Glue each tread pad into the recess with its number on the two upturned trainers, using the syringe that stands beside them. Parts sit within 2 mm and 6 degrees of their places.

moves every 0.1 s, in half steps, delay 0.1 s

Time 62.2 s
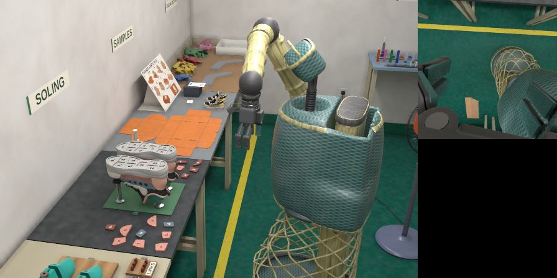C527 R532704638500600500544500590112e560629754

hold
R500498500
R500490500e500492500
R500482500e500480500
R500474500e500472500
R502466501e500466500
R500458500e500462500
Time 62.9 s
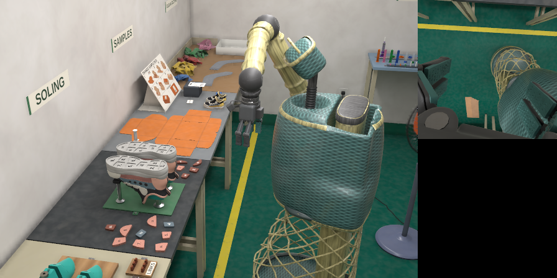C527 R532700638500600500544500590112e560625754

R500450500e500458500
R501450498e500458500
R500454500e500458500
R500460500e500458500
R500460500e500458500
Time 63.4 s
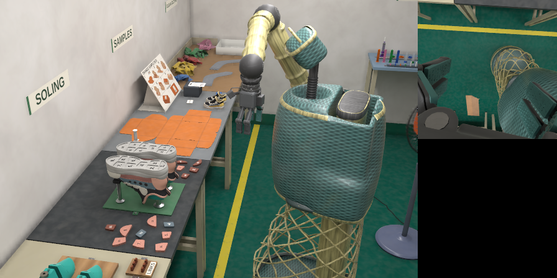C527 R532688638500600500544500590112e560614754

R500458500e500458500
R500458500e500458500
R500456500e500458500
R500458500e500458500
R502458501e500458500
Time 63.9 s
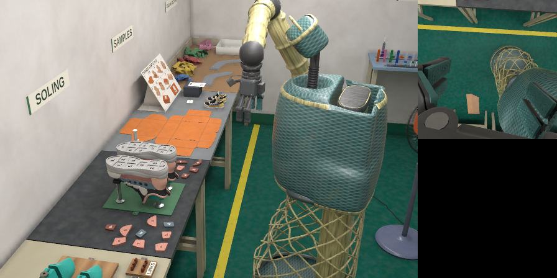C527 R532676638500600500544500590112e560602754

R502460501e500458500
R500458500e500458500
R500460500e500458500
R500458500e500458500
R500460500e500458500
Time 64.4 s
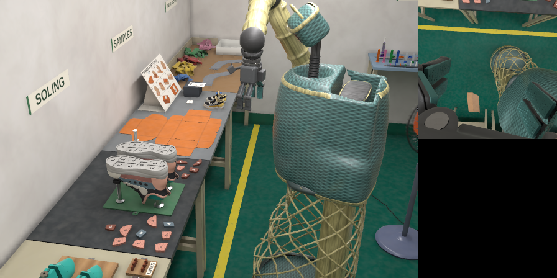C527 R532665638500600500544500590112e560591754

R500458500e500458500
R500458500e500458500
R500458500e500458500
R500458500e500458500
R500458500e500458500
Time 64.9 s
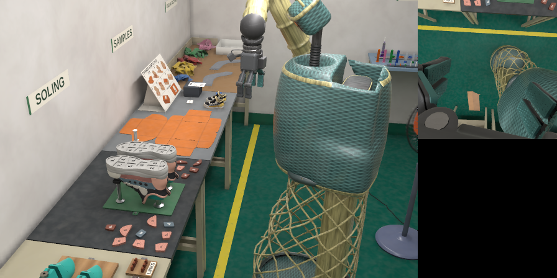C527 R532653638500600500544500590112e560579754

R500456500e500458500
R500458500e500458500
R500460500e500458500
R500460500e500458500
R501462498e498460499
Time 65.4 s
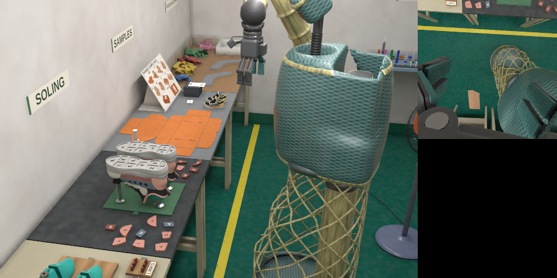C527 R532642638500600500544500590112e560568754

R501468498e498460499
R500478500e500468500
R500488500e500482500
hold
hold
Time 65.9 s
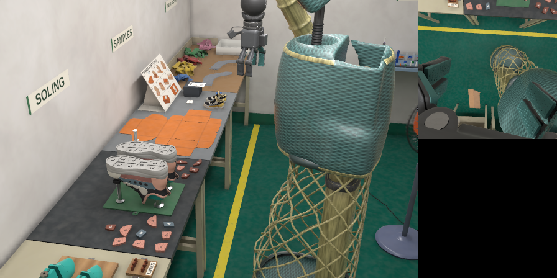C527 R532634638500600500544500590112e560559754

hold
B500500502
R502498501 B500500507
B500500513
B500500519
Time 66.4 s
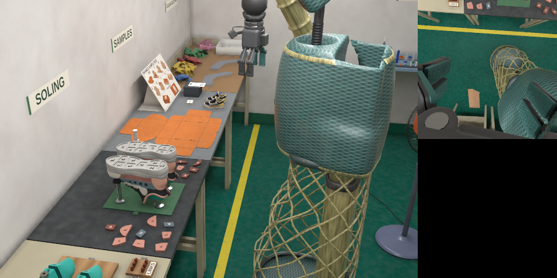C527 R533634637500600500543500590112e560559753

B500500526
B500500532
B500500537
R501498498 B500500543
B500500548
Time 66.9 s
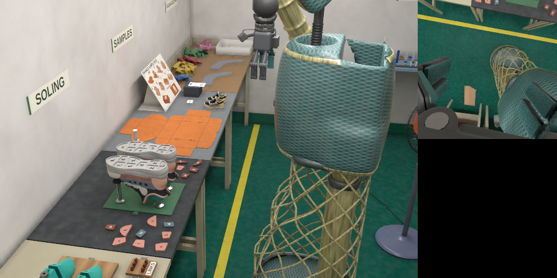C527 R542634627500600500532500595112e555559747

R501500498 B500500553
B500500558
B500500563
B500500567
B500500570
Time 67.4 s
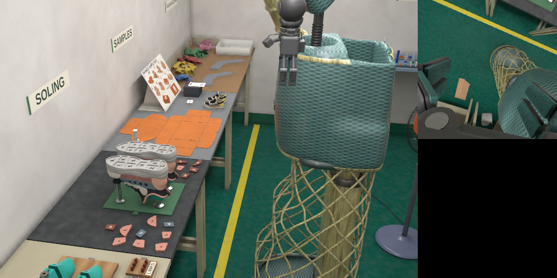C527 R561634613500600500511500599112e549559733

B500500573
R502500501 B500500577
B500500580
B500500581
B500500582
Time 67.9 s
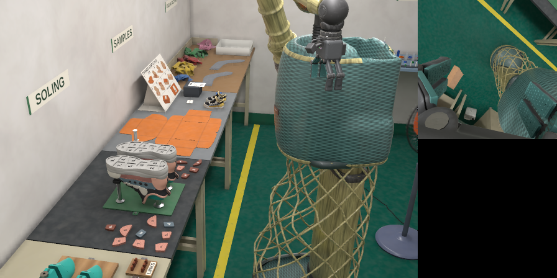C527 R591634601500600500482500598112e545559713

B500500584
B500500585
B500500585
B500500585
B500500584
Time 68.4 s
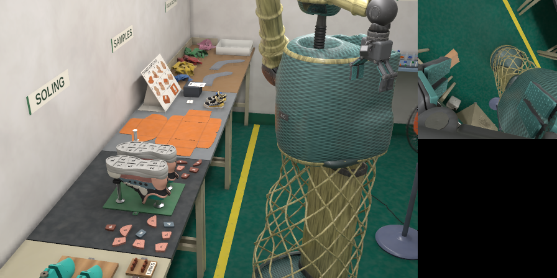C527 R627634598500600500452500588112e547559689

R502498501 B500500582
B500500581
B500500579
R500500500 B500500577
B500500574
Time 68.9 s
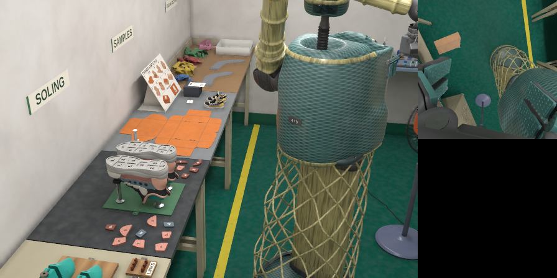C527 R660634606500600500427500569112e556559669

B500500570
B500500566
B500500562
B500500558
B500500553
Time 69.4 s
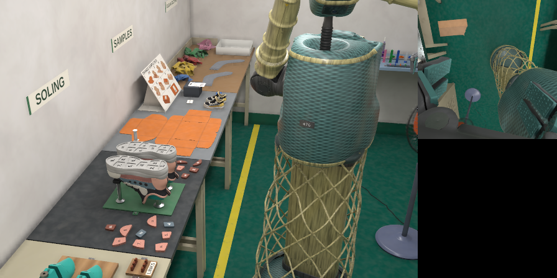C527 R685634620500600500412500548112e569559654

R498500499 B500500548
B500500543
B500500538
B500500532
B500500525
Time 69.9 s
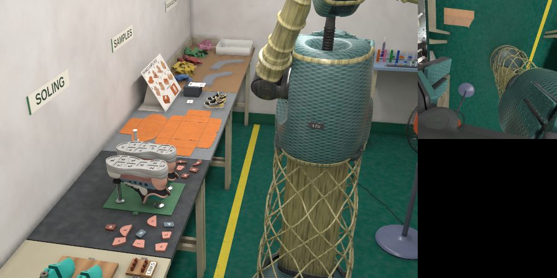C527 R698634632500600500406500533112e579559646

B500500519
B500500513
R498500499 B500500507
B503500502
B510500500
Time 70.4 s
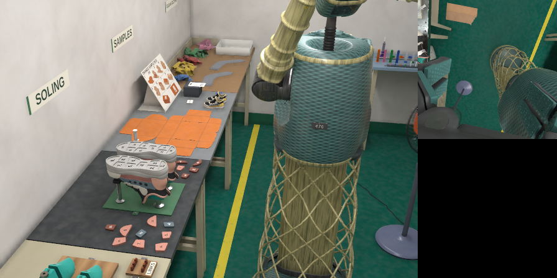C527 R702634637500600500404500528112e583559644

B520500499
B531500500
B541500500
B550500500
B557500500
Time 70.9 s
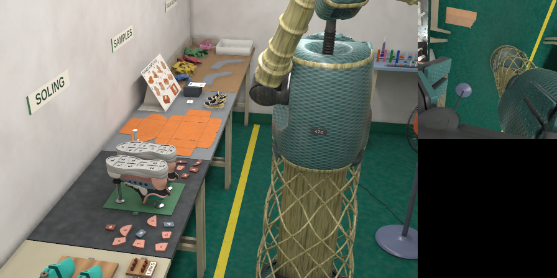C527 R698634622500600500404500528112e580559631

B562500500
B565500500
B567500500
B566500500
B564500500
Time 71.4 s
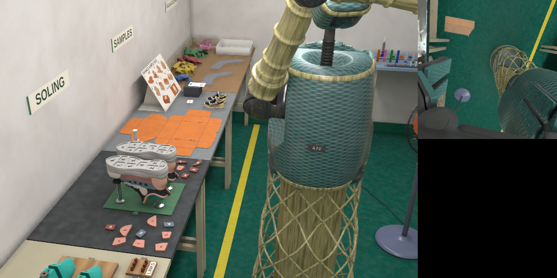C527 R688634588500600500404500528112e570559599

B560500500
B553500500
B545500500
B536500500
B526500500
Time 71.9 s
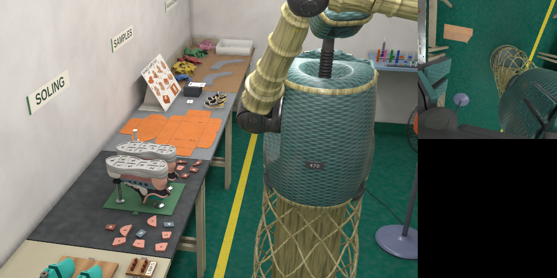C527 R680634559500600500404500528112e562559569

B515500500
B506500499
B501500494
B499500487
B499500479
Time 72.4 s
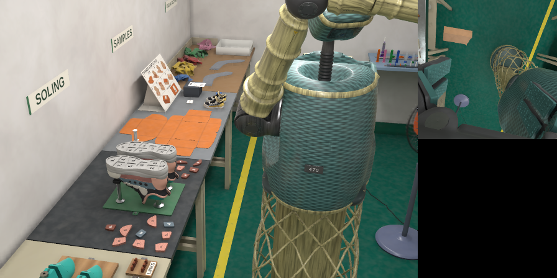C527 R678634554500600500404500529112e559559562

R497500497 B499500472
B500500465
B500500459
B500500452
R498500499 B500500446
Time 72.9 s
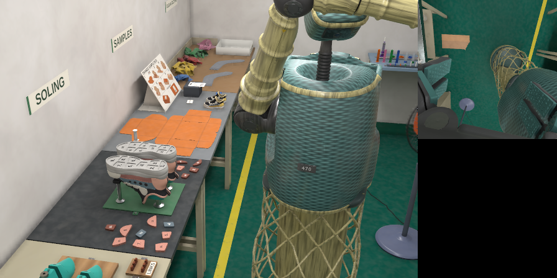C527 R668634544500600500409500541112e552559566

B500500440
B500500435
B500500430
B500500427
B500500424
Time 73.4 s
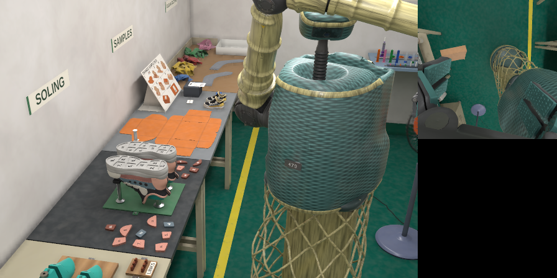C527 R646634528500600500421500562112e539559578

B500500421
B500500418
R500498500 B500500417
B500500417
B500500417
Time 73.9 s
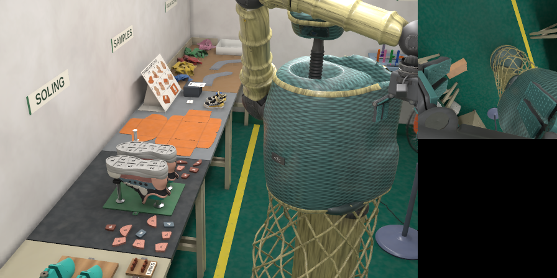C527 R614634517500600500443500583112e527559596

B500500418
B500500419
B500500421
B500500424
B500500428
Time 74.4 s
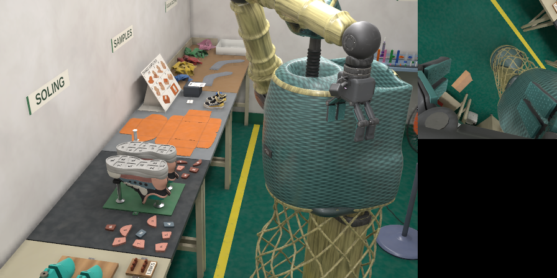C527 R579634516500600500471500596112e521559618

B500500432
B500500436
B500500441
B500500447
B500500453
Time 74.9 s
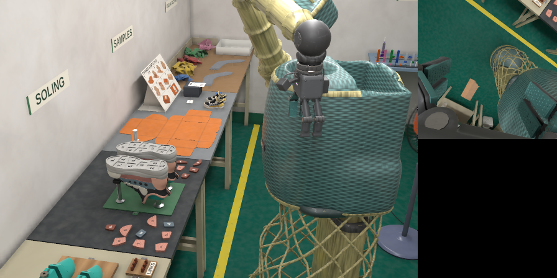C527 R553634523500600500495500600112e522559637

R503500499 B500500460
B500500467
B500500474
B500500481
B500500488
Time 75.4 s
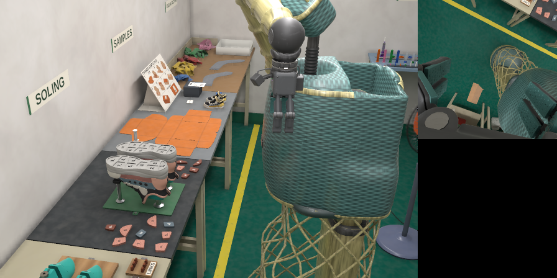C527 R540634530500600500509500600112e524559647

R503500499
hold
hold
hold
hold
R485506525500500500460e459516522
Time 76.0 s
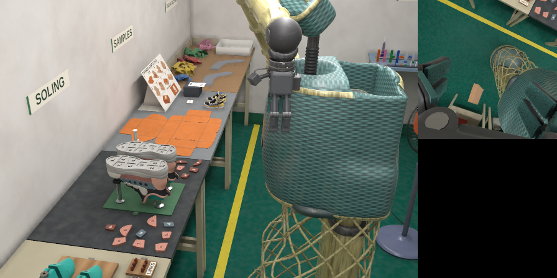C527 R539634530500600500510500600112e525559649

R468516550500502500460e415536545
R449524574498508499460e412536565
R445530587500514500460
R452534589500516500469
R459534588502516501500
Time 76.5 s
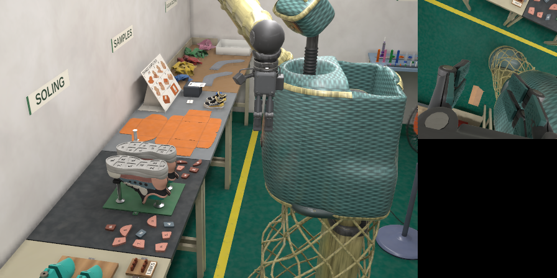C527 R530639545500600499516501599059e509565662

R455534588502516501500e487502587
R449536588500518500500e491502588
R448536590500518500500e492506586
R452536589502518501500e492508584
R455536588502516501500e495512583
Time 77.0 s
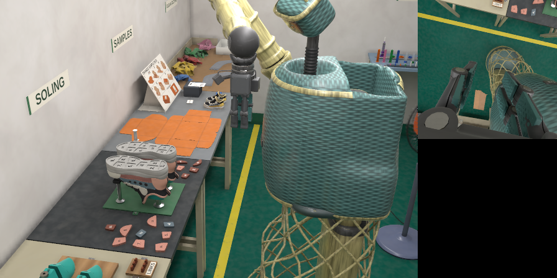C527 R517649569500600499531501595045e504566687

R453536588502516501500e499512584
R451536589503518499500e501514583
R451536589500518500500
R453536588500518500500
R455536588502516501500
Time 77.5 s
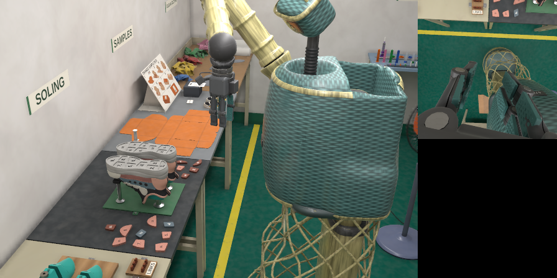C527 R504660594500600499546501589045e503570711

R453536588502516501500
R453536588502518501500e516522577
R453536588502518501500e518522576
R453536588501516503500e516526575
R453536588502516501500e516530575
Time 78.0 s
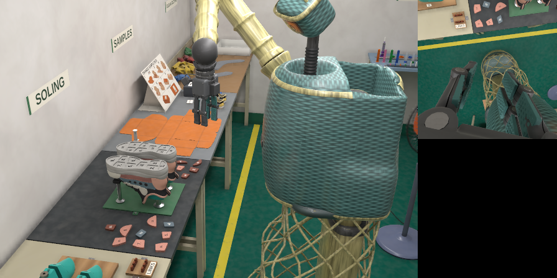C527 R491670618500600499560500580045e506578733

R452536589502518501500e522526571
R452536589502518501500e533518564
R453536588502516501500e532520560
R454536586501516503500
R451536587501518503500
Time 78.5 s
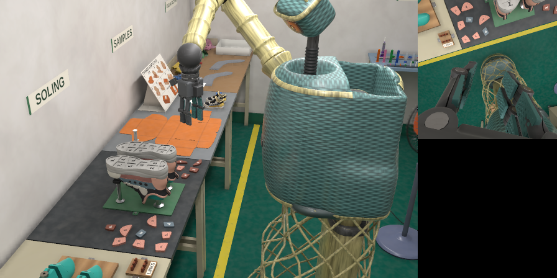C527 R478680643501600499572500569045e512586753

R451536589502518501500
R451536589502518501500
R451536587502518501500
R451536587501516503500
R451536589501516503500
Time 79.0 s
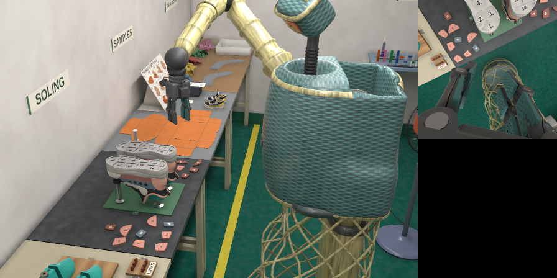C527 R466691668501600499583500556045e518597770

R451536589502518501500
R451536589502518501500
R451536587501518503500
R451536587502516501500
R451536589502516501500
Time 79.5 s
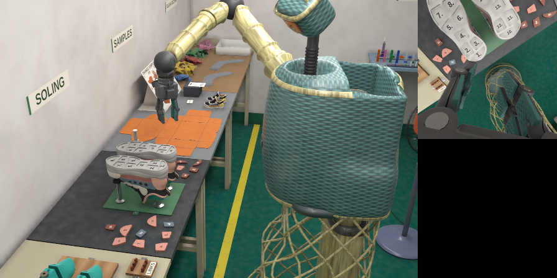C527 R453702692500600499591500542045e525609783

R450536591501518503500
R451536589501518503500
R452538589502518501500
R451538589502518501500
R451536589502516501500
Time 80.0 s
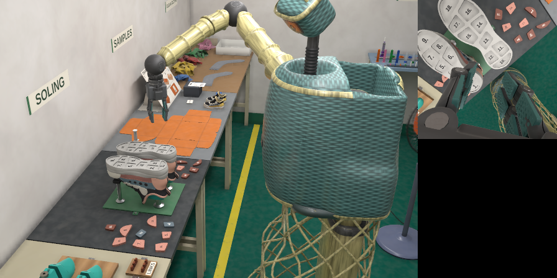C527 R441712717500600499596500527045e529619790

R451536587502516501500
R451538589501518503500
R451536589501518503500
R452536589502518501500
R452536589502518501500
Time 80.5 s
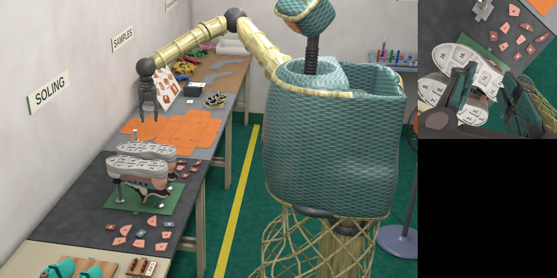C527 R428723741500600499599500511045e529626794

R451538587501516503500
R451538587501516503500
R452538589502518501500
R455538588502518501500
R458538581501518503500
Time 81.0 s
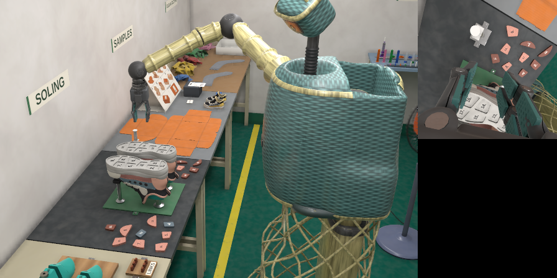C527 R416735766501600499600499494045e525633794

R463536572501518503500
R472534552501516503500
R483532530501514503500
R492526512502510501500
R495516502
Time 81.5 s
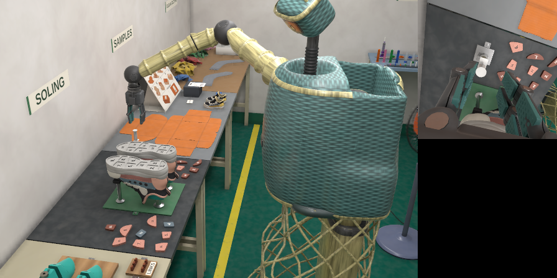C527 R408746783500600499598499479045e519640793

R499508497
hold
hold
hold
hold
hold
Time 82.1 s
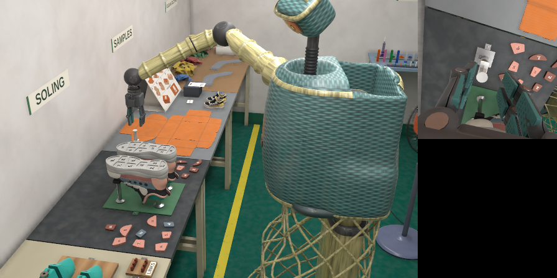C527 R408748784500600500597500477045e518641792

R501496496
hold
hold
hold
R490526492
R483558488
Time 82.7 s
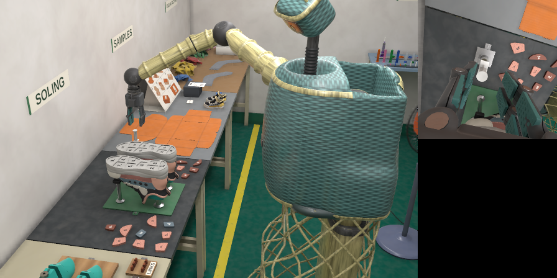C527 R408748783500600500597500477045e518641792

R486582491
R495590496
R500580500
R502560501
R501536496
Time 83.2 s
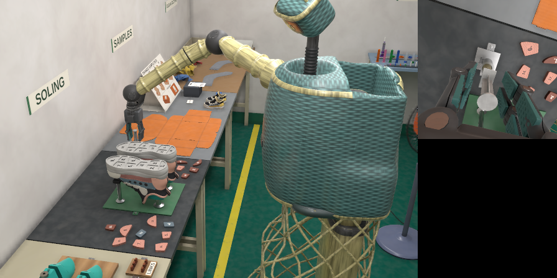C527 R405770782501600500597499477045e509650789

R501518496
R501504498
R502500501
R500498500500500500467
hold
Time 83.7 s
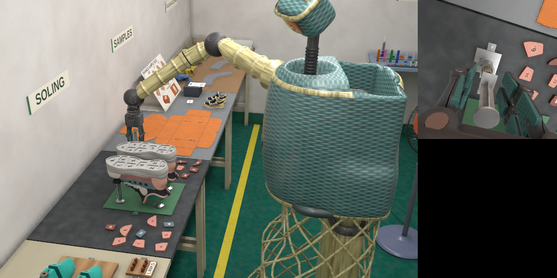C527 R405774782500600500597500477045e508653789

R501500498
hold
hold
hold
R501494498
R501470498
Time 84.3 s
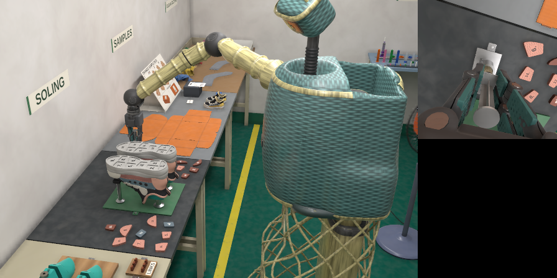C527 R405774782500600500597500477022e508653789

R501438498
R501408498
R500394494
R498392480500500500500
R496398463
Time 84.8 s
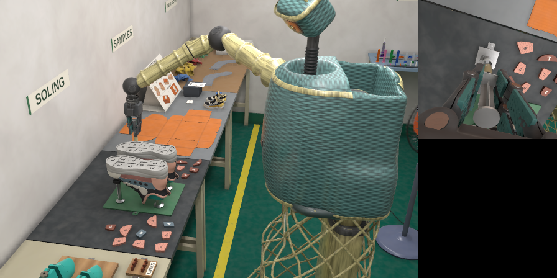C527 R405756782500600500597500477022e513645791

R492406444
R489414428
R486424417e486452474
R486432411
R486438406
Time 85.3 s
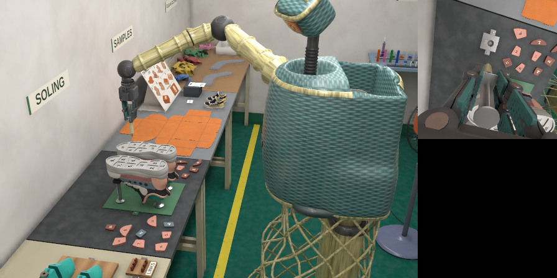C527 R403732766500600500597500477022e514632788

R486444406
R487452409
R487460413
R489472427
R492486444
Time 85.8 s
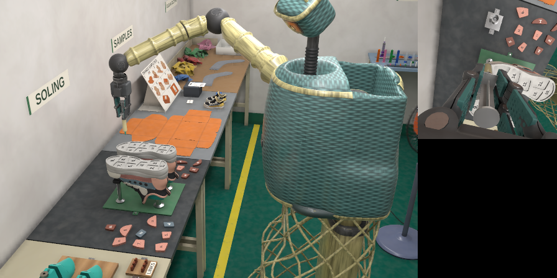C527 R399718742500600500597500477022e508623779

R496502469500500500500
R499512491
R500510500
hold
hold
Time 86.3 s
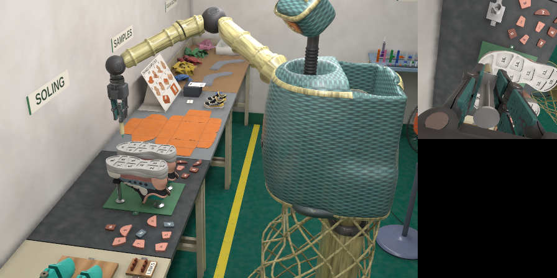C527 R398718734500600500597500477022e505622776

hold
R501522498
R499542497
R489534490
R481512483
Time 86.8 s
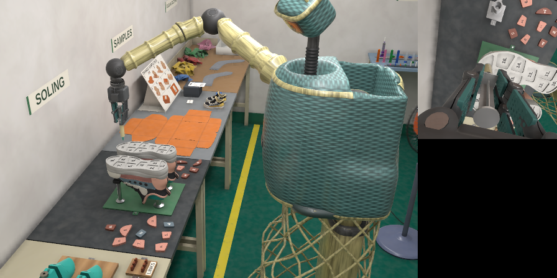C527 R398722734500600500597500477022e503623775

R489498477
R504496476
R518496483
R529496489
R530484485
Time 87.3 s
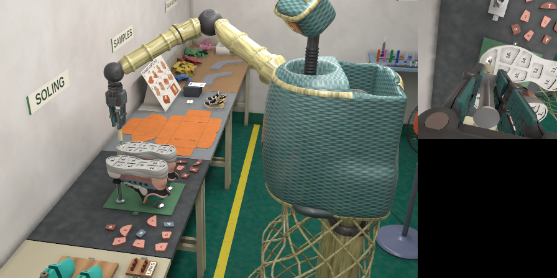C527 R397724729500600500597500477022e501623773

R529470476
R524476472
R522492472
R524516474
R520530479
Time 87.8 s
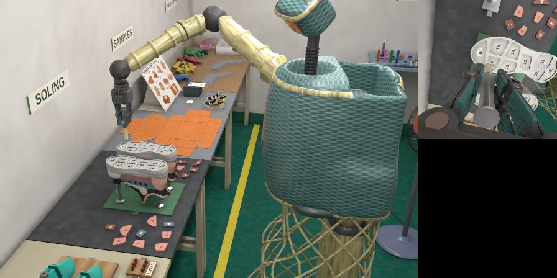C527 R404720724500600500597501477022e505620775

R506522496
R492506512
R494498519
R504498518
R520498511
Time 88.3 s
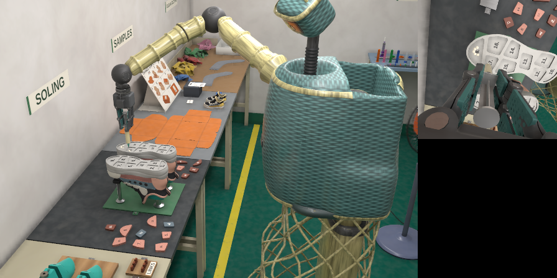C527 R405724724500600500597500477022e505621776

R531496502
R537482498
R540472495
R541492493
R539520492
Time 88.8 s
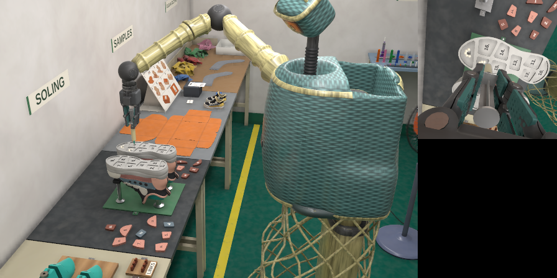C527 R413721725499600500597501477022e512619780

R532522488
R523508482e504492499
R512500479
R500498477
R483498482
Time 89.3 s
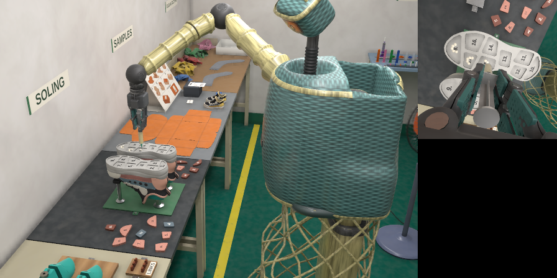C527 R420724722500600500597500477022e514618781

R470498488
R477484481
R488470466
R492474444
R491492429
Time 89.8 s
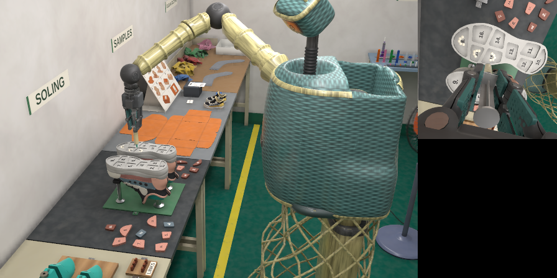C527 R415721716500600500597500477022e509616776

R489516435
R492530455
R507522473
R518506479
R514498477
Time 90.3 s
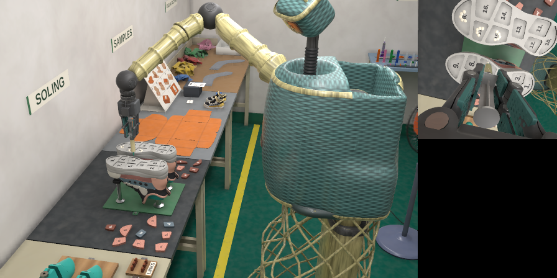C527 R414724702500600500597500477022e501615769

R500498477
R482500483
R471498492
R468482502
R465472509
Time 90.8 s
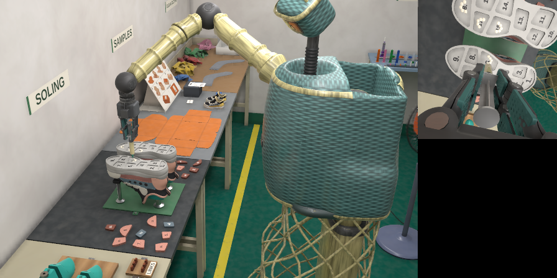C527 R412724697500600500597500477022e498615766

R466492512
R467522510
R467524510
R468508512
R484498516
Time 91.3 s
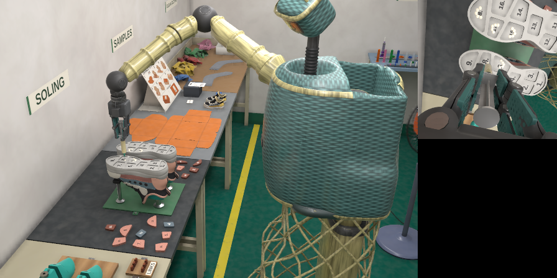C527 R403724700500600500597500477022e494618763

R498496518
R512498519
R520496515
R502482505
R479470495
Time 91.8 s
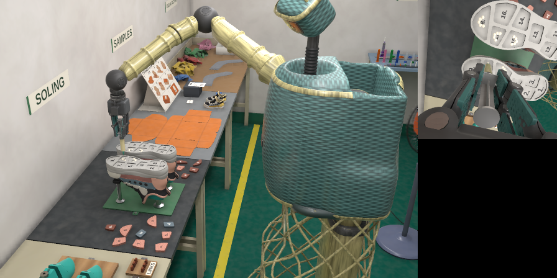C527 R403724705499600500597501477022e496618766

R463478485
R463494485
R477500492
R492498497
hold
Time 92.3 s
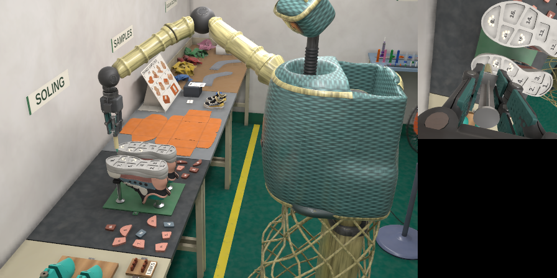C527 R395720703500600500597500477022e492618761

hold
R485516495
R470530490
R466526488
R470508488
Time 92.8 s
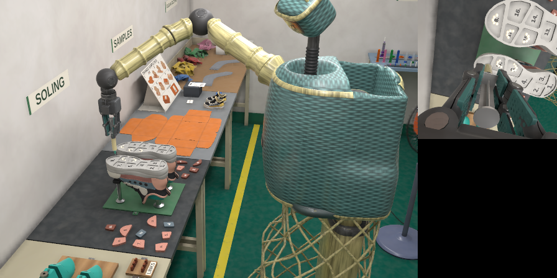C527 R392723702500600500597500477022e489621759

R484498484
R496496480
R512498479
R524496479
R531482479
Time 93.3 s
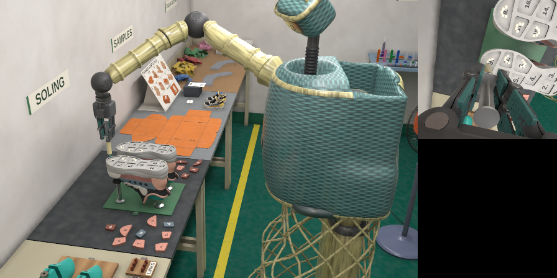C527 R389724698500600500597500477022e486622756

R533472478
R532492475
R530520474e500492494
R516524472
R505508472
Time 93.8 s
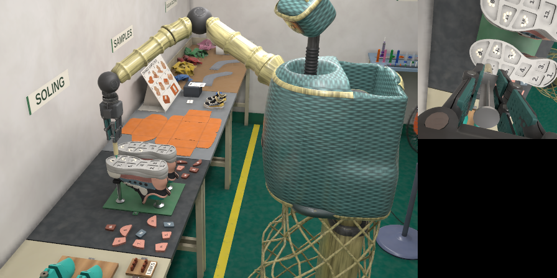C527 R398723692499600500597501477022e488617756

R508500475
R518498485
R525498502
R526496515
R526482511
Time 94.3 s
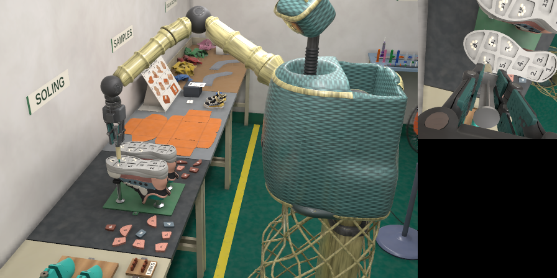C527 R401724687499600500597501477022e488616755

R525472500
R526492492
R525520489
R518522483
R514508477
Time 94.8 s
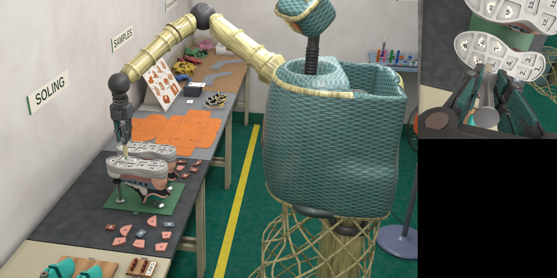C527 R408723688499600500597501477022e492614758

R517500481
R522498493
R520498509
R521496520
R528484516
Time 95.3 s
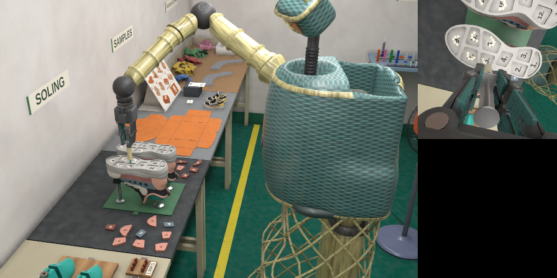C527 R413724685499600500597501477022e493613759

R538474500
R543492492
R539520492
R514522507
R495508521
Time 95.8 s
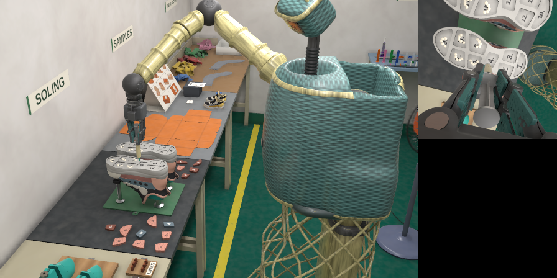C527 R423723686499600500597501477022e498610763

R499500523
R511498517
R523498506
R529496495
R530482485
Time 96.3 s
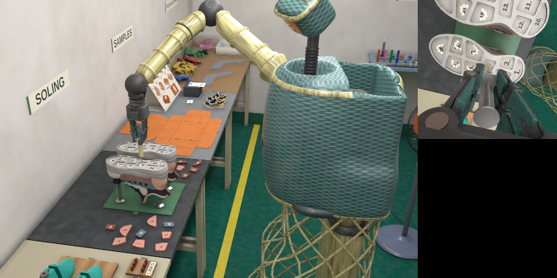C527 R425724691500600500597500477022e501611766

R529474476
R527494469
R526520467
R517522468
R508508471
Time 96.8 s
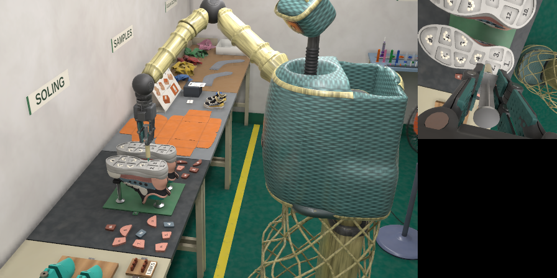C527 R432723685499600500597501477022e502608765

R512500479
R520498490
R523498506
R523496519
R526484515
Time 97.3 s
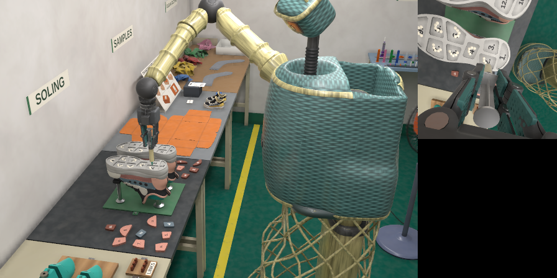C527 R436724681499600500597501477022e502607764

R528470505
R520476498
hold
R499500497501500498500
hold
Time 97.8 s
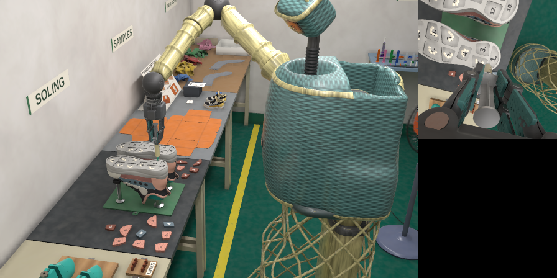C527 R442719683499600500597501477022e507605767

R502502501
R515516499
R525528500
R526522505
R522508510
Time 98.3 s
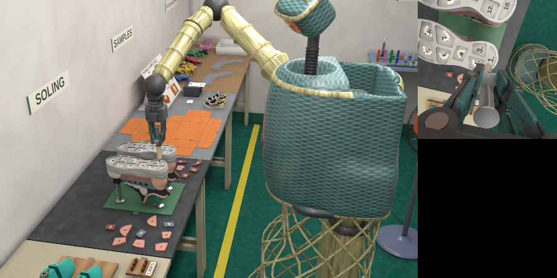C527 R444723683500600500597500477022e507606767

R516500516
R506498521
R492498523
R482496521
R478482520
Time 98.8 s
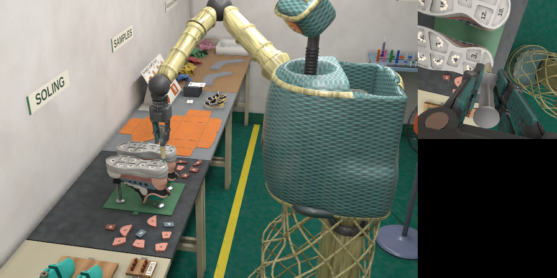C527 R447724688500600500597500477022e510607772

R478474520
R478494520
R477520518
R479522499
R481508483
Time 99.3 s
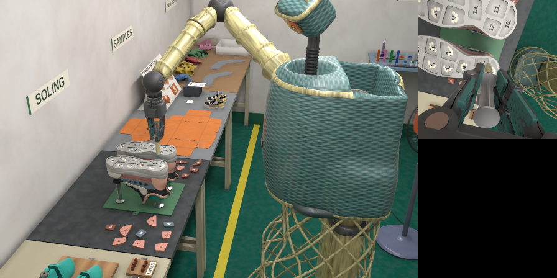C527 R441723693500600500597500477022e511609773

R483500482
R483496494
R483498513
R488498530
R497484535
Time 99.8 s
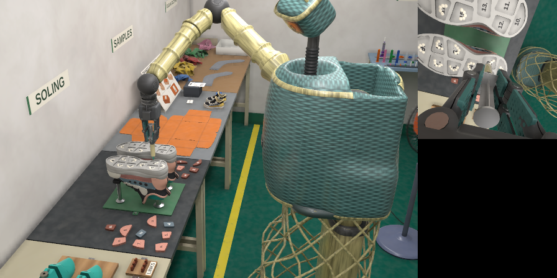C527 R436724692500600500597500477022e508610771

R505470535
R512474544
R516490558
R513500566e546510539
R513506566500500500500e543512534
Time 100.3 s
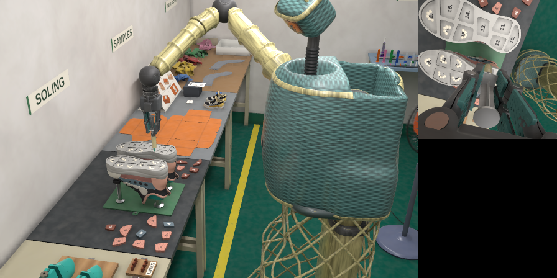C527 R437719704500600500597500477022e517611779

R512516551
R511526536
R514520526
R521508520
R523500506
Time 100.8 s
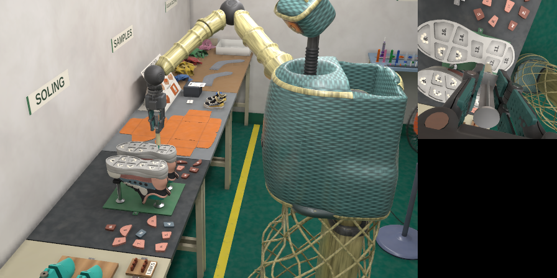C527 R441724718500600500597500477022e526615787

R522498493
R512498479
R504496470
R512482483
R527472503
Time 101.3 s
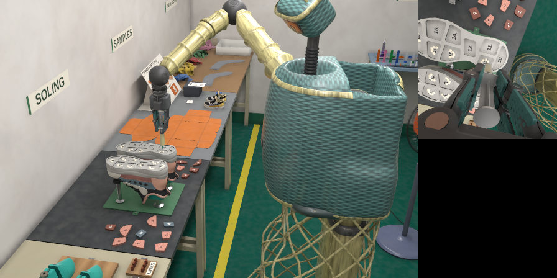C527 R445724715500600500597500477022e527615787

R535492514
R535520514
R526524509
R521510507
R517500512
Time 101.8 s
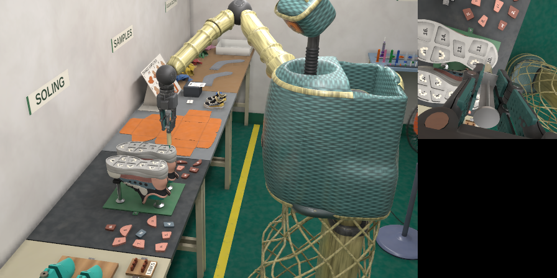C527 R453724718500600500597500477022e534616791

R512498519
R500498523
R486496523
R477484518
R475470512
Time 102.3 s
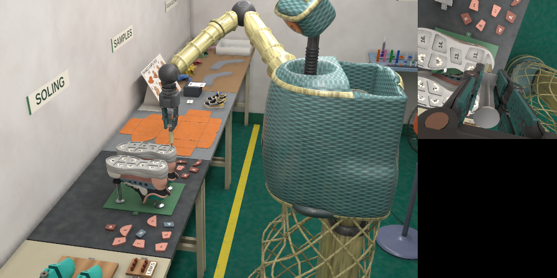C527 R454724723500600500597500477022e539619794

R485474506
hold
hold
hold
hold
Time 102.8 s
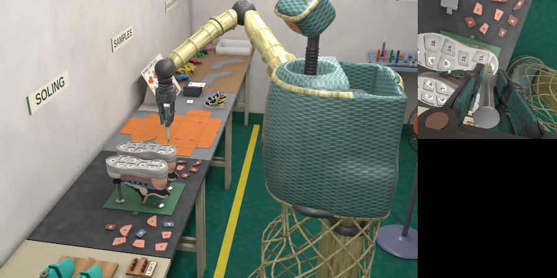C527 R451719725500600500597500477022e539617794

hold
R501500498
hold
hold
hold
R488516504
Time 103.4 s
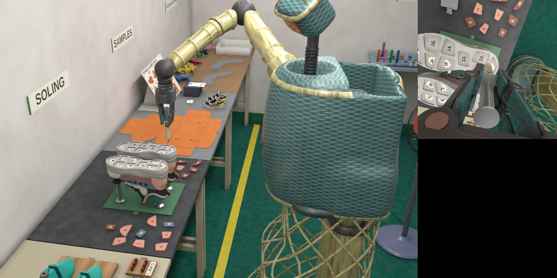C527 R450720725500600500597500477022e539617794

R477530511
R478524520
R485508525
R487498519
R484496505
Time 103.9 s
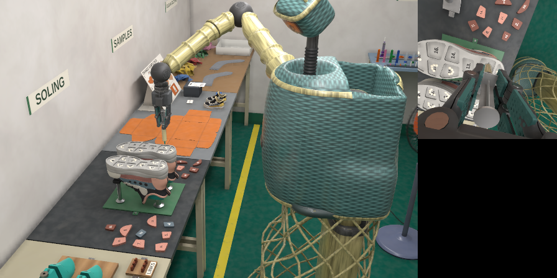C527 R446724730500600500597500477022e537619794

R479498487
R479496474
R475482474
R468472483
R465494486
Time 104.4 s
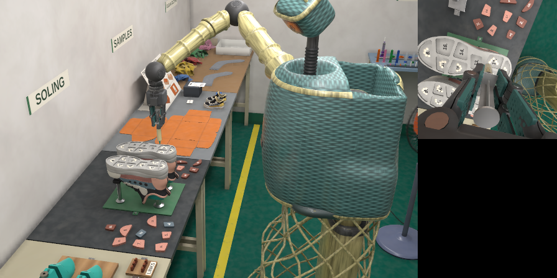C527 R440722726500600500597500477022e531617790

R464522488
R464522494
R470506502
R483498513
R496498518
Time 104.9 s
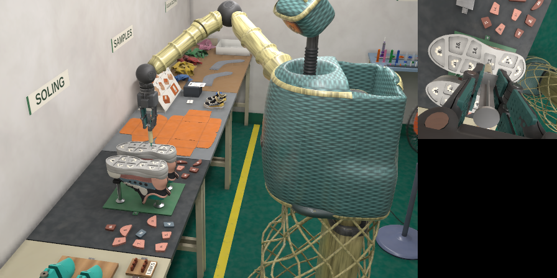C527 R430724725500600500597500477022e523617786

R508498520
R514496520
R498482518
R476472515
R463492510
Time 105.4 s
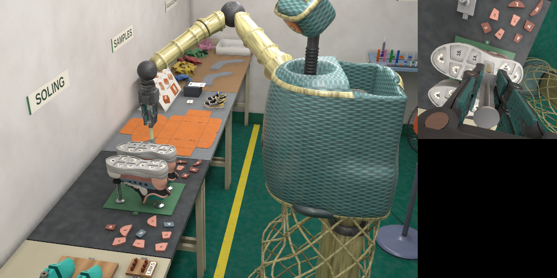C527 R430722731500600500597500477022e526618788

R461522510
R473524518
R485508526
R487498519
R484496505
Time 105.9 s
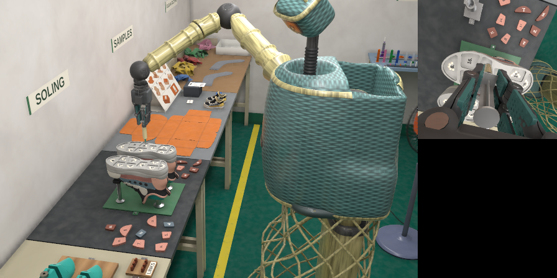C527 R423724736500600500597500477022e522619787

R480498485
R479496476
R477482486
R475472500
R473494505
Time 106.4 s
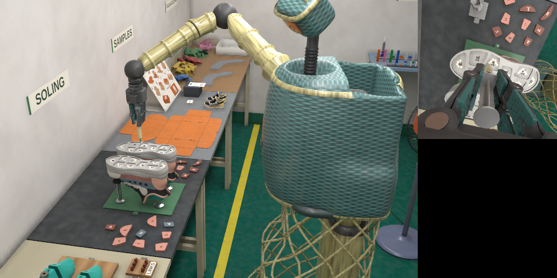C527 R417722734500600500597500477022e517619784

R473522505
R469522504
R470508502
R478498507
R489496513
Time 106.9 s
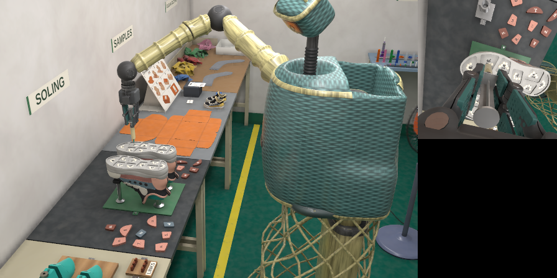C527 R409724735501600500597499477022e511620780

R506498521
R516498522
R514482515
R505468504
R501474498
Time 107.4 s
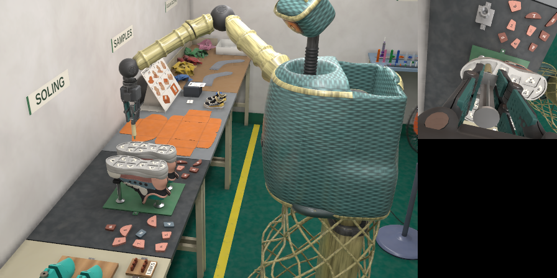C527 R410722740500600500597500477022e514621783

hold
hold
hold
R501500498
hold
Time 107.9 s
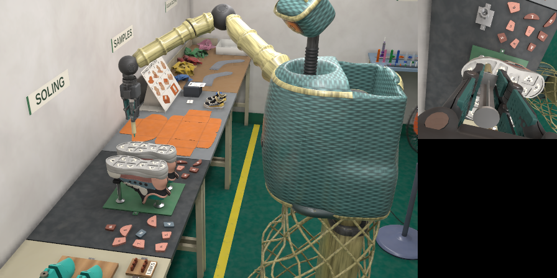C527 R410720740500600500597500477022e515620783

hold
R501498496
hold
hold
R497490514
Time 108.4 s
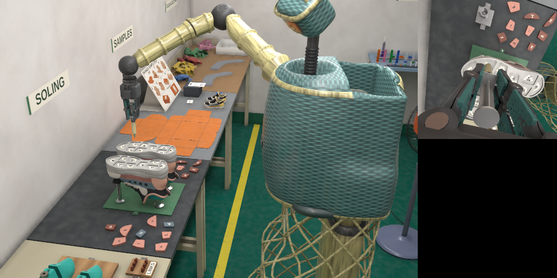C527 R411720740500600500597500477022e515620783

R495484532
R493502557
R490528577
R488546585
R489554583
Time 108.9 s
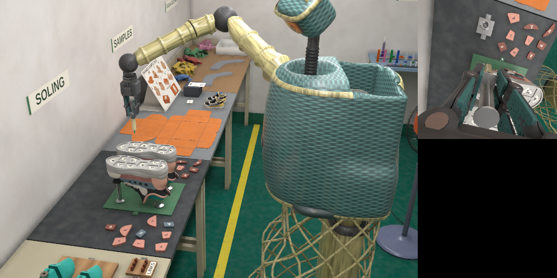C527 R409722754500600500597500477022e517623786

R490558577
R492562571
R492566567
R491572564
R493578552
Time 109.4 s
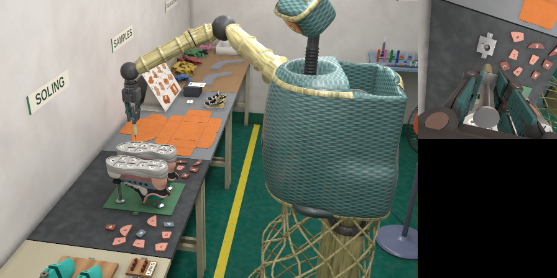C527 R406739775500600500597499477022e516634789

R495580539
R500578519
R501572503
R501560496
R501546496
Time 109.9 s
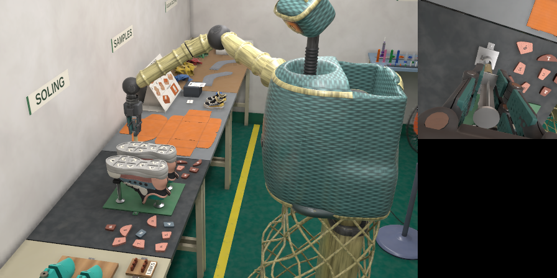C527 R405761782500600500597500477022e512645790

R501530498
R501518498
R501508498
hold
hold
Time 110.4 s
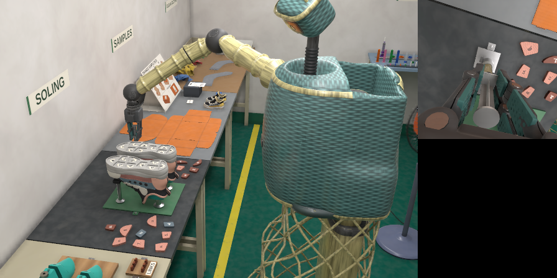C527 R405767782500600500597500477022e509649789

hold
R501498498
hold
hold
R500498500
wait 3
R501516498
R501532498
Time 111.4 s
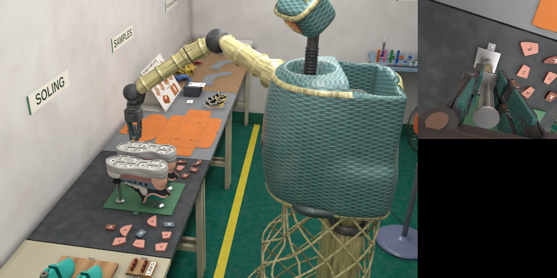C527 R405767782500600500597500477022e509649789

R501532498
R501520498500500500523
R501508498
R501500498
hold
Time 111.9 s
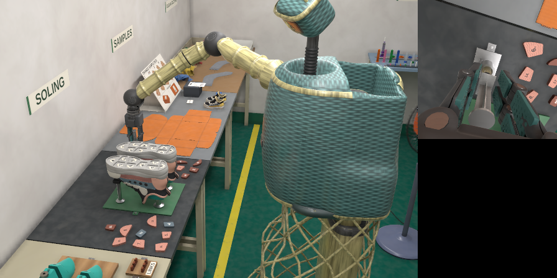C527 R405774782500600500597500477041e507652788

R501494498
R500470500
R501440498e516464503
R501412496
R503400497
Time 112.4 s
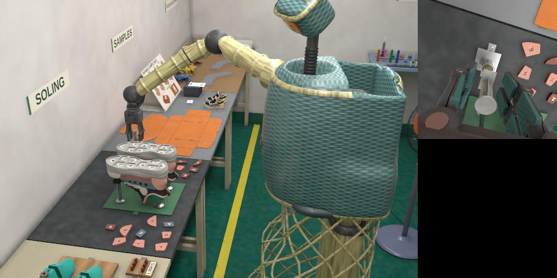C527 R405768782500600500597500477045e509648789

R508418494500500500500
R517450487500498500500
R539478471500484500500
R561494458500470500511
R573510449500462500500
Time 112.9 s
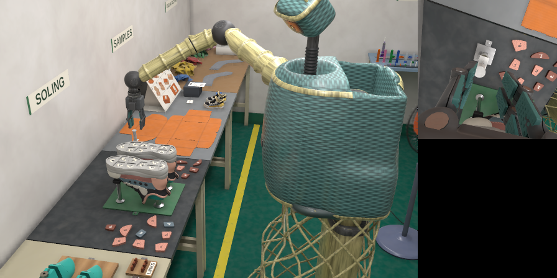C527 R410750779499600500598501482045e518639792

R575524448501462498500
R570538450501462498500
R565548453498462499500
R564556456498462499500
R560560459500462500500
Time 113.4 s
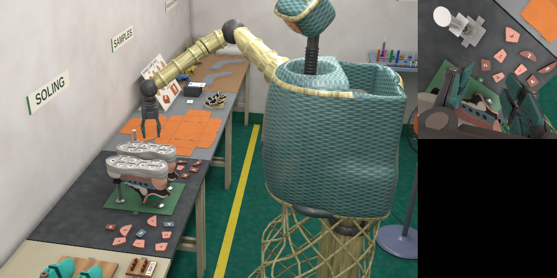C527 R429758766499600500598501518056e529641798

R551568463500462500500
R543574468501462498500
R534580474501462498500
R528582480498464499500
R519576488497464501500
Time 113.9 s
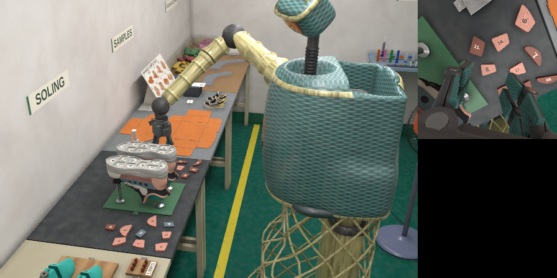C527 R442778757500600501585500552056e528647799

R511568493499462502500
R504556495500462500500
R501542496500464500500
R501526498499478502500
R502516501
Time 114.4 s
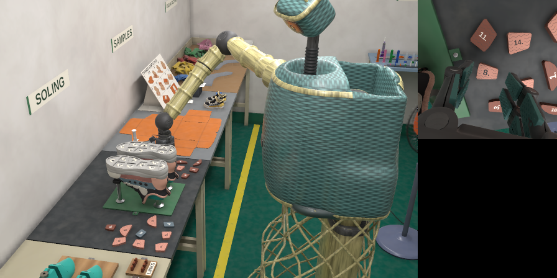C527 R445795755500600500562500578056e521654797

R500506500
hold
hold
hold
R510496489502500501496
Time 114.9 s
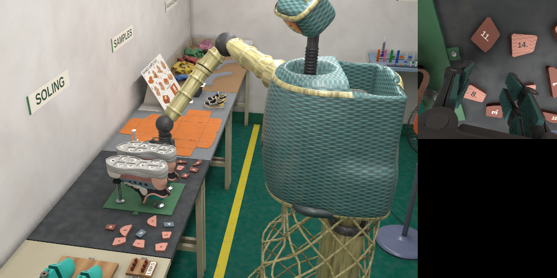C527 R445797755500600499560501580056e521655797

R520494479502502501500
R524494474501512498500
R524494474501522498500
R517498481500528500500
R511502487500528500500
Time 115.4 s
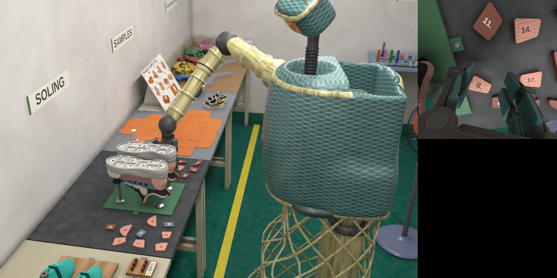C527 R450796750500600500566500575052e521654797

R506504494498518499500
R503504497
R501502498500500500500
hold
R501500498
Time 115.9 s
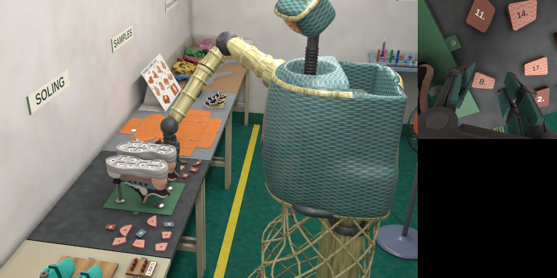C527 R451797749500600500576500565052e521654797

hold
hold
hold
R498516499
R498532499
R501536498
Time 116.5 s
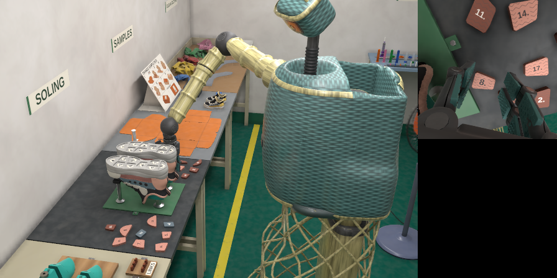C527 R451799749500600500576500565052e520655797

R501530498
R500518500
R500508500
R501502498
hold
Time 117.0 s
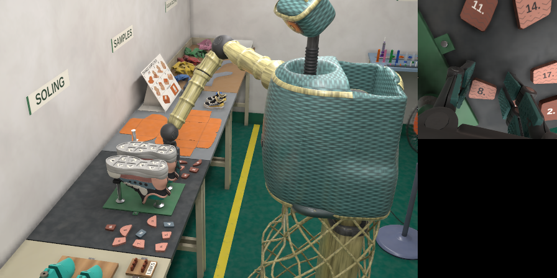C527 R451806749500600500576500565052e517658795

hold
R500500500500500500478
hold
hold
R501498498
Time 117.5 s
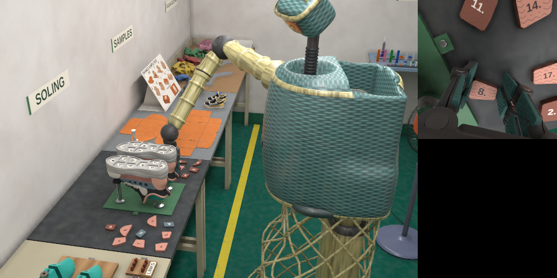C527 R451806749500600500576500565043e517658795

R501494498
R501468503
R502438507500498500500
R504412512500492500500
R506398515500488500500e565464527
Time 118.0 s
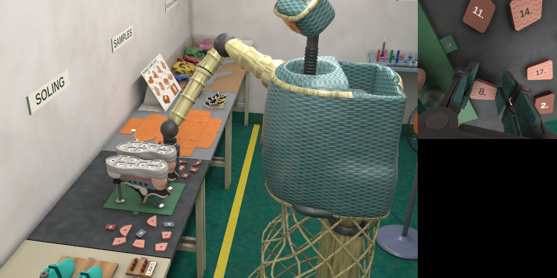C527 R451799750500600500575500566040e521655797

R504392514501486498500e567464525
R504392514501484498500e566470523
R504392514501484498500
R502392511500484500500
R494392498501486498500
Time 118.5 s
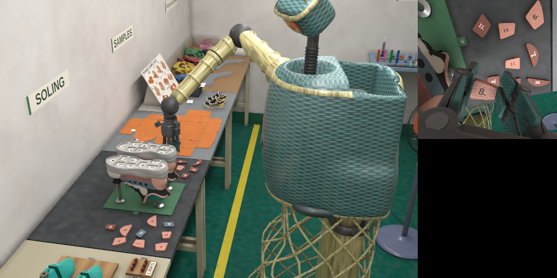C527 R452771754499600500566501575040e539646804

R481398481501486498500
R459410460503484499500
R443426444501484498500
R434444435501484498500
R429462431500484500500
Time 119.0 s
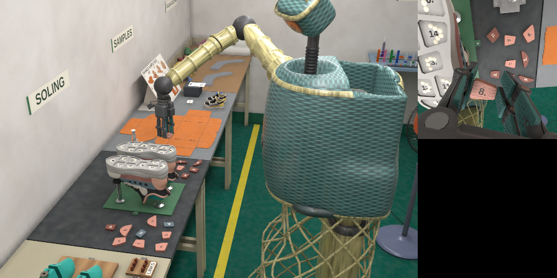C527 R444745747500600500555500584040e539636801

R423476427499486502500
R421486422499486502500
R421494422499484502500
R421500422499484502500
R422506425499486502500
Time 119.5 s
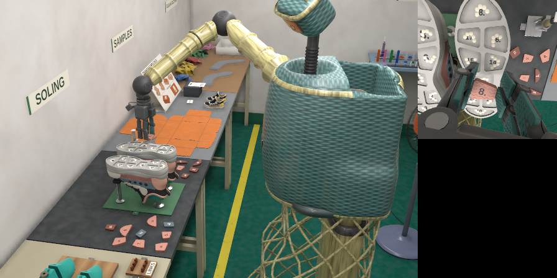C527 R424739727500600500542500591040e514628786

R423510427499486502500
R427514430499486502500
R433518437499486502500
R449522451499484502500
R465526467499486502500
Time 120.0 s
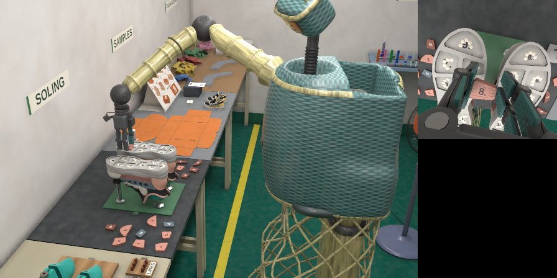C527 R403742708500600500529500596040e492630768

R482524485499492502500
R497518497
R502510501
R502504501
hold
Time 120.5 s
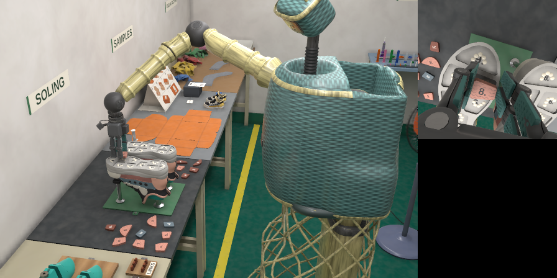C527 R398748703500600500523500597040e487634764

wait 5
R500500500
hold
hold
hold
R499506497500498500500
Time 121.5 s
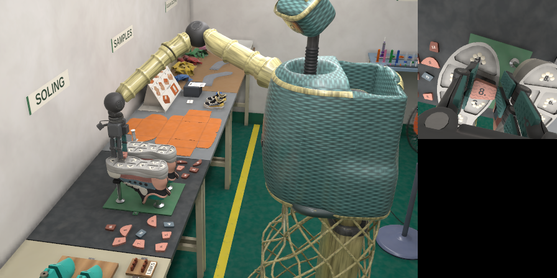C527 R398748704500600500523500597040e487634764

R499512496500496500500
R499514496
R499512497
R498508499
R498504499
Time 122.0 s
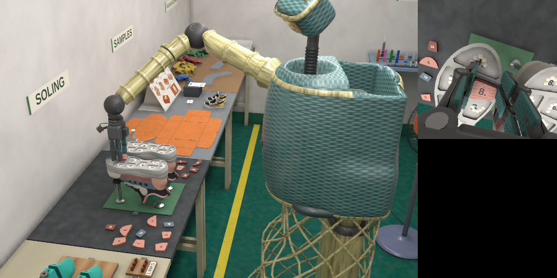C527 R398751703500600500521500598040e486636764

R500502500
R503504499
hold
hold
R500502500500500500510
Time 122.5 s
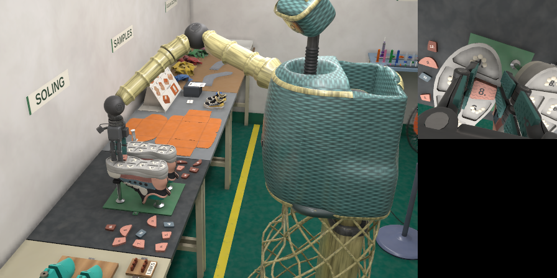C527 R398752703500600500521500598040e485636763

R500502500500500500508
hold
hold
R500498500
R500484500
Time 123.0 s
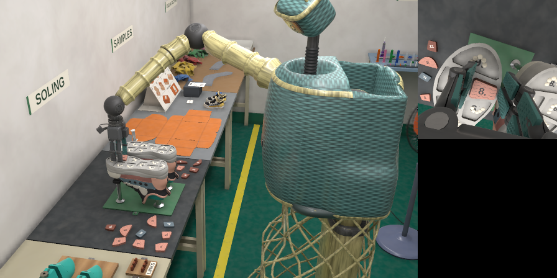C527 R398752703500600500521500598048e485636763

R502468501
R516452516500498500500
R530446536500496500488
R545456560500496500500
R556476576500496500500
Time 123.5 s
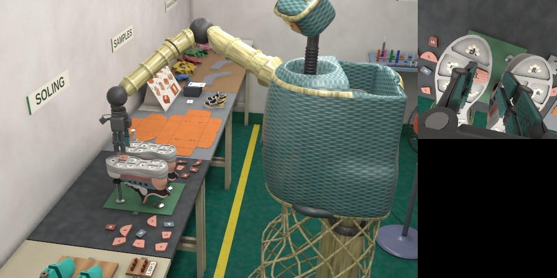C527 R402741709500600500519500598038e491632768

R561492582500496500500
R561500582500496500500
R561506580501496498500
R562510578501496498500
R559514580501496498500
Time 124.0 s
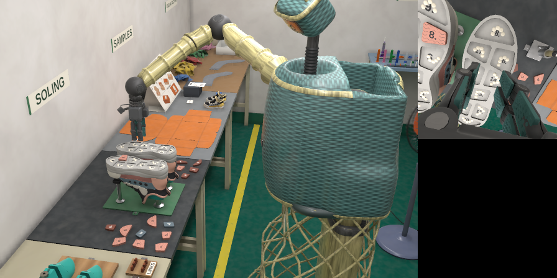C527 R419741731500600500515501599036e511632786

R561520580501496498500
R559524580500496500500
R559528580500496500500
R558532577503496499500
R557534575503496499500
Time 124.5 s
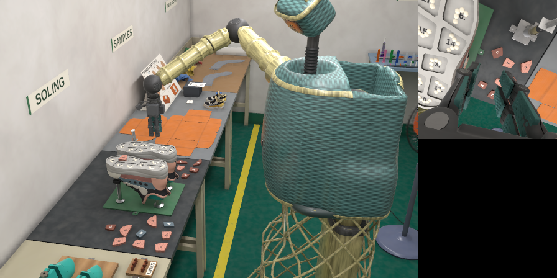C527 R436747754500600499512501599036e533639800

R555540574500496500500
R555544574500496500500
R554550571
R549556566502496501500
R545564560
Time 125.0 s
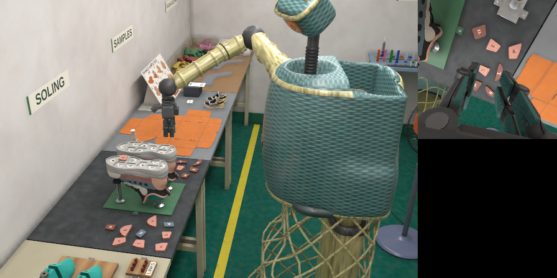C527 R451760774500600499508501600036e553651809

R541572554501496498500
R534582543501496498500
R524590529502496501500
R512590515502496501500
R503582503500496500500
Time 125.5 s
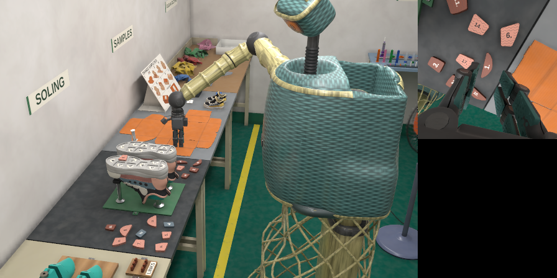C527 R460782786500600500504500600036e559659811

R499564497500496500500
R501550496502496501500
R501532498
R501520498
R500508500499500502500
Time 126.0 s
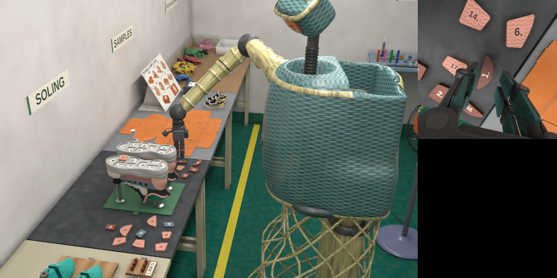C527 R460797786500600500501500600036e549660809

hold
R501498498
hold
hold
hold
R503516499500498500500
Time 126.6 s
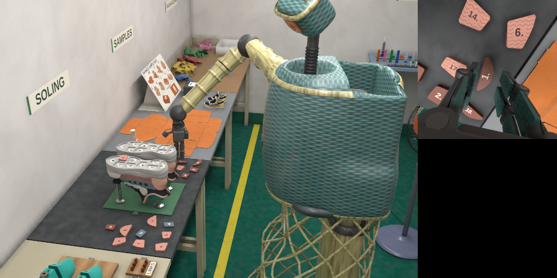C527 R460797786500600500501500600036e548661809

R503532497
R503536499500498500500
R500528500
R501518498
R501508498
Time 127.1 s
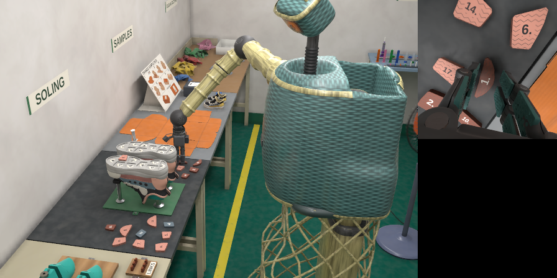C527 R460805786500600500499500600036e544662807

R501502498
hold
R501500498500500500474
hold
R500498500
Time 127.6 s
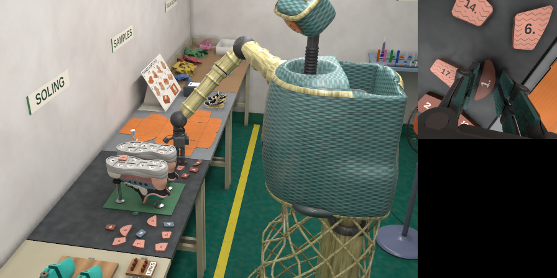C527 R460806786500600500499500600032e543663807

hold
R501494498
R501470498
R501442498500502500500
R501416498500514500500
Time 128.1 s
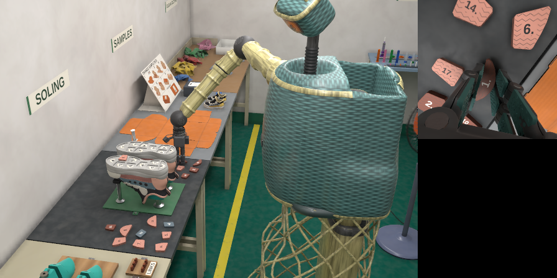C527 R460804786500600500499500600023e545662808

R501402498501528498500
R500396494501534498500
R498398487501534498500
R495402471501536498500e540500507
R493408451499536497500e522494503
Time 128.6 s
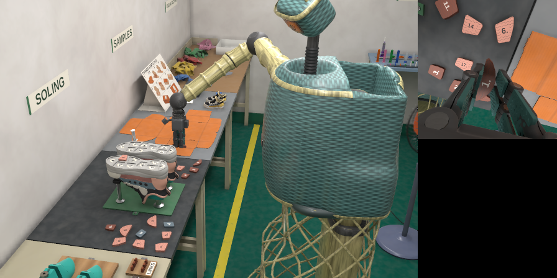C527 R460778785499600500523500597023e560658811

R492418436498534499500
R490426425500534500500
R489434416501536498500
R489440409499536497500
R489448408498534499500
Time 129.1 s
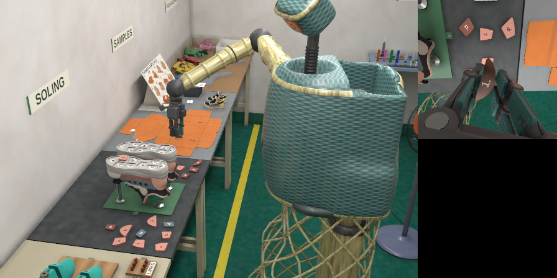C527 R458757768500600500554500584023e561654811

R488452407500534500500
R488458405498534499500
R488462401498534499500
R486466400498534499500
R486470398498536499500
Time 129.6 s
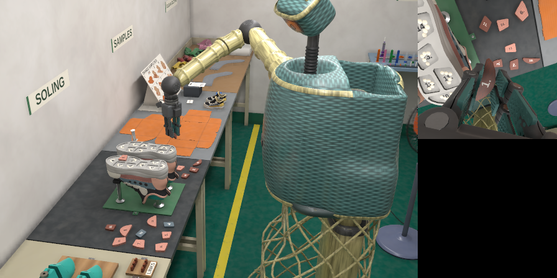C527 R454744743500600500578500563023e547642805

R488476399498536499500
R488478399500534500500
R486484398500534500500
R485488396498534499500
R487494396498534499500e424474444
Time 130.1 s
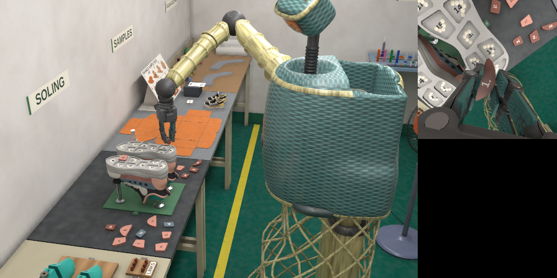C527 R451738715500600501594500534023e526628793

R486502398497534501500
R489516409497536501500
R489526422500536500500
R492536449500534500500
R495540473497532501500
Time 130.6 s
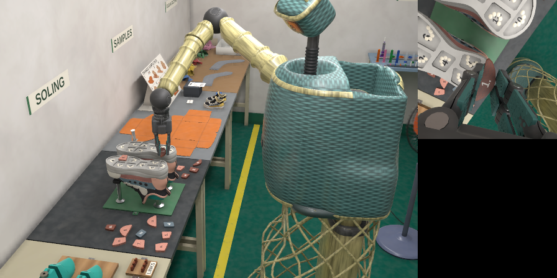C527 R447740690500600501600500501023e505622776

R501534492497520501500
R500522500
R500510500
R501504498500500500500
hold
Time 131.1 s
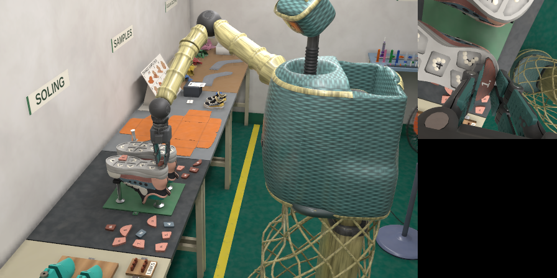C527 R447748686500600500599500486023e499625773

hold
hold
R499506497500498500500
R499514496500496500500
R501516498
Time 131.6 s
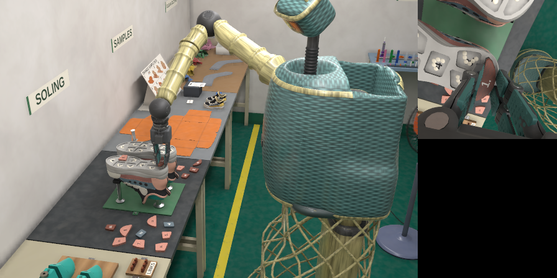C527 R447749686500600500599500486023e499625772

R500512500
R499506502
R501504503
R500502500
hold
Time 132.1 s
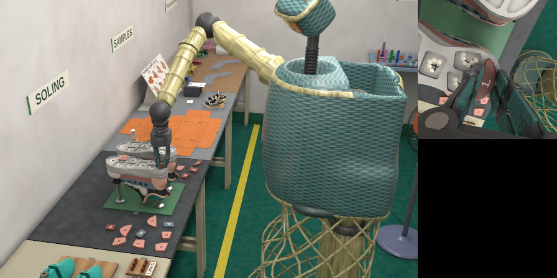C527 R447751686500600500599500488023e498626772

R501502498
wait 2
R500498500
R500494500
R500496500
R501502498
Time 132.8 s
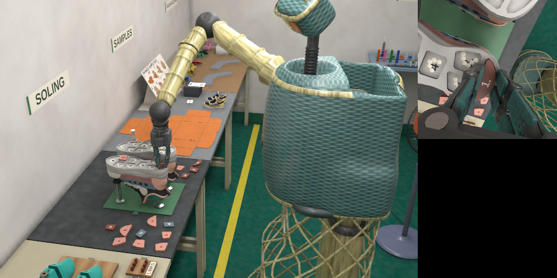C527 R447751686500600500599500488023e498626772

R499504496
R499504496
hold
R500502500
hold
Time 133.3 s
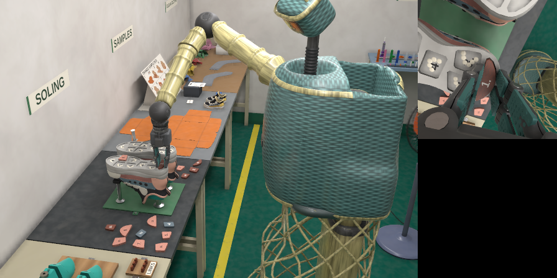C527 R447752686500600500599500488023e497626772

hold
R500498500
R500494500
R501496498
R501502498
R499504502
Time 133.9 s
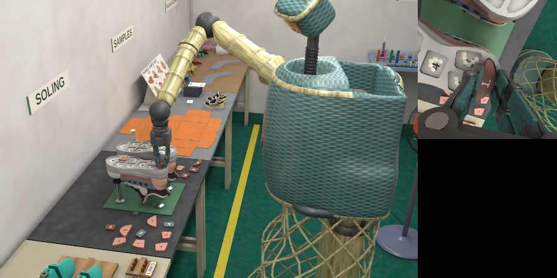C527 R447751686500600500599500488023e498626772

R499504504
hold
R500502500
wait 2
R500502500500500500510
R500502500500500500508
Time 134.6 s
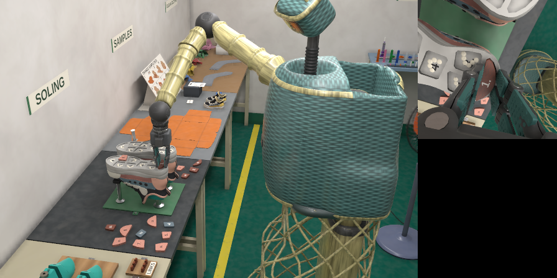C527 R446751686500600500599500488023e498626772

hold
hold
R501494498
R501482498
R509478499
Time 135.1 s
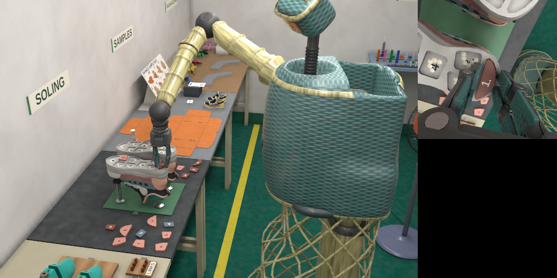C527 R446751686500600500599500488031e498626772

R525488496
R529504495
R516514497
R505514498
R503508499
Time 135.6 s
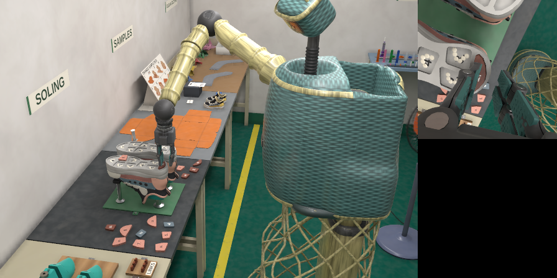C527 R451750685500600500599500488031e500625773

hold
hold
R501498498
R501490498
R498470495
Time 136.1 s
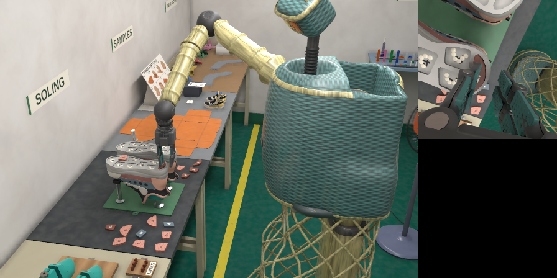C527 R451750685499600500599501488031e499625773

R494456485
R485466459500498500500e481486475
R473486431500496500528e452496450
R463512416501494498500
R461530410
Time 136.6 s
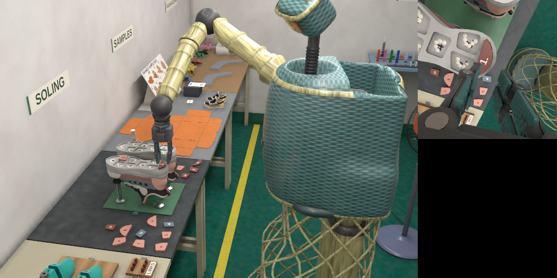C527 R448743677500600500599500489033e496621767

R465542412500496500500
R467548417499496502500
R467552419499496502500
R466556421499494502500
R466560421
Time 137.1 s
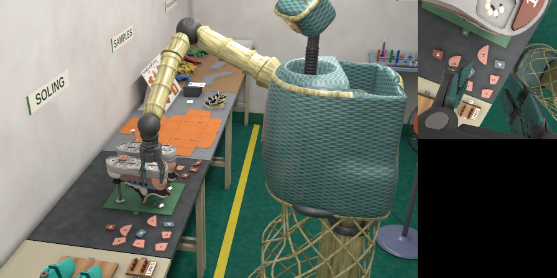C527 R438754654501600501600500493059e476627745

R469564424497496501500
R470566428497496501500
R471570431499496502500
R473576436499496502500
R476580441499496502500
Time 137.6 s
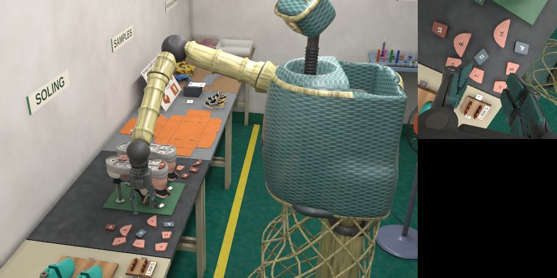C527 R429772633500600500600500497059e462641724

R480578455499496502500
R484574467499496502500
R491566484499496502500
R496554494499496502500
R498536499499496502500
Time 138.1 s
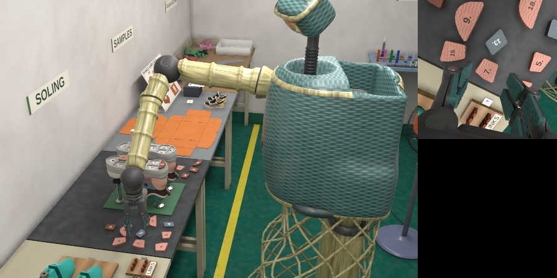C527 R425792622500600500600500501059e455657709

R500520500
R502510501
hold
hold
hold
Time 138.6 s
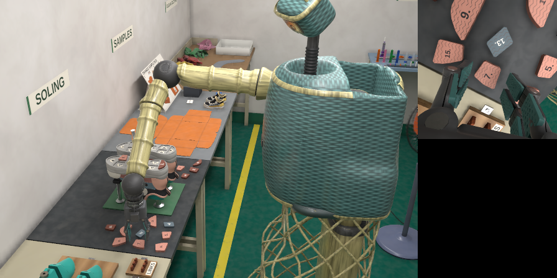C527 R425797622500600500600500503059e455661708

hold
R500516500500498500500
R500530500
R500534500500498500500
R500528500
R503520499
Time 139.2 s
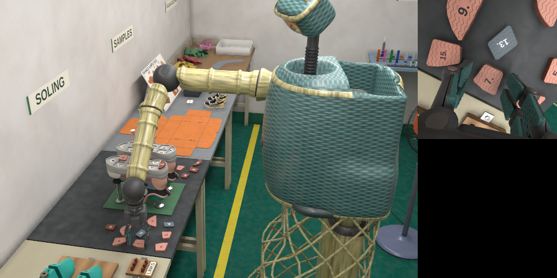C527 R424803622500600500600500505059e454665707

R500510500
R498504499
hold
hold
R500498500500500500474
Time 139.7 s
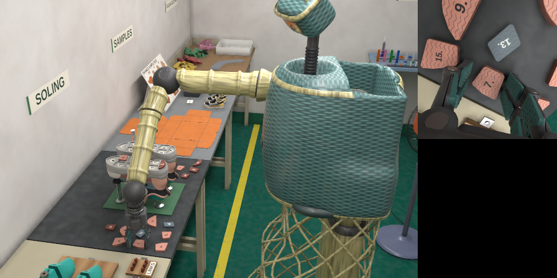C527 R424806622500600500600500505059e454667706

hold
hold
hold
R501496498
R501474496
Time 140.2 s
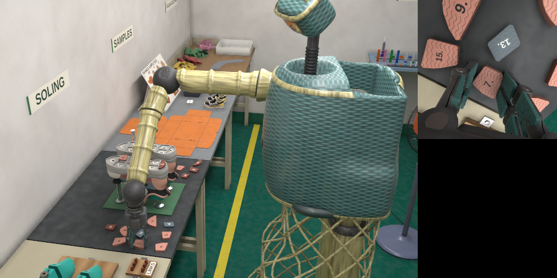C527 R424805622500600500600500505043e454667706

R499446497500502500500
R494422506
R492410518500502500500
R485406533
R480412546501502498500
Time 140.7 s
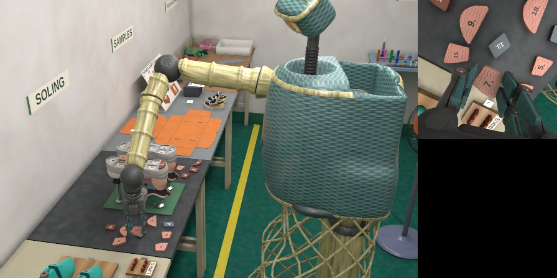C527 R423787624499600500600501503043e456656711

R477418555501502498500
R477424562
R475428566500502500500
R475430567
R473434571501502498500
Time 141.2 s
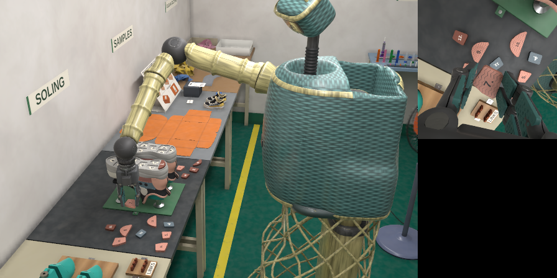C527 R416766640499600500600501501043e463642727

R472438575
R471442577500502500500
R473444579502504501500
R472446581
R471450583
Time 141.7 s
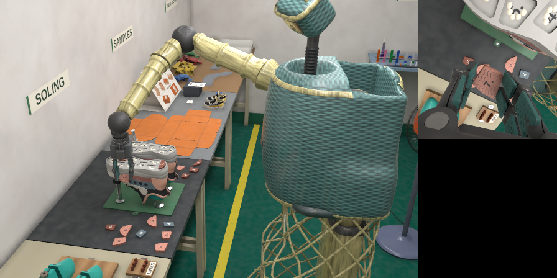C527 R409749662500600500600500499043e473634744

R469458584500502500500
R469466584
R472482581500502500500
R476498570
R483520545502502501500
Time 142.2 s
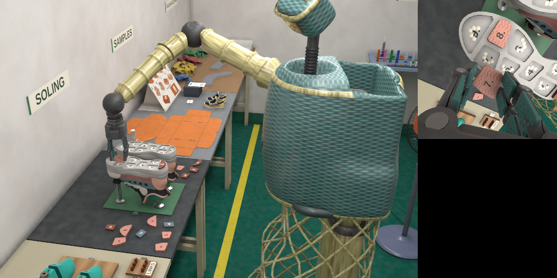C527 R401741684500600499600500498043e482632757

R492534523
R498532506502502501500
R500520500500502500500
R501508498
hold
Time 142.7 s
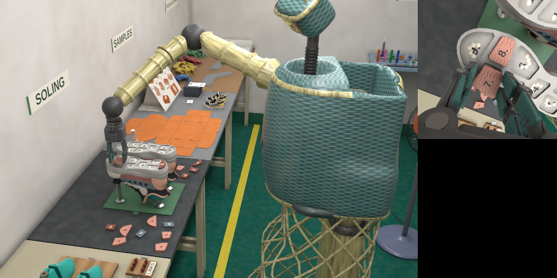C527 R399747689500600500600500496043e482636759

R501500498
hold
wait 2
R500506500
R502512501
R502514501500498500500
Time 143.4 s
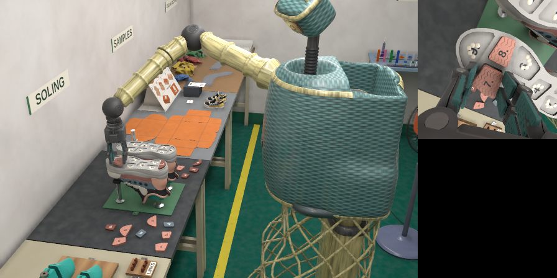C527 R399748689500600500600500496043e482637759

R501512498
hold
R499504496
R501504496
R503506499
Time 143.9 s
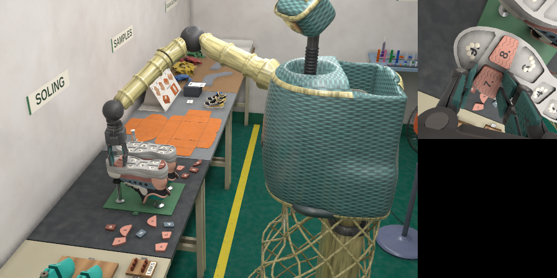C527 R399751689500600500600500497043e481638759

R500504500
hold
hold
R500502500500500500510
R500502500500500500508
hold
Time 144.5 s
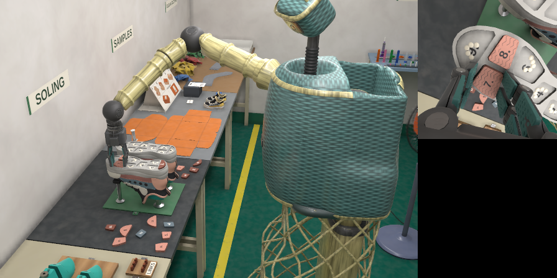C527 R399752689500600500600500497049e481639759

hold
R500490500
R501474498
R510462489500498500500
R531462472
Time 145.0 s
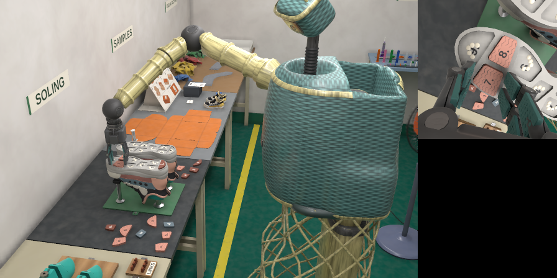C527 R400748689500600500600500497051e482637759

R551470456502498501500
R564482442502496501500
R573498434
R574512432498498499500
R571526435498498499500
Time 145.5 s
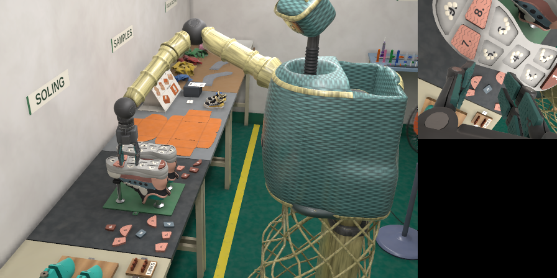C527 R415744675499600501600501500051e483630758

R568540439
R561556445501498498500
R552572454501496498500
R537584466
R525592477498498499500
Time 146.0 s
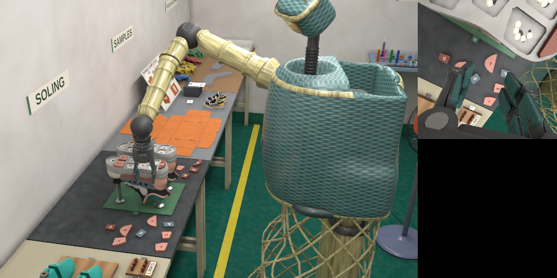C527 R432758660500600501600500502051e477632750

R515596488498498499500
R506598496
R501594496499498502500
R500586500499496502500
R500570500
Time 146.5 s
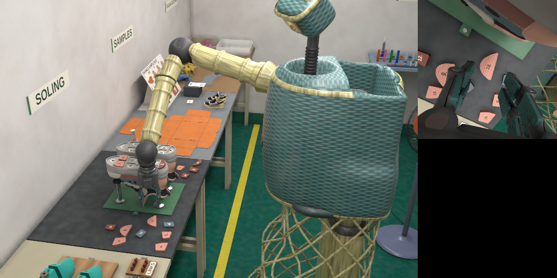C527 R434785658500600500600500504051e469647743

R500554500500498500500
R500538500500498500500
R500528500500498500500
R501518498
hold
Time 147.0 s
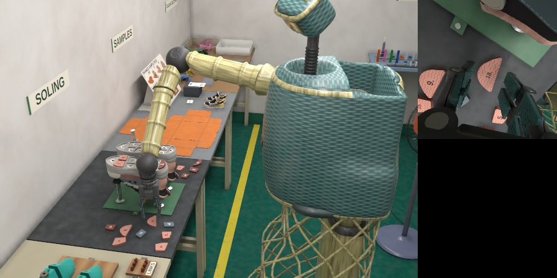C527 R434797658500600500600500506051e466656740

hold
hold
R500514500499496502500
R502530501
R502536501500496500500
R500528500
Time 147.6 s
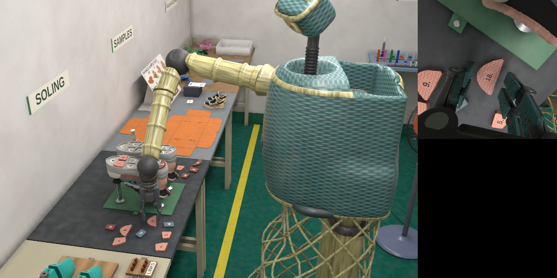C527 R434801658500600500600500508051e465659739

R500518500500500500500
R500510500
R500504500
hold
R500500500500500500473
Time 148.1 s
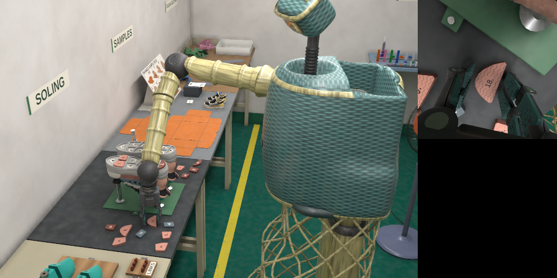C527 R434805658500600500600500509051e464662738

hold
hold
hold
R500496500
R500472500
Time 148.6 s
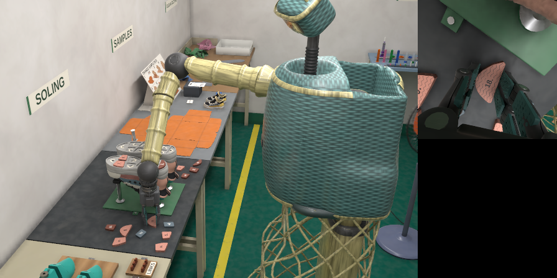C527 R434805658500600500600500509036e464662738

R501444498e511466517
R503416499500502500500
R502402501
R500394500500504500500
R501394498
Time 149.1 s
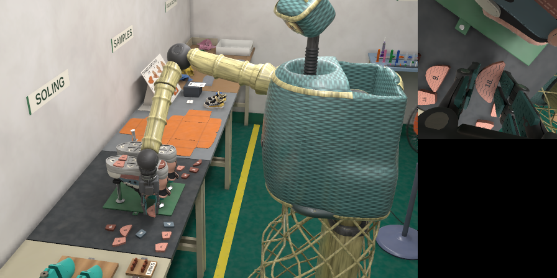C527 R434789658499600500600501508036e468651742

R501394498501504498500
R500396500
R500400500501504498500
R498404499500504500500
R494418504500504500500
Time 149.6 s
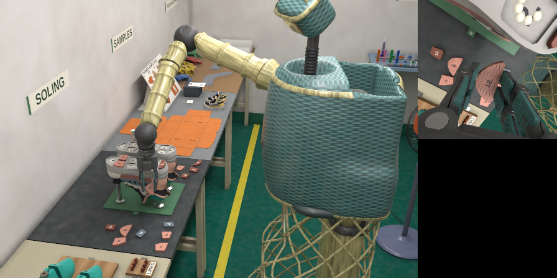C527 R434760658500600500600500504036e476633748

R489434513501504498500
R473448542501504498500
R459458570500504500500
R455470588500504500500
R452478591
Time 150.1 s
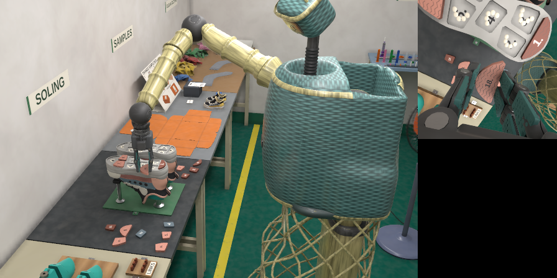C527 R429743667500600500600500501036e484625756

R452484589502504501500
R452486589502504501500
R452490591502504501500
R453494594500504500500
R453498594500504500500
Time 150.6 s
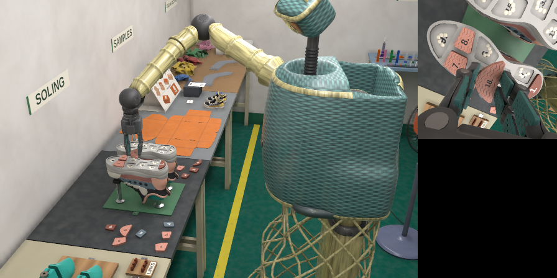C527 R416738692500600500600500497036e493628768

R451500593502504501500
R452502591502504501500
R455506588501504503500
R459512583501504503500
R464518574502504501500
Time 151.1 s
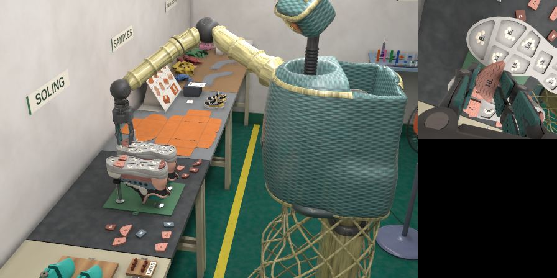C527 R403739718500600500600500494036e498633775

R472528552502504501500
R481532530
R494528511
R499518502499502502500
R501510498
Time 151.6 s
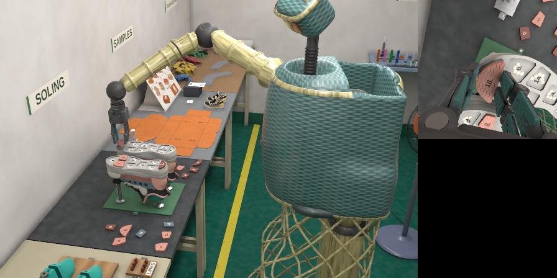C527 R396746731500600500600500491036e497639776

R501504498500500500500
hold
hold
hold
hold
R503506499
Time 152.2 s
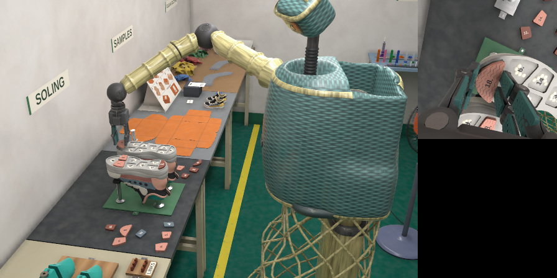C527 R397748731500600500600500490036e497640776

R503512499500498500500
R503512499
R501510498
R501506496
R501504496
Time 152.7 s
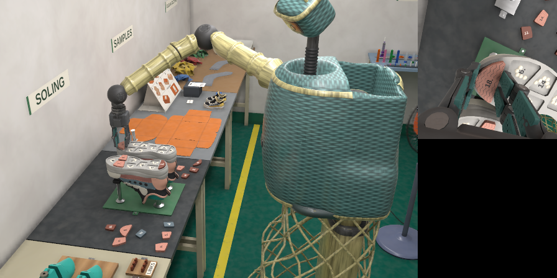C527 R397750731500600500600500491036e496641776

R501502498
R500504500
hold
hold
R500502500500500500510
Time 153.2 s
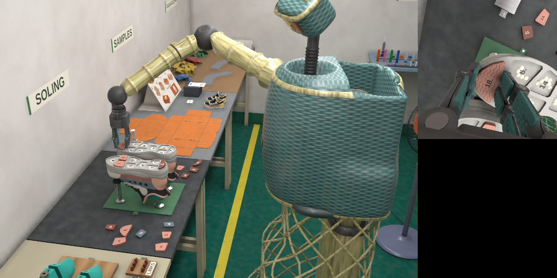C527 R397751731500600500600500491036e496641776

R500502500500500500508
hold
hold
R501490498
R501474498
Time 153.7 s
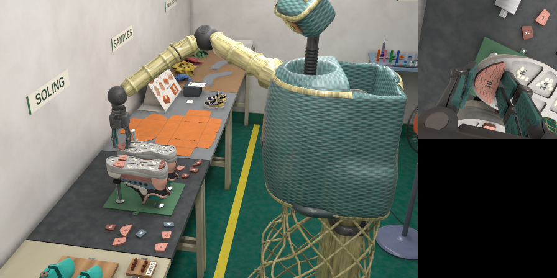C527 R397752731500600500600500491044e496641776

R507458504
R521448520
R539458541500500500508
R555484561
R564514573
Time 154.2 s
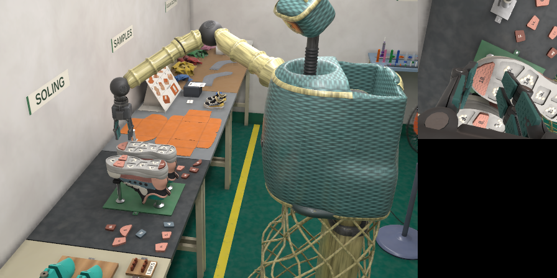C527 R401742735499600500600501491046e503637781

R566534573
R561544568
R560552565
R558558560
R554566559
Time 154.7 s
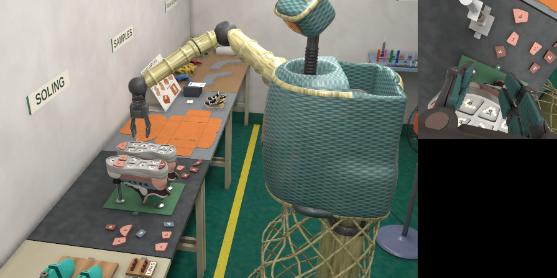C527 R418751755500600500600500491052e521642795

R549572553
R544578549
R540584543
R534588537
R526590528
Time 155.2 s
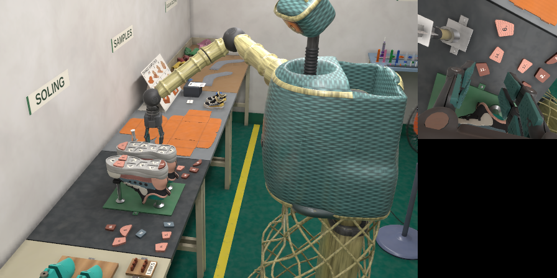C527 R432771769500600499600500491052e530652801

R517586518
R509574510
R506560502e481526494
R502542501e487520495
R503528499e491514497
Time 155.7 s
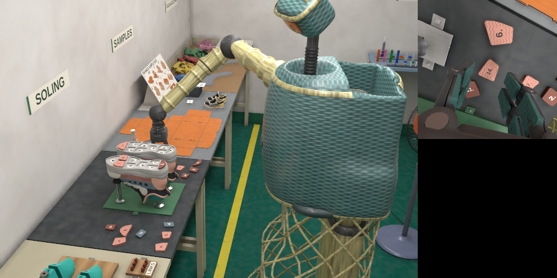C527 R436793774500600500600500491052e526660800

R501514498e494506498
Re498502499
hold
hold
hold
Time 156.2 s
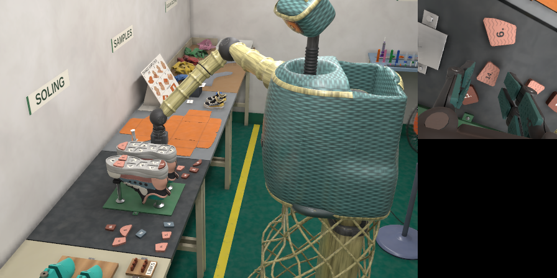C527 R436797774500600500600500491052e525662800

hold
R501514498500498500500
R503530499500496500500
R502534501
R502528501
R501518498
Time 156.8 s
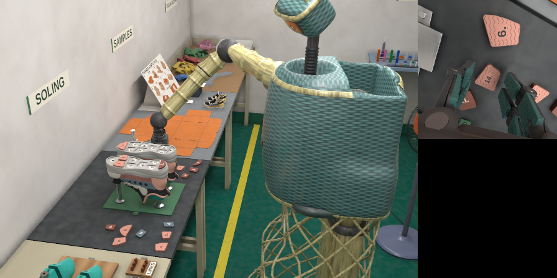C527 R436803775500600500600500493052e523664799

R501508498
hold
R501500498
R500500500502500501474
hold
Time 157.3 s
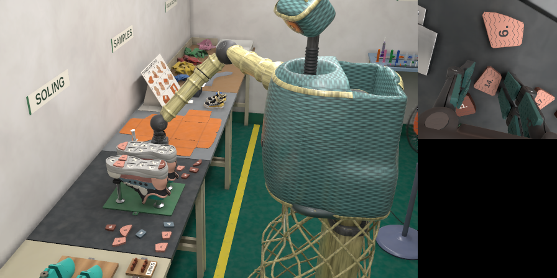C527 R437805774500600500600500493052e522665798

hold
hold
R501482498
R501456498
R501428498500498500500
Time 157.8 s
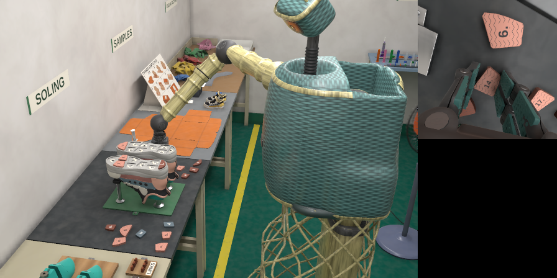C527 R436804775500600500600500493037e522665799

R503408499
R501396496
R499394496
R496396488
R493398477e527474507
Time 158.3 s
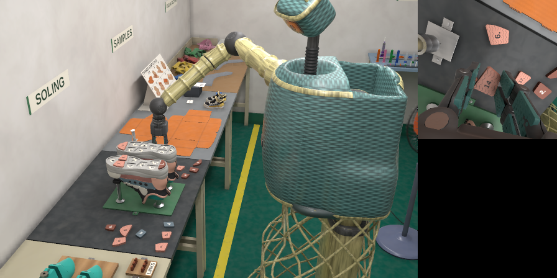C527 R436780774499600500600501494037e533655803

R487402464
R483408450
R477418437
R474428428
R470438420498498499500
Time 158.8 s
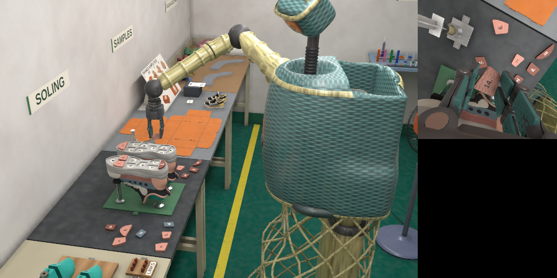C527 R432755764499600500600501494037e535646802

R469450411
R467464411
R468478415
R475496430
R483514452500500500500
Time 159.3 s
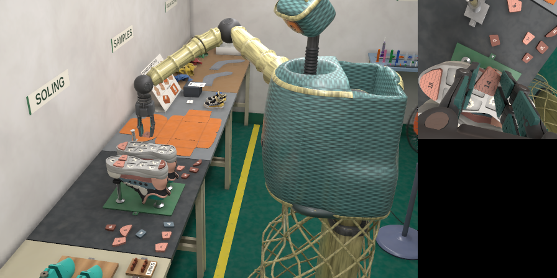C527 R424743741500600500600500495037e522638794

R491522471
R496522488
R499514497
R502506501
hold
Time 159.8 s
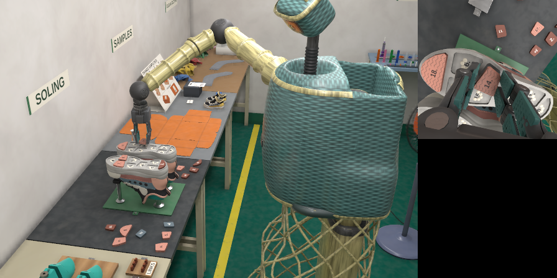C527 R421747734500600500600500495037e515638790

hold
hold
R500508500500496500500
R500514500500494500500
R500514500
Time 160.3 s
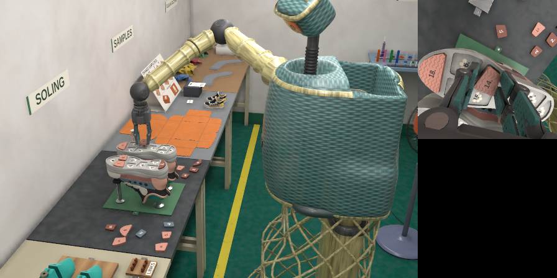C527 R421749734500600500600500496037e515638790

R501510498
R501506496
R501504496
R501504498
R500504500
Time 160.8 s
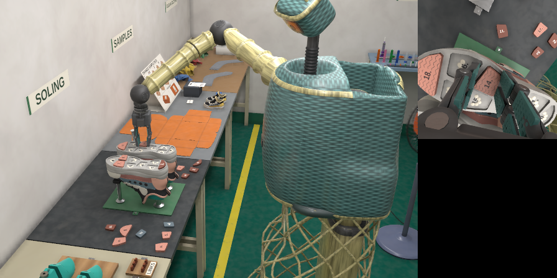C527 R421751734500600500600500497037e514639790

hold
hold
R501502498500500500510
R501502498500500500508
hold
hold
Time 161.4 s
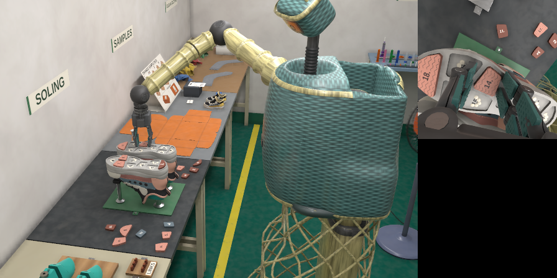C527 R421752734500600500600500497045e514640790

R500492500
R500476500
R516466503
R544468513
R570478524500500500503
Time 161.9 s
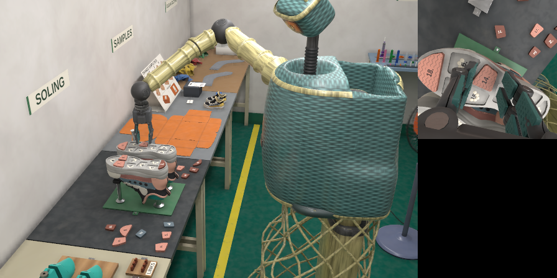C527 R424747735500600500600500497045e516638791

R587486530
R595498532e593524549
R595510532500502500500e596536548
R591524531501506498500e589540541
R587534530501512498500e583546535
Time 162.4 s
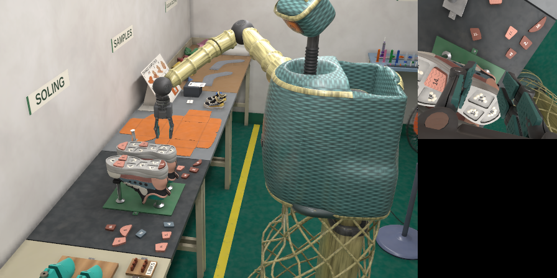C527 R448746743499600500600501496048e540642803

R578552527501514498500
R566566523500514500500
R552582516501514498500
R533590509501514498500
R515596505500514500500
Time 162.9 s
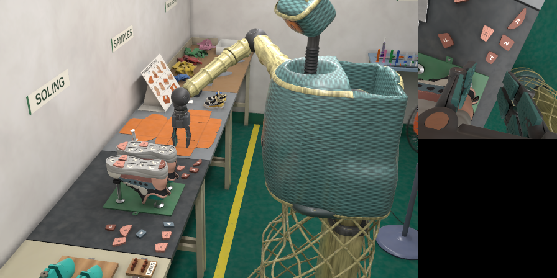C527 R466764749500600500599500483048e557654810

R508598503500514500500
R504594499500514500500
R499584497500512500500e450520487
R499570497500512500500
R499552497499514502500
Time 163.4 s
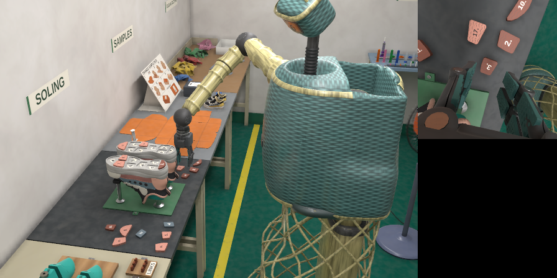C527 R467789750501600500596499471048e546658808

R501536498499512502500
R501526498
R501516498
hold
R500500500
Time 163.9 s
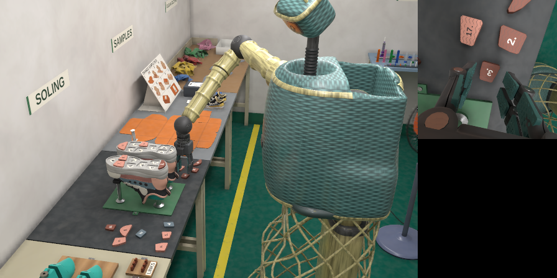C527 R467797750500600500594500465048e540661806

hold
hold
R503516499500498500500
R506530500500496500500
R504534499
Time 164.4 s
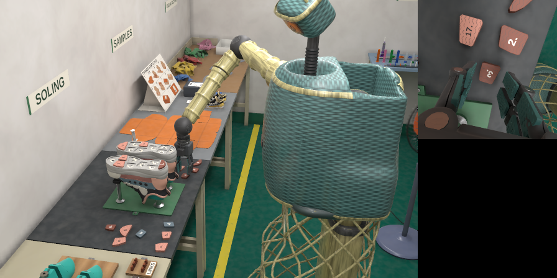C527 R468800750500600500594500466048e539661806

R500526500
R501518498
R501510498
hold
hold
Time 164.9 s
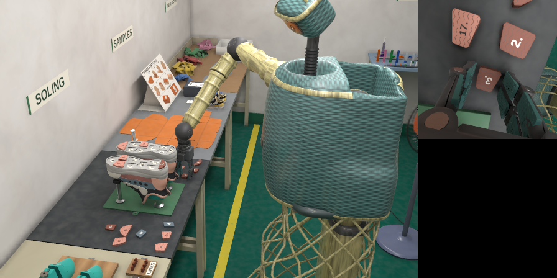C527 R468805750500600500594500467048e535663805

R501498498500500500474
hold
hold
R500500500
hold
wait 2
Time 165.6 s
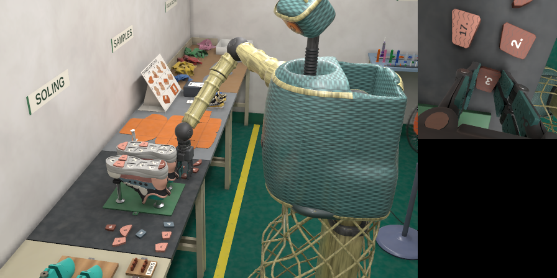C527 R468805750500600500594500467035e535663805

hold
R501494498
R501474498
R501450498
R501430498
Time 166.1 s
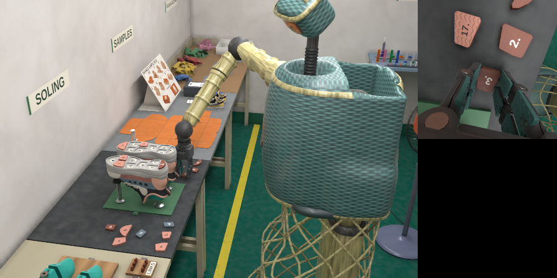C527 R468802750500600500594500467033e537663805

R501418498
R501412498e550486513
R500410500e556490515
R500408500e549492511
R501408498
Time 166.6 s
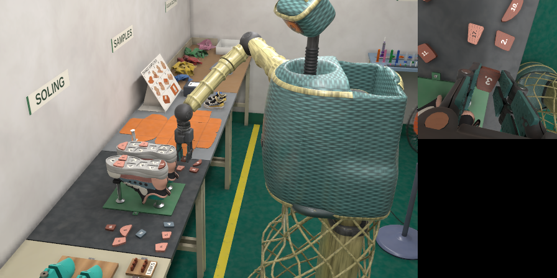C527 R468779750499600499594500467033e551658809

R501408498
R500410500503504499500
R500416500501518498500
R498426495501532498500
R487438476501536498500
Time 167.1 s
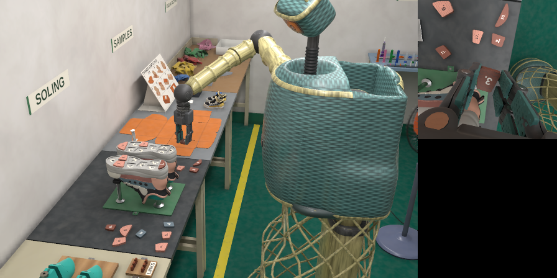C527 R468755750499600500591500458033e563657811

R477450456501536498500
R467464436500538500500
R461474423500538500500
R458482418500536500500e408452466
R456488417498536499500e407458462
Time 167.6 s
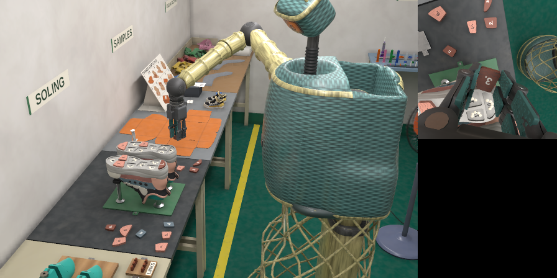C527 R460744735500600501571501429033e550646807

R456492417497538501500e411462459
R456492419499538502500e412466455
R458496418500538500500
R458498418498536499500
R458500418497536501500
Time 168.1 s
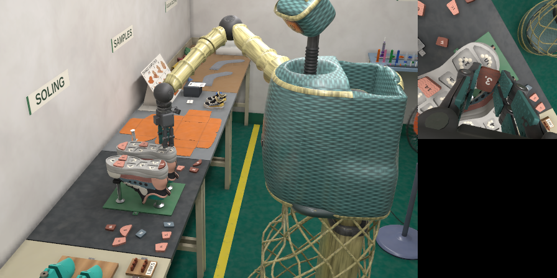C527 R448742713501600501541501409033e525635795

R459500422499538502500
R465504431500538500500
R468506440500536500500
R476512458499536502500
R488518475499534502500
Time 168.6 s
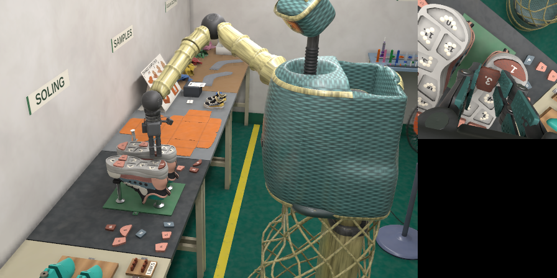C527 R438744694501600501507501400033e504629779

R496518488497522501500
R499514497
R500508500
hold
R501500498
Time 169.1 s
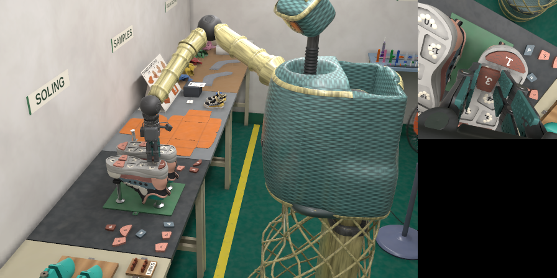C527 R437748692500600500494500400033e500630776

hold
hold
R502506501
R502514501500498500500e497512501
R503516499e496514501
R503512499e497508501
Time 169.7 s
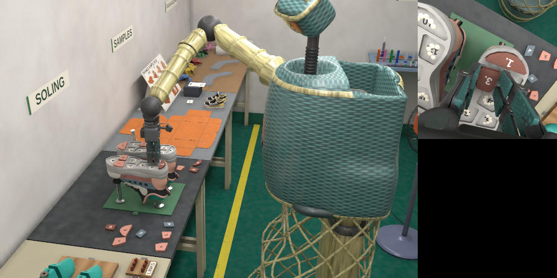C527 R437749692500600500495500400033e500631776

R503506499e498502499
R503504499e498502499
R501504498e498502499
R500506500e498504499
R500504500e498504499
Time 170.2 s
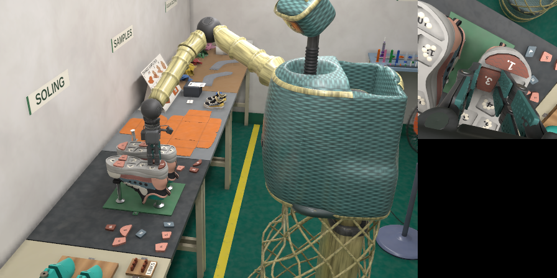C527 R437751692500600500495500400033e499633776

hold
hold
hold
R500502500500500500510
R500502500500500500508
hold
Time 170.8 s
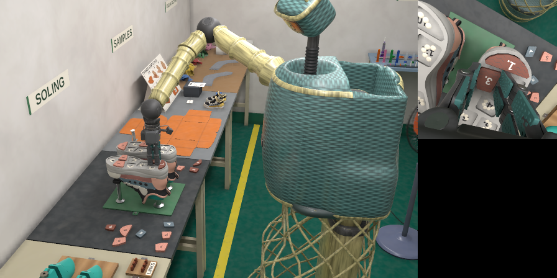C527 R437752692500600500495500400040e499633776

hold
R501492498
R501478498
R502460488500498500500
R507452467
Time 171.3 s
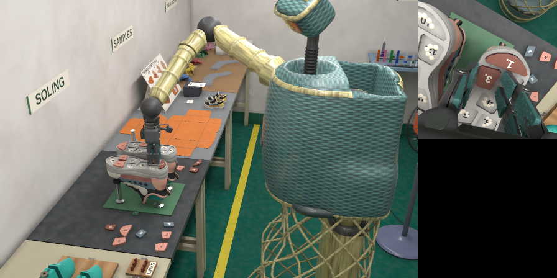C527 R437749692500600500495500400041e500632776

R511464438500498500517
R512488411
R512510398
R512524396501498498500e432504426
R514532399e433512424
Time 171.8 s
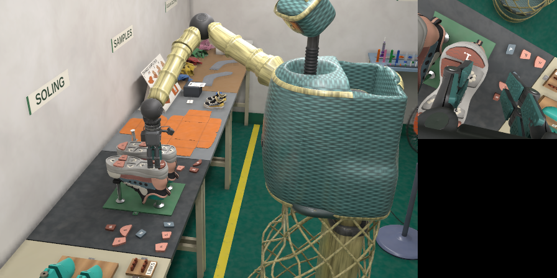C527 R440744672500600500497500400058e491626766

R515538401e436516423
R514544403e438522422
R513548405499498502500
R513552407
R512554411
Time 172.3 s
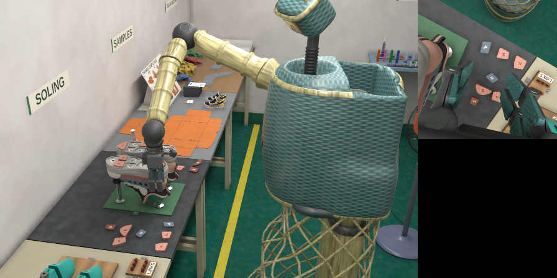C527 R444756645500600501498501400058e474631743

R512560415
R511566419
R510572423498498499500
R507578430
R504584446
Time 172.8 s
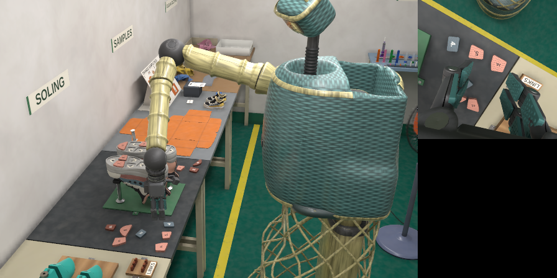C527 R447774622501600501499501400058e460642720

R502586465499498502500
R500578483
R499564497
R499546504e496536499
R499528504e499526504
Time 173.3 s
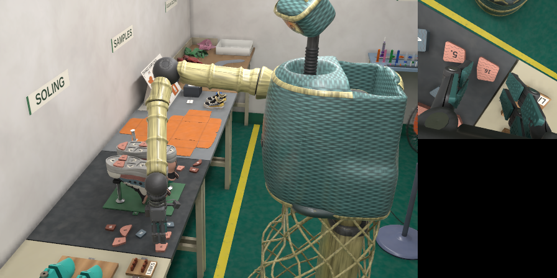C527 R447795616500600501500501400058e455657707

R499514502500498500500
hold
hold
R500500500
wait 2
R501516498
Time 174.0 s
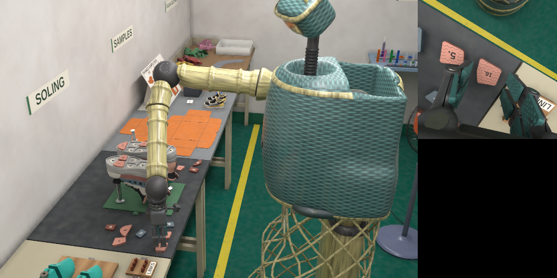C527 R447798616500600500501500400058e454661707

R501530496500498500500
R501534498
R500528500
R502520501
R502510501
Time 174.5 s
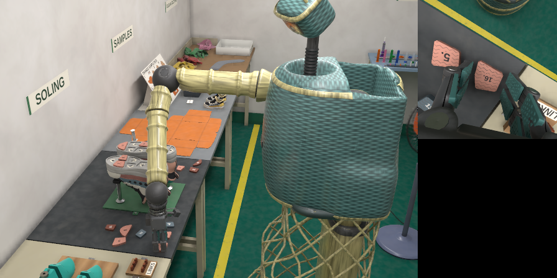C527 R447804616500600500502500400058e454666705

R501504498
hold
R500500500
R500500500500500500474
hold
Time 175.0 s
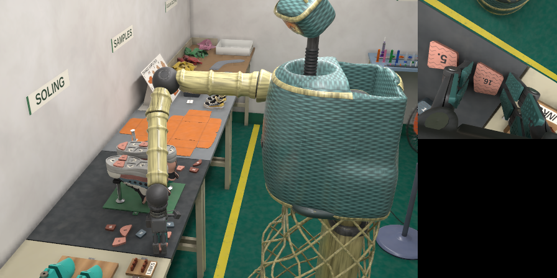C527 R447806616500600500502500400058e454667705

R500498500
hold
R500494500
R500470500
R500438500
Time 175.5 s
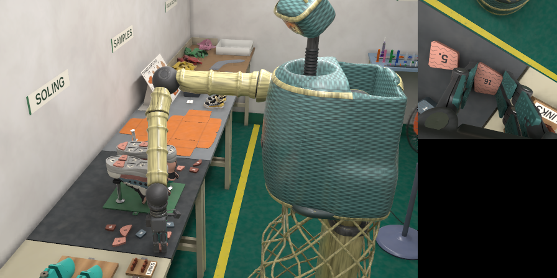C527 R447804616500600500502500400043e454667705

R502412501
R502396501500502500500
R499390508
R494394519500504500500
R486404540
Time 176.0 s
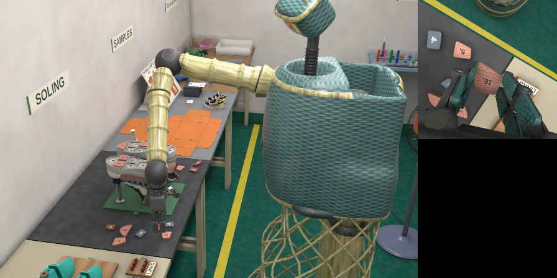C527 R447779617499600500501500400043e457650711

R482414559501504498500
R478424577
R475434586501504498500
R473444590
R470450593500504500500
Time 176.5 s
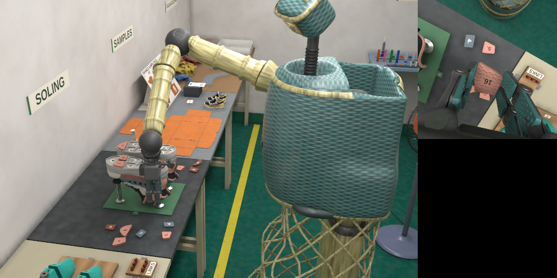C527 R441757636500600500497500400043e467634731

R469456595
R469458597502504501500
R469462597
R468466599502504501500e551498574
R467470601
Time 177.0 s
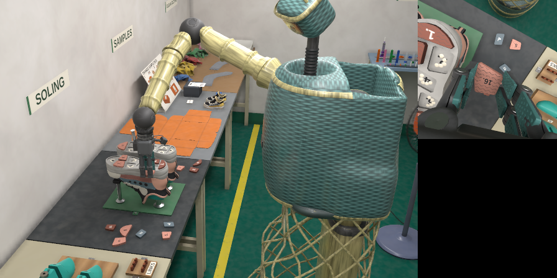C527 R433746663500600500494500400043e481628753

R469474602500504500500
R469478602501504498500
R467478601
R467480601502504501500
R467484603
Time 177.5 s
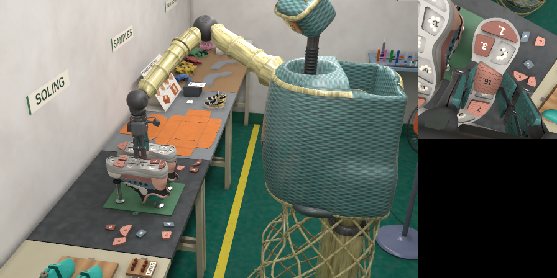C527 R424739691500600499491500400043e495629771

R467488603502504501500
R467492603
R467498603500504500500
R469504603500504500500
R471512596502504501500e523526527
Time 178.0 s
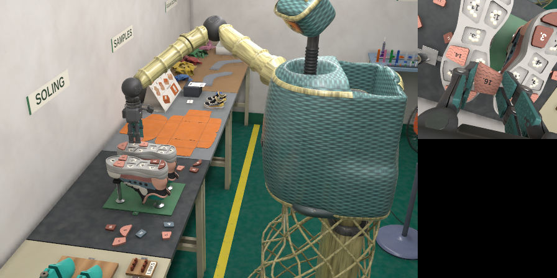C527 R415737720501600499487499401043e506632782

R473522584502504501500
R481536557
R487542532501502503500
R496534511
R500520500502502501500
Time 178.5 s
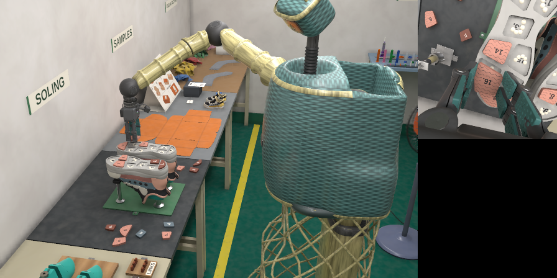C527 R410746737500600500484500401043e509639786

R501510496
hold
hold
R501500498
hold
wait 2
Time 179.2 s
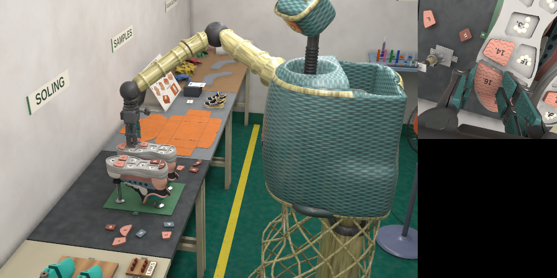C527 R410748737500600500484500401043e508640786

hold
R501506498500498500500
R501512496
R501514496500498500500
R501512498
R503508499
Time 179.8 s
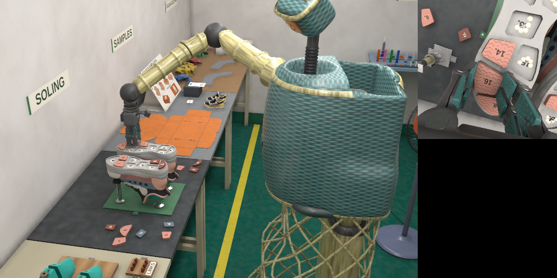C527 R410750736500600500485500401043e507641786

hold
R501504498
R499504497
hold
hold
R500502500500500500510
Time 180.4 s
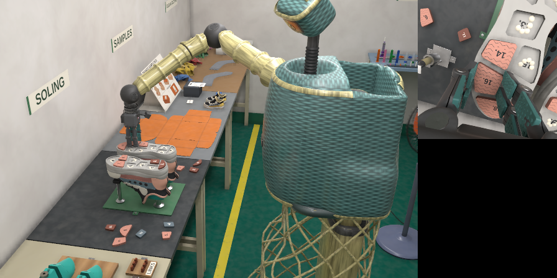C527 R410752736500600500485500401043e507642786

R500502500500500500508
hold
R501500498
R501492498
R501476496
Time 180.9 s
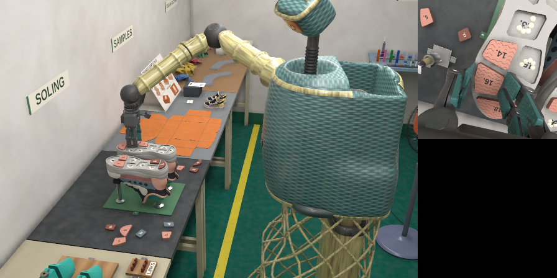C527 R410752736500600500485500401051e507642786

R509460503500494500500
R528454516500484500500
R551466530500476500485
R573488546500474500500
R585510555500472500500
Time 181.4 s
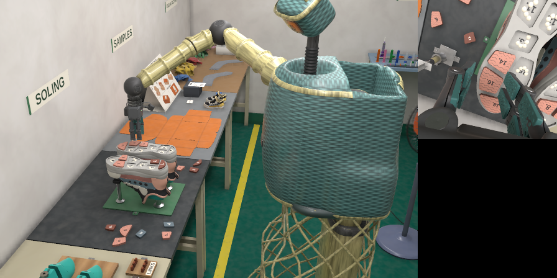C527 R416743740500600500496500400046e515639790

R587522553500472500500
R586530551500474500500
R584534550501474498500
R582538551501474498500
R580540551500474500500e591552536
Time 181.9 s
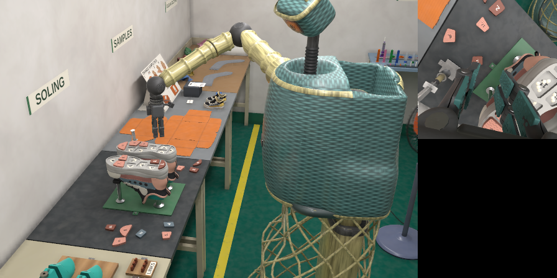C527 R439749755499600500521500402036e540646804

R582544549500474500500
R581546549501474498500
R579546548501472498500
R577550547500472500500
R575554547502474501500
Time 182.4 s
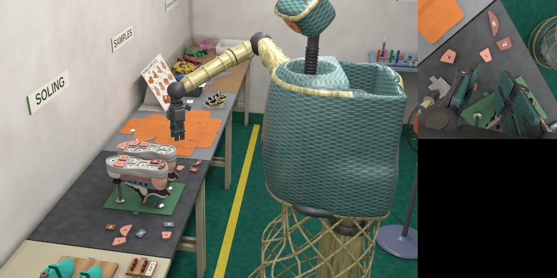C527 R462762768500600500546500411036e565661812

R576556545503474499500
R570560543501474498500
R563566539500474500500
R545570528502474501500
R523574512502474501500
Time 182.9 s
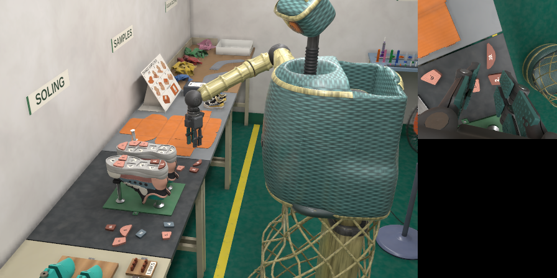C527 R481778781500600500566500425036e588676813

R504570501500474500500
R499560497500474500500
R501542498502480501500
R501526496502490501500
R499512497500498500500
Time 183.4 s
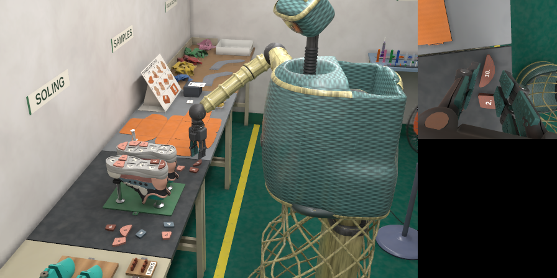C527 R484796783500600500582500443036e581673814

hold
hold
R501500498
hold
R501506498500498500500
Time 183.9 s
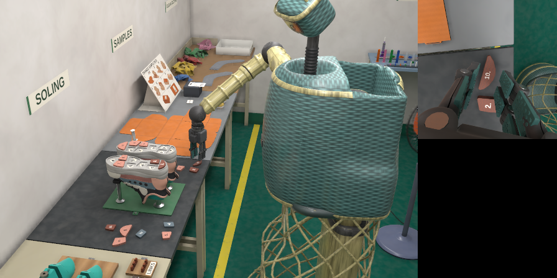C527 R484798783500600500582500443036e579672813

R503522497500496500500
R503532497
R503530499
R500522500
R501514498
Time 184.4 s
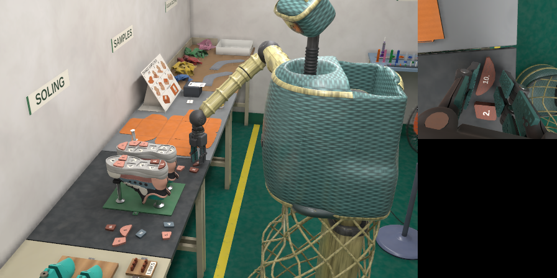C527 R485803782500600500584500445036e573670813

R501506498
hold
hold
R501498498500500500474
hold
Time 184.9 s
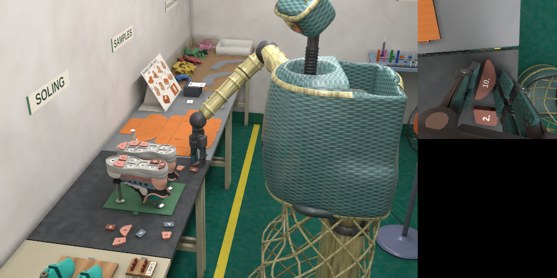C527 R485806783500600500584500445036e571670813

hold
hold
R501494498
R501468498
R498438495
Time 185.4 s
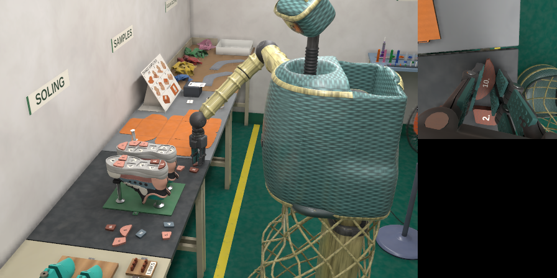C527 R485805783500600500584500445023e572670813

R494414485500496500500
R488402473500492500500
R482400460501492498500
R475402449501492498500
R471408442501492498500
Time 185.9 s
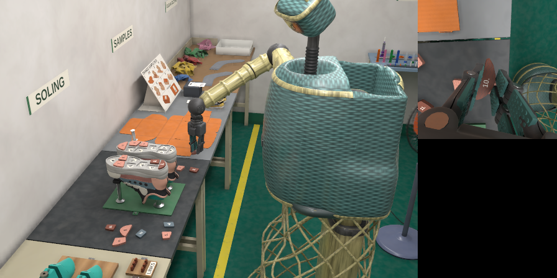C527 R482783777500600500586500449023e585674813

R470412435500492500500
R469418430500492500500
R466422427500492500500
R465428424500492500500
R461432421500492500500e425448489
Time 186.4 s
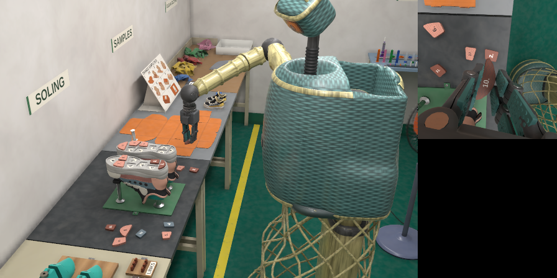C527 R474760760500600500589501455022e576666813

R460438419498492499500
R460442414498492499500
R458448412500492500500
R457456409500492500500
R459474410498492499500
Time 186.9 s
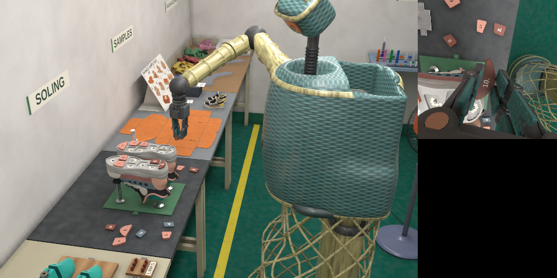C527 R463743738500600501592501462022e553649808

R462494419498492499500e411466463
R473520444497494501500
R486538472497494501500
R497536490
R500524500499498502500
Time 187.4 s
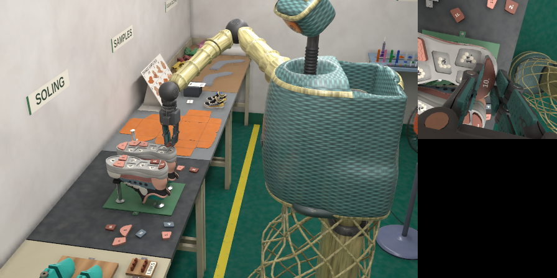C527 R454744720500600500595500468022e532641800

R500512500
R501504498
hold
R500500500
hold
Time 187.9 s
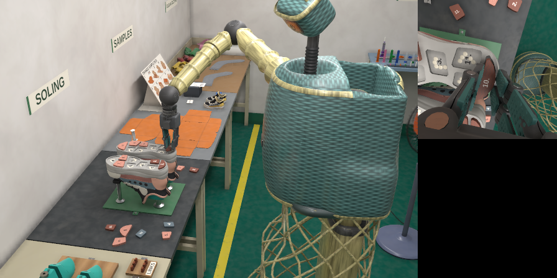C527 R454748720500600500595500469022e531642800

hold
R501506498
R501514498500498500500
R500514500
R498510499
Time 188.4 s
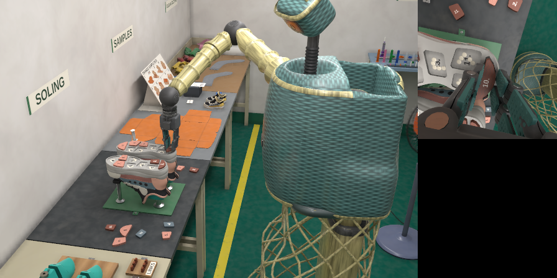C527 R454749720500600500595500470022e530642799

R500508500
R502504501
R502504501
R501504498
R499504497
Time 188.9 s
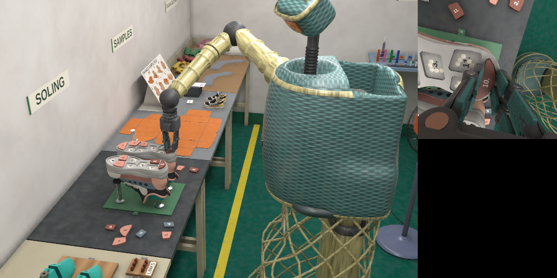C527 R454751720500600500595500470022e530643800

hold
hold
R499502497500500500510
R499502497500500500508
hold
hold
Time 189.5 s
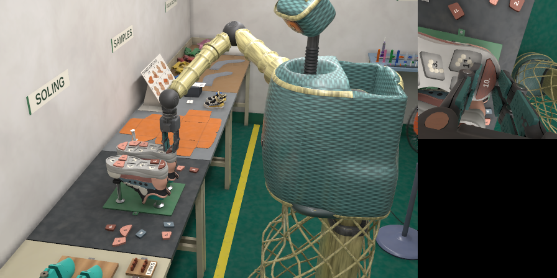C527 R454752720500600500595500470030e530643799

R501494498
R501478498500498500500
R503460510
R505446527500498500500
R509458554500496500517
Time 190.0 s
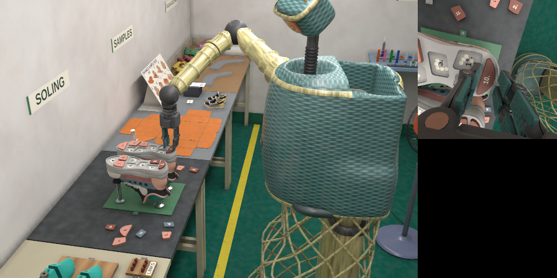C527 R454746722500600500596500471031e532642800

R512492582
R515526598500498500500
R515548598501498498500e568554530
R514560589501496498500e555552523
R512568582e540538514
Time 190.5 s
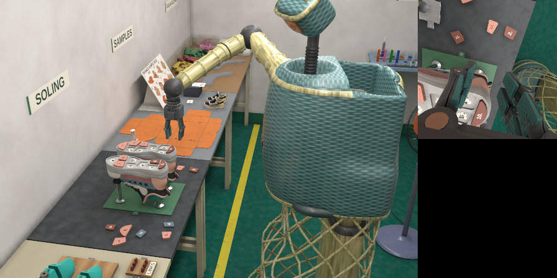C527 R458749745500600499596500474048e551650808

R511574573502498501500e530532510
R509582566
R510590563502498501500
R508596551502496501500
R504596537
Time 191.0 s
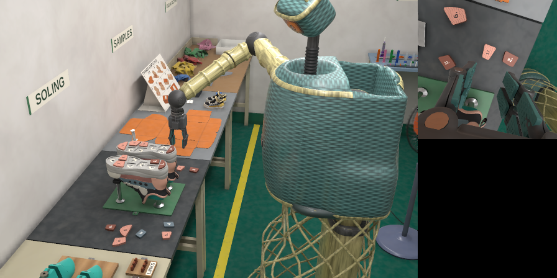C527 R461772764500600500597499476048e558659811

R502592524501496503500
R502582513
R502568505500498500500
R500548500500498500500
R501530498
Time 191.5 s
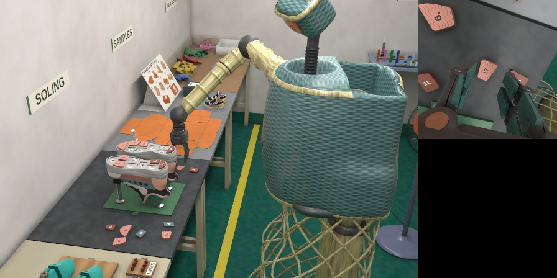C527 R462794770501600500598499479048e549662809

R501516498501498503500
hold
R501500498500498500500
hold
hold
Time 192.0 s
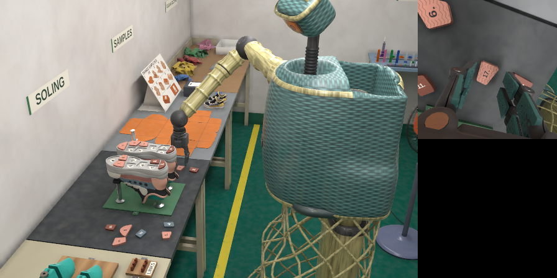C527 R462797770500600500598500481048e546663808

R500514500
R502528501500498500500
R501532498500496500500
R499526497
R501516498
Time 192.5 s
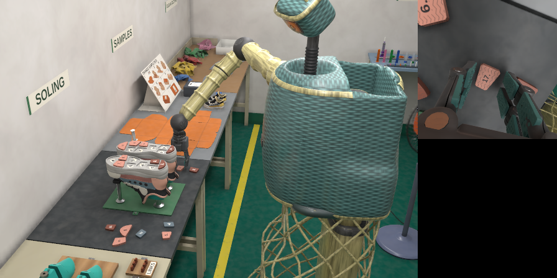C527 R462803770500600500598500482048e543664807

R500508500
hold
hold
R501498498500500500474
hold
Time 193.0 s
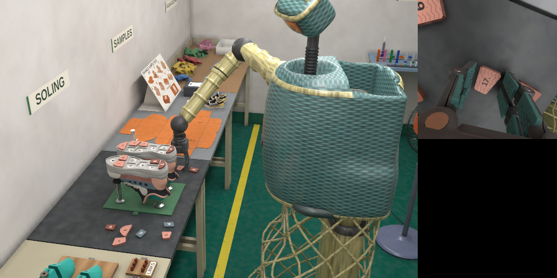C527 R462805770500600500598500482048e541665807

hold
R501500498
R501496498
R501470498e525500508
R500440500
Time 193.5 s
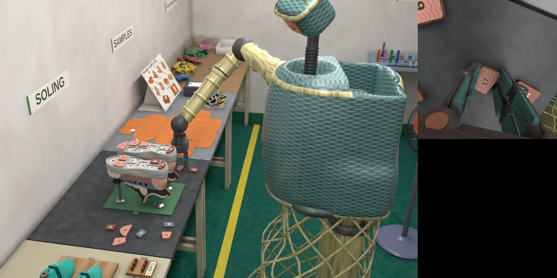C527 R462804770500600500598500482033e542664807

R502414501500498500500
R501400496
R498392495
R492394493501498498500
R481398483
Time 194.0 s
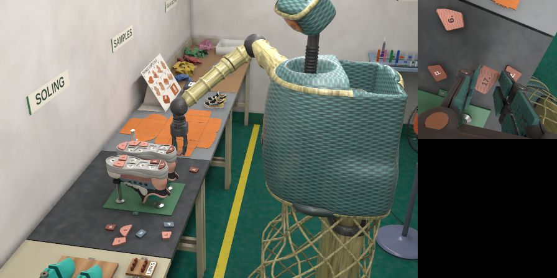C527 R461779769499600500599501483033e556661811

R466404469501498498500
R454412457
R445420450500498500500
R439430445500498500500
R433440441500498500500
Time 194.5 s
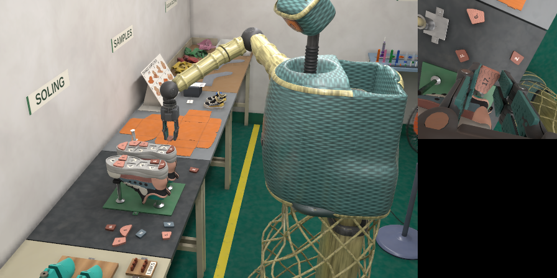C527 R450755760500600500599500485033e552653809

R429450435500498500500
R427458435500498500500
R426462432
R424468432499498502500e417474452
R422476431e414480447
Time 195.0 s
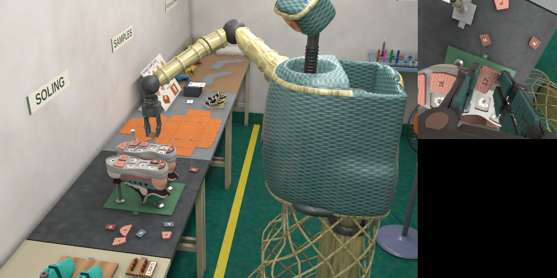C527 R430743742500600500599500487033e529641799

R422484431500498500500e415484445
R425492434
R435506442499498502500
R454520457499498502500
R472530476499498502500
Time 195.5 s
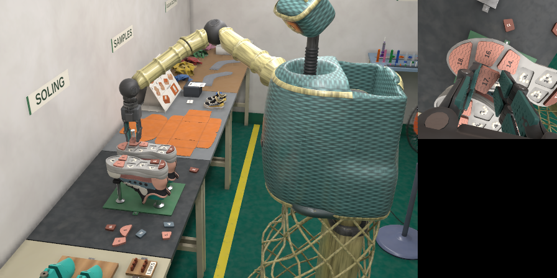C527 R410742725500600500599500489033e507637784

R488528492
R499520497
R503512499
hold
hold
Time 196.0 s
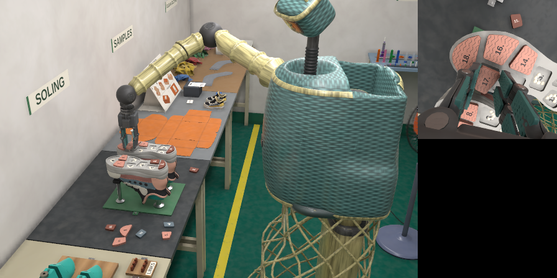C527 R408748723500600500599500489033e502639781

hold
hold
R502506501500496500500
R500512500
R501514498
R501510498
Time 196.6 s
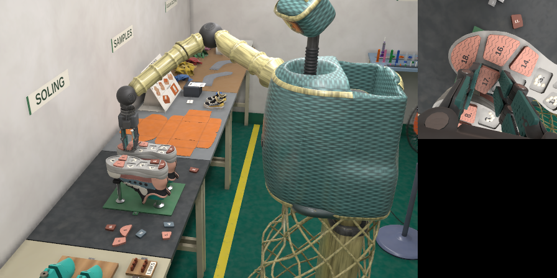C527 R408749723500600500600500491033e501640781

R502506501
R501502503
R500502500
hold
hold
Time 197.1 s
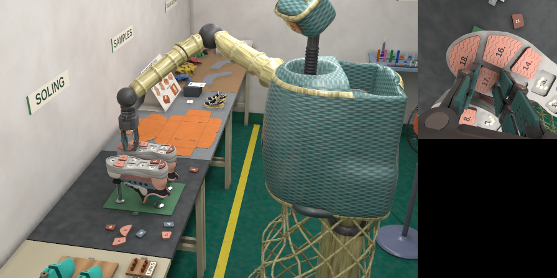C527 R408751724500600500600500491033e501641781

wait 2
R500496500
R500494500
R500496500
R501502498
R499504496
R500502494
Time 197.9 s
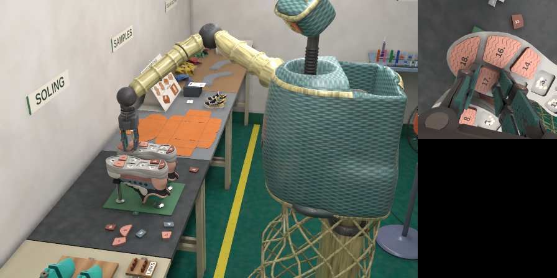C527 R408750724500600500600500491033e501641781

hold
R500500500
hold
hold
hold
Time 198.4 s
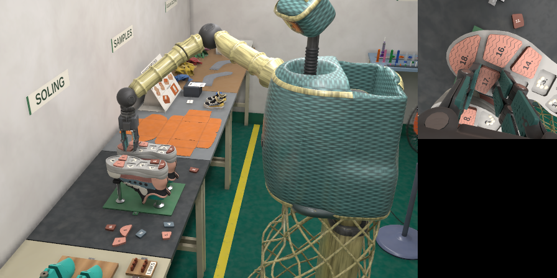C527 R408750723500600500600500491033e501641781

R500500500500500500510
R500500500500500500505
hold
hold
R498496499
R498488499
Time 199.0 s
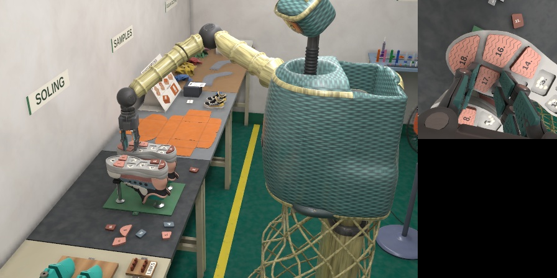C527 R408750723500600500600500491037e501641781

R510486497
R529492495
R535502495
R522512497
R507514498
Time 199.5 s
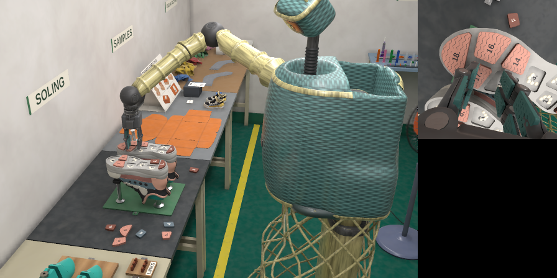C527 R413749723499600500600501491038e504640783

R501508498
hold
hold
R501498498
R500488500
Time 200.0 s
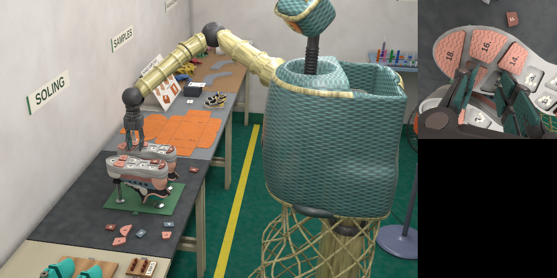C527 R414750723499600500600501491038e504640783

R502470505
R507456517500498500500
R519460544500492500500
R530474574500486500510
R536496593500482500500
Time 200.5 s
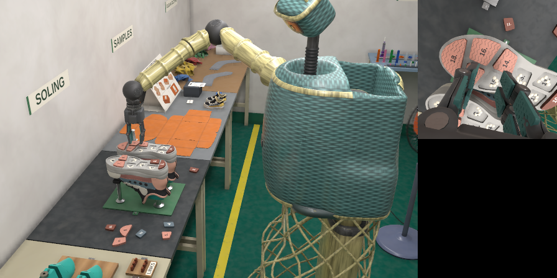C527 R415743728499600500600501494038e510638787

R536512597500480500500
R534532592501482498500
R531546582503482499500
R527562569502482501500
R522578554500482500500
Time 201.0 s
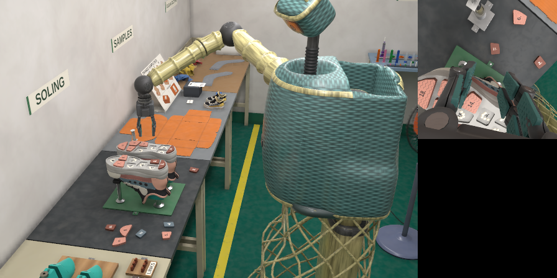C527 R425748753500600500599500511048e527644798

R514592534500482500500
R506600515502482501500
R501602503502482501500e471538492
R501600498502482501500e466540488
R499592497500482500500e468540489
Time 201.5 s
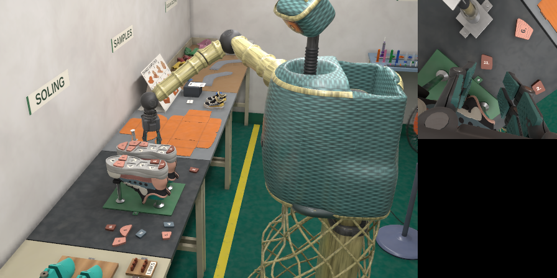C527 R428773761500600500596500528048e525654799

R499582497499482502500e468534487
R499564497501482503500e478526490
R501548496502484501500e484524492
R501532496500490500500e487514494
R501526498
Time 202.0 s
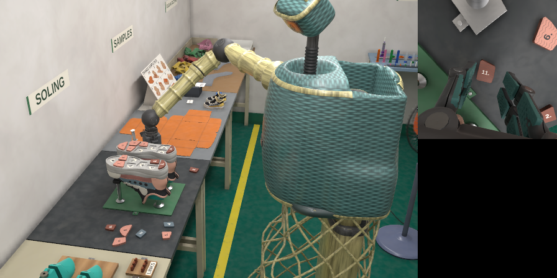C527 R428794761500600500590500544048e517663796

R500514500
hold
hold
hold
hold
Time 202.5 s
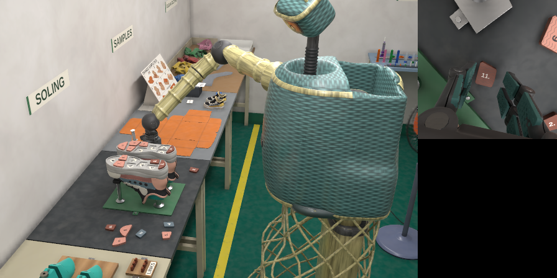C527 R428798761500600500589500546048e516664795

R499514497499498502500
R499530497
R501534498500498500500
R501528498
R501518498
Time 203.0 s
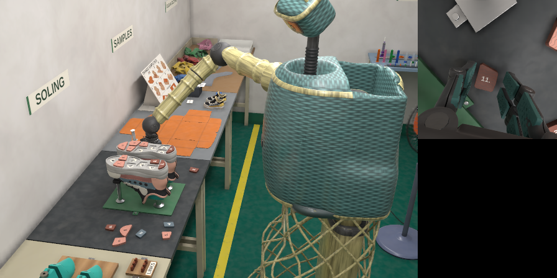C527 R428803761500600500588500547048e514667794

R501510498
hold
hold
R500498500500500500474
hold
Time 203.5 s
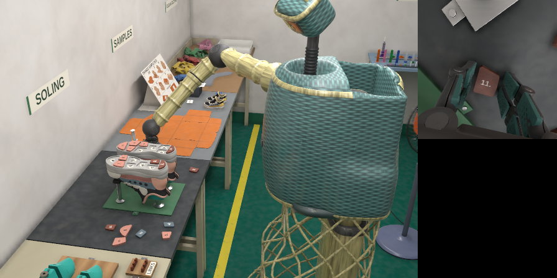C527 R428805761500600500588500547048e513668794

hold
hold
R501494498
R501472498
R501442498502498501500
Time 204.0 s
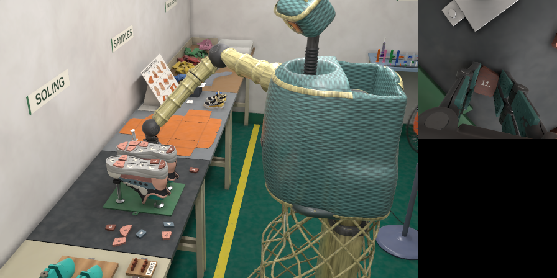C527 R428805761500600499588500547034e513668794

R501416498502488501500
R503402499500478500500
R501396498499472497500
R501396498501472498500
R501396496501472498500
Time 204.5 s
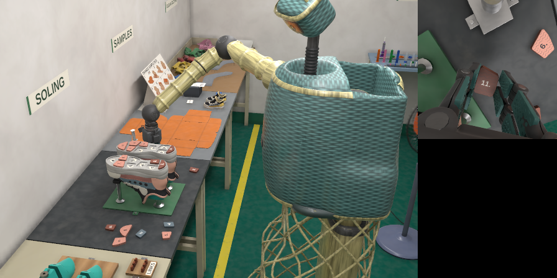C527 R428783761499600500581501559034e522658798

R504394493500472500500
R508396482500472500500
R515402467501470498500
R525412452501470498500
R532426437501472498500e521480505
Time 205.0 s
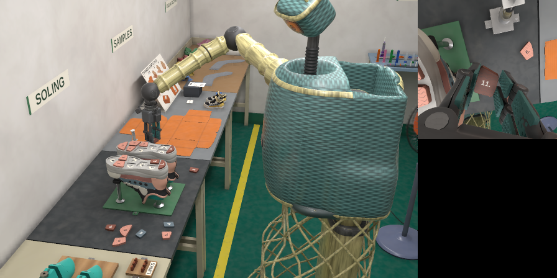C527 R430755757499600500562501578034e531648801

R541444423501472498500e512486502
R544464414500472500500
R544484416498472499500
R541500423499472497500
R531514441499472497500
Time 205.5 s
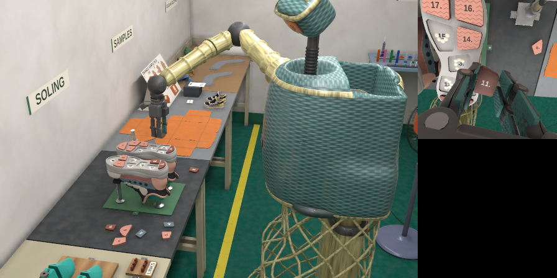C527 R441742738499600500540500592034e535644802

R520522460500474500500
R509522480500484500500
R504518493
R501512498
hold
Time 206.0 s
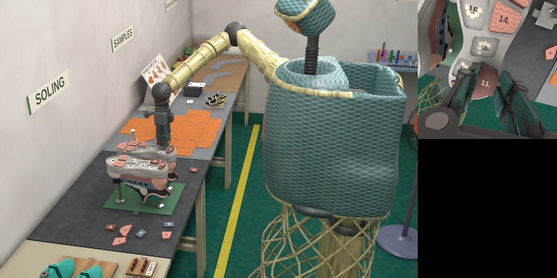C527 R446747728500600500523500597034e531644800

hold
hold
hold
R498506499500498500500
R499512497500496500500
R499514497
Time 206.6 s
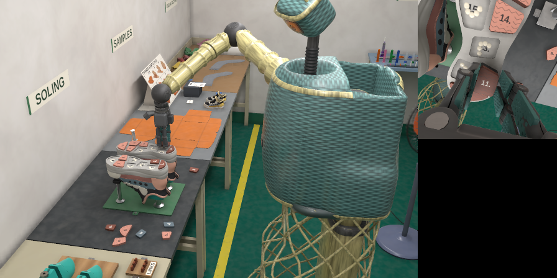C527 R445749728500600500522500598034e530644800

R499512497
R498508499
R498504499
R501504498
R501506498
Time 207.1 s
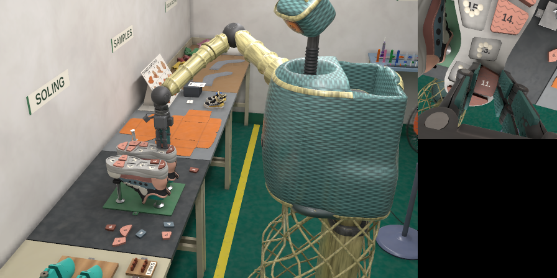C527 R445751728500600500521500598034e529645799

hold
hold
R501504498500498500510
R501504498500498500508
hold
hold
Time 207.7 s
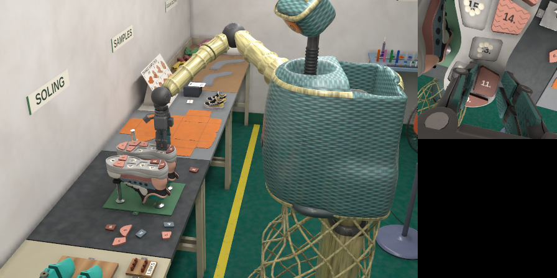C527 R445752728500600500520500598042e529645799

R500492500
R500476500
R508460507500502500500
R521452520500506500500
R540466539500508500507
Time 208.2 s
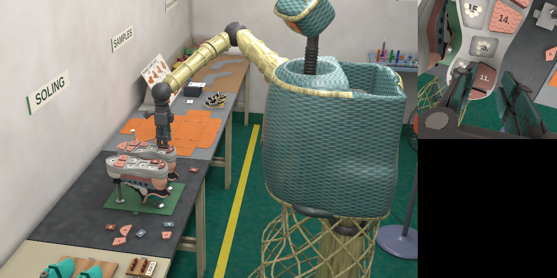C527 R446746729500600500521500598042e531644800

R558498560500508500500
R566530571500506500500
R566548573500506500500
R561558568500508500500
R557564562500508500500
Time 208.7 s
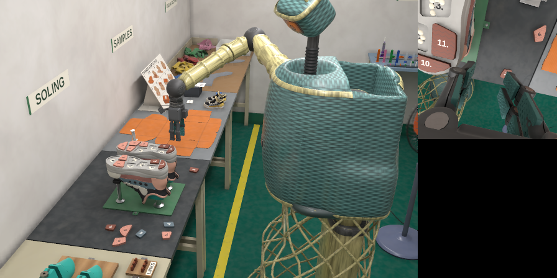C527 R462750747500600499528501596049e555653809

R555572557501506498500
R551578555501508498500
R544586549502508501500
R538592543502508501500
R526592530500508500500
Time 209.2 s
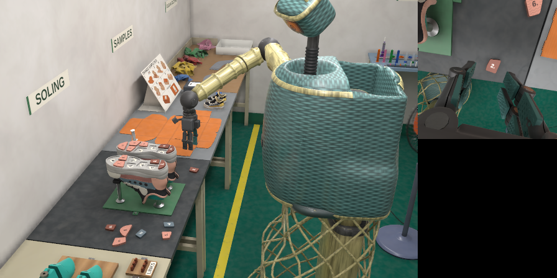C527 R476772762500600499535501594049e574667813

R515592518500506500500e475508500
R504582508502506501500
R499568497502508501500
R496546494500506500500
R499530496
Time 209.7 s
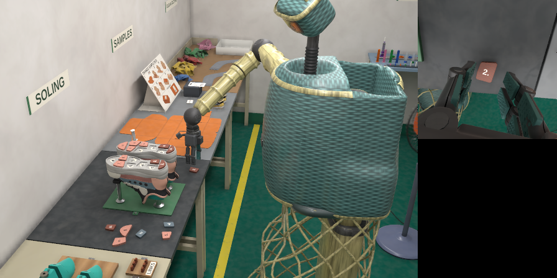C527 R478794765500600500541500591049e567668813

R501514498
R501504498
hold
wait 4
R499498497
hold
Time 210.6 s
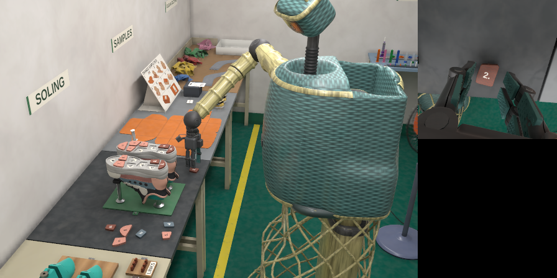C527 R478797765500600500541500591049e563667812

hold
hold
R501514498
R499530497500498500500
R499534497
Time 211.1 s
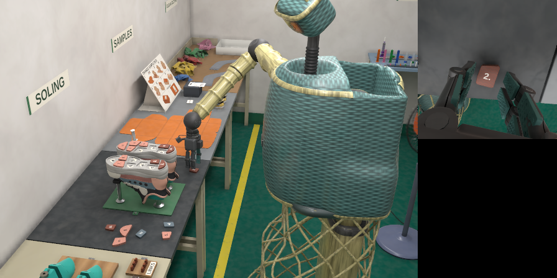C527 R478799765500600500541500591049e561667812

R498526499
R500516500
R503510499
hold
hold
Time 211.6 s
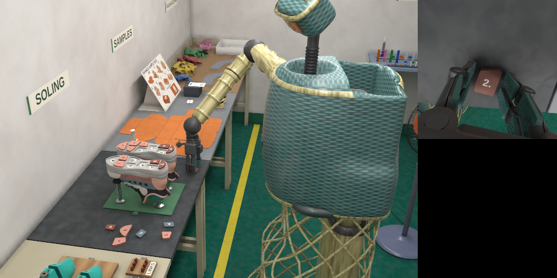C527 R478805765500600500541500591049e556668811

R499498497500500500474
hold
hold
hold
R500494500
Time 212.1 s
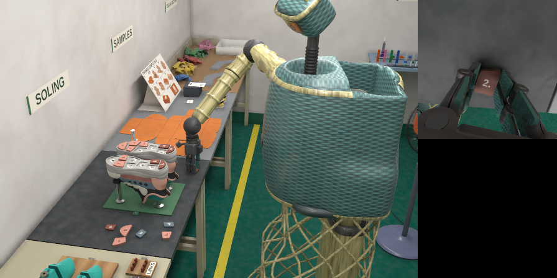C527 R478805765500600499540500591034e556668811

R500470500
R503440499
R503414499502498501500
R501400498502496501500
R501394498500496500500
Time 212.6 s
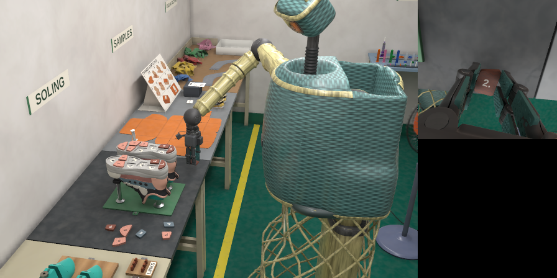C527 R478791765499600500540500592034e565667812

R499392497501496498500
R496392492501496498500
R489396482501496498500
R480406459501494498500
R470418439
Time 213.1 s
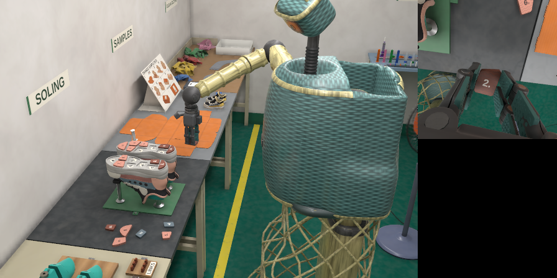C527 R476762762500600500536500593034e580670814

R464434426500496500500e434454494
R458446418498496499500e419450489
R455458409498496499500
R451464407500496500500
R452472405500496500500
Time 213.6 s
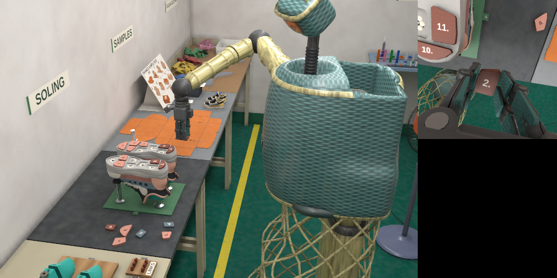C527 R466747741500600500532500595034e560656811

R453478403498496499500
R453484403497496501500
R452490405499496502500e398464452
R451492403499494502500
R451496403
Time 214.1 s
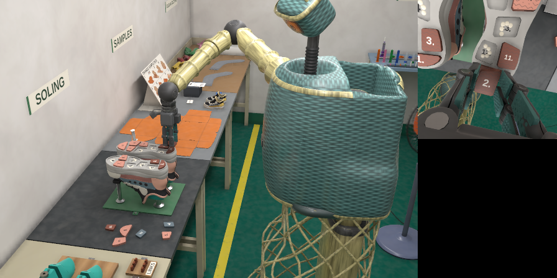C527 R452742715500600501529499596034e531641799

R451498403498496499500
R452500405498496499500
R455504410499496502500
R460508421499496502500
R468512438499496502500e444506453
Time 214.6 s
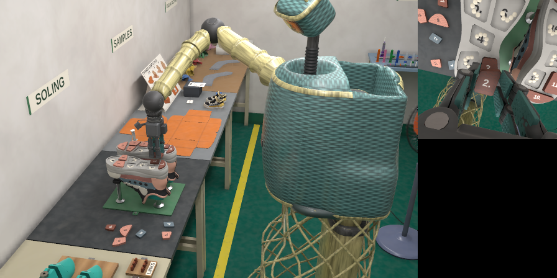C527 R439743689500600500525500597034e504635781

R479518457499496502500
R488518479
R496516494
R500510500498500499500
R500504500
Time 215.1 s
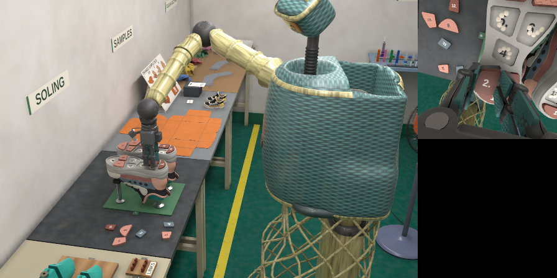C527 R435747681500600500523500597034e494636773

hold
R500500500
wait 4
R500500500
hold
hold
hold
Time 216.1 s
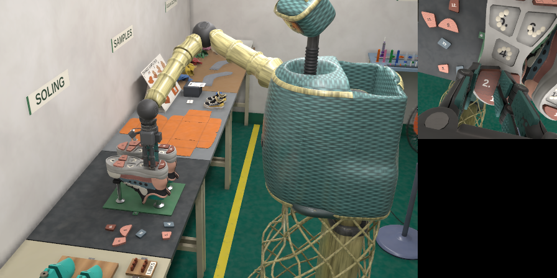C527 R435747682500600500523500597034e494637773

R498506499
R498512499500498500500
R499514497
R501512498
R503508499
R503504497
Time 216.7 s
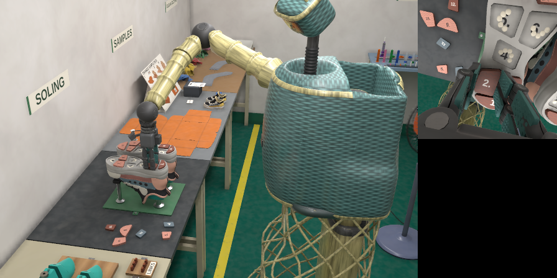C527 R435750682500600500522500598034e493638773

R503502499
R500502500
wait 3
R500498500
R500494500
R503496499
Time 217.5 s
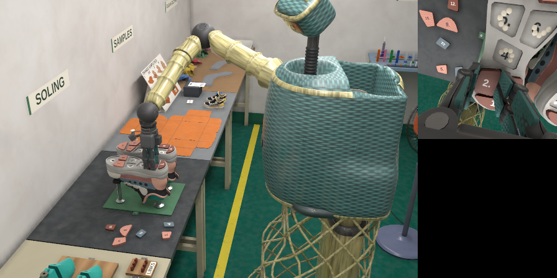C527 R435750682500600500522500598034e493638772

R501502498
R498504499
R496504501
R498502499
R500502500
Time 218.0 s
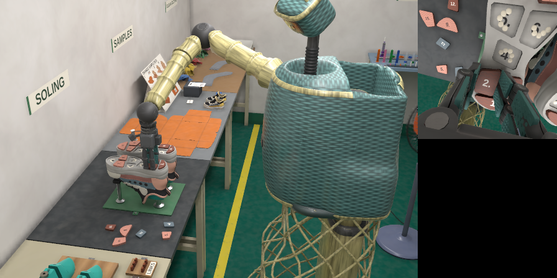C527 R435750682500600500522500598034e493638772

R503502499
hold
hold
hold
R500502500500500500510
R500502500500500500505
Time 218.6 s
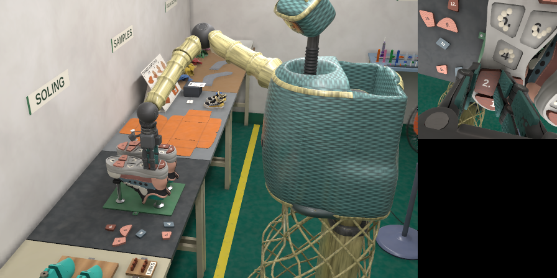C527 R435751681500600500521500598034e493638772

hold
hold
R500496500
R500488500
R499486489
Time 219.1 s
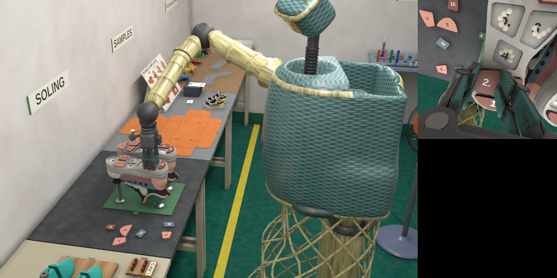C527 R435750682500600500521500598038e493638772

R495492471
R493504466
R493514478
R498514493
R500506500
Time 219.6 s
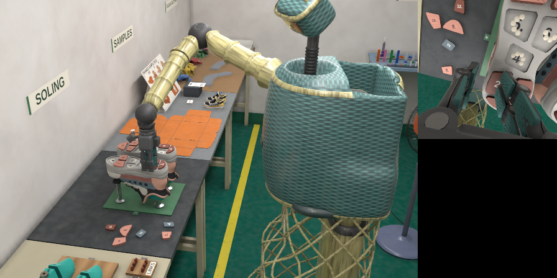C527 R434750676500600500521500598039e489638768

hold
hold
R500500500
R503492499
R504474493
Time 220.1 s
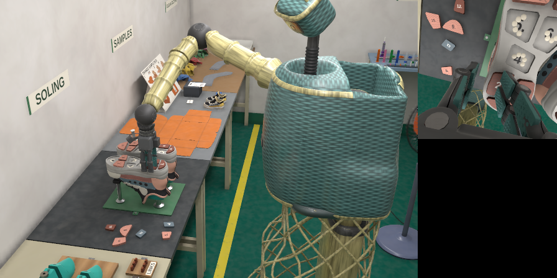C527 R434750676500600500521500598039e489637768

R508462482
R523480453500498500500
R535506423500494500516
R539530412500492500500e451512445
R539546412500492500500
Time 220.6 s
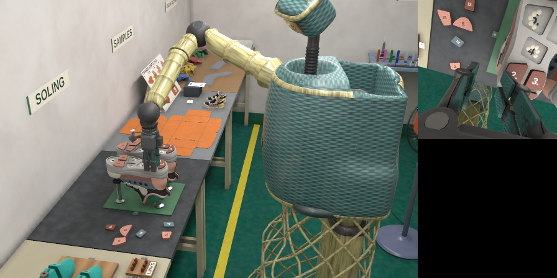C527 R438746666500600500520500598041e486634763

R538560420500494500500
R537568424500494500500
R532576431498492499500
R528582438498492499500
R525590447500494500500
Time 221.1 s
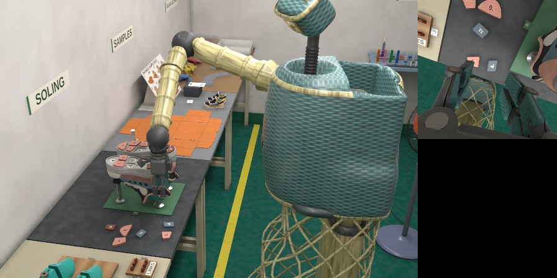C527 R448763645500600500513500599055e471642745

R519594456500494500500e463568449
R513594468500492500500
R508588482497492501500
R505574491497492501500
R503558499499494502500
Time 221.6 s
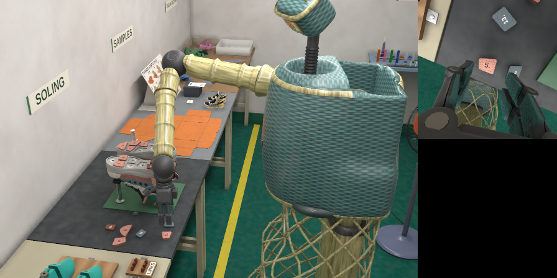C527 R453788634500600500506500600055e462659731

R500538500
R500522500
R500510500
hold
hold
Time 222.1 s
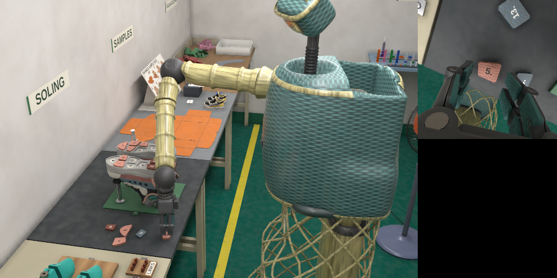C527 R453798634500600500503500600055e460665729

R498514499500496500500
R496530499500494500500e498526495
R498534499
R500530500
R500520500
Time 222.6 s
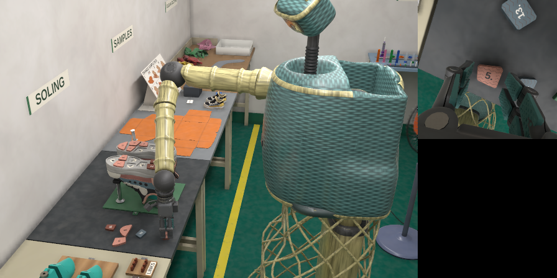C527 R453803634500600500500500600055e460669728

R501510498
hold
hold
R500500500500500500474
hold
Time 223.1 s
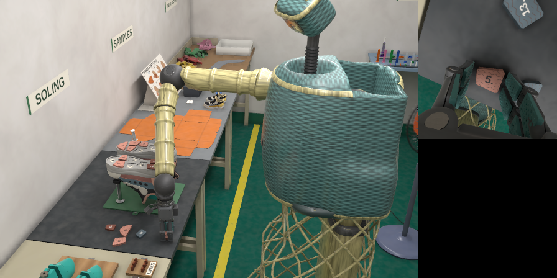C527 R453806634500600500500500600055e459671727

hold
hold
R502494501
R500470500
R497442503
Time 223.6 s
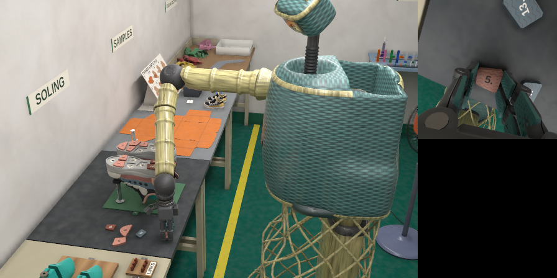C527 R453805634500600500500500600040e459671727

R492416512500502500500e514442532
R487404521501506498500
R477400530501506498500
R471402536500506500500
R466410543500508500500
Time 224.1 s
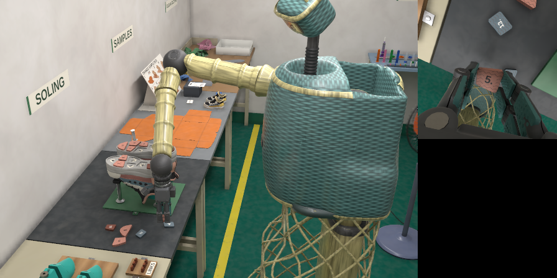C527 R449783638500600500503500600040e464655735

R463414551501506498500
R458418555501506498500e540458556
R455424558500506500500
R453430562502506501500
R451432563502506501500
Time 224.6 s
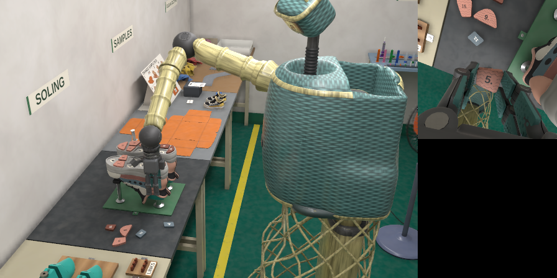C527 R439760652500600499510501600040e474641750

R446436566500508500500
R444440570500508500500
R443448573500506500500
R442458575502506501500
R446476572502506501500
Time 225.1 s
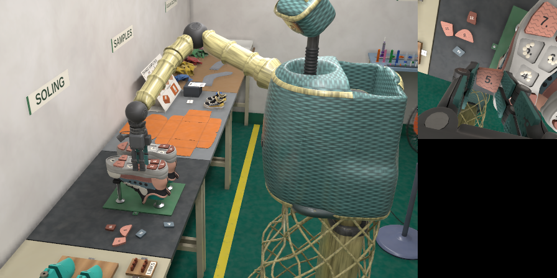C527 R424743671500600499516501599040e485635762

R450496565502506501500
R464522543500508500500
R482538521500506500500
R494536506502504501500
R498520499
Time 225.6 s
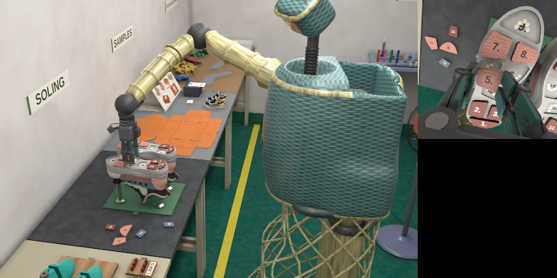C527 R413745686501600499522501598040e488638767

R501510496
R503504499
hold
hold
R501500498
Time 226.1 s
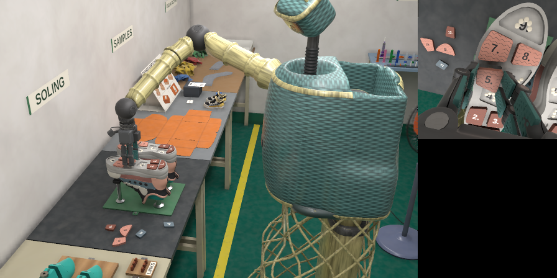C527 R413748686500600500523500597040e487639766

hold
hold
hold
R498506499500498500500
R496514499500494500500
R497516497
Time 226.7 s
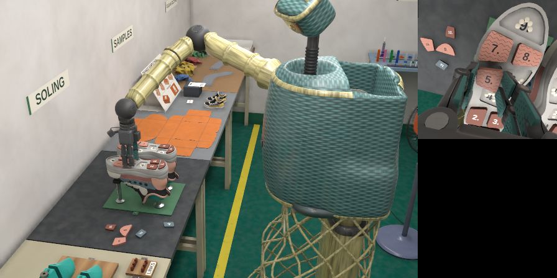C527 R413748686500600500522500598040e487639766

R499512497
R503506499
R504502499
R502504501
R500506500
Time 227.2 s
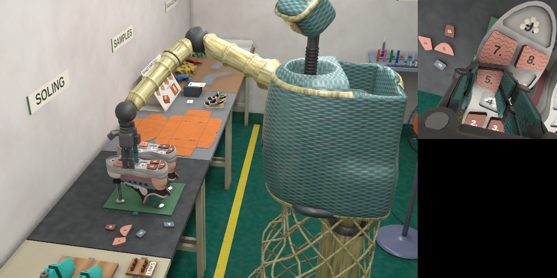C527 R413751686500600500520500598040e486641766

hold
hold
R498502499500500500510
R498502499500500500508
hold
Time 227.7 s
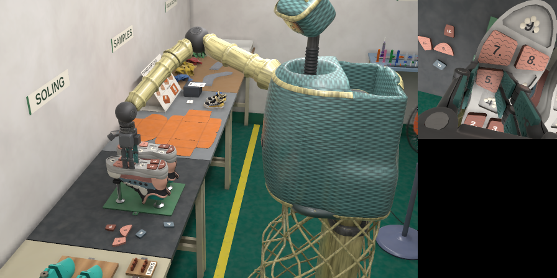C527 R413752686500600500520500598040e486641766

hold
R501492498
R501476498
R495464490
R485458470500496500500
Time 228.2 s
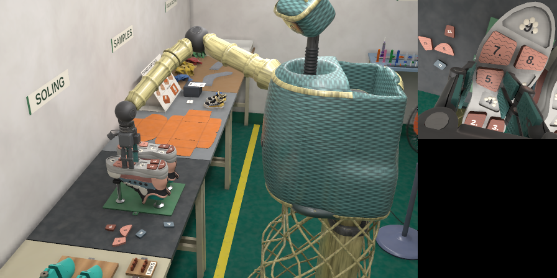C527 R412750686500600500520500598048e486640766

R470472445500494500500
R456496424500496500500
R451522414500496500500
R451538415500494500500
R456554424
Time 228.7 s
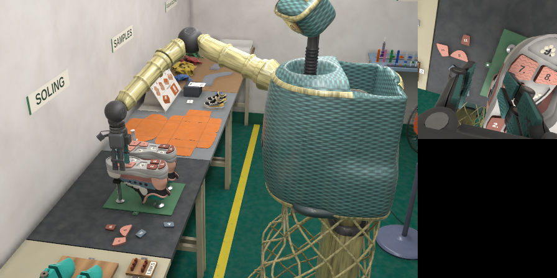C527 R404746670500600500517500599048e477639753

R461566429499496502500
R466578440499494502500
R473588450499494502500
R479596463499496502500
R485600476499496502500
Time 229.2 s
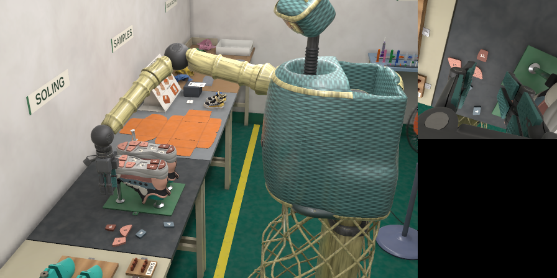C527 R393765653501600500512500599048e464653734

R492600487499494502500
R497594497499494502500
R500580500499496502500
R502564501499496502500
R501546503499496502500
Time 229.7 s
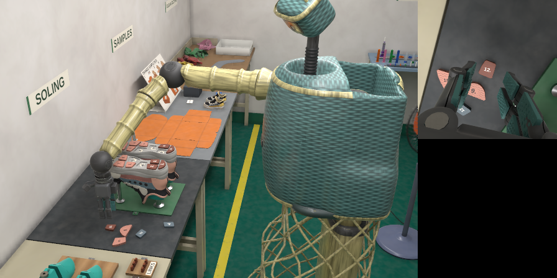C527 R391790649501600500507500600048e459669726

R501530503
R500516500
hold
hold
hold
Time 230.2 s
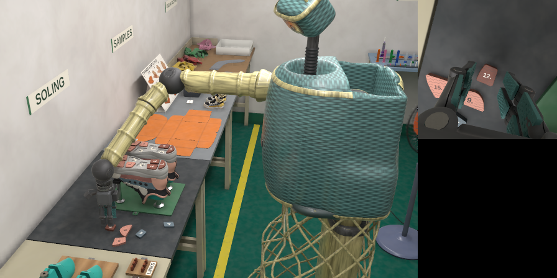C527 R391798649500600500505500600048e459674725

R500514500500498500500
R498530499500496500500
R501534498
R501528498
R500516500
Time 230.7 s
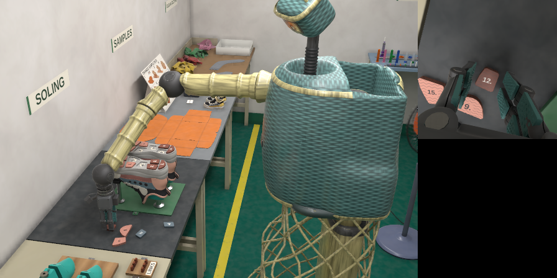C527 R391803649500600500503500600048e458678723

R500510500
hold
hold
R501498498500500500473
hold
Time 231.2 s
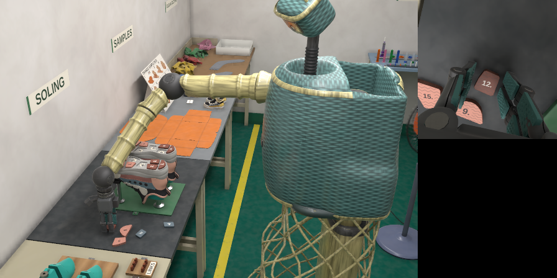C527 R391805649500600500503500600048e458680723

hold
hold
R502496501
R502474501
R500444500
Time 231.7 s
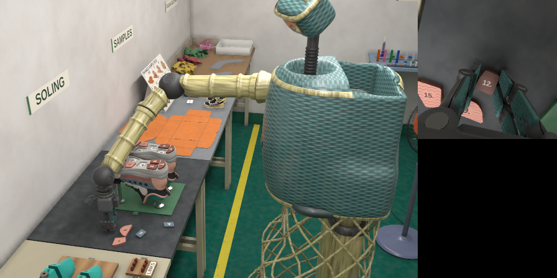C527 R391804649500600500503500600033e458679723

R498416499500502500500
R501402498
R500396500501504498500
R502396501501504498500
R505396504500504500500
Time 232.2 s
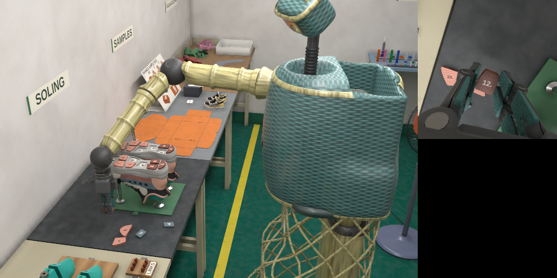C527 R391780649500600500506500600033e460665728

R509400511500504500500
R519406525501504498500
R531414540501504498500
R542426557501504498500
R551440568501504498500
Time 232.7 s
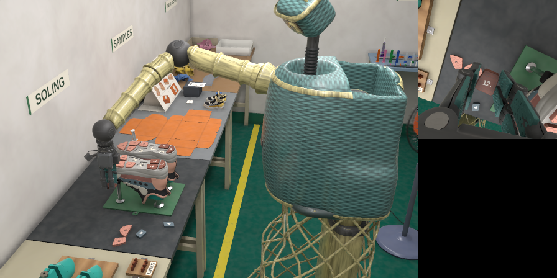C527 R396755656499600500509500600033e466648738

R555452574501506498500
R558462577
R560470578501504498500
R561476580500504500500
R563482583500504500500
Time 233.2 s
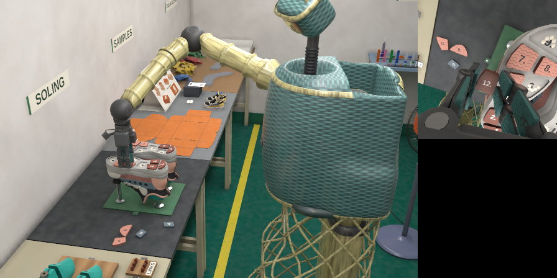C527 R412743676499600500514500599033e481638759

R562486585501504498500
R562492585501506498500
R563496583
R563500583501504498500
R563504583501504498500
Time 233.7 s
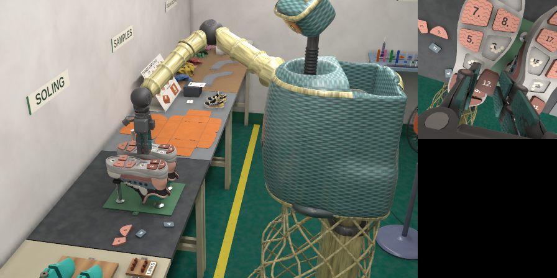C527 R429740699499600499518501598033e502636780

R557508575501504498500
R549514566503504499500
R536520548503504499500
R525526532501504498500
R510524514
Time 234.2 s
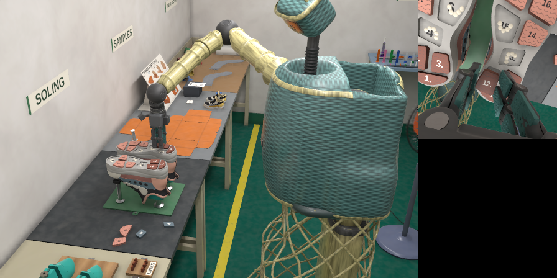C527 R442744716500600500521500598033e521640794

R503518503500502500500
R501510498
R501504498
hold
hold
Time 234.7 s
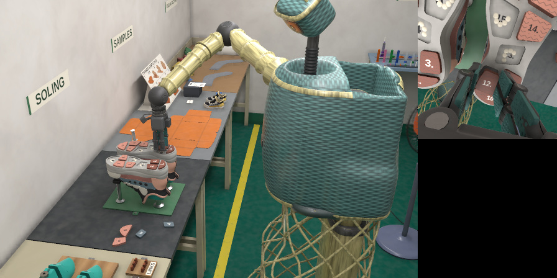C527 R443747717500600500523500597033e522642795

R497506497
R497512497500498500500
R497514497
R498510499
R503506499
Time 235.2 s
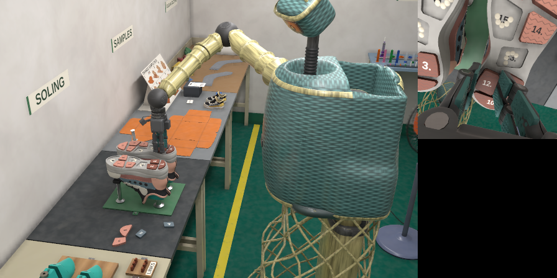C527 R442750717500600500522500598033e521642795

R505504498
hold
R500504500
hold
hold
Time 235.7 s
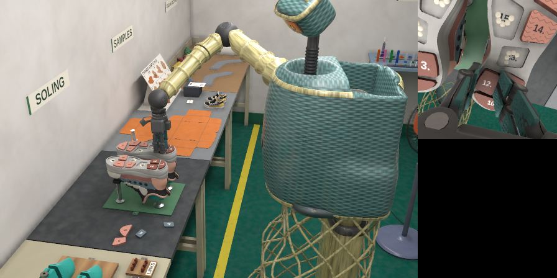C527 R443750717500600500522500598033e520643794

hold
R498498499
R500494500
R501496498
R501502498
R498504499
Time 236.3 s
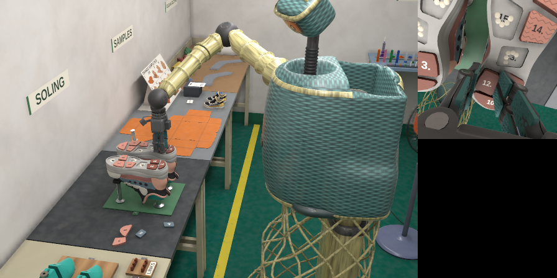C527 R443750717500600500522500598033e521643795

R496504499
hold
R500502500
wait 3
R501498498
R499494497
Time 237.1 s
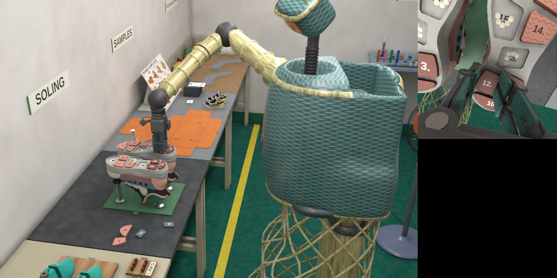C527 R442750717500600500522500598033e520643794

R499496497
R501502498
R503504499
R505504498
R503504499
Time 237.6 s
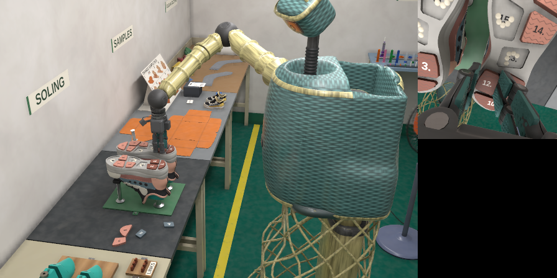C527 R442750717500600500522500598033e520643794

R500502500
hold
R498502499
hold
hold
R500502500500500500510
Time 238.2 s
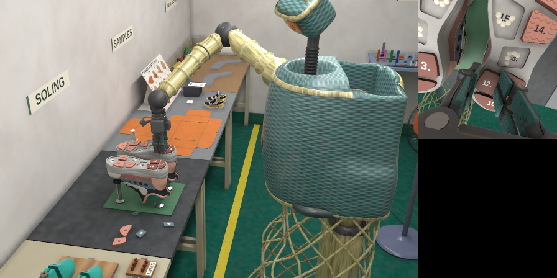C527 R442751717500600500522500598033e520643794

R500502500500500500505
hold
R499502502
R500496500
R500488500
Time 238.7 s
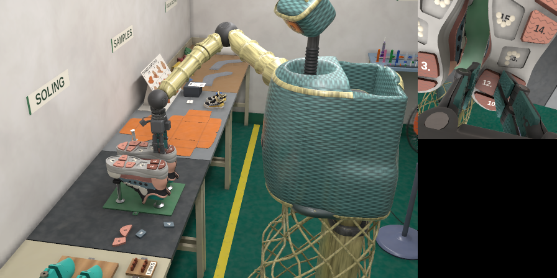C527 R442751717500600500522500598037e520643794

R498486489
R493492470
R493504466
R493514477
R498514493
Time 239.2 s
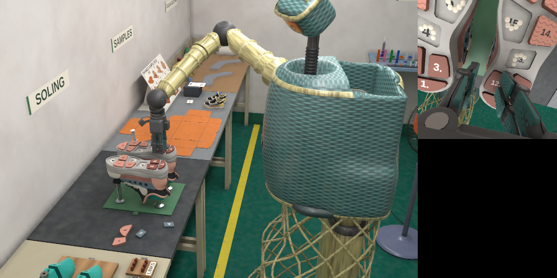C527 R441749712500600500522500598038e517641792

hold
hold
hold
R501500498
R501492498
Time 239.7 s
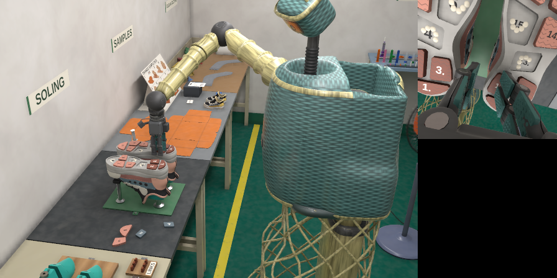C527 R441750711500600500522500598038e515641791

R498476487
R495464471
R487468439500506500500e462484470
R480478411500512500516
R476488397500514500500
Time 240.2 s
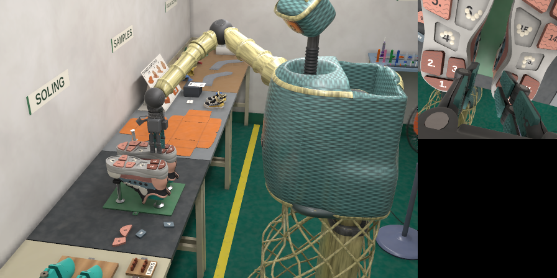C527 R440744705500600500524500597038e512638788

R478496393500514500500
R479502394500514500500
R479506395500514500500
R479512395500514500500
R479522395498512499500e431512423
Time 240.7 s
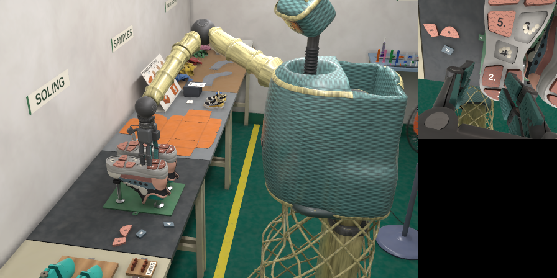C527 R433743676500600501537499593054e491633768

R477530399497512501500e436520423
R480536404499514502500e439522420
R482548411499514502500e441528419
R482562418497514501500
R485578432497514501500
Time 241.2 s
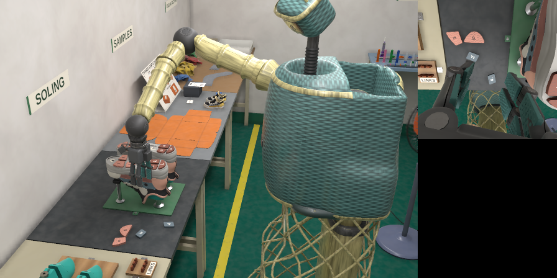C527 R428753649500600501548499588054e472638745

R490590450500514500500
R495600473500514500500
R497604490499514502500
R497600501499514502500
R499590504499514502500
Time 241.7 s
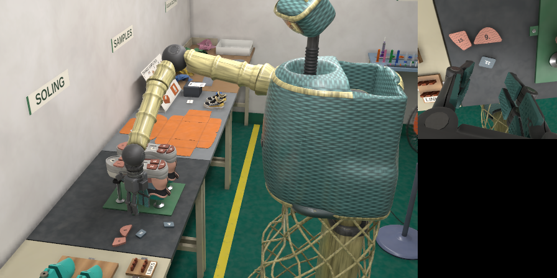C527 R425777637501600500559499580054e462653730

R501572504499514502500
R502554501499512502500
R502538501
R500526500500502500500
R500514500
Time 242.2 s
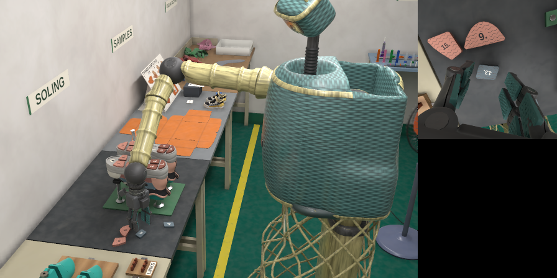C527 R425796638500600500568500574054e459664726

hold
hold
hold
R499514502500498500500
R497532501500496500500
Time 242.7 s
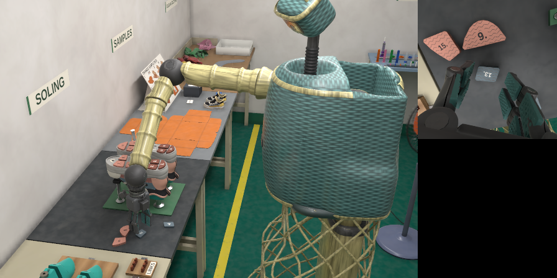C527 R425798638500600500568500574054e459665726

R498536499
R501528498
R502518501
R500510500
hold
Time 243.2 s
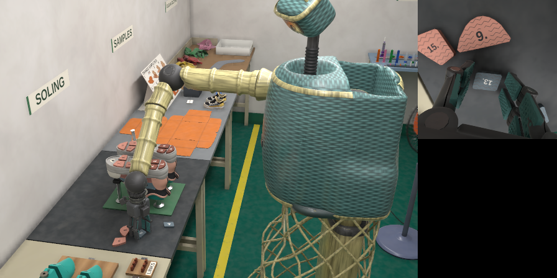C527 R425805638500600500567500575054e459670724

hold
R502500501500500500474
hold
hold
hold
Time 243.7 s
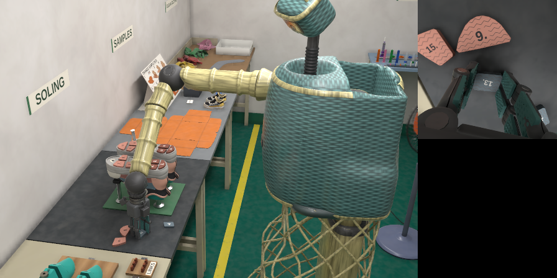C527 R425805638500600500567500575040e459671724

R501498498
R501484498
R500466500500502500500
R500450500500516500500
R500440500500530500500
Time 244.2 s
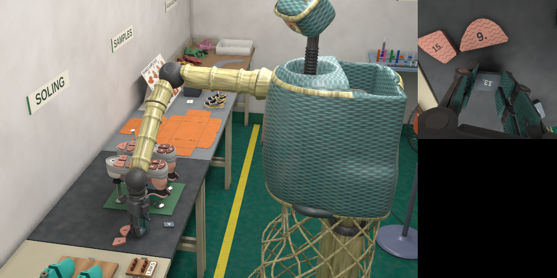C527 R425801638500600500568500573039e459668725

R500434500500536500500e509460518
R500430500500536500500e511462523
R501430498500536500500e511458518
R500430500501536498500
R500430500501536498500
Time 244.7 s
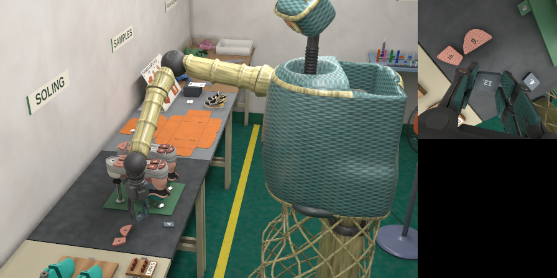C527 R425782638499600500589501546039e461657730

R500430500500536500500
R502430507500536500500
R502432513501536498500
R504436525501536498500
R503442535500536500500
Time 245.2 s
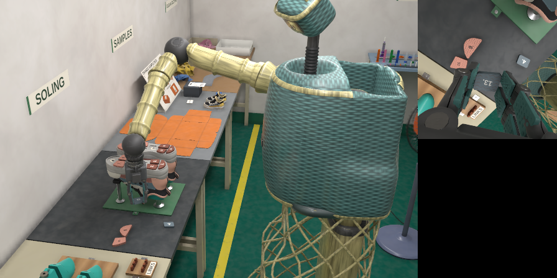C527 R425763640500600500599500513039e465644734

R503448546500536500500
R505454553501536498500
R504460556501536498500
R505466559500536500500
R506470561500536500500
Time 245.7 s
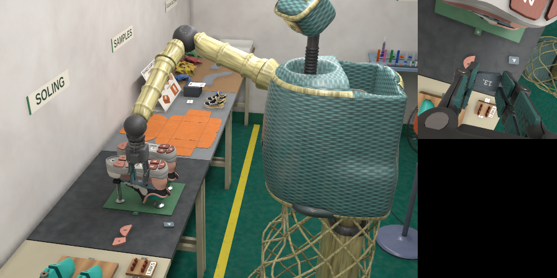C527 R426750654500600500598500479039e474634746

R505474565501536498500
R505478565501536498500
R505480565500536500500
R506484568502536501500
R506486568502536501500
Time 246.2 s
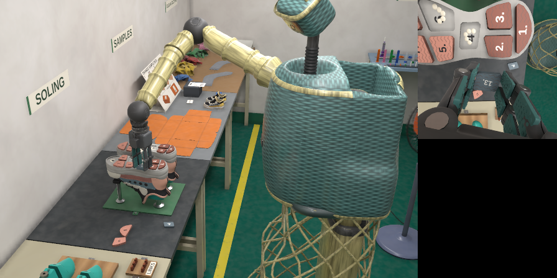C527 R428744672500600500585500447039e485629759

R504488567501536498500
R504490569501536498500
R506490570500536500500
R508494568500536500500
R506494568500536500500e543506540
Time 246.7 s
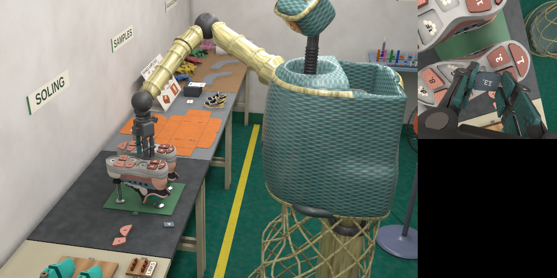C527 R429741691500600499562500421039e497627772

R506496568503536499500e540508537
R506500570503536499500
R504500569500536500500
R506502568500536500500
R505504565500536500500
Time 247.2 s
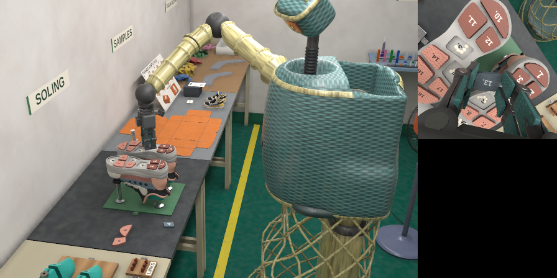C527 R431741710500600499531500405039e509629783

R505506559502536501500
R503508552503536499500
R504512544501536498500
R504516533500536500500
R502518518502536501500
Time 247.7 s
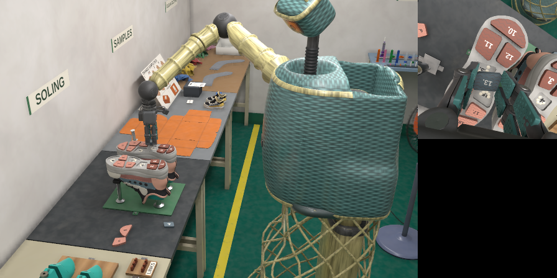C527 R432744725500600500497500400039e518631789

R500518506502534501500
R499514497500520500500
R501508496500506500500
R501504498
R500502500
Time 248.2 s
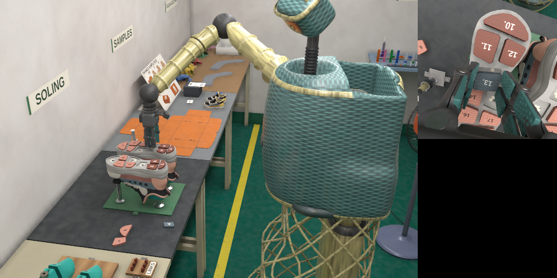C527 R432747727500600500477500403039e517631789

hold
R501500498
hold
hold
R503506497
R505512498
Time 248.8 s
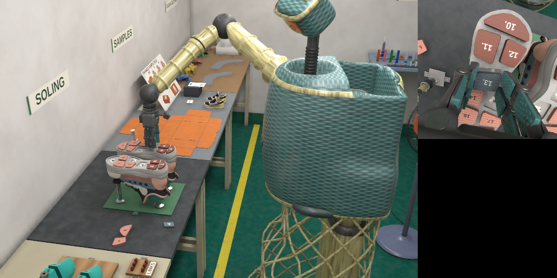C527 R432748727500600500478500403039e517632789

R505514498
R501510498
R498506499
R498504499
R500504500
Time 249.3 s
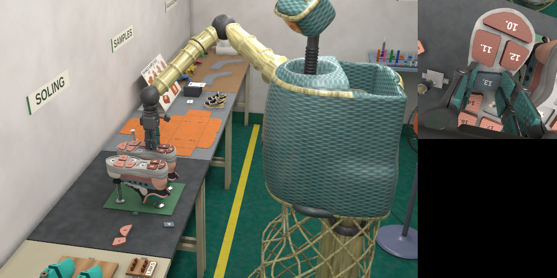C527 R433751726500600500478500403039e516633789

R503504499
R503504499
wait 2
R503504499500500500510
R503504499500500500508
hold
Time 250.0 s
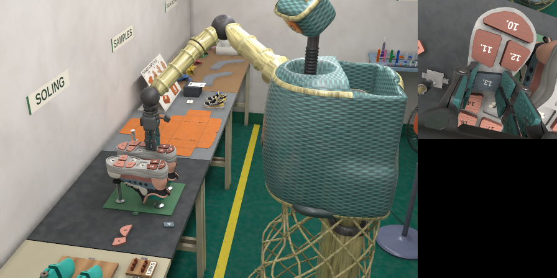C527 R433752726500600500478500402045e516633789

hold
R500492500
R500476500
R496458486500492500500
R491446463500478500500
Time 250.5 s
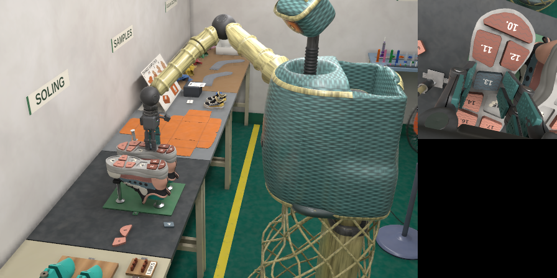C527 R433750727500600500478500402047e517632789

R484452435500468500513
R477468412500466500500
R473484400500468500500e435490448
R474496398500468500500
R473504400500466500500
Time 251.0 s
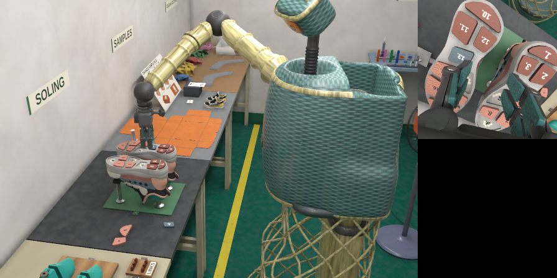C527 R428739708500600500504500400060e507626780

R473508400500466500500
R474514398498468499500
R474518398498468499500
R473522400499466502500
R474526402499466502500
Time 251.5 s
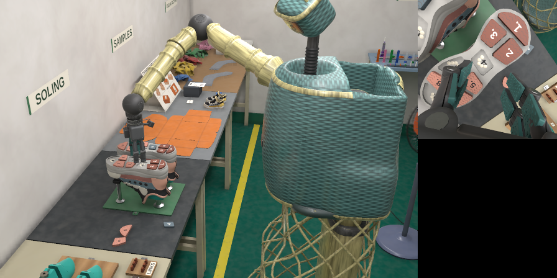C527 R420742681501600500535500406060e488627762

R472528402499468502500
R474532404500468500500
R476538405498466499500
R475542407497466501500
R474546411499468502500
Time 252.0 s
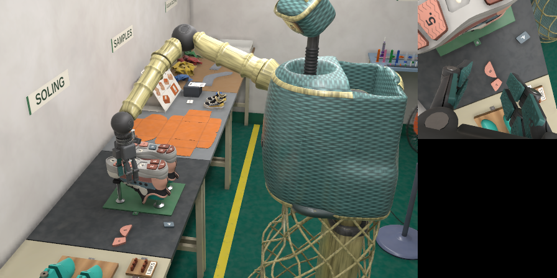C527 R413751654501600501563500422060e471634741

R477552414499468502500
R477560418499466502500
R479568425499466502500
R482578437499468502500
R485588451499468502500
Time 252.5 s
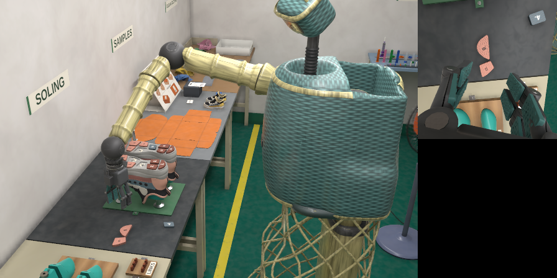C527 R407766631501600501584500446060e459647720

R490592469499468502500
R496592488497468501500
R498580499499466502500
R501564504499466502500
R501546503499474502500
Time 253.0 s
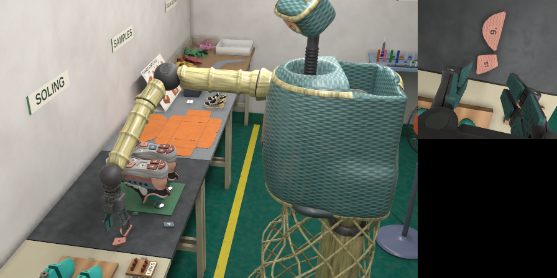C527 R405790623501600500597500475060e455666710

R501530503
R499514502
R499506502
hold
hold
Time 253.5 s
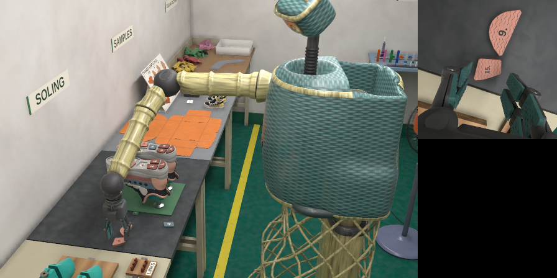C527 R405797623500600500599500486060e454671709

hold
R500514500500498500500
R502530501500496500500
R503534499
R500526500
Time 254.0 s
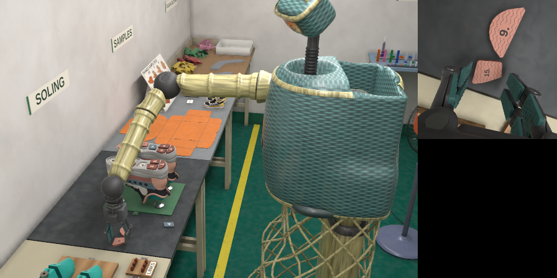C527 R405802624500600500599500488060e454673708

R500516500
R501510498
R501504498
hold
R500500500500500500474
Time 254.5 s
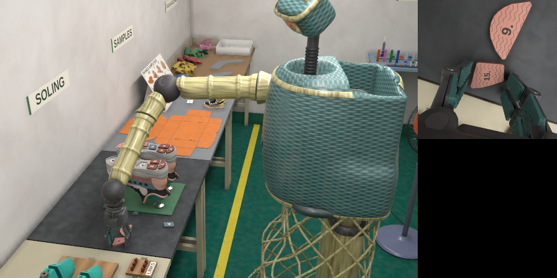C527 R405805623500600500599500488060e454676707

hold
hold
hold
R500496500
R502470501
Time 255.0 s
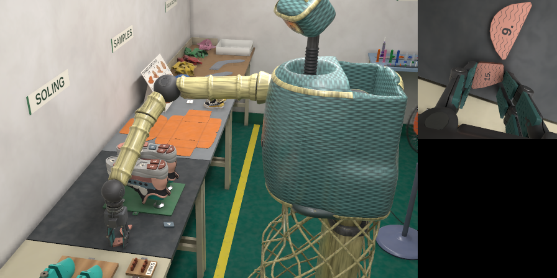C527 R405805623500600500599500488045e454676707

R500438500
R500412500500502500500
R502398501500506500500
R502392507500506500500
R501392515501506498500
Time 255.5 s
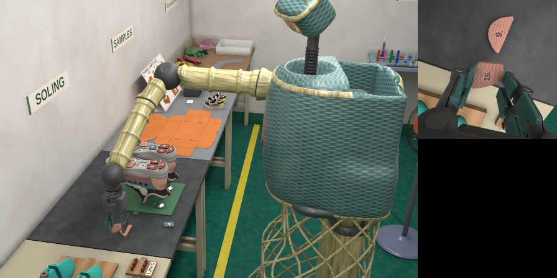C527 R405785624499600500599501485045e455664712

R505398534501508498500
R508406551501508498500
R511418567501506498500
R511426580501506498500
R513436587500508500500
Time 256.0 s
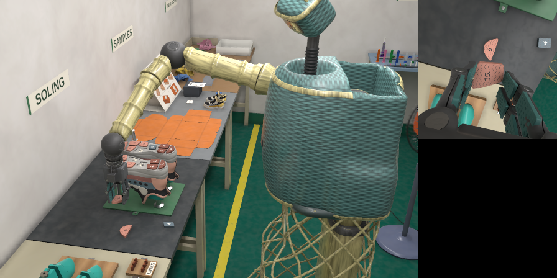C527 R407759636499600500598501479045e461646725

R513442591500508500500
R514450596501506498500
R512454599501506498500
R512460599501508498500
R514464602501508498500
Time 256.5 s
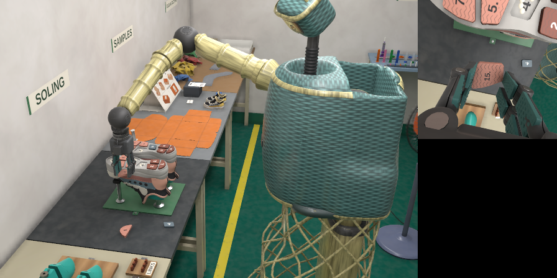C527 R410745662499600500596501472045e474636748

R515470604501506498500
R515472604502506501500
R515478604502508501500
R515484604501508498500
R515492604501506498500
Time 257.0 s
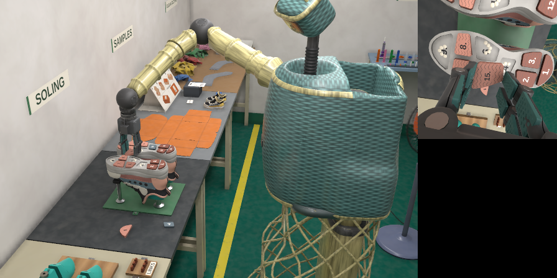C527 R415737691499600500594500466045e491632768

R515498604502506501500
R515512598502508501500
R511524584500508500500e544526545
R506536555501506498500e523528527
R505544529503506499500
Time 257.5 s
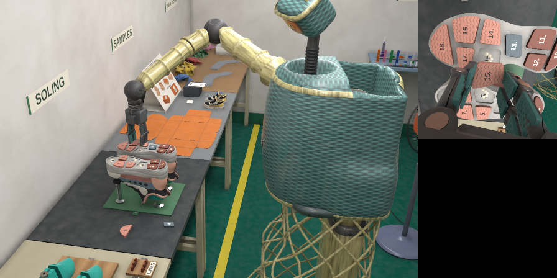C527 R418740717500600499591500460045e507636784

R501536509502504501500
R500520500
R501508498
R501504498
hold
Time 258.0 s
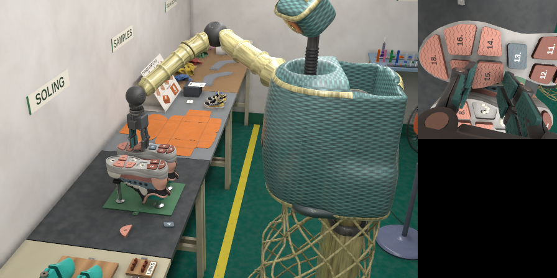C527 R419747719500600500591500458045e507640785

hold
hold
hold
hold
R501506498
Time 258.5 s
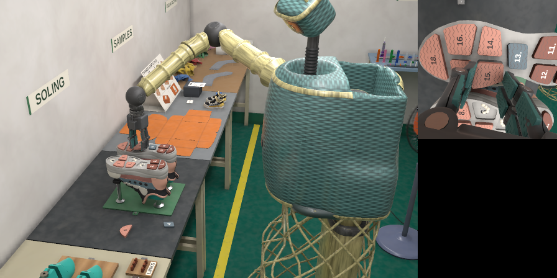C527 R419748719500600500591500458045e507640785

R503512499500498500500
R503512499
R501510498
R500506500
R501504503
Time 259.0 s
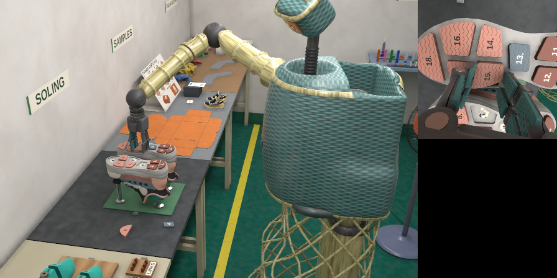C527 R419750719500600500591500459045e506641785

R502500501
R501500498
hold
hold
hold
R501500498500500500510
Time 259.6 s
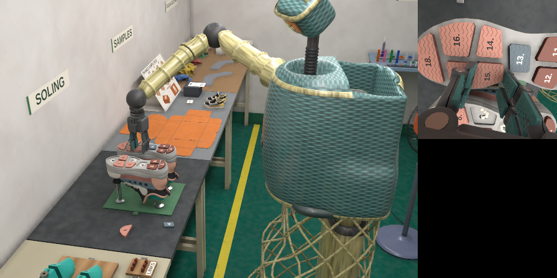C527 R419751719500600500591500459045e506641785

R500500500500500500505
hold
hold
R498496499
R501488498
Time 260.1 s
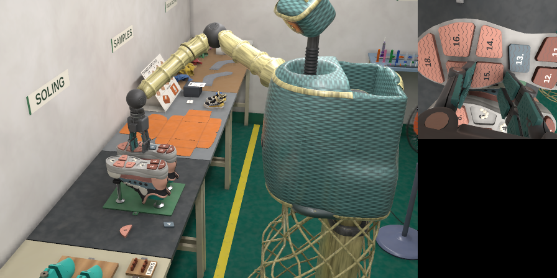C527 R419751719500600500591500459049e506641785

R511486493
R534494482
R540504482
R525512489
R508514494
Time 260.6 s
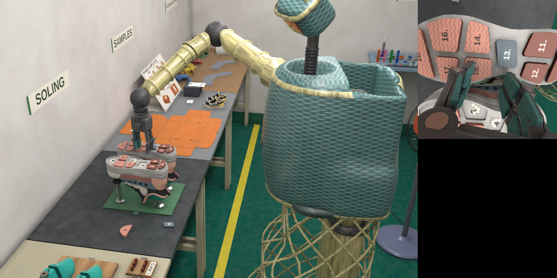C527 R424749717500600500591500459050e508640786

hold
hold
hold
R501498498
R499490496
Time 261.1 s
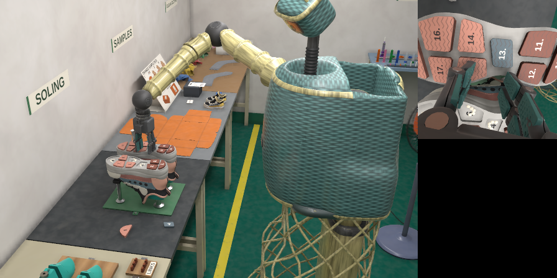C527 R425750716499600501591501458050e508640786

R496474488
R495464473
R488468443500498500500
R481480415501494498500
R475488400501494498500
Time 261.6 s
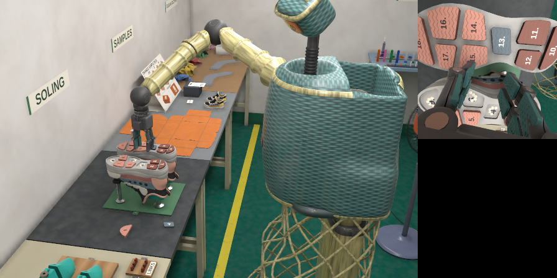C527 R424744710499600500591500459050e506637783

R476496399500496500500e436494440
R475502400499494502500e437500438
R475506400e436502434
R475516400500496500500
R475522400500494500500
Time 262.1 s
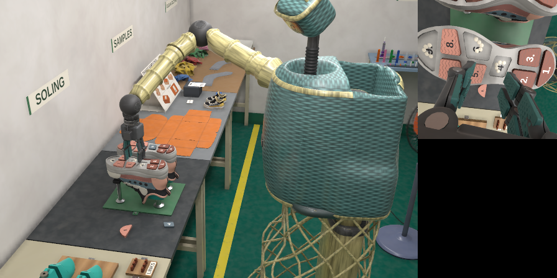C527 R417744683500600500593500464050e488635766

R478532404500494500500
R479540408497496501500
R480554417497496501500
R482566428499494502500
R485582444499494502500
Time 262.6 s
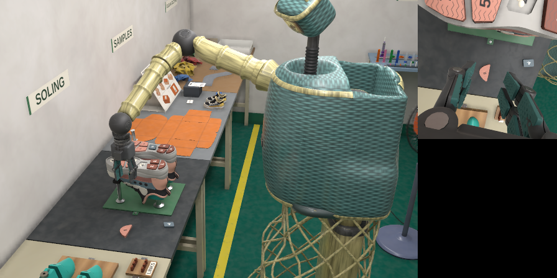C527 R411754657500600500595500468050e472640745

R490594461500496500500
R496600482500496500500
R499600496499494502500
R499594502
R501584503499496502500
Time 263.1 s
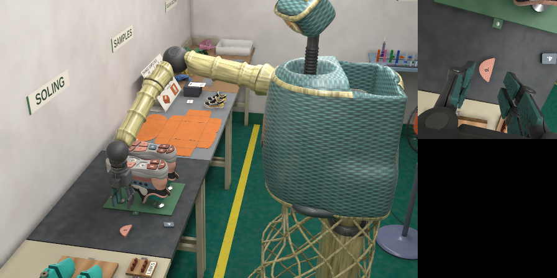C527 R408779648501600500596500473050e463655733

R499566502499494502500
R500550500499494502500
R499534502
R502526501500500500500
R502512501
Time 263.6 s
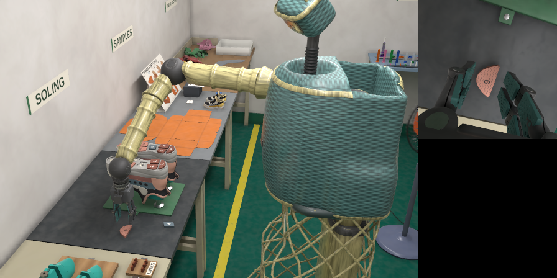C527 R408796648500600500597500477050e461666730

hold
hold
hold
R500516500500498500500
R500530500500496500500
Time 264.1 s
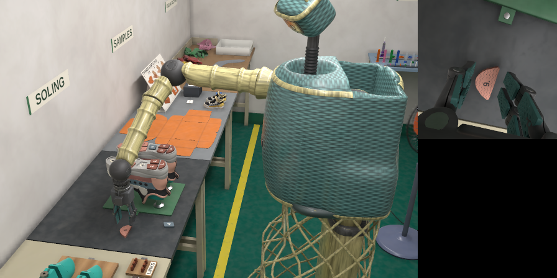C527 R408798648500600500597500477050e460667729

R502534501
R500526500
R501518498
R501510498
hold
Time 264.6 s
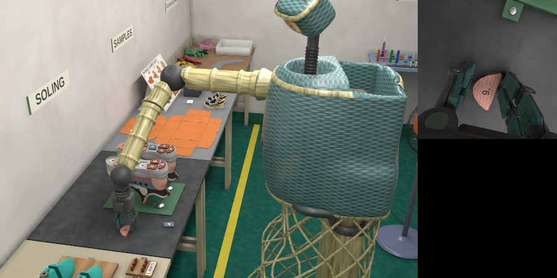C527 R409805648500600500598500479050e460672728

hold
R500500500500500500475
hold
hold
hold
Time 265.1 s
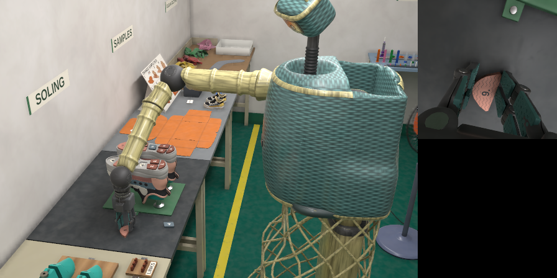C527 R408805648500600500598500479038e460672728

R501494498
R501470498
R500438500500502500500
R502410501500504500500
R502396501
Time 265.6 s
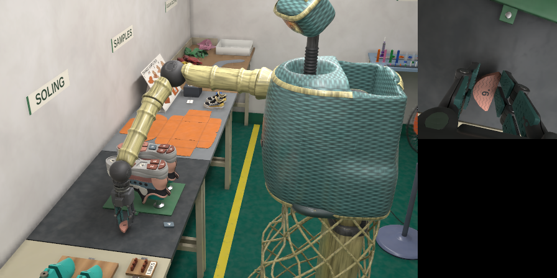C527 R408796648500600500597500477037e460668729

R500390500500502500500
R500390500501504498500
R498390506501504498500
R494392517
R490400537501502498500
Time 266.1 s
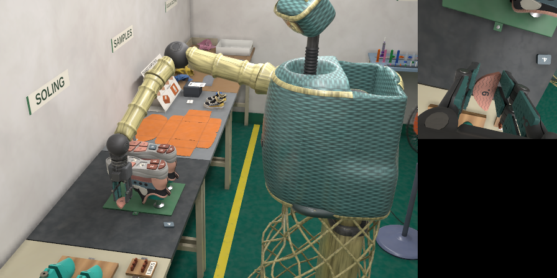C527 R408766649499600500597501475037e465649736

R483410556501504498500
R477426573500504500500
R473442586500504500500
R471456596
R469468602500504500500e536504557
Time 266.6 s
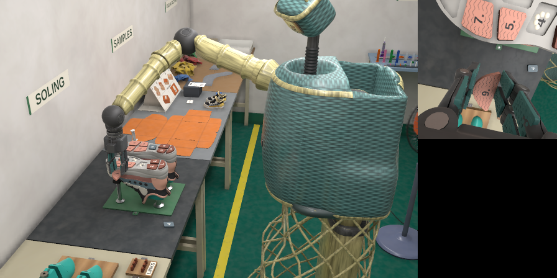C527 R403746668500600500596500472037e474638749

R467480603
R467490603500504500500
R469498597
R472506588502504501500
R479514569
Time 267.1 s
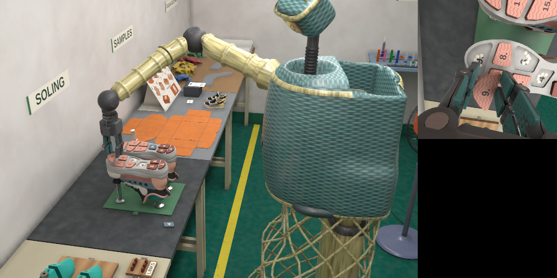C527 R394742696500600499595500469037e483640762

R486520546502502501500
R492522523502504501500
R498518506
R501510498500502500500
hold
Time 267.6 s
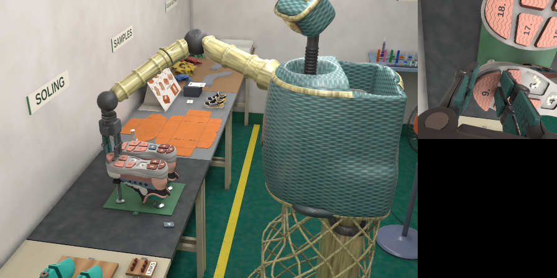C527 R391747705500600500594500466037e485643765

R501500498
hold
hold
hold
R503504499500498500500
R504510499
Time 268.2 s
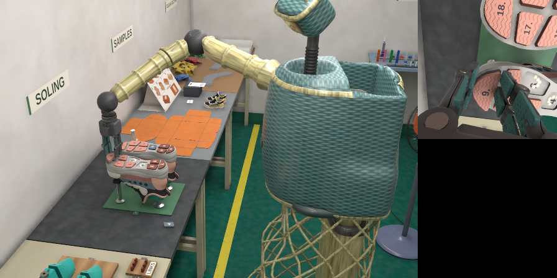C527 R391748704500600500594500466037e485644765

R503514499500498500500
R501512498
R501508498
R499504497
hold
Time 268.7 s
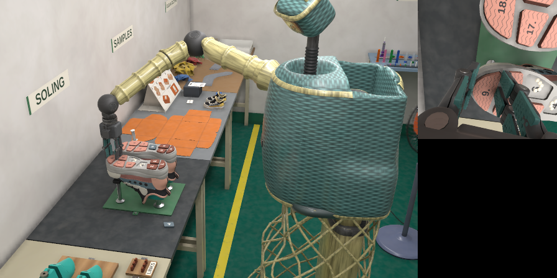C527 R392750704500600500594500467037e484645765

R501502498
hold
hold
hold
R500502500500500500510
R500502500500500500505
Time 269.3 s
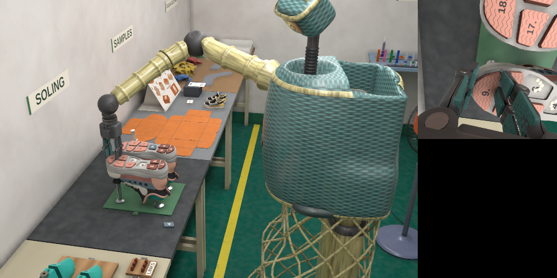C527 R392750704500600500594500467037e484645765

hold
hold
R503498499
R503488499
R490486503
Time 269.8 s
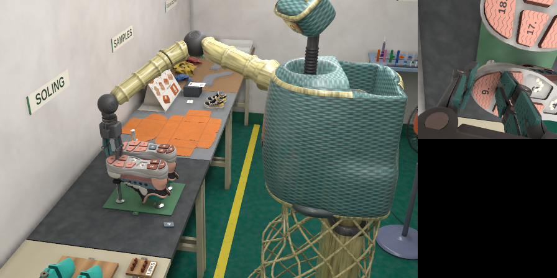C527 R392750704500600500594500467042e484645765

R471492509
R467506510
R479516506
R493514502
hold
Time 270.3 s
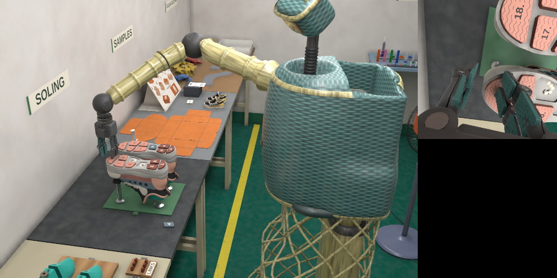C527 R386750706501600500594499467043e482646763

R500506500
hold
hold
R500498500
R501490498
R506472494
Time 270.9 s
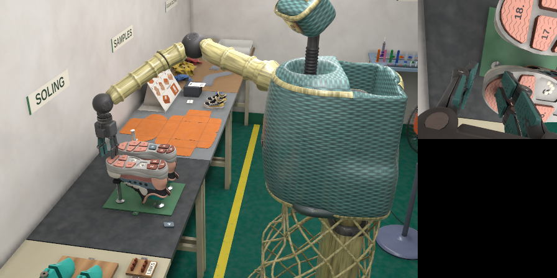C527 R386750706501600500594499467042e482647763

R520458484
R545458462501494503500
R568470443500490500512
R580480434500488500500
R584490434500488500500
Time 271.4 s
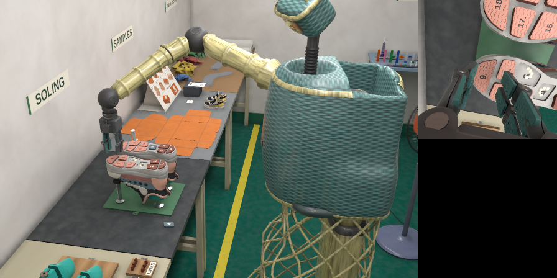C527 R395742699499600500596501471045e486640765

R585498432501488498500
R585504432499488497500
R583510431499488497500
R583514431501488498500
R582520433501488498500
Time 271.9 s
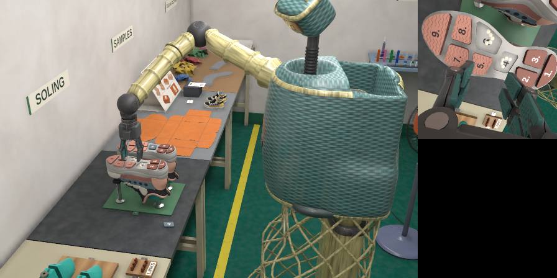C527 R418742681499600500598501482054e488634766

R582526433498488499500e486504485
R580534434498488499500e481510481
R576542437501488498500e473514474
R571552442501488498500e467522467
R565564446498488499500e466526465
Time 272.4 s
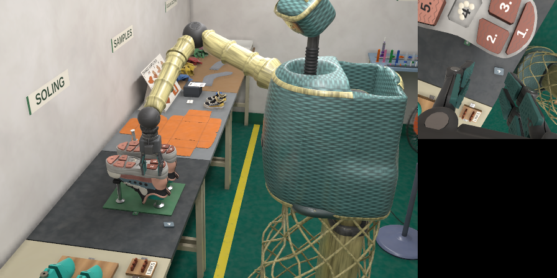C527 R440750663499600501600501493054e483635760

R554576455498488499500e464536464
R541588466498488499500e462550462
R524598481500488500500e465560467
R509604492500488500500e470566475
R503598497498486499500e477564481
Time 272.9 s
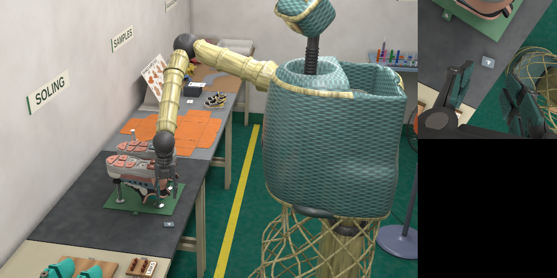C527 R452772652500600501600500505054e473646750

R500588500500488500500e481556483
R500570500499488502500e485546482
R500552500499488502500e491538489
R500536500e495524496
R500524500
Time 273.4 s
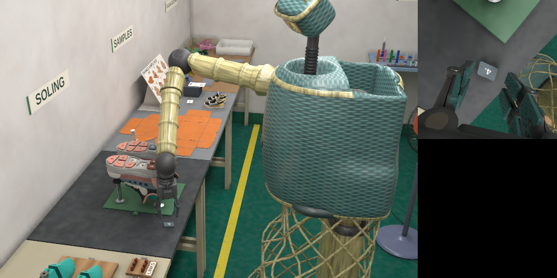C527 R453794652500600500599500517054e468660745

R500514500500500500500
hold
hold
hold
hold
R500514500500498500500
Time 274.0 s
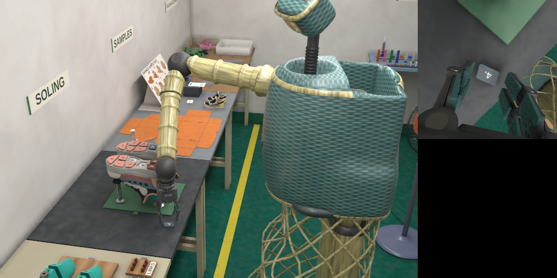C527 R453798652500600500598500518054e467663744

R502530501500496500500
R502534501
R500528500
R500520500
R500510500
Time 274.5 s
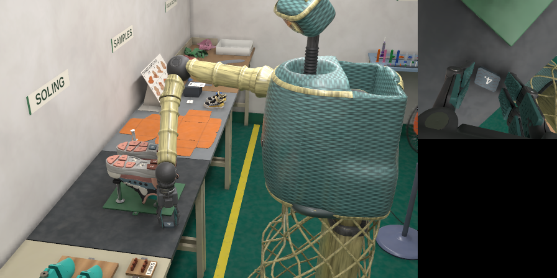C527 R453804652500600500598500519054e466667742

R500504500
hold
R501500498500500500474
hold
hold
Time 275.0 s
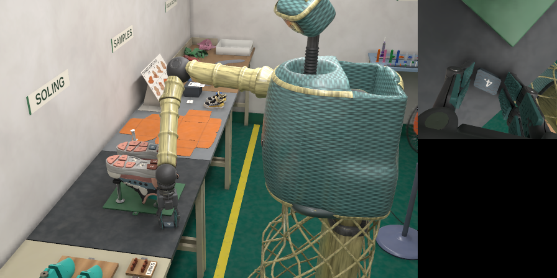C527 R453806652500600500598500519051e466668742

hold
R500498500
R500484500
R500466500500502500500
R502450501500516500500
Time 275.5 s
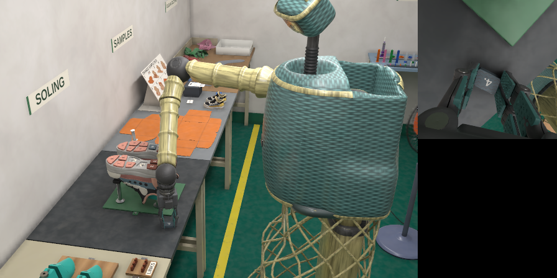C527 R453804652500600500598500519039e466667742

R502440501500530500500e514470522
R500434500500536500500e516472522
R500430500501538498500
R501430498501538498500
R501428498500536500500
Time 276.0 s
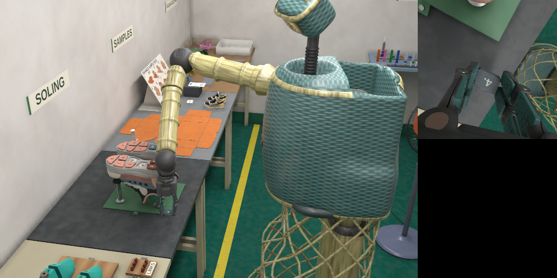C527 R453788653500600500600500493039e470658748

R500430500500536500500
R500430500501538498500
R497430503501538498500
R496430507500536500500e523466525
R490432511500536500500
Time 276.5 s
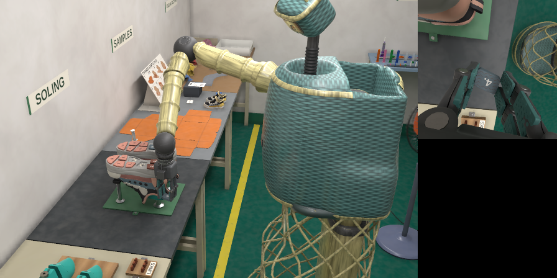C527 R453768653500600500591500459039e474646752

R485436518500538500500
R479438524500538500500
R475444530501536498500
R471450536501536498500
R466456543500536500500
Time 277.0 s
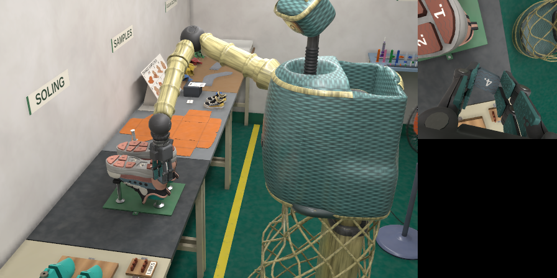C527 R448751658500600500571500430039e482637760

R462464548500538500500
R460472548500538500500
R457480551502536501500e524500527
R459484552502536501500
R458490553500538500500
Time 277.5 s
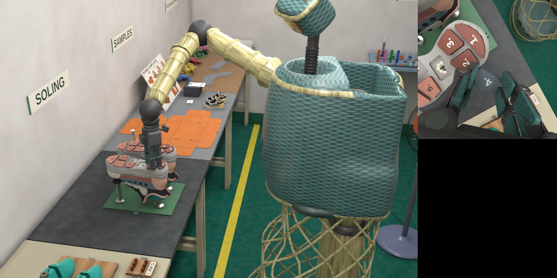C527 R438742671500600500542500409039e490634768

R457496551500538500500
R460504548500536500500
R465508541502536501500
R474514533502538501500
R481518525502538501500
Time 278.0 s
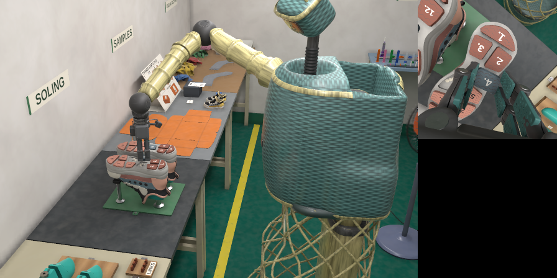C527 R427742685500600500508500400039e494635773

R489522513500536500500
R495522502500534500500
R498516499500522500500
R501508498
R503504499
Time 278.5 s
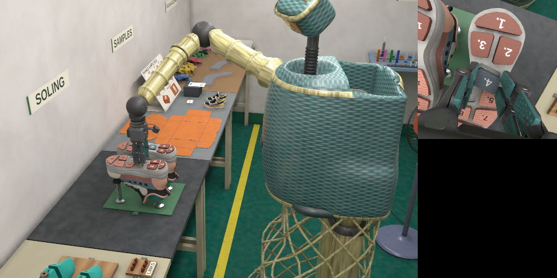C527 R424747689500600500477500403039e493637772

hold
hold
hold
R501506498500498500500
R503514497500496500500
R503516497
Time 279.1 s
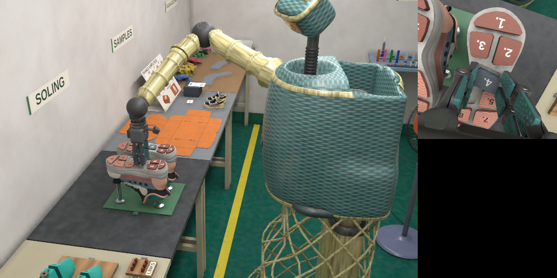C527 R424748689500600500478500403039e493637772

R501512498
R500506500
R498504499
R500504500
R500506500
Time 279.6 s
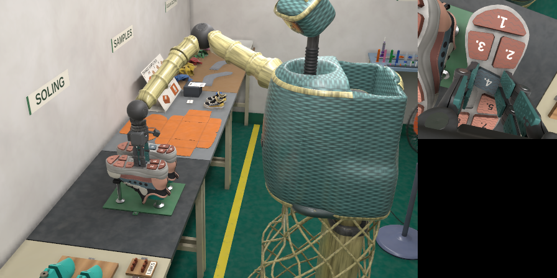C527 R424751689500600500479500402039e492638772

hold
hold
R501504498500500500510
R501504498500500500508
hold
R500500500
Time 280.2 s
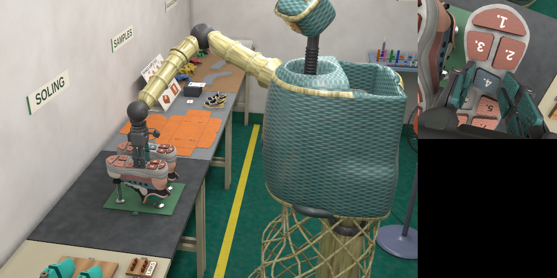C527 R424752688500600500479500402047e492639771

R500492500
R500476500
R502458513500504500500
R507448536500510500500e540484533
R510452563500516500514e554490546
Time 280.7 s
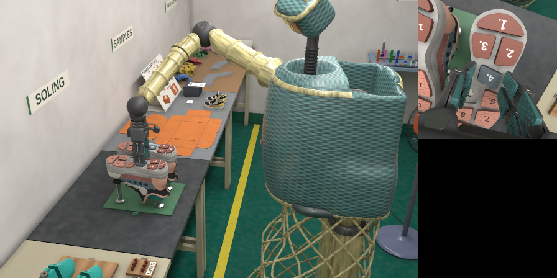C527 R424746691500600500477500403047e494636773

R512468589500518500500e564498554
R510484601500516500500e566506554
R510496605500516500500e567512552
R511502603502518501500e565516550
R513508604503518499500
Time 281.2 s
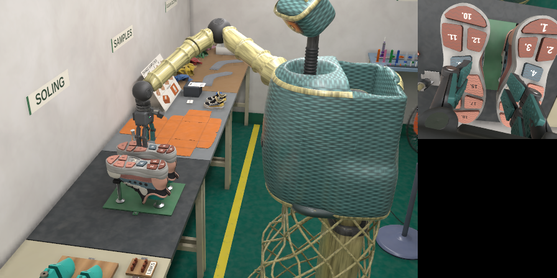C527 R427740716500600499461499408061e511636787

R513514604501516498500
R511518603500516500500
R511522603502518501500
R512524599502518501500
R512528599502518501500
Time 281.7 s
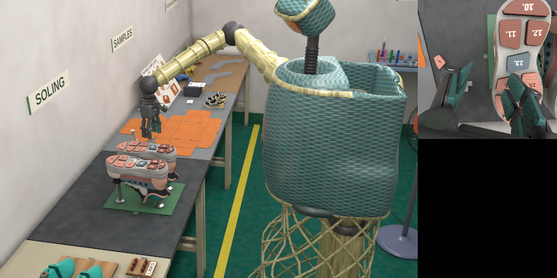C527 R431744745500600500447500415061e528642798

R511532599500516500500
R511536599501516498500
R512540595503518499500e536530519
R511544592502518501500
R509552590502516501500
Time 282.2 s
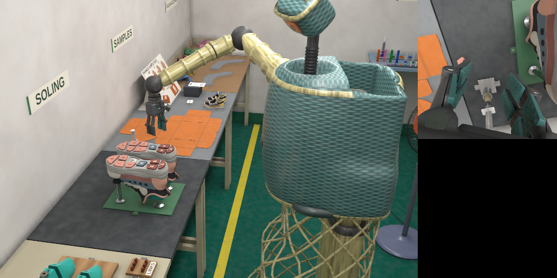C527 R434754772501600500434500425061e540650805

R509558584502516501500
R509566577502518501500
R506576568500518500500
R505586553500518500500
R504592533502518501500
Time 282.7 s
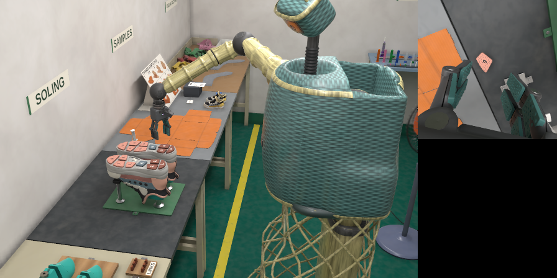C527 R436773794501600499422500437061e542657806

R502590513502516501500
R499578502501516503500
R499562497501518503500
R501544496502514501500
R501528496
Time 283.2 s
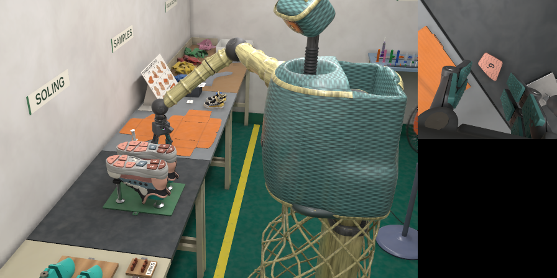C527 R437794797501600500413500450061e533664804

R501514498
R501504498
hold
hold
hold
hold
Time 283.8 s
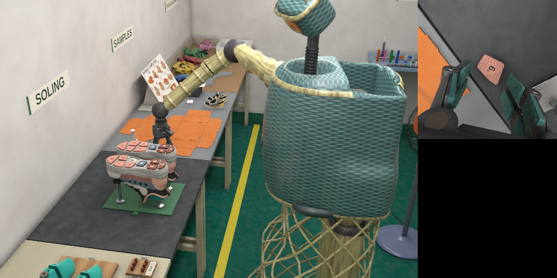C527 R437798797500600500413501451061e531665803

R499514496500498500500
R500528494500496500500
R501532496
R501526498
R501516498
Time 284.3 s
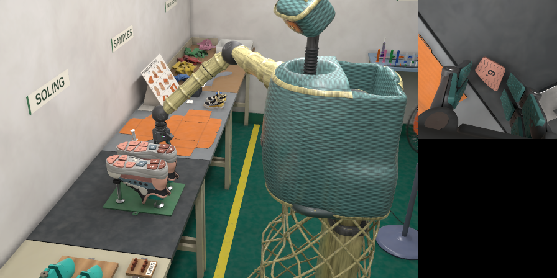C527 R437803796501600500414501450061e529667802

R501508498
hold
hold
R500498500500500500473
hold
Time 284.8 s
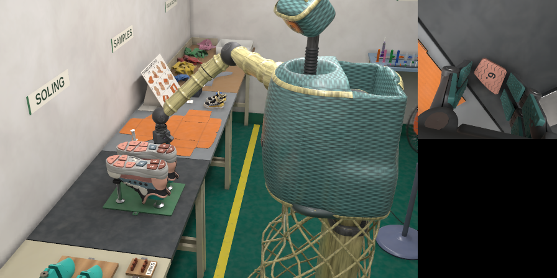C527 R437805796500600500414501450061e528668802

R501500498
hold
R501494498e509506505
R501470498
R503440499
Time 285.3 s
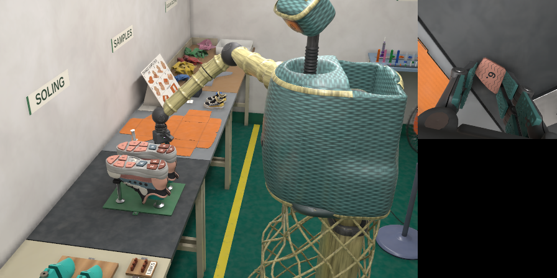C527 R437804796501600500414501450045e528669802

R501410498499506502500
R501394496500510500500
R499388491501512498500
R495392484501512498500
R491398465498512499500
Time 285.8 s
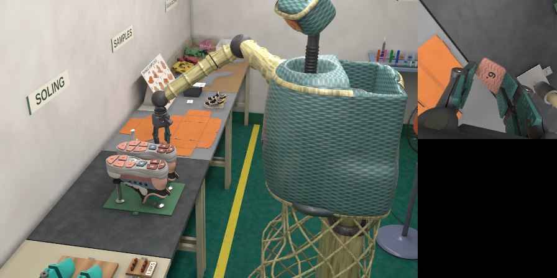C527 R437779795500600500410500456045e539660806

R489406446498512499500
R485416432501512498500
R481424420501512498500
R478434410501512498500
R477442406498510499500
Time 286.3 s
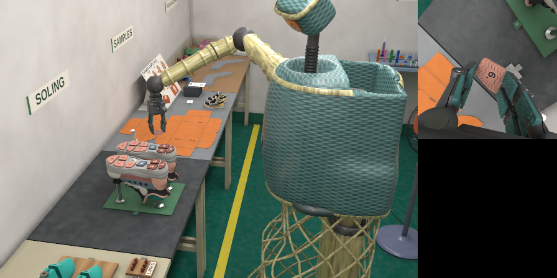C527 R433756779500600500406500467045e541652806

R480448404498510499500
R479454402500512500500
R477458401500512500500
R476464397498512499500e448472467
R477468395498512499500e445474464
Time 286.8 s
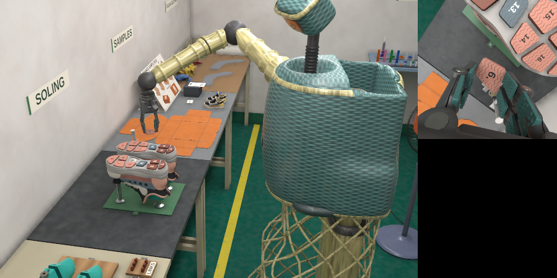C527 R427743753500600500403500477045e530642800

R479472395500512500500e442474461
R476476397500512500500e438474458
R475484394498512499500
R476490392498512499500
R477498395500512500500
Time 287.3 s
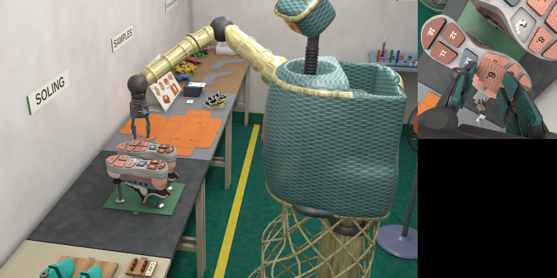C527 R420737724500600500401500489045e514635788

R479510402500510500500
R481524415498510499500
R486536442497512501500
R493544470499512502500e472518482
R498536489e485520495
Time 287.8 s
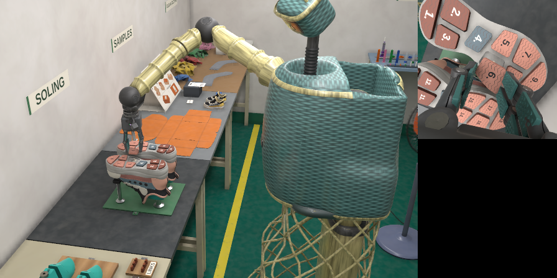C527 R415743702500600500400500500045e497632774

R501522498
R500510500
hold
hold
hold
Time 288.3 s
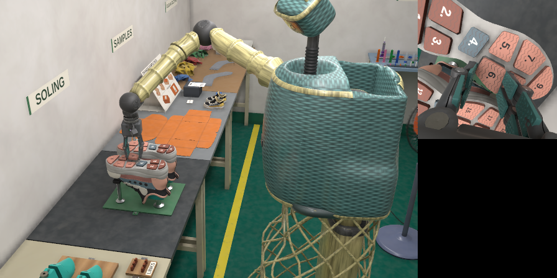C527 R415748701500600500400500501045e495635773

hold
R501506498
R501514496500498500500
R501514498
R498512499
R500506500
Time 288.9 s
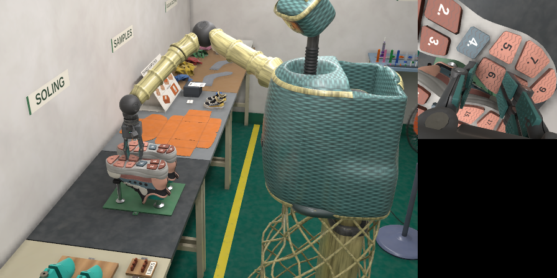C527 R415750701500600500400500501045e494636773

R502502501
R500502500
hold
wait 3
R501502498500500500510
R501502498500500500505
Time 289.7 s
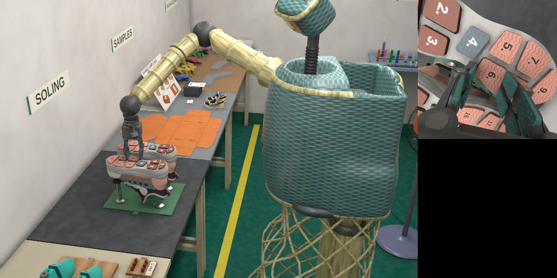C527 R415751701500600500400500500045e494637773

hold
hold
R498496499
R498488499
R511484499
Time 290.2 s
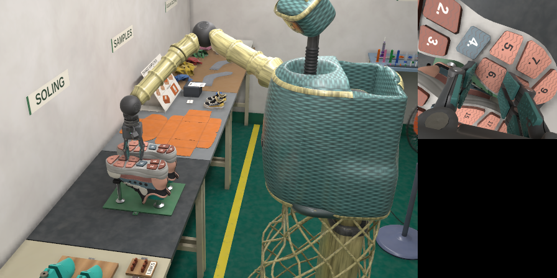C527 R415751701500600500400500500049e494636773

R534486499
R543500498
R528514499
R509514499
R501508498
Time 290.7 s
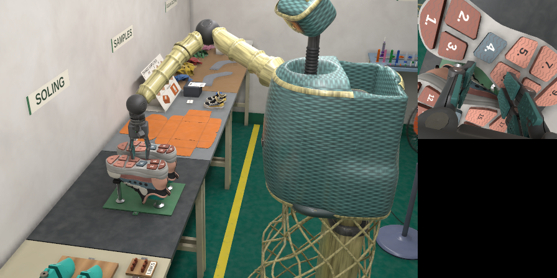C527 R422750701499600500400499500050e497635776

hold
hold
R501498498
R501490498
R497468497
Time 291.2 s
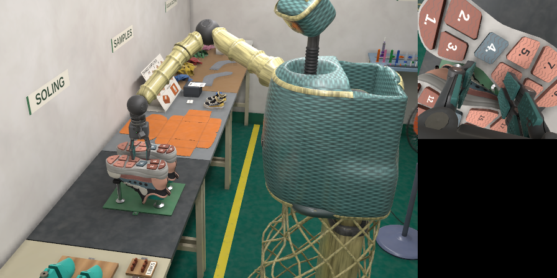C527 R422750701499600500400499501050e498635776

R495448496
R488430492
R481420487501500498540
R477422486501500498540e501476490
R477432488500500500540e501478490
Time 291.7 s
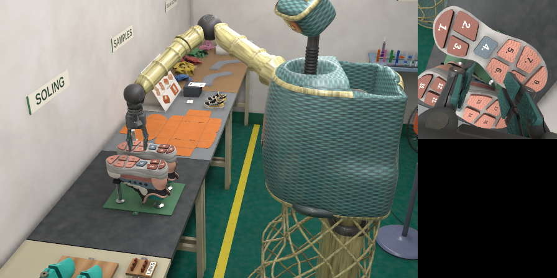C527 R419736700500600500400500500050e500628775

R482446490500500500540e499480489
R486458491500500500526
R491472495
R495484496
R497494497
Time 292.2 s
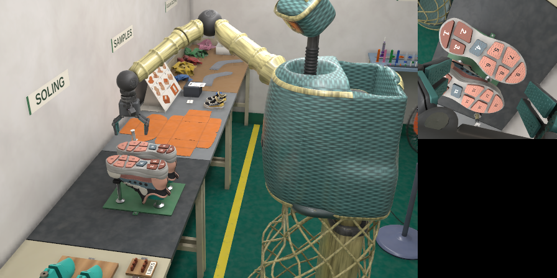C527 R415722697500600500400500501111e500624773

R498498499
hold
hold
hold
hold
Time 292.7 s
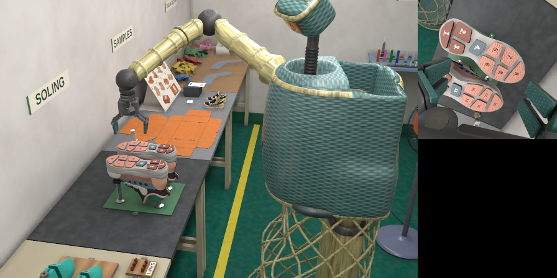C527 R414721697500600500400500501111e500623772

hold
hold
hold
hold
hold
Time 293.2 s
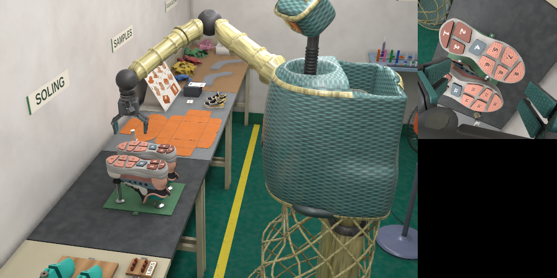C527 R414721697500600500400500501111e500623772

hold
hold
hold
hold
hold
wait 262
done
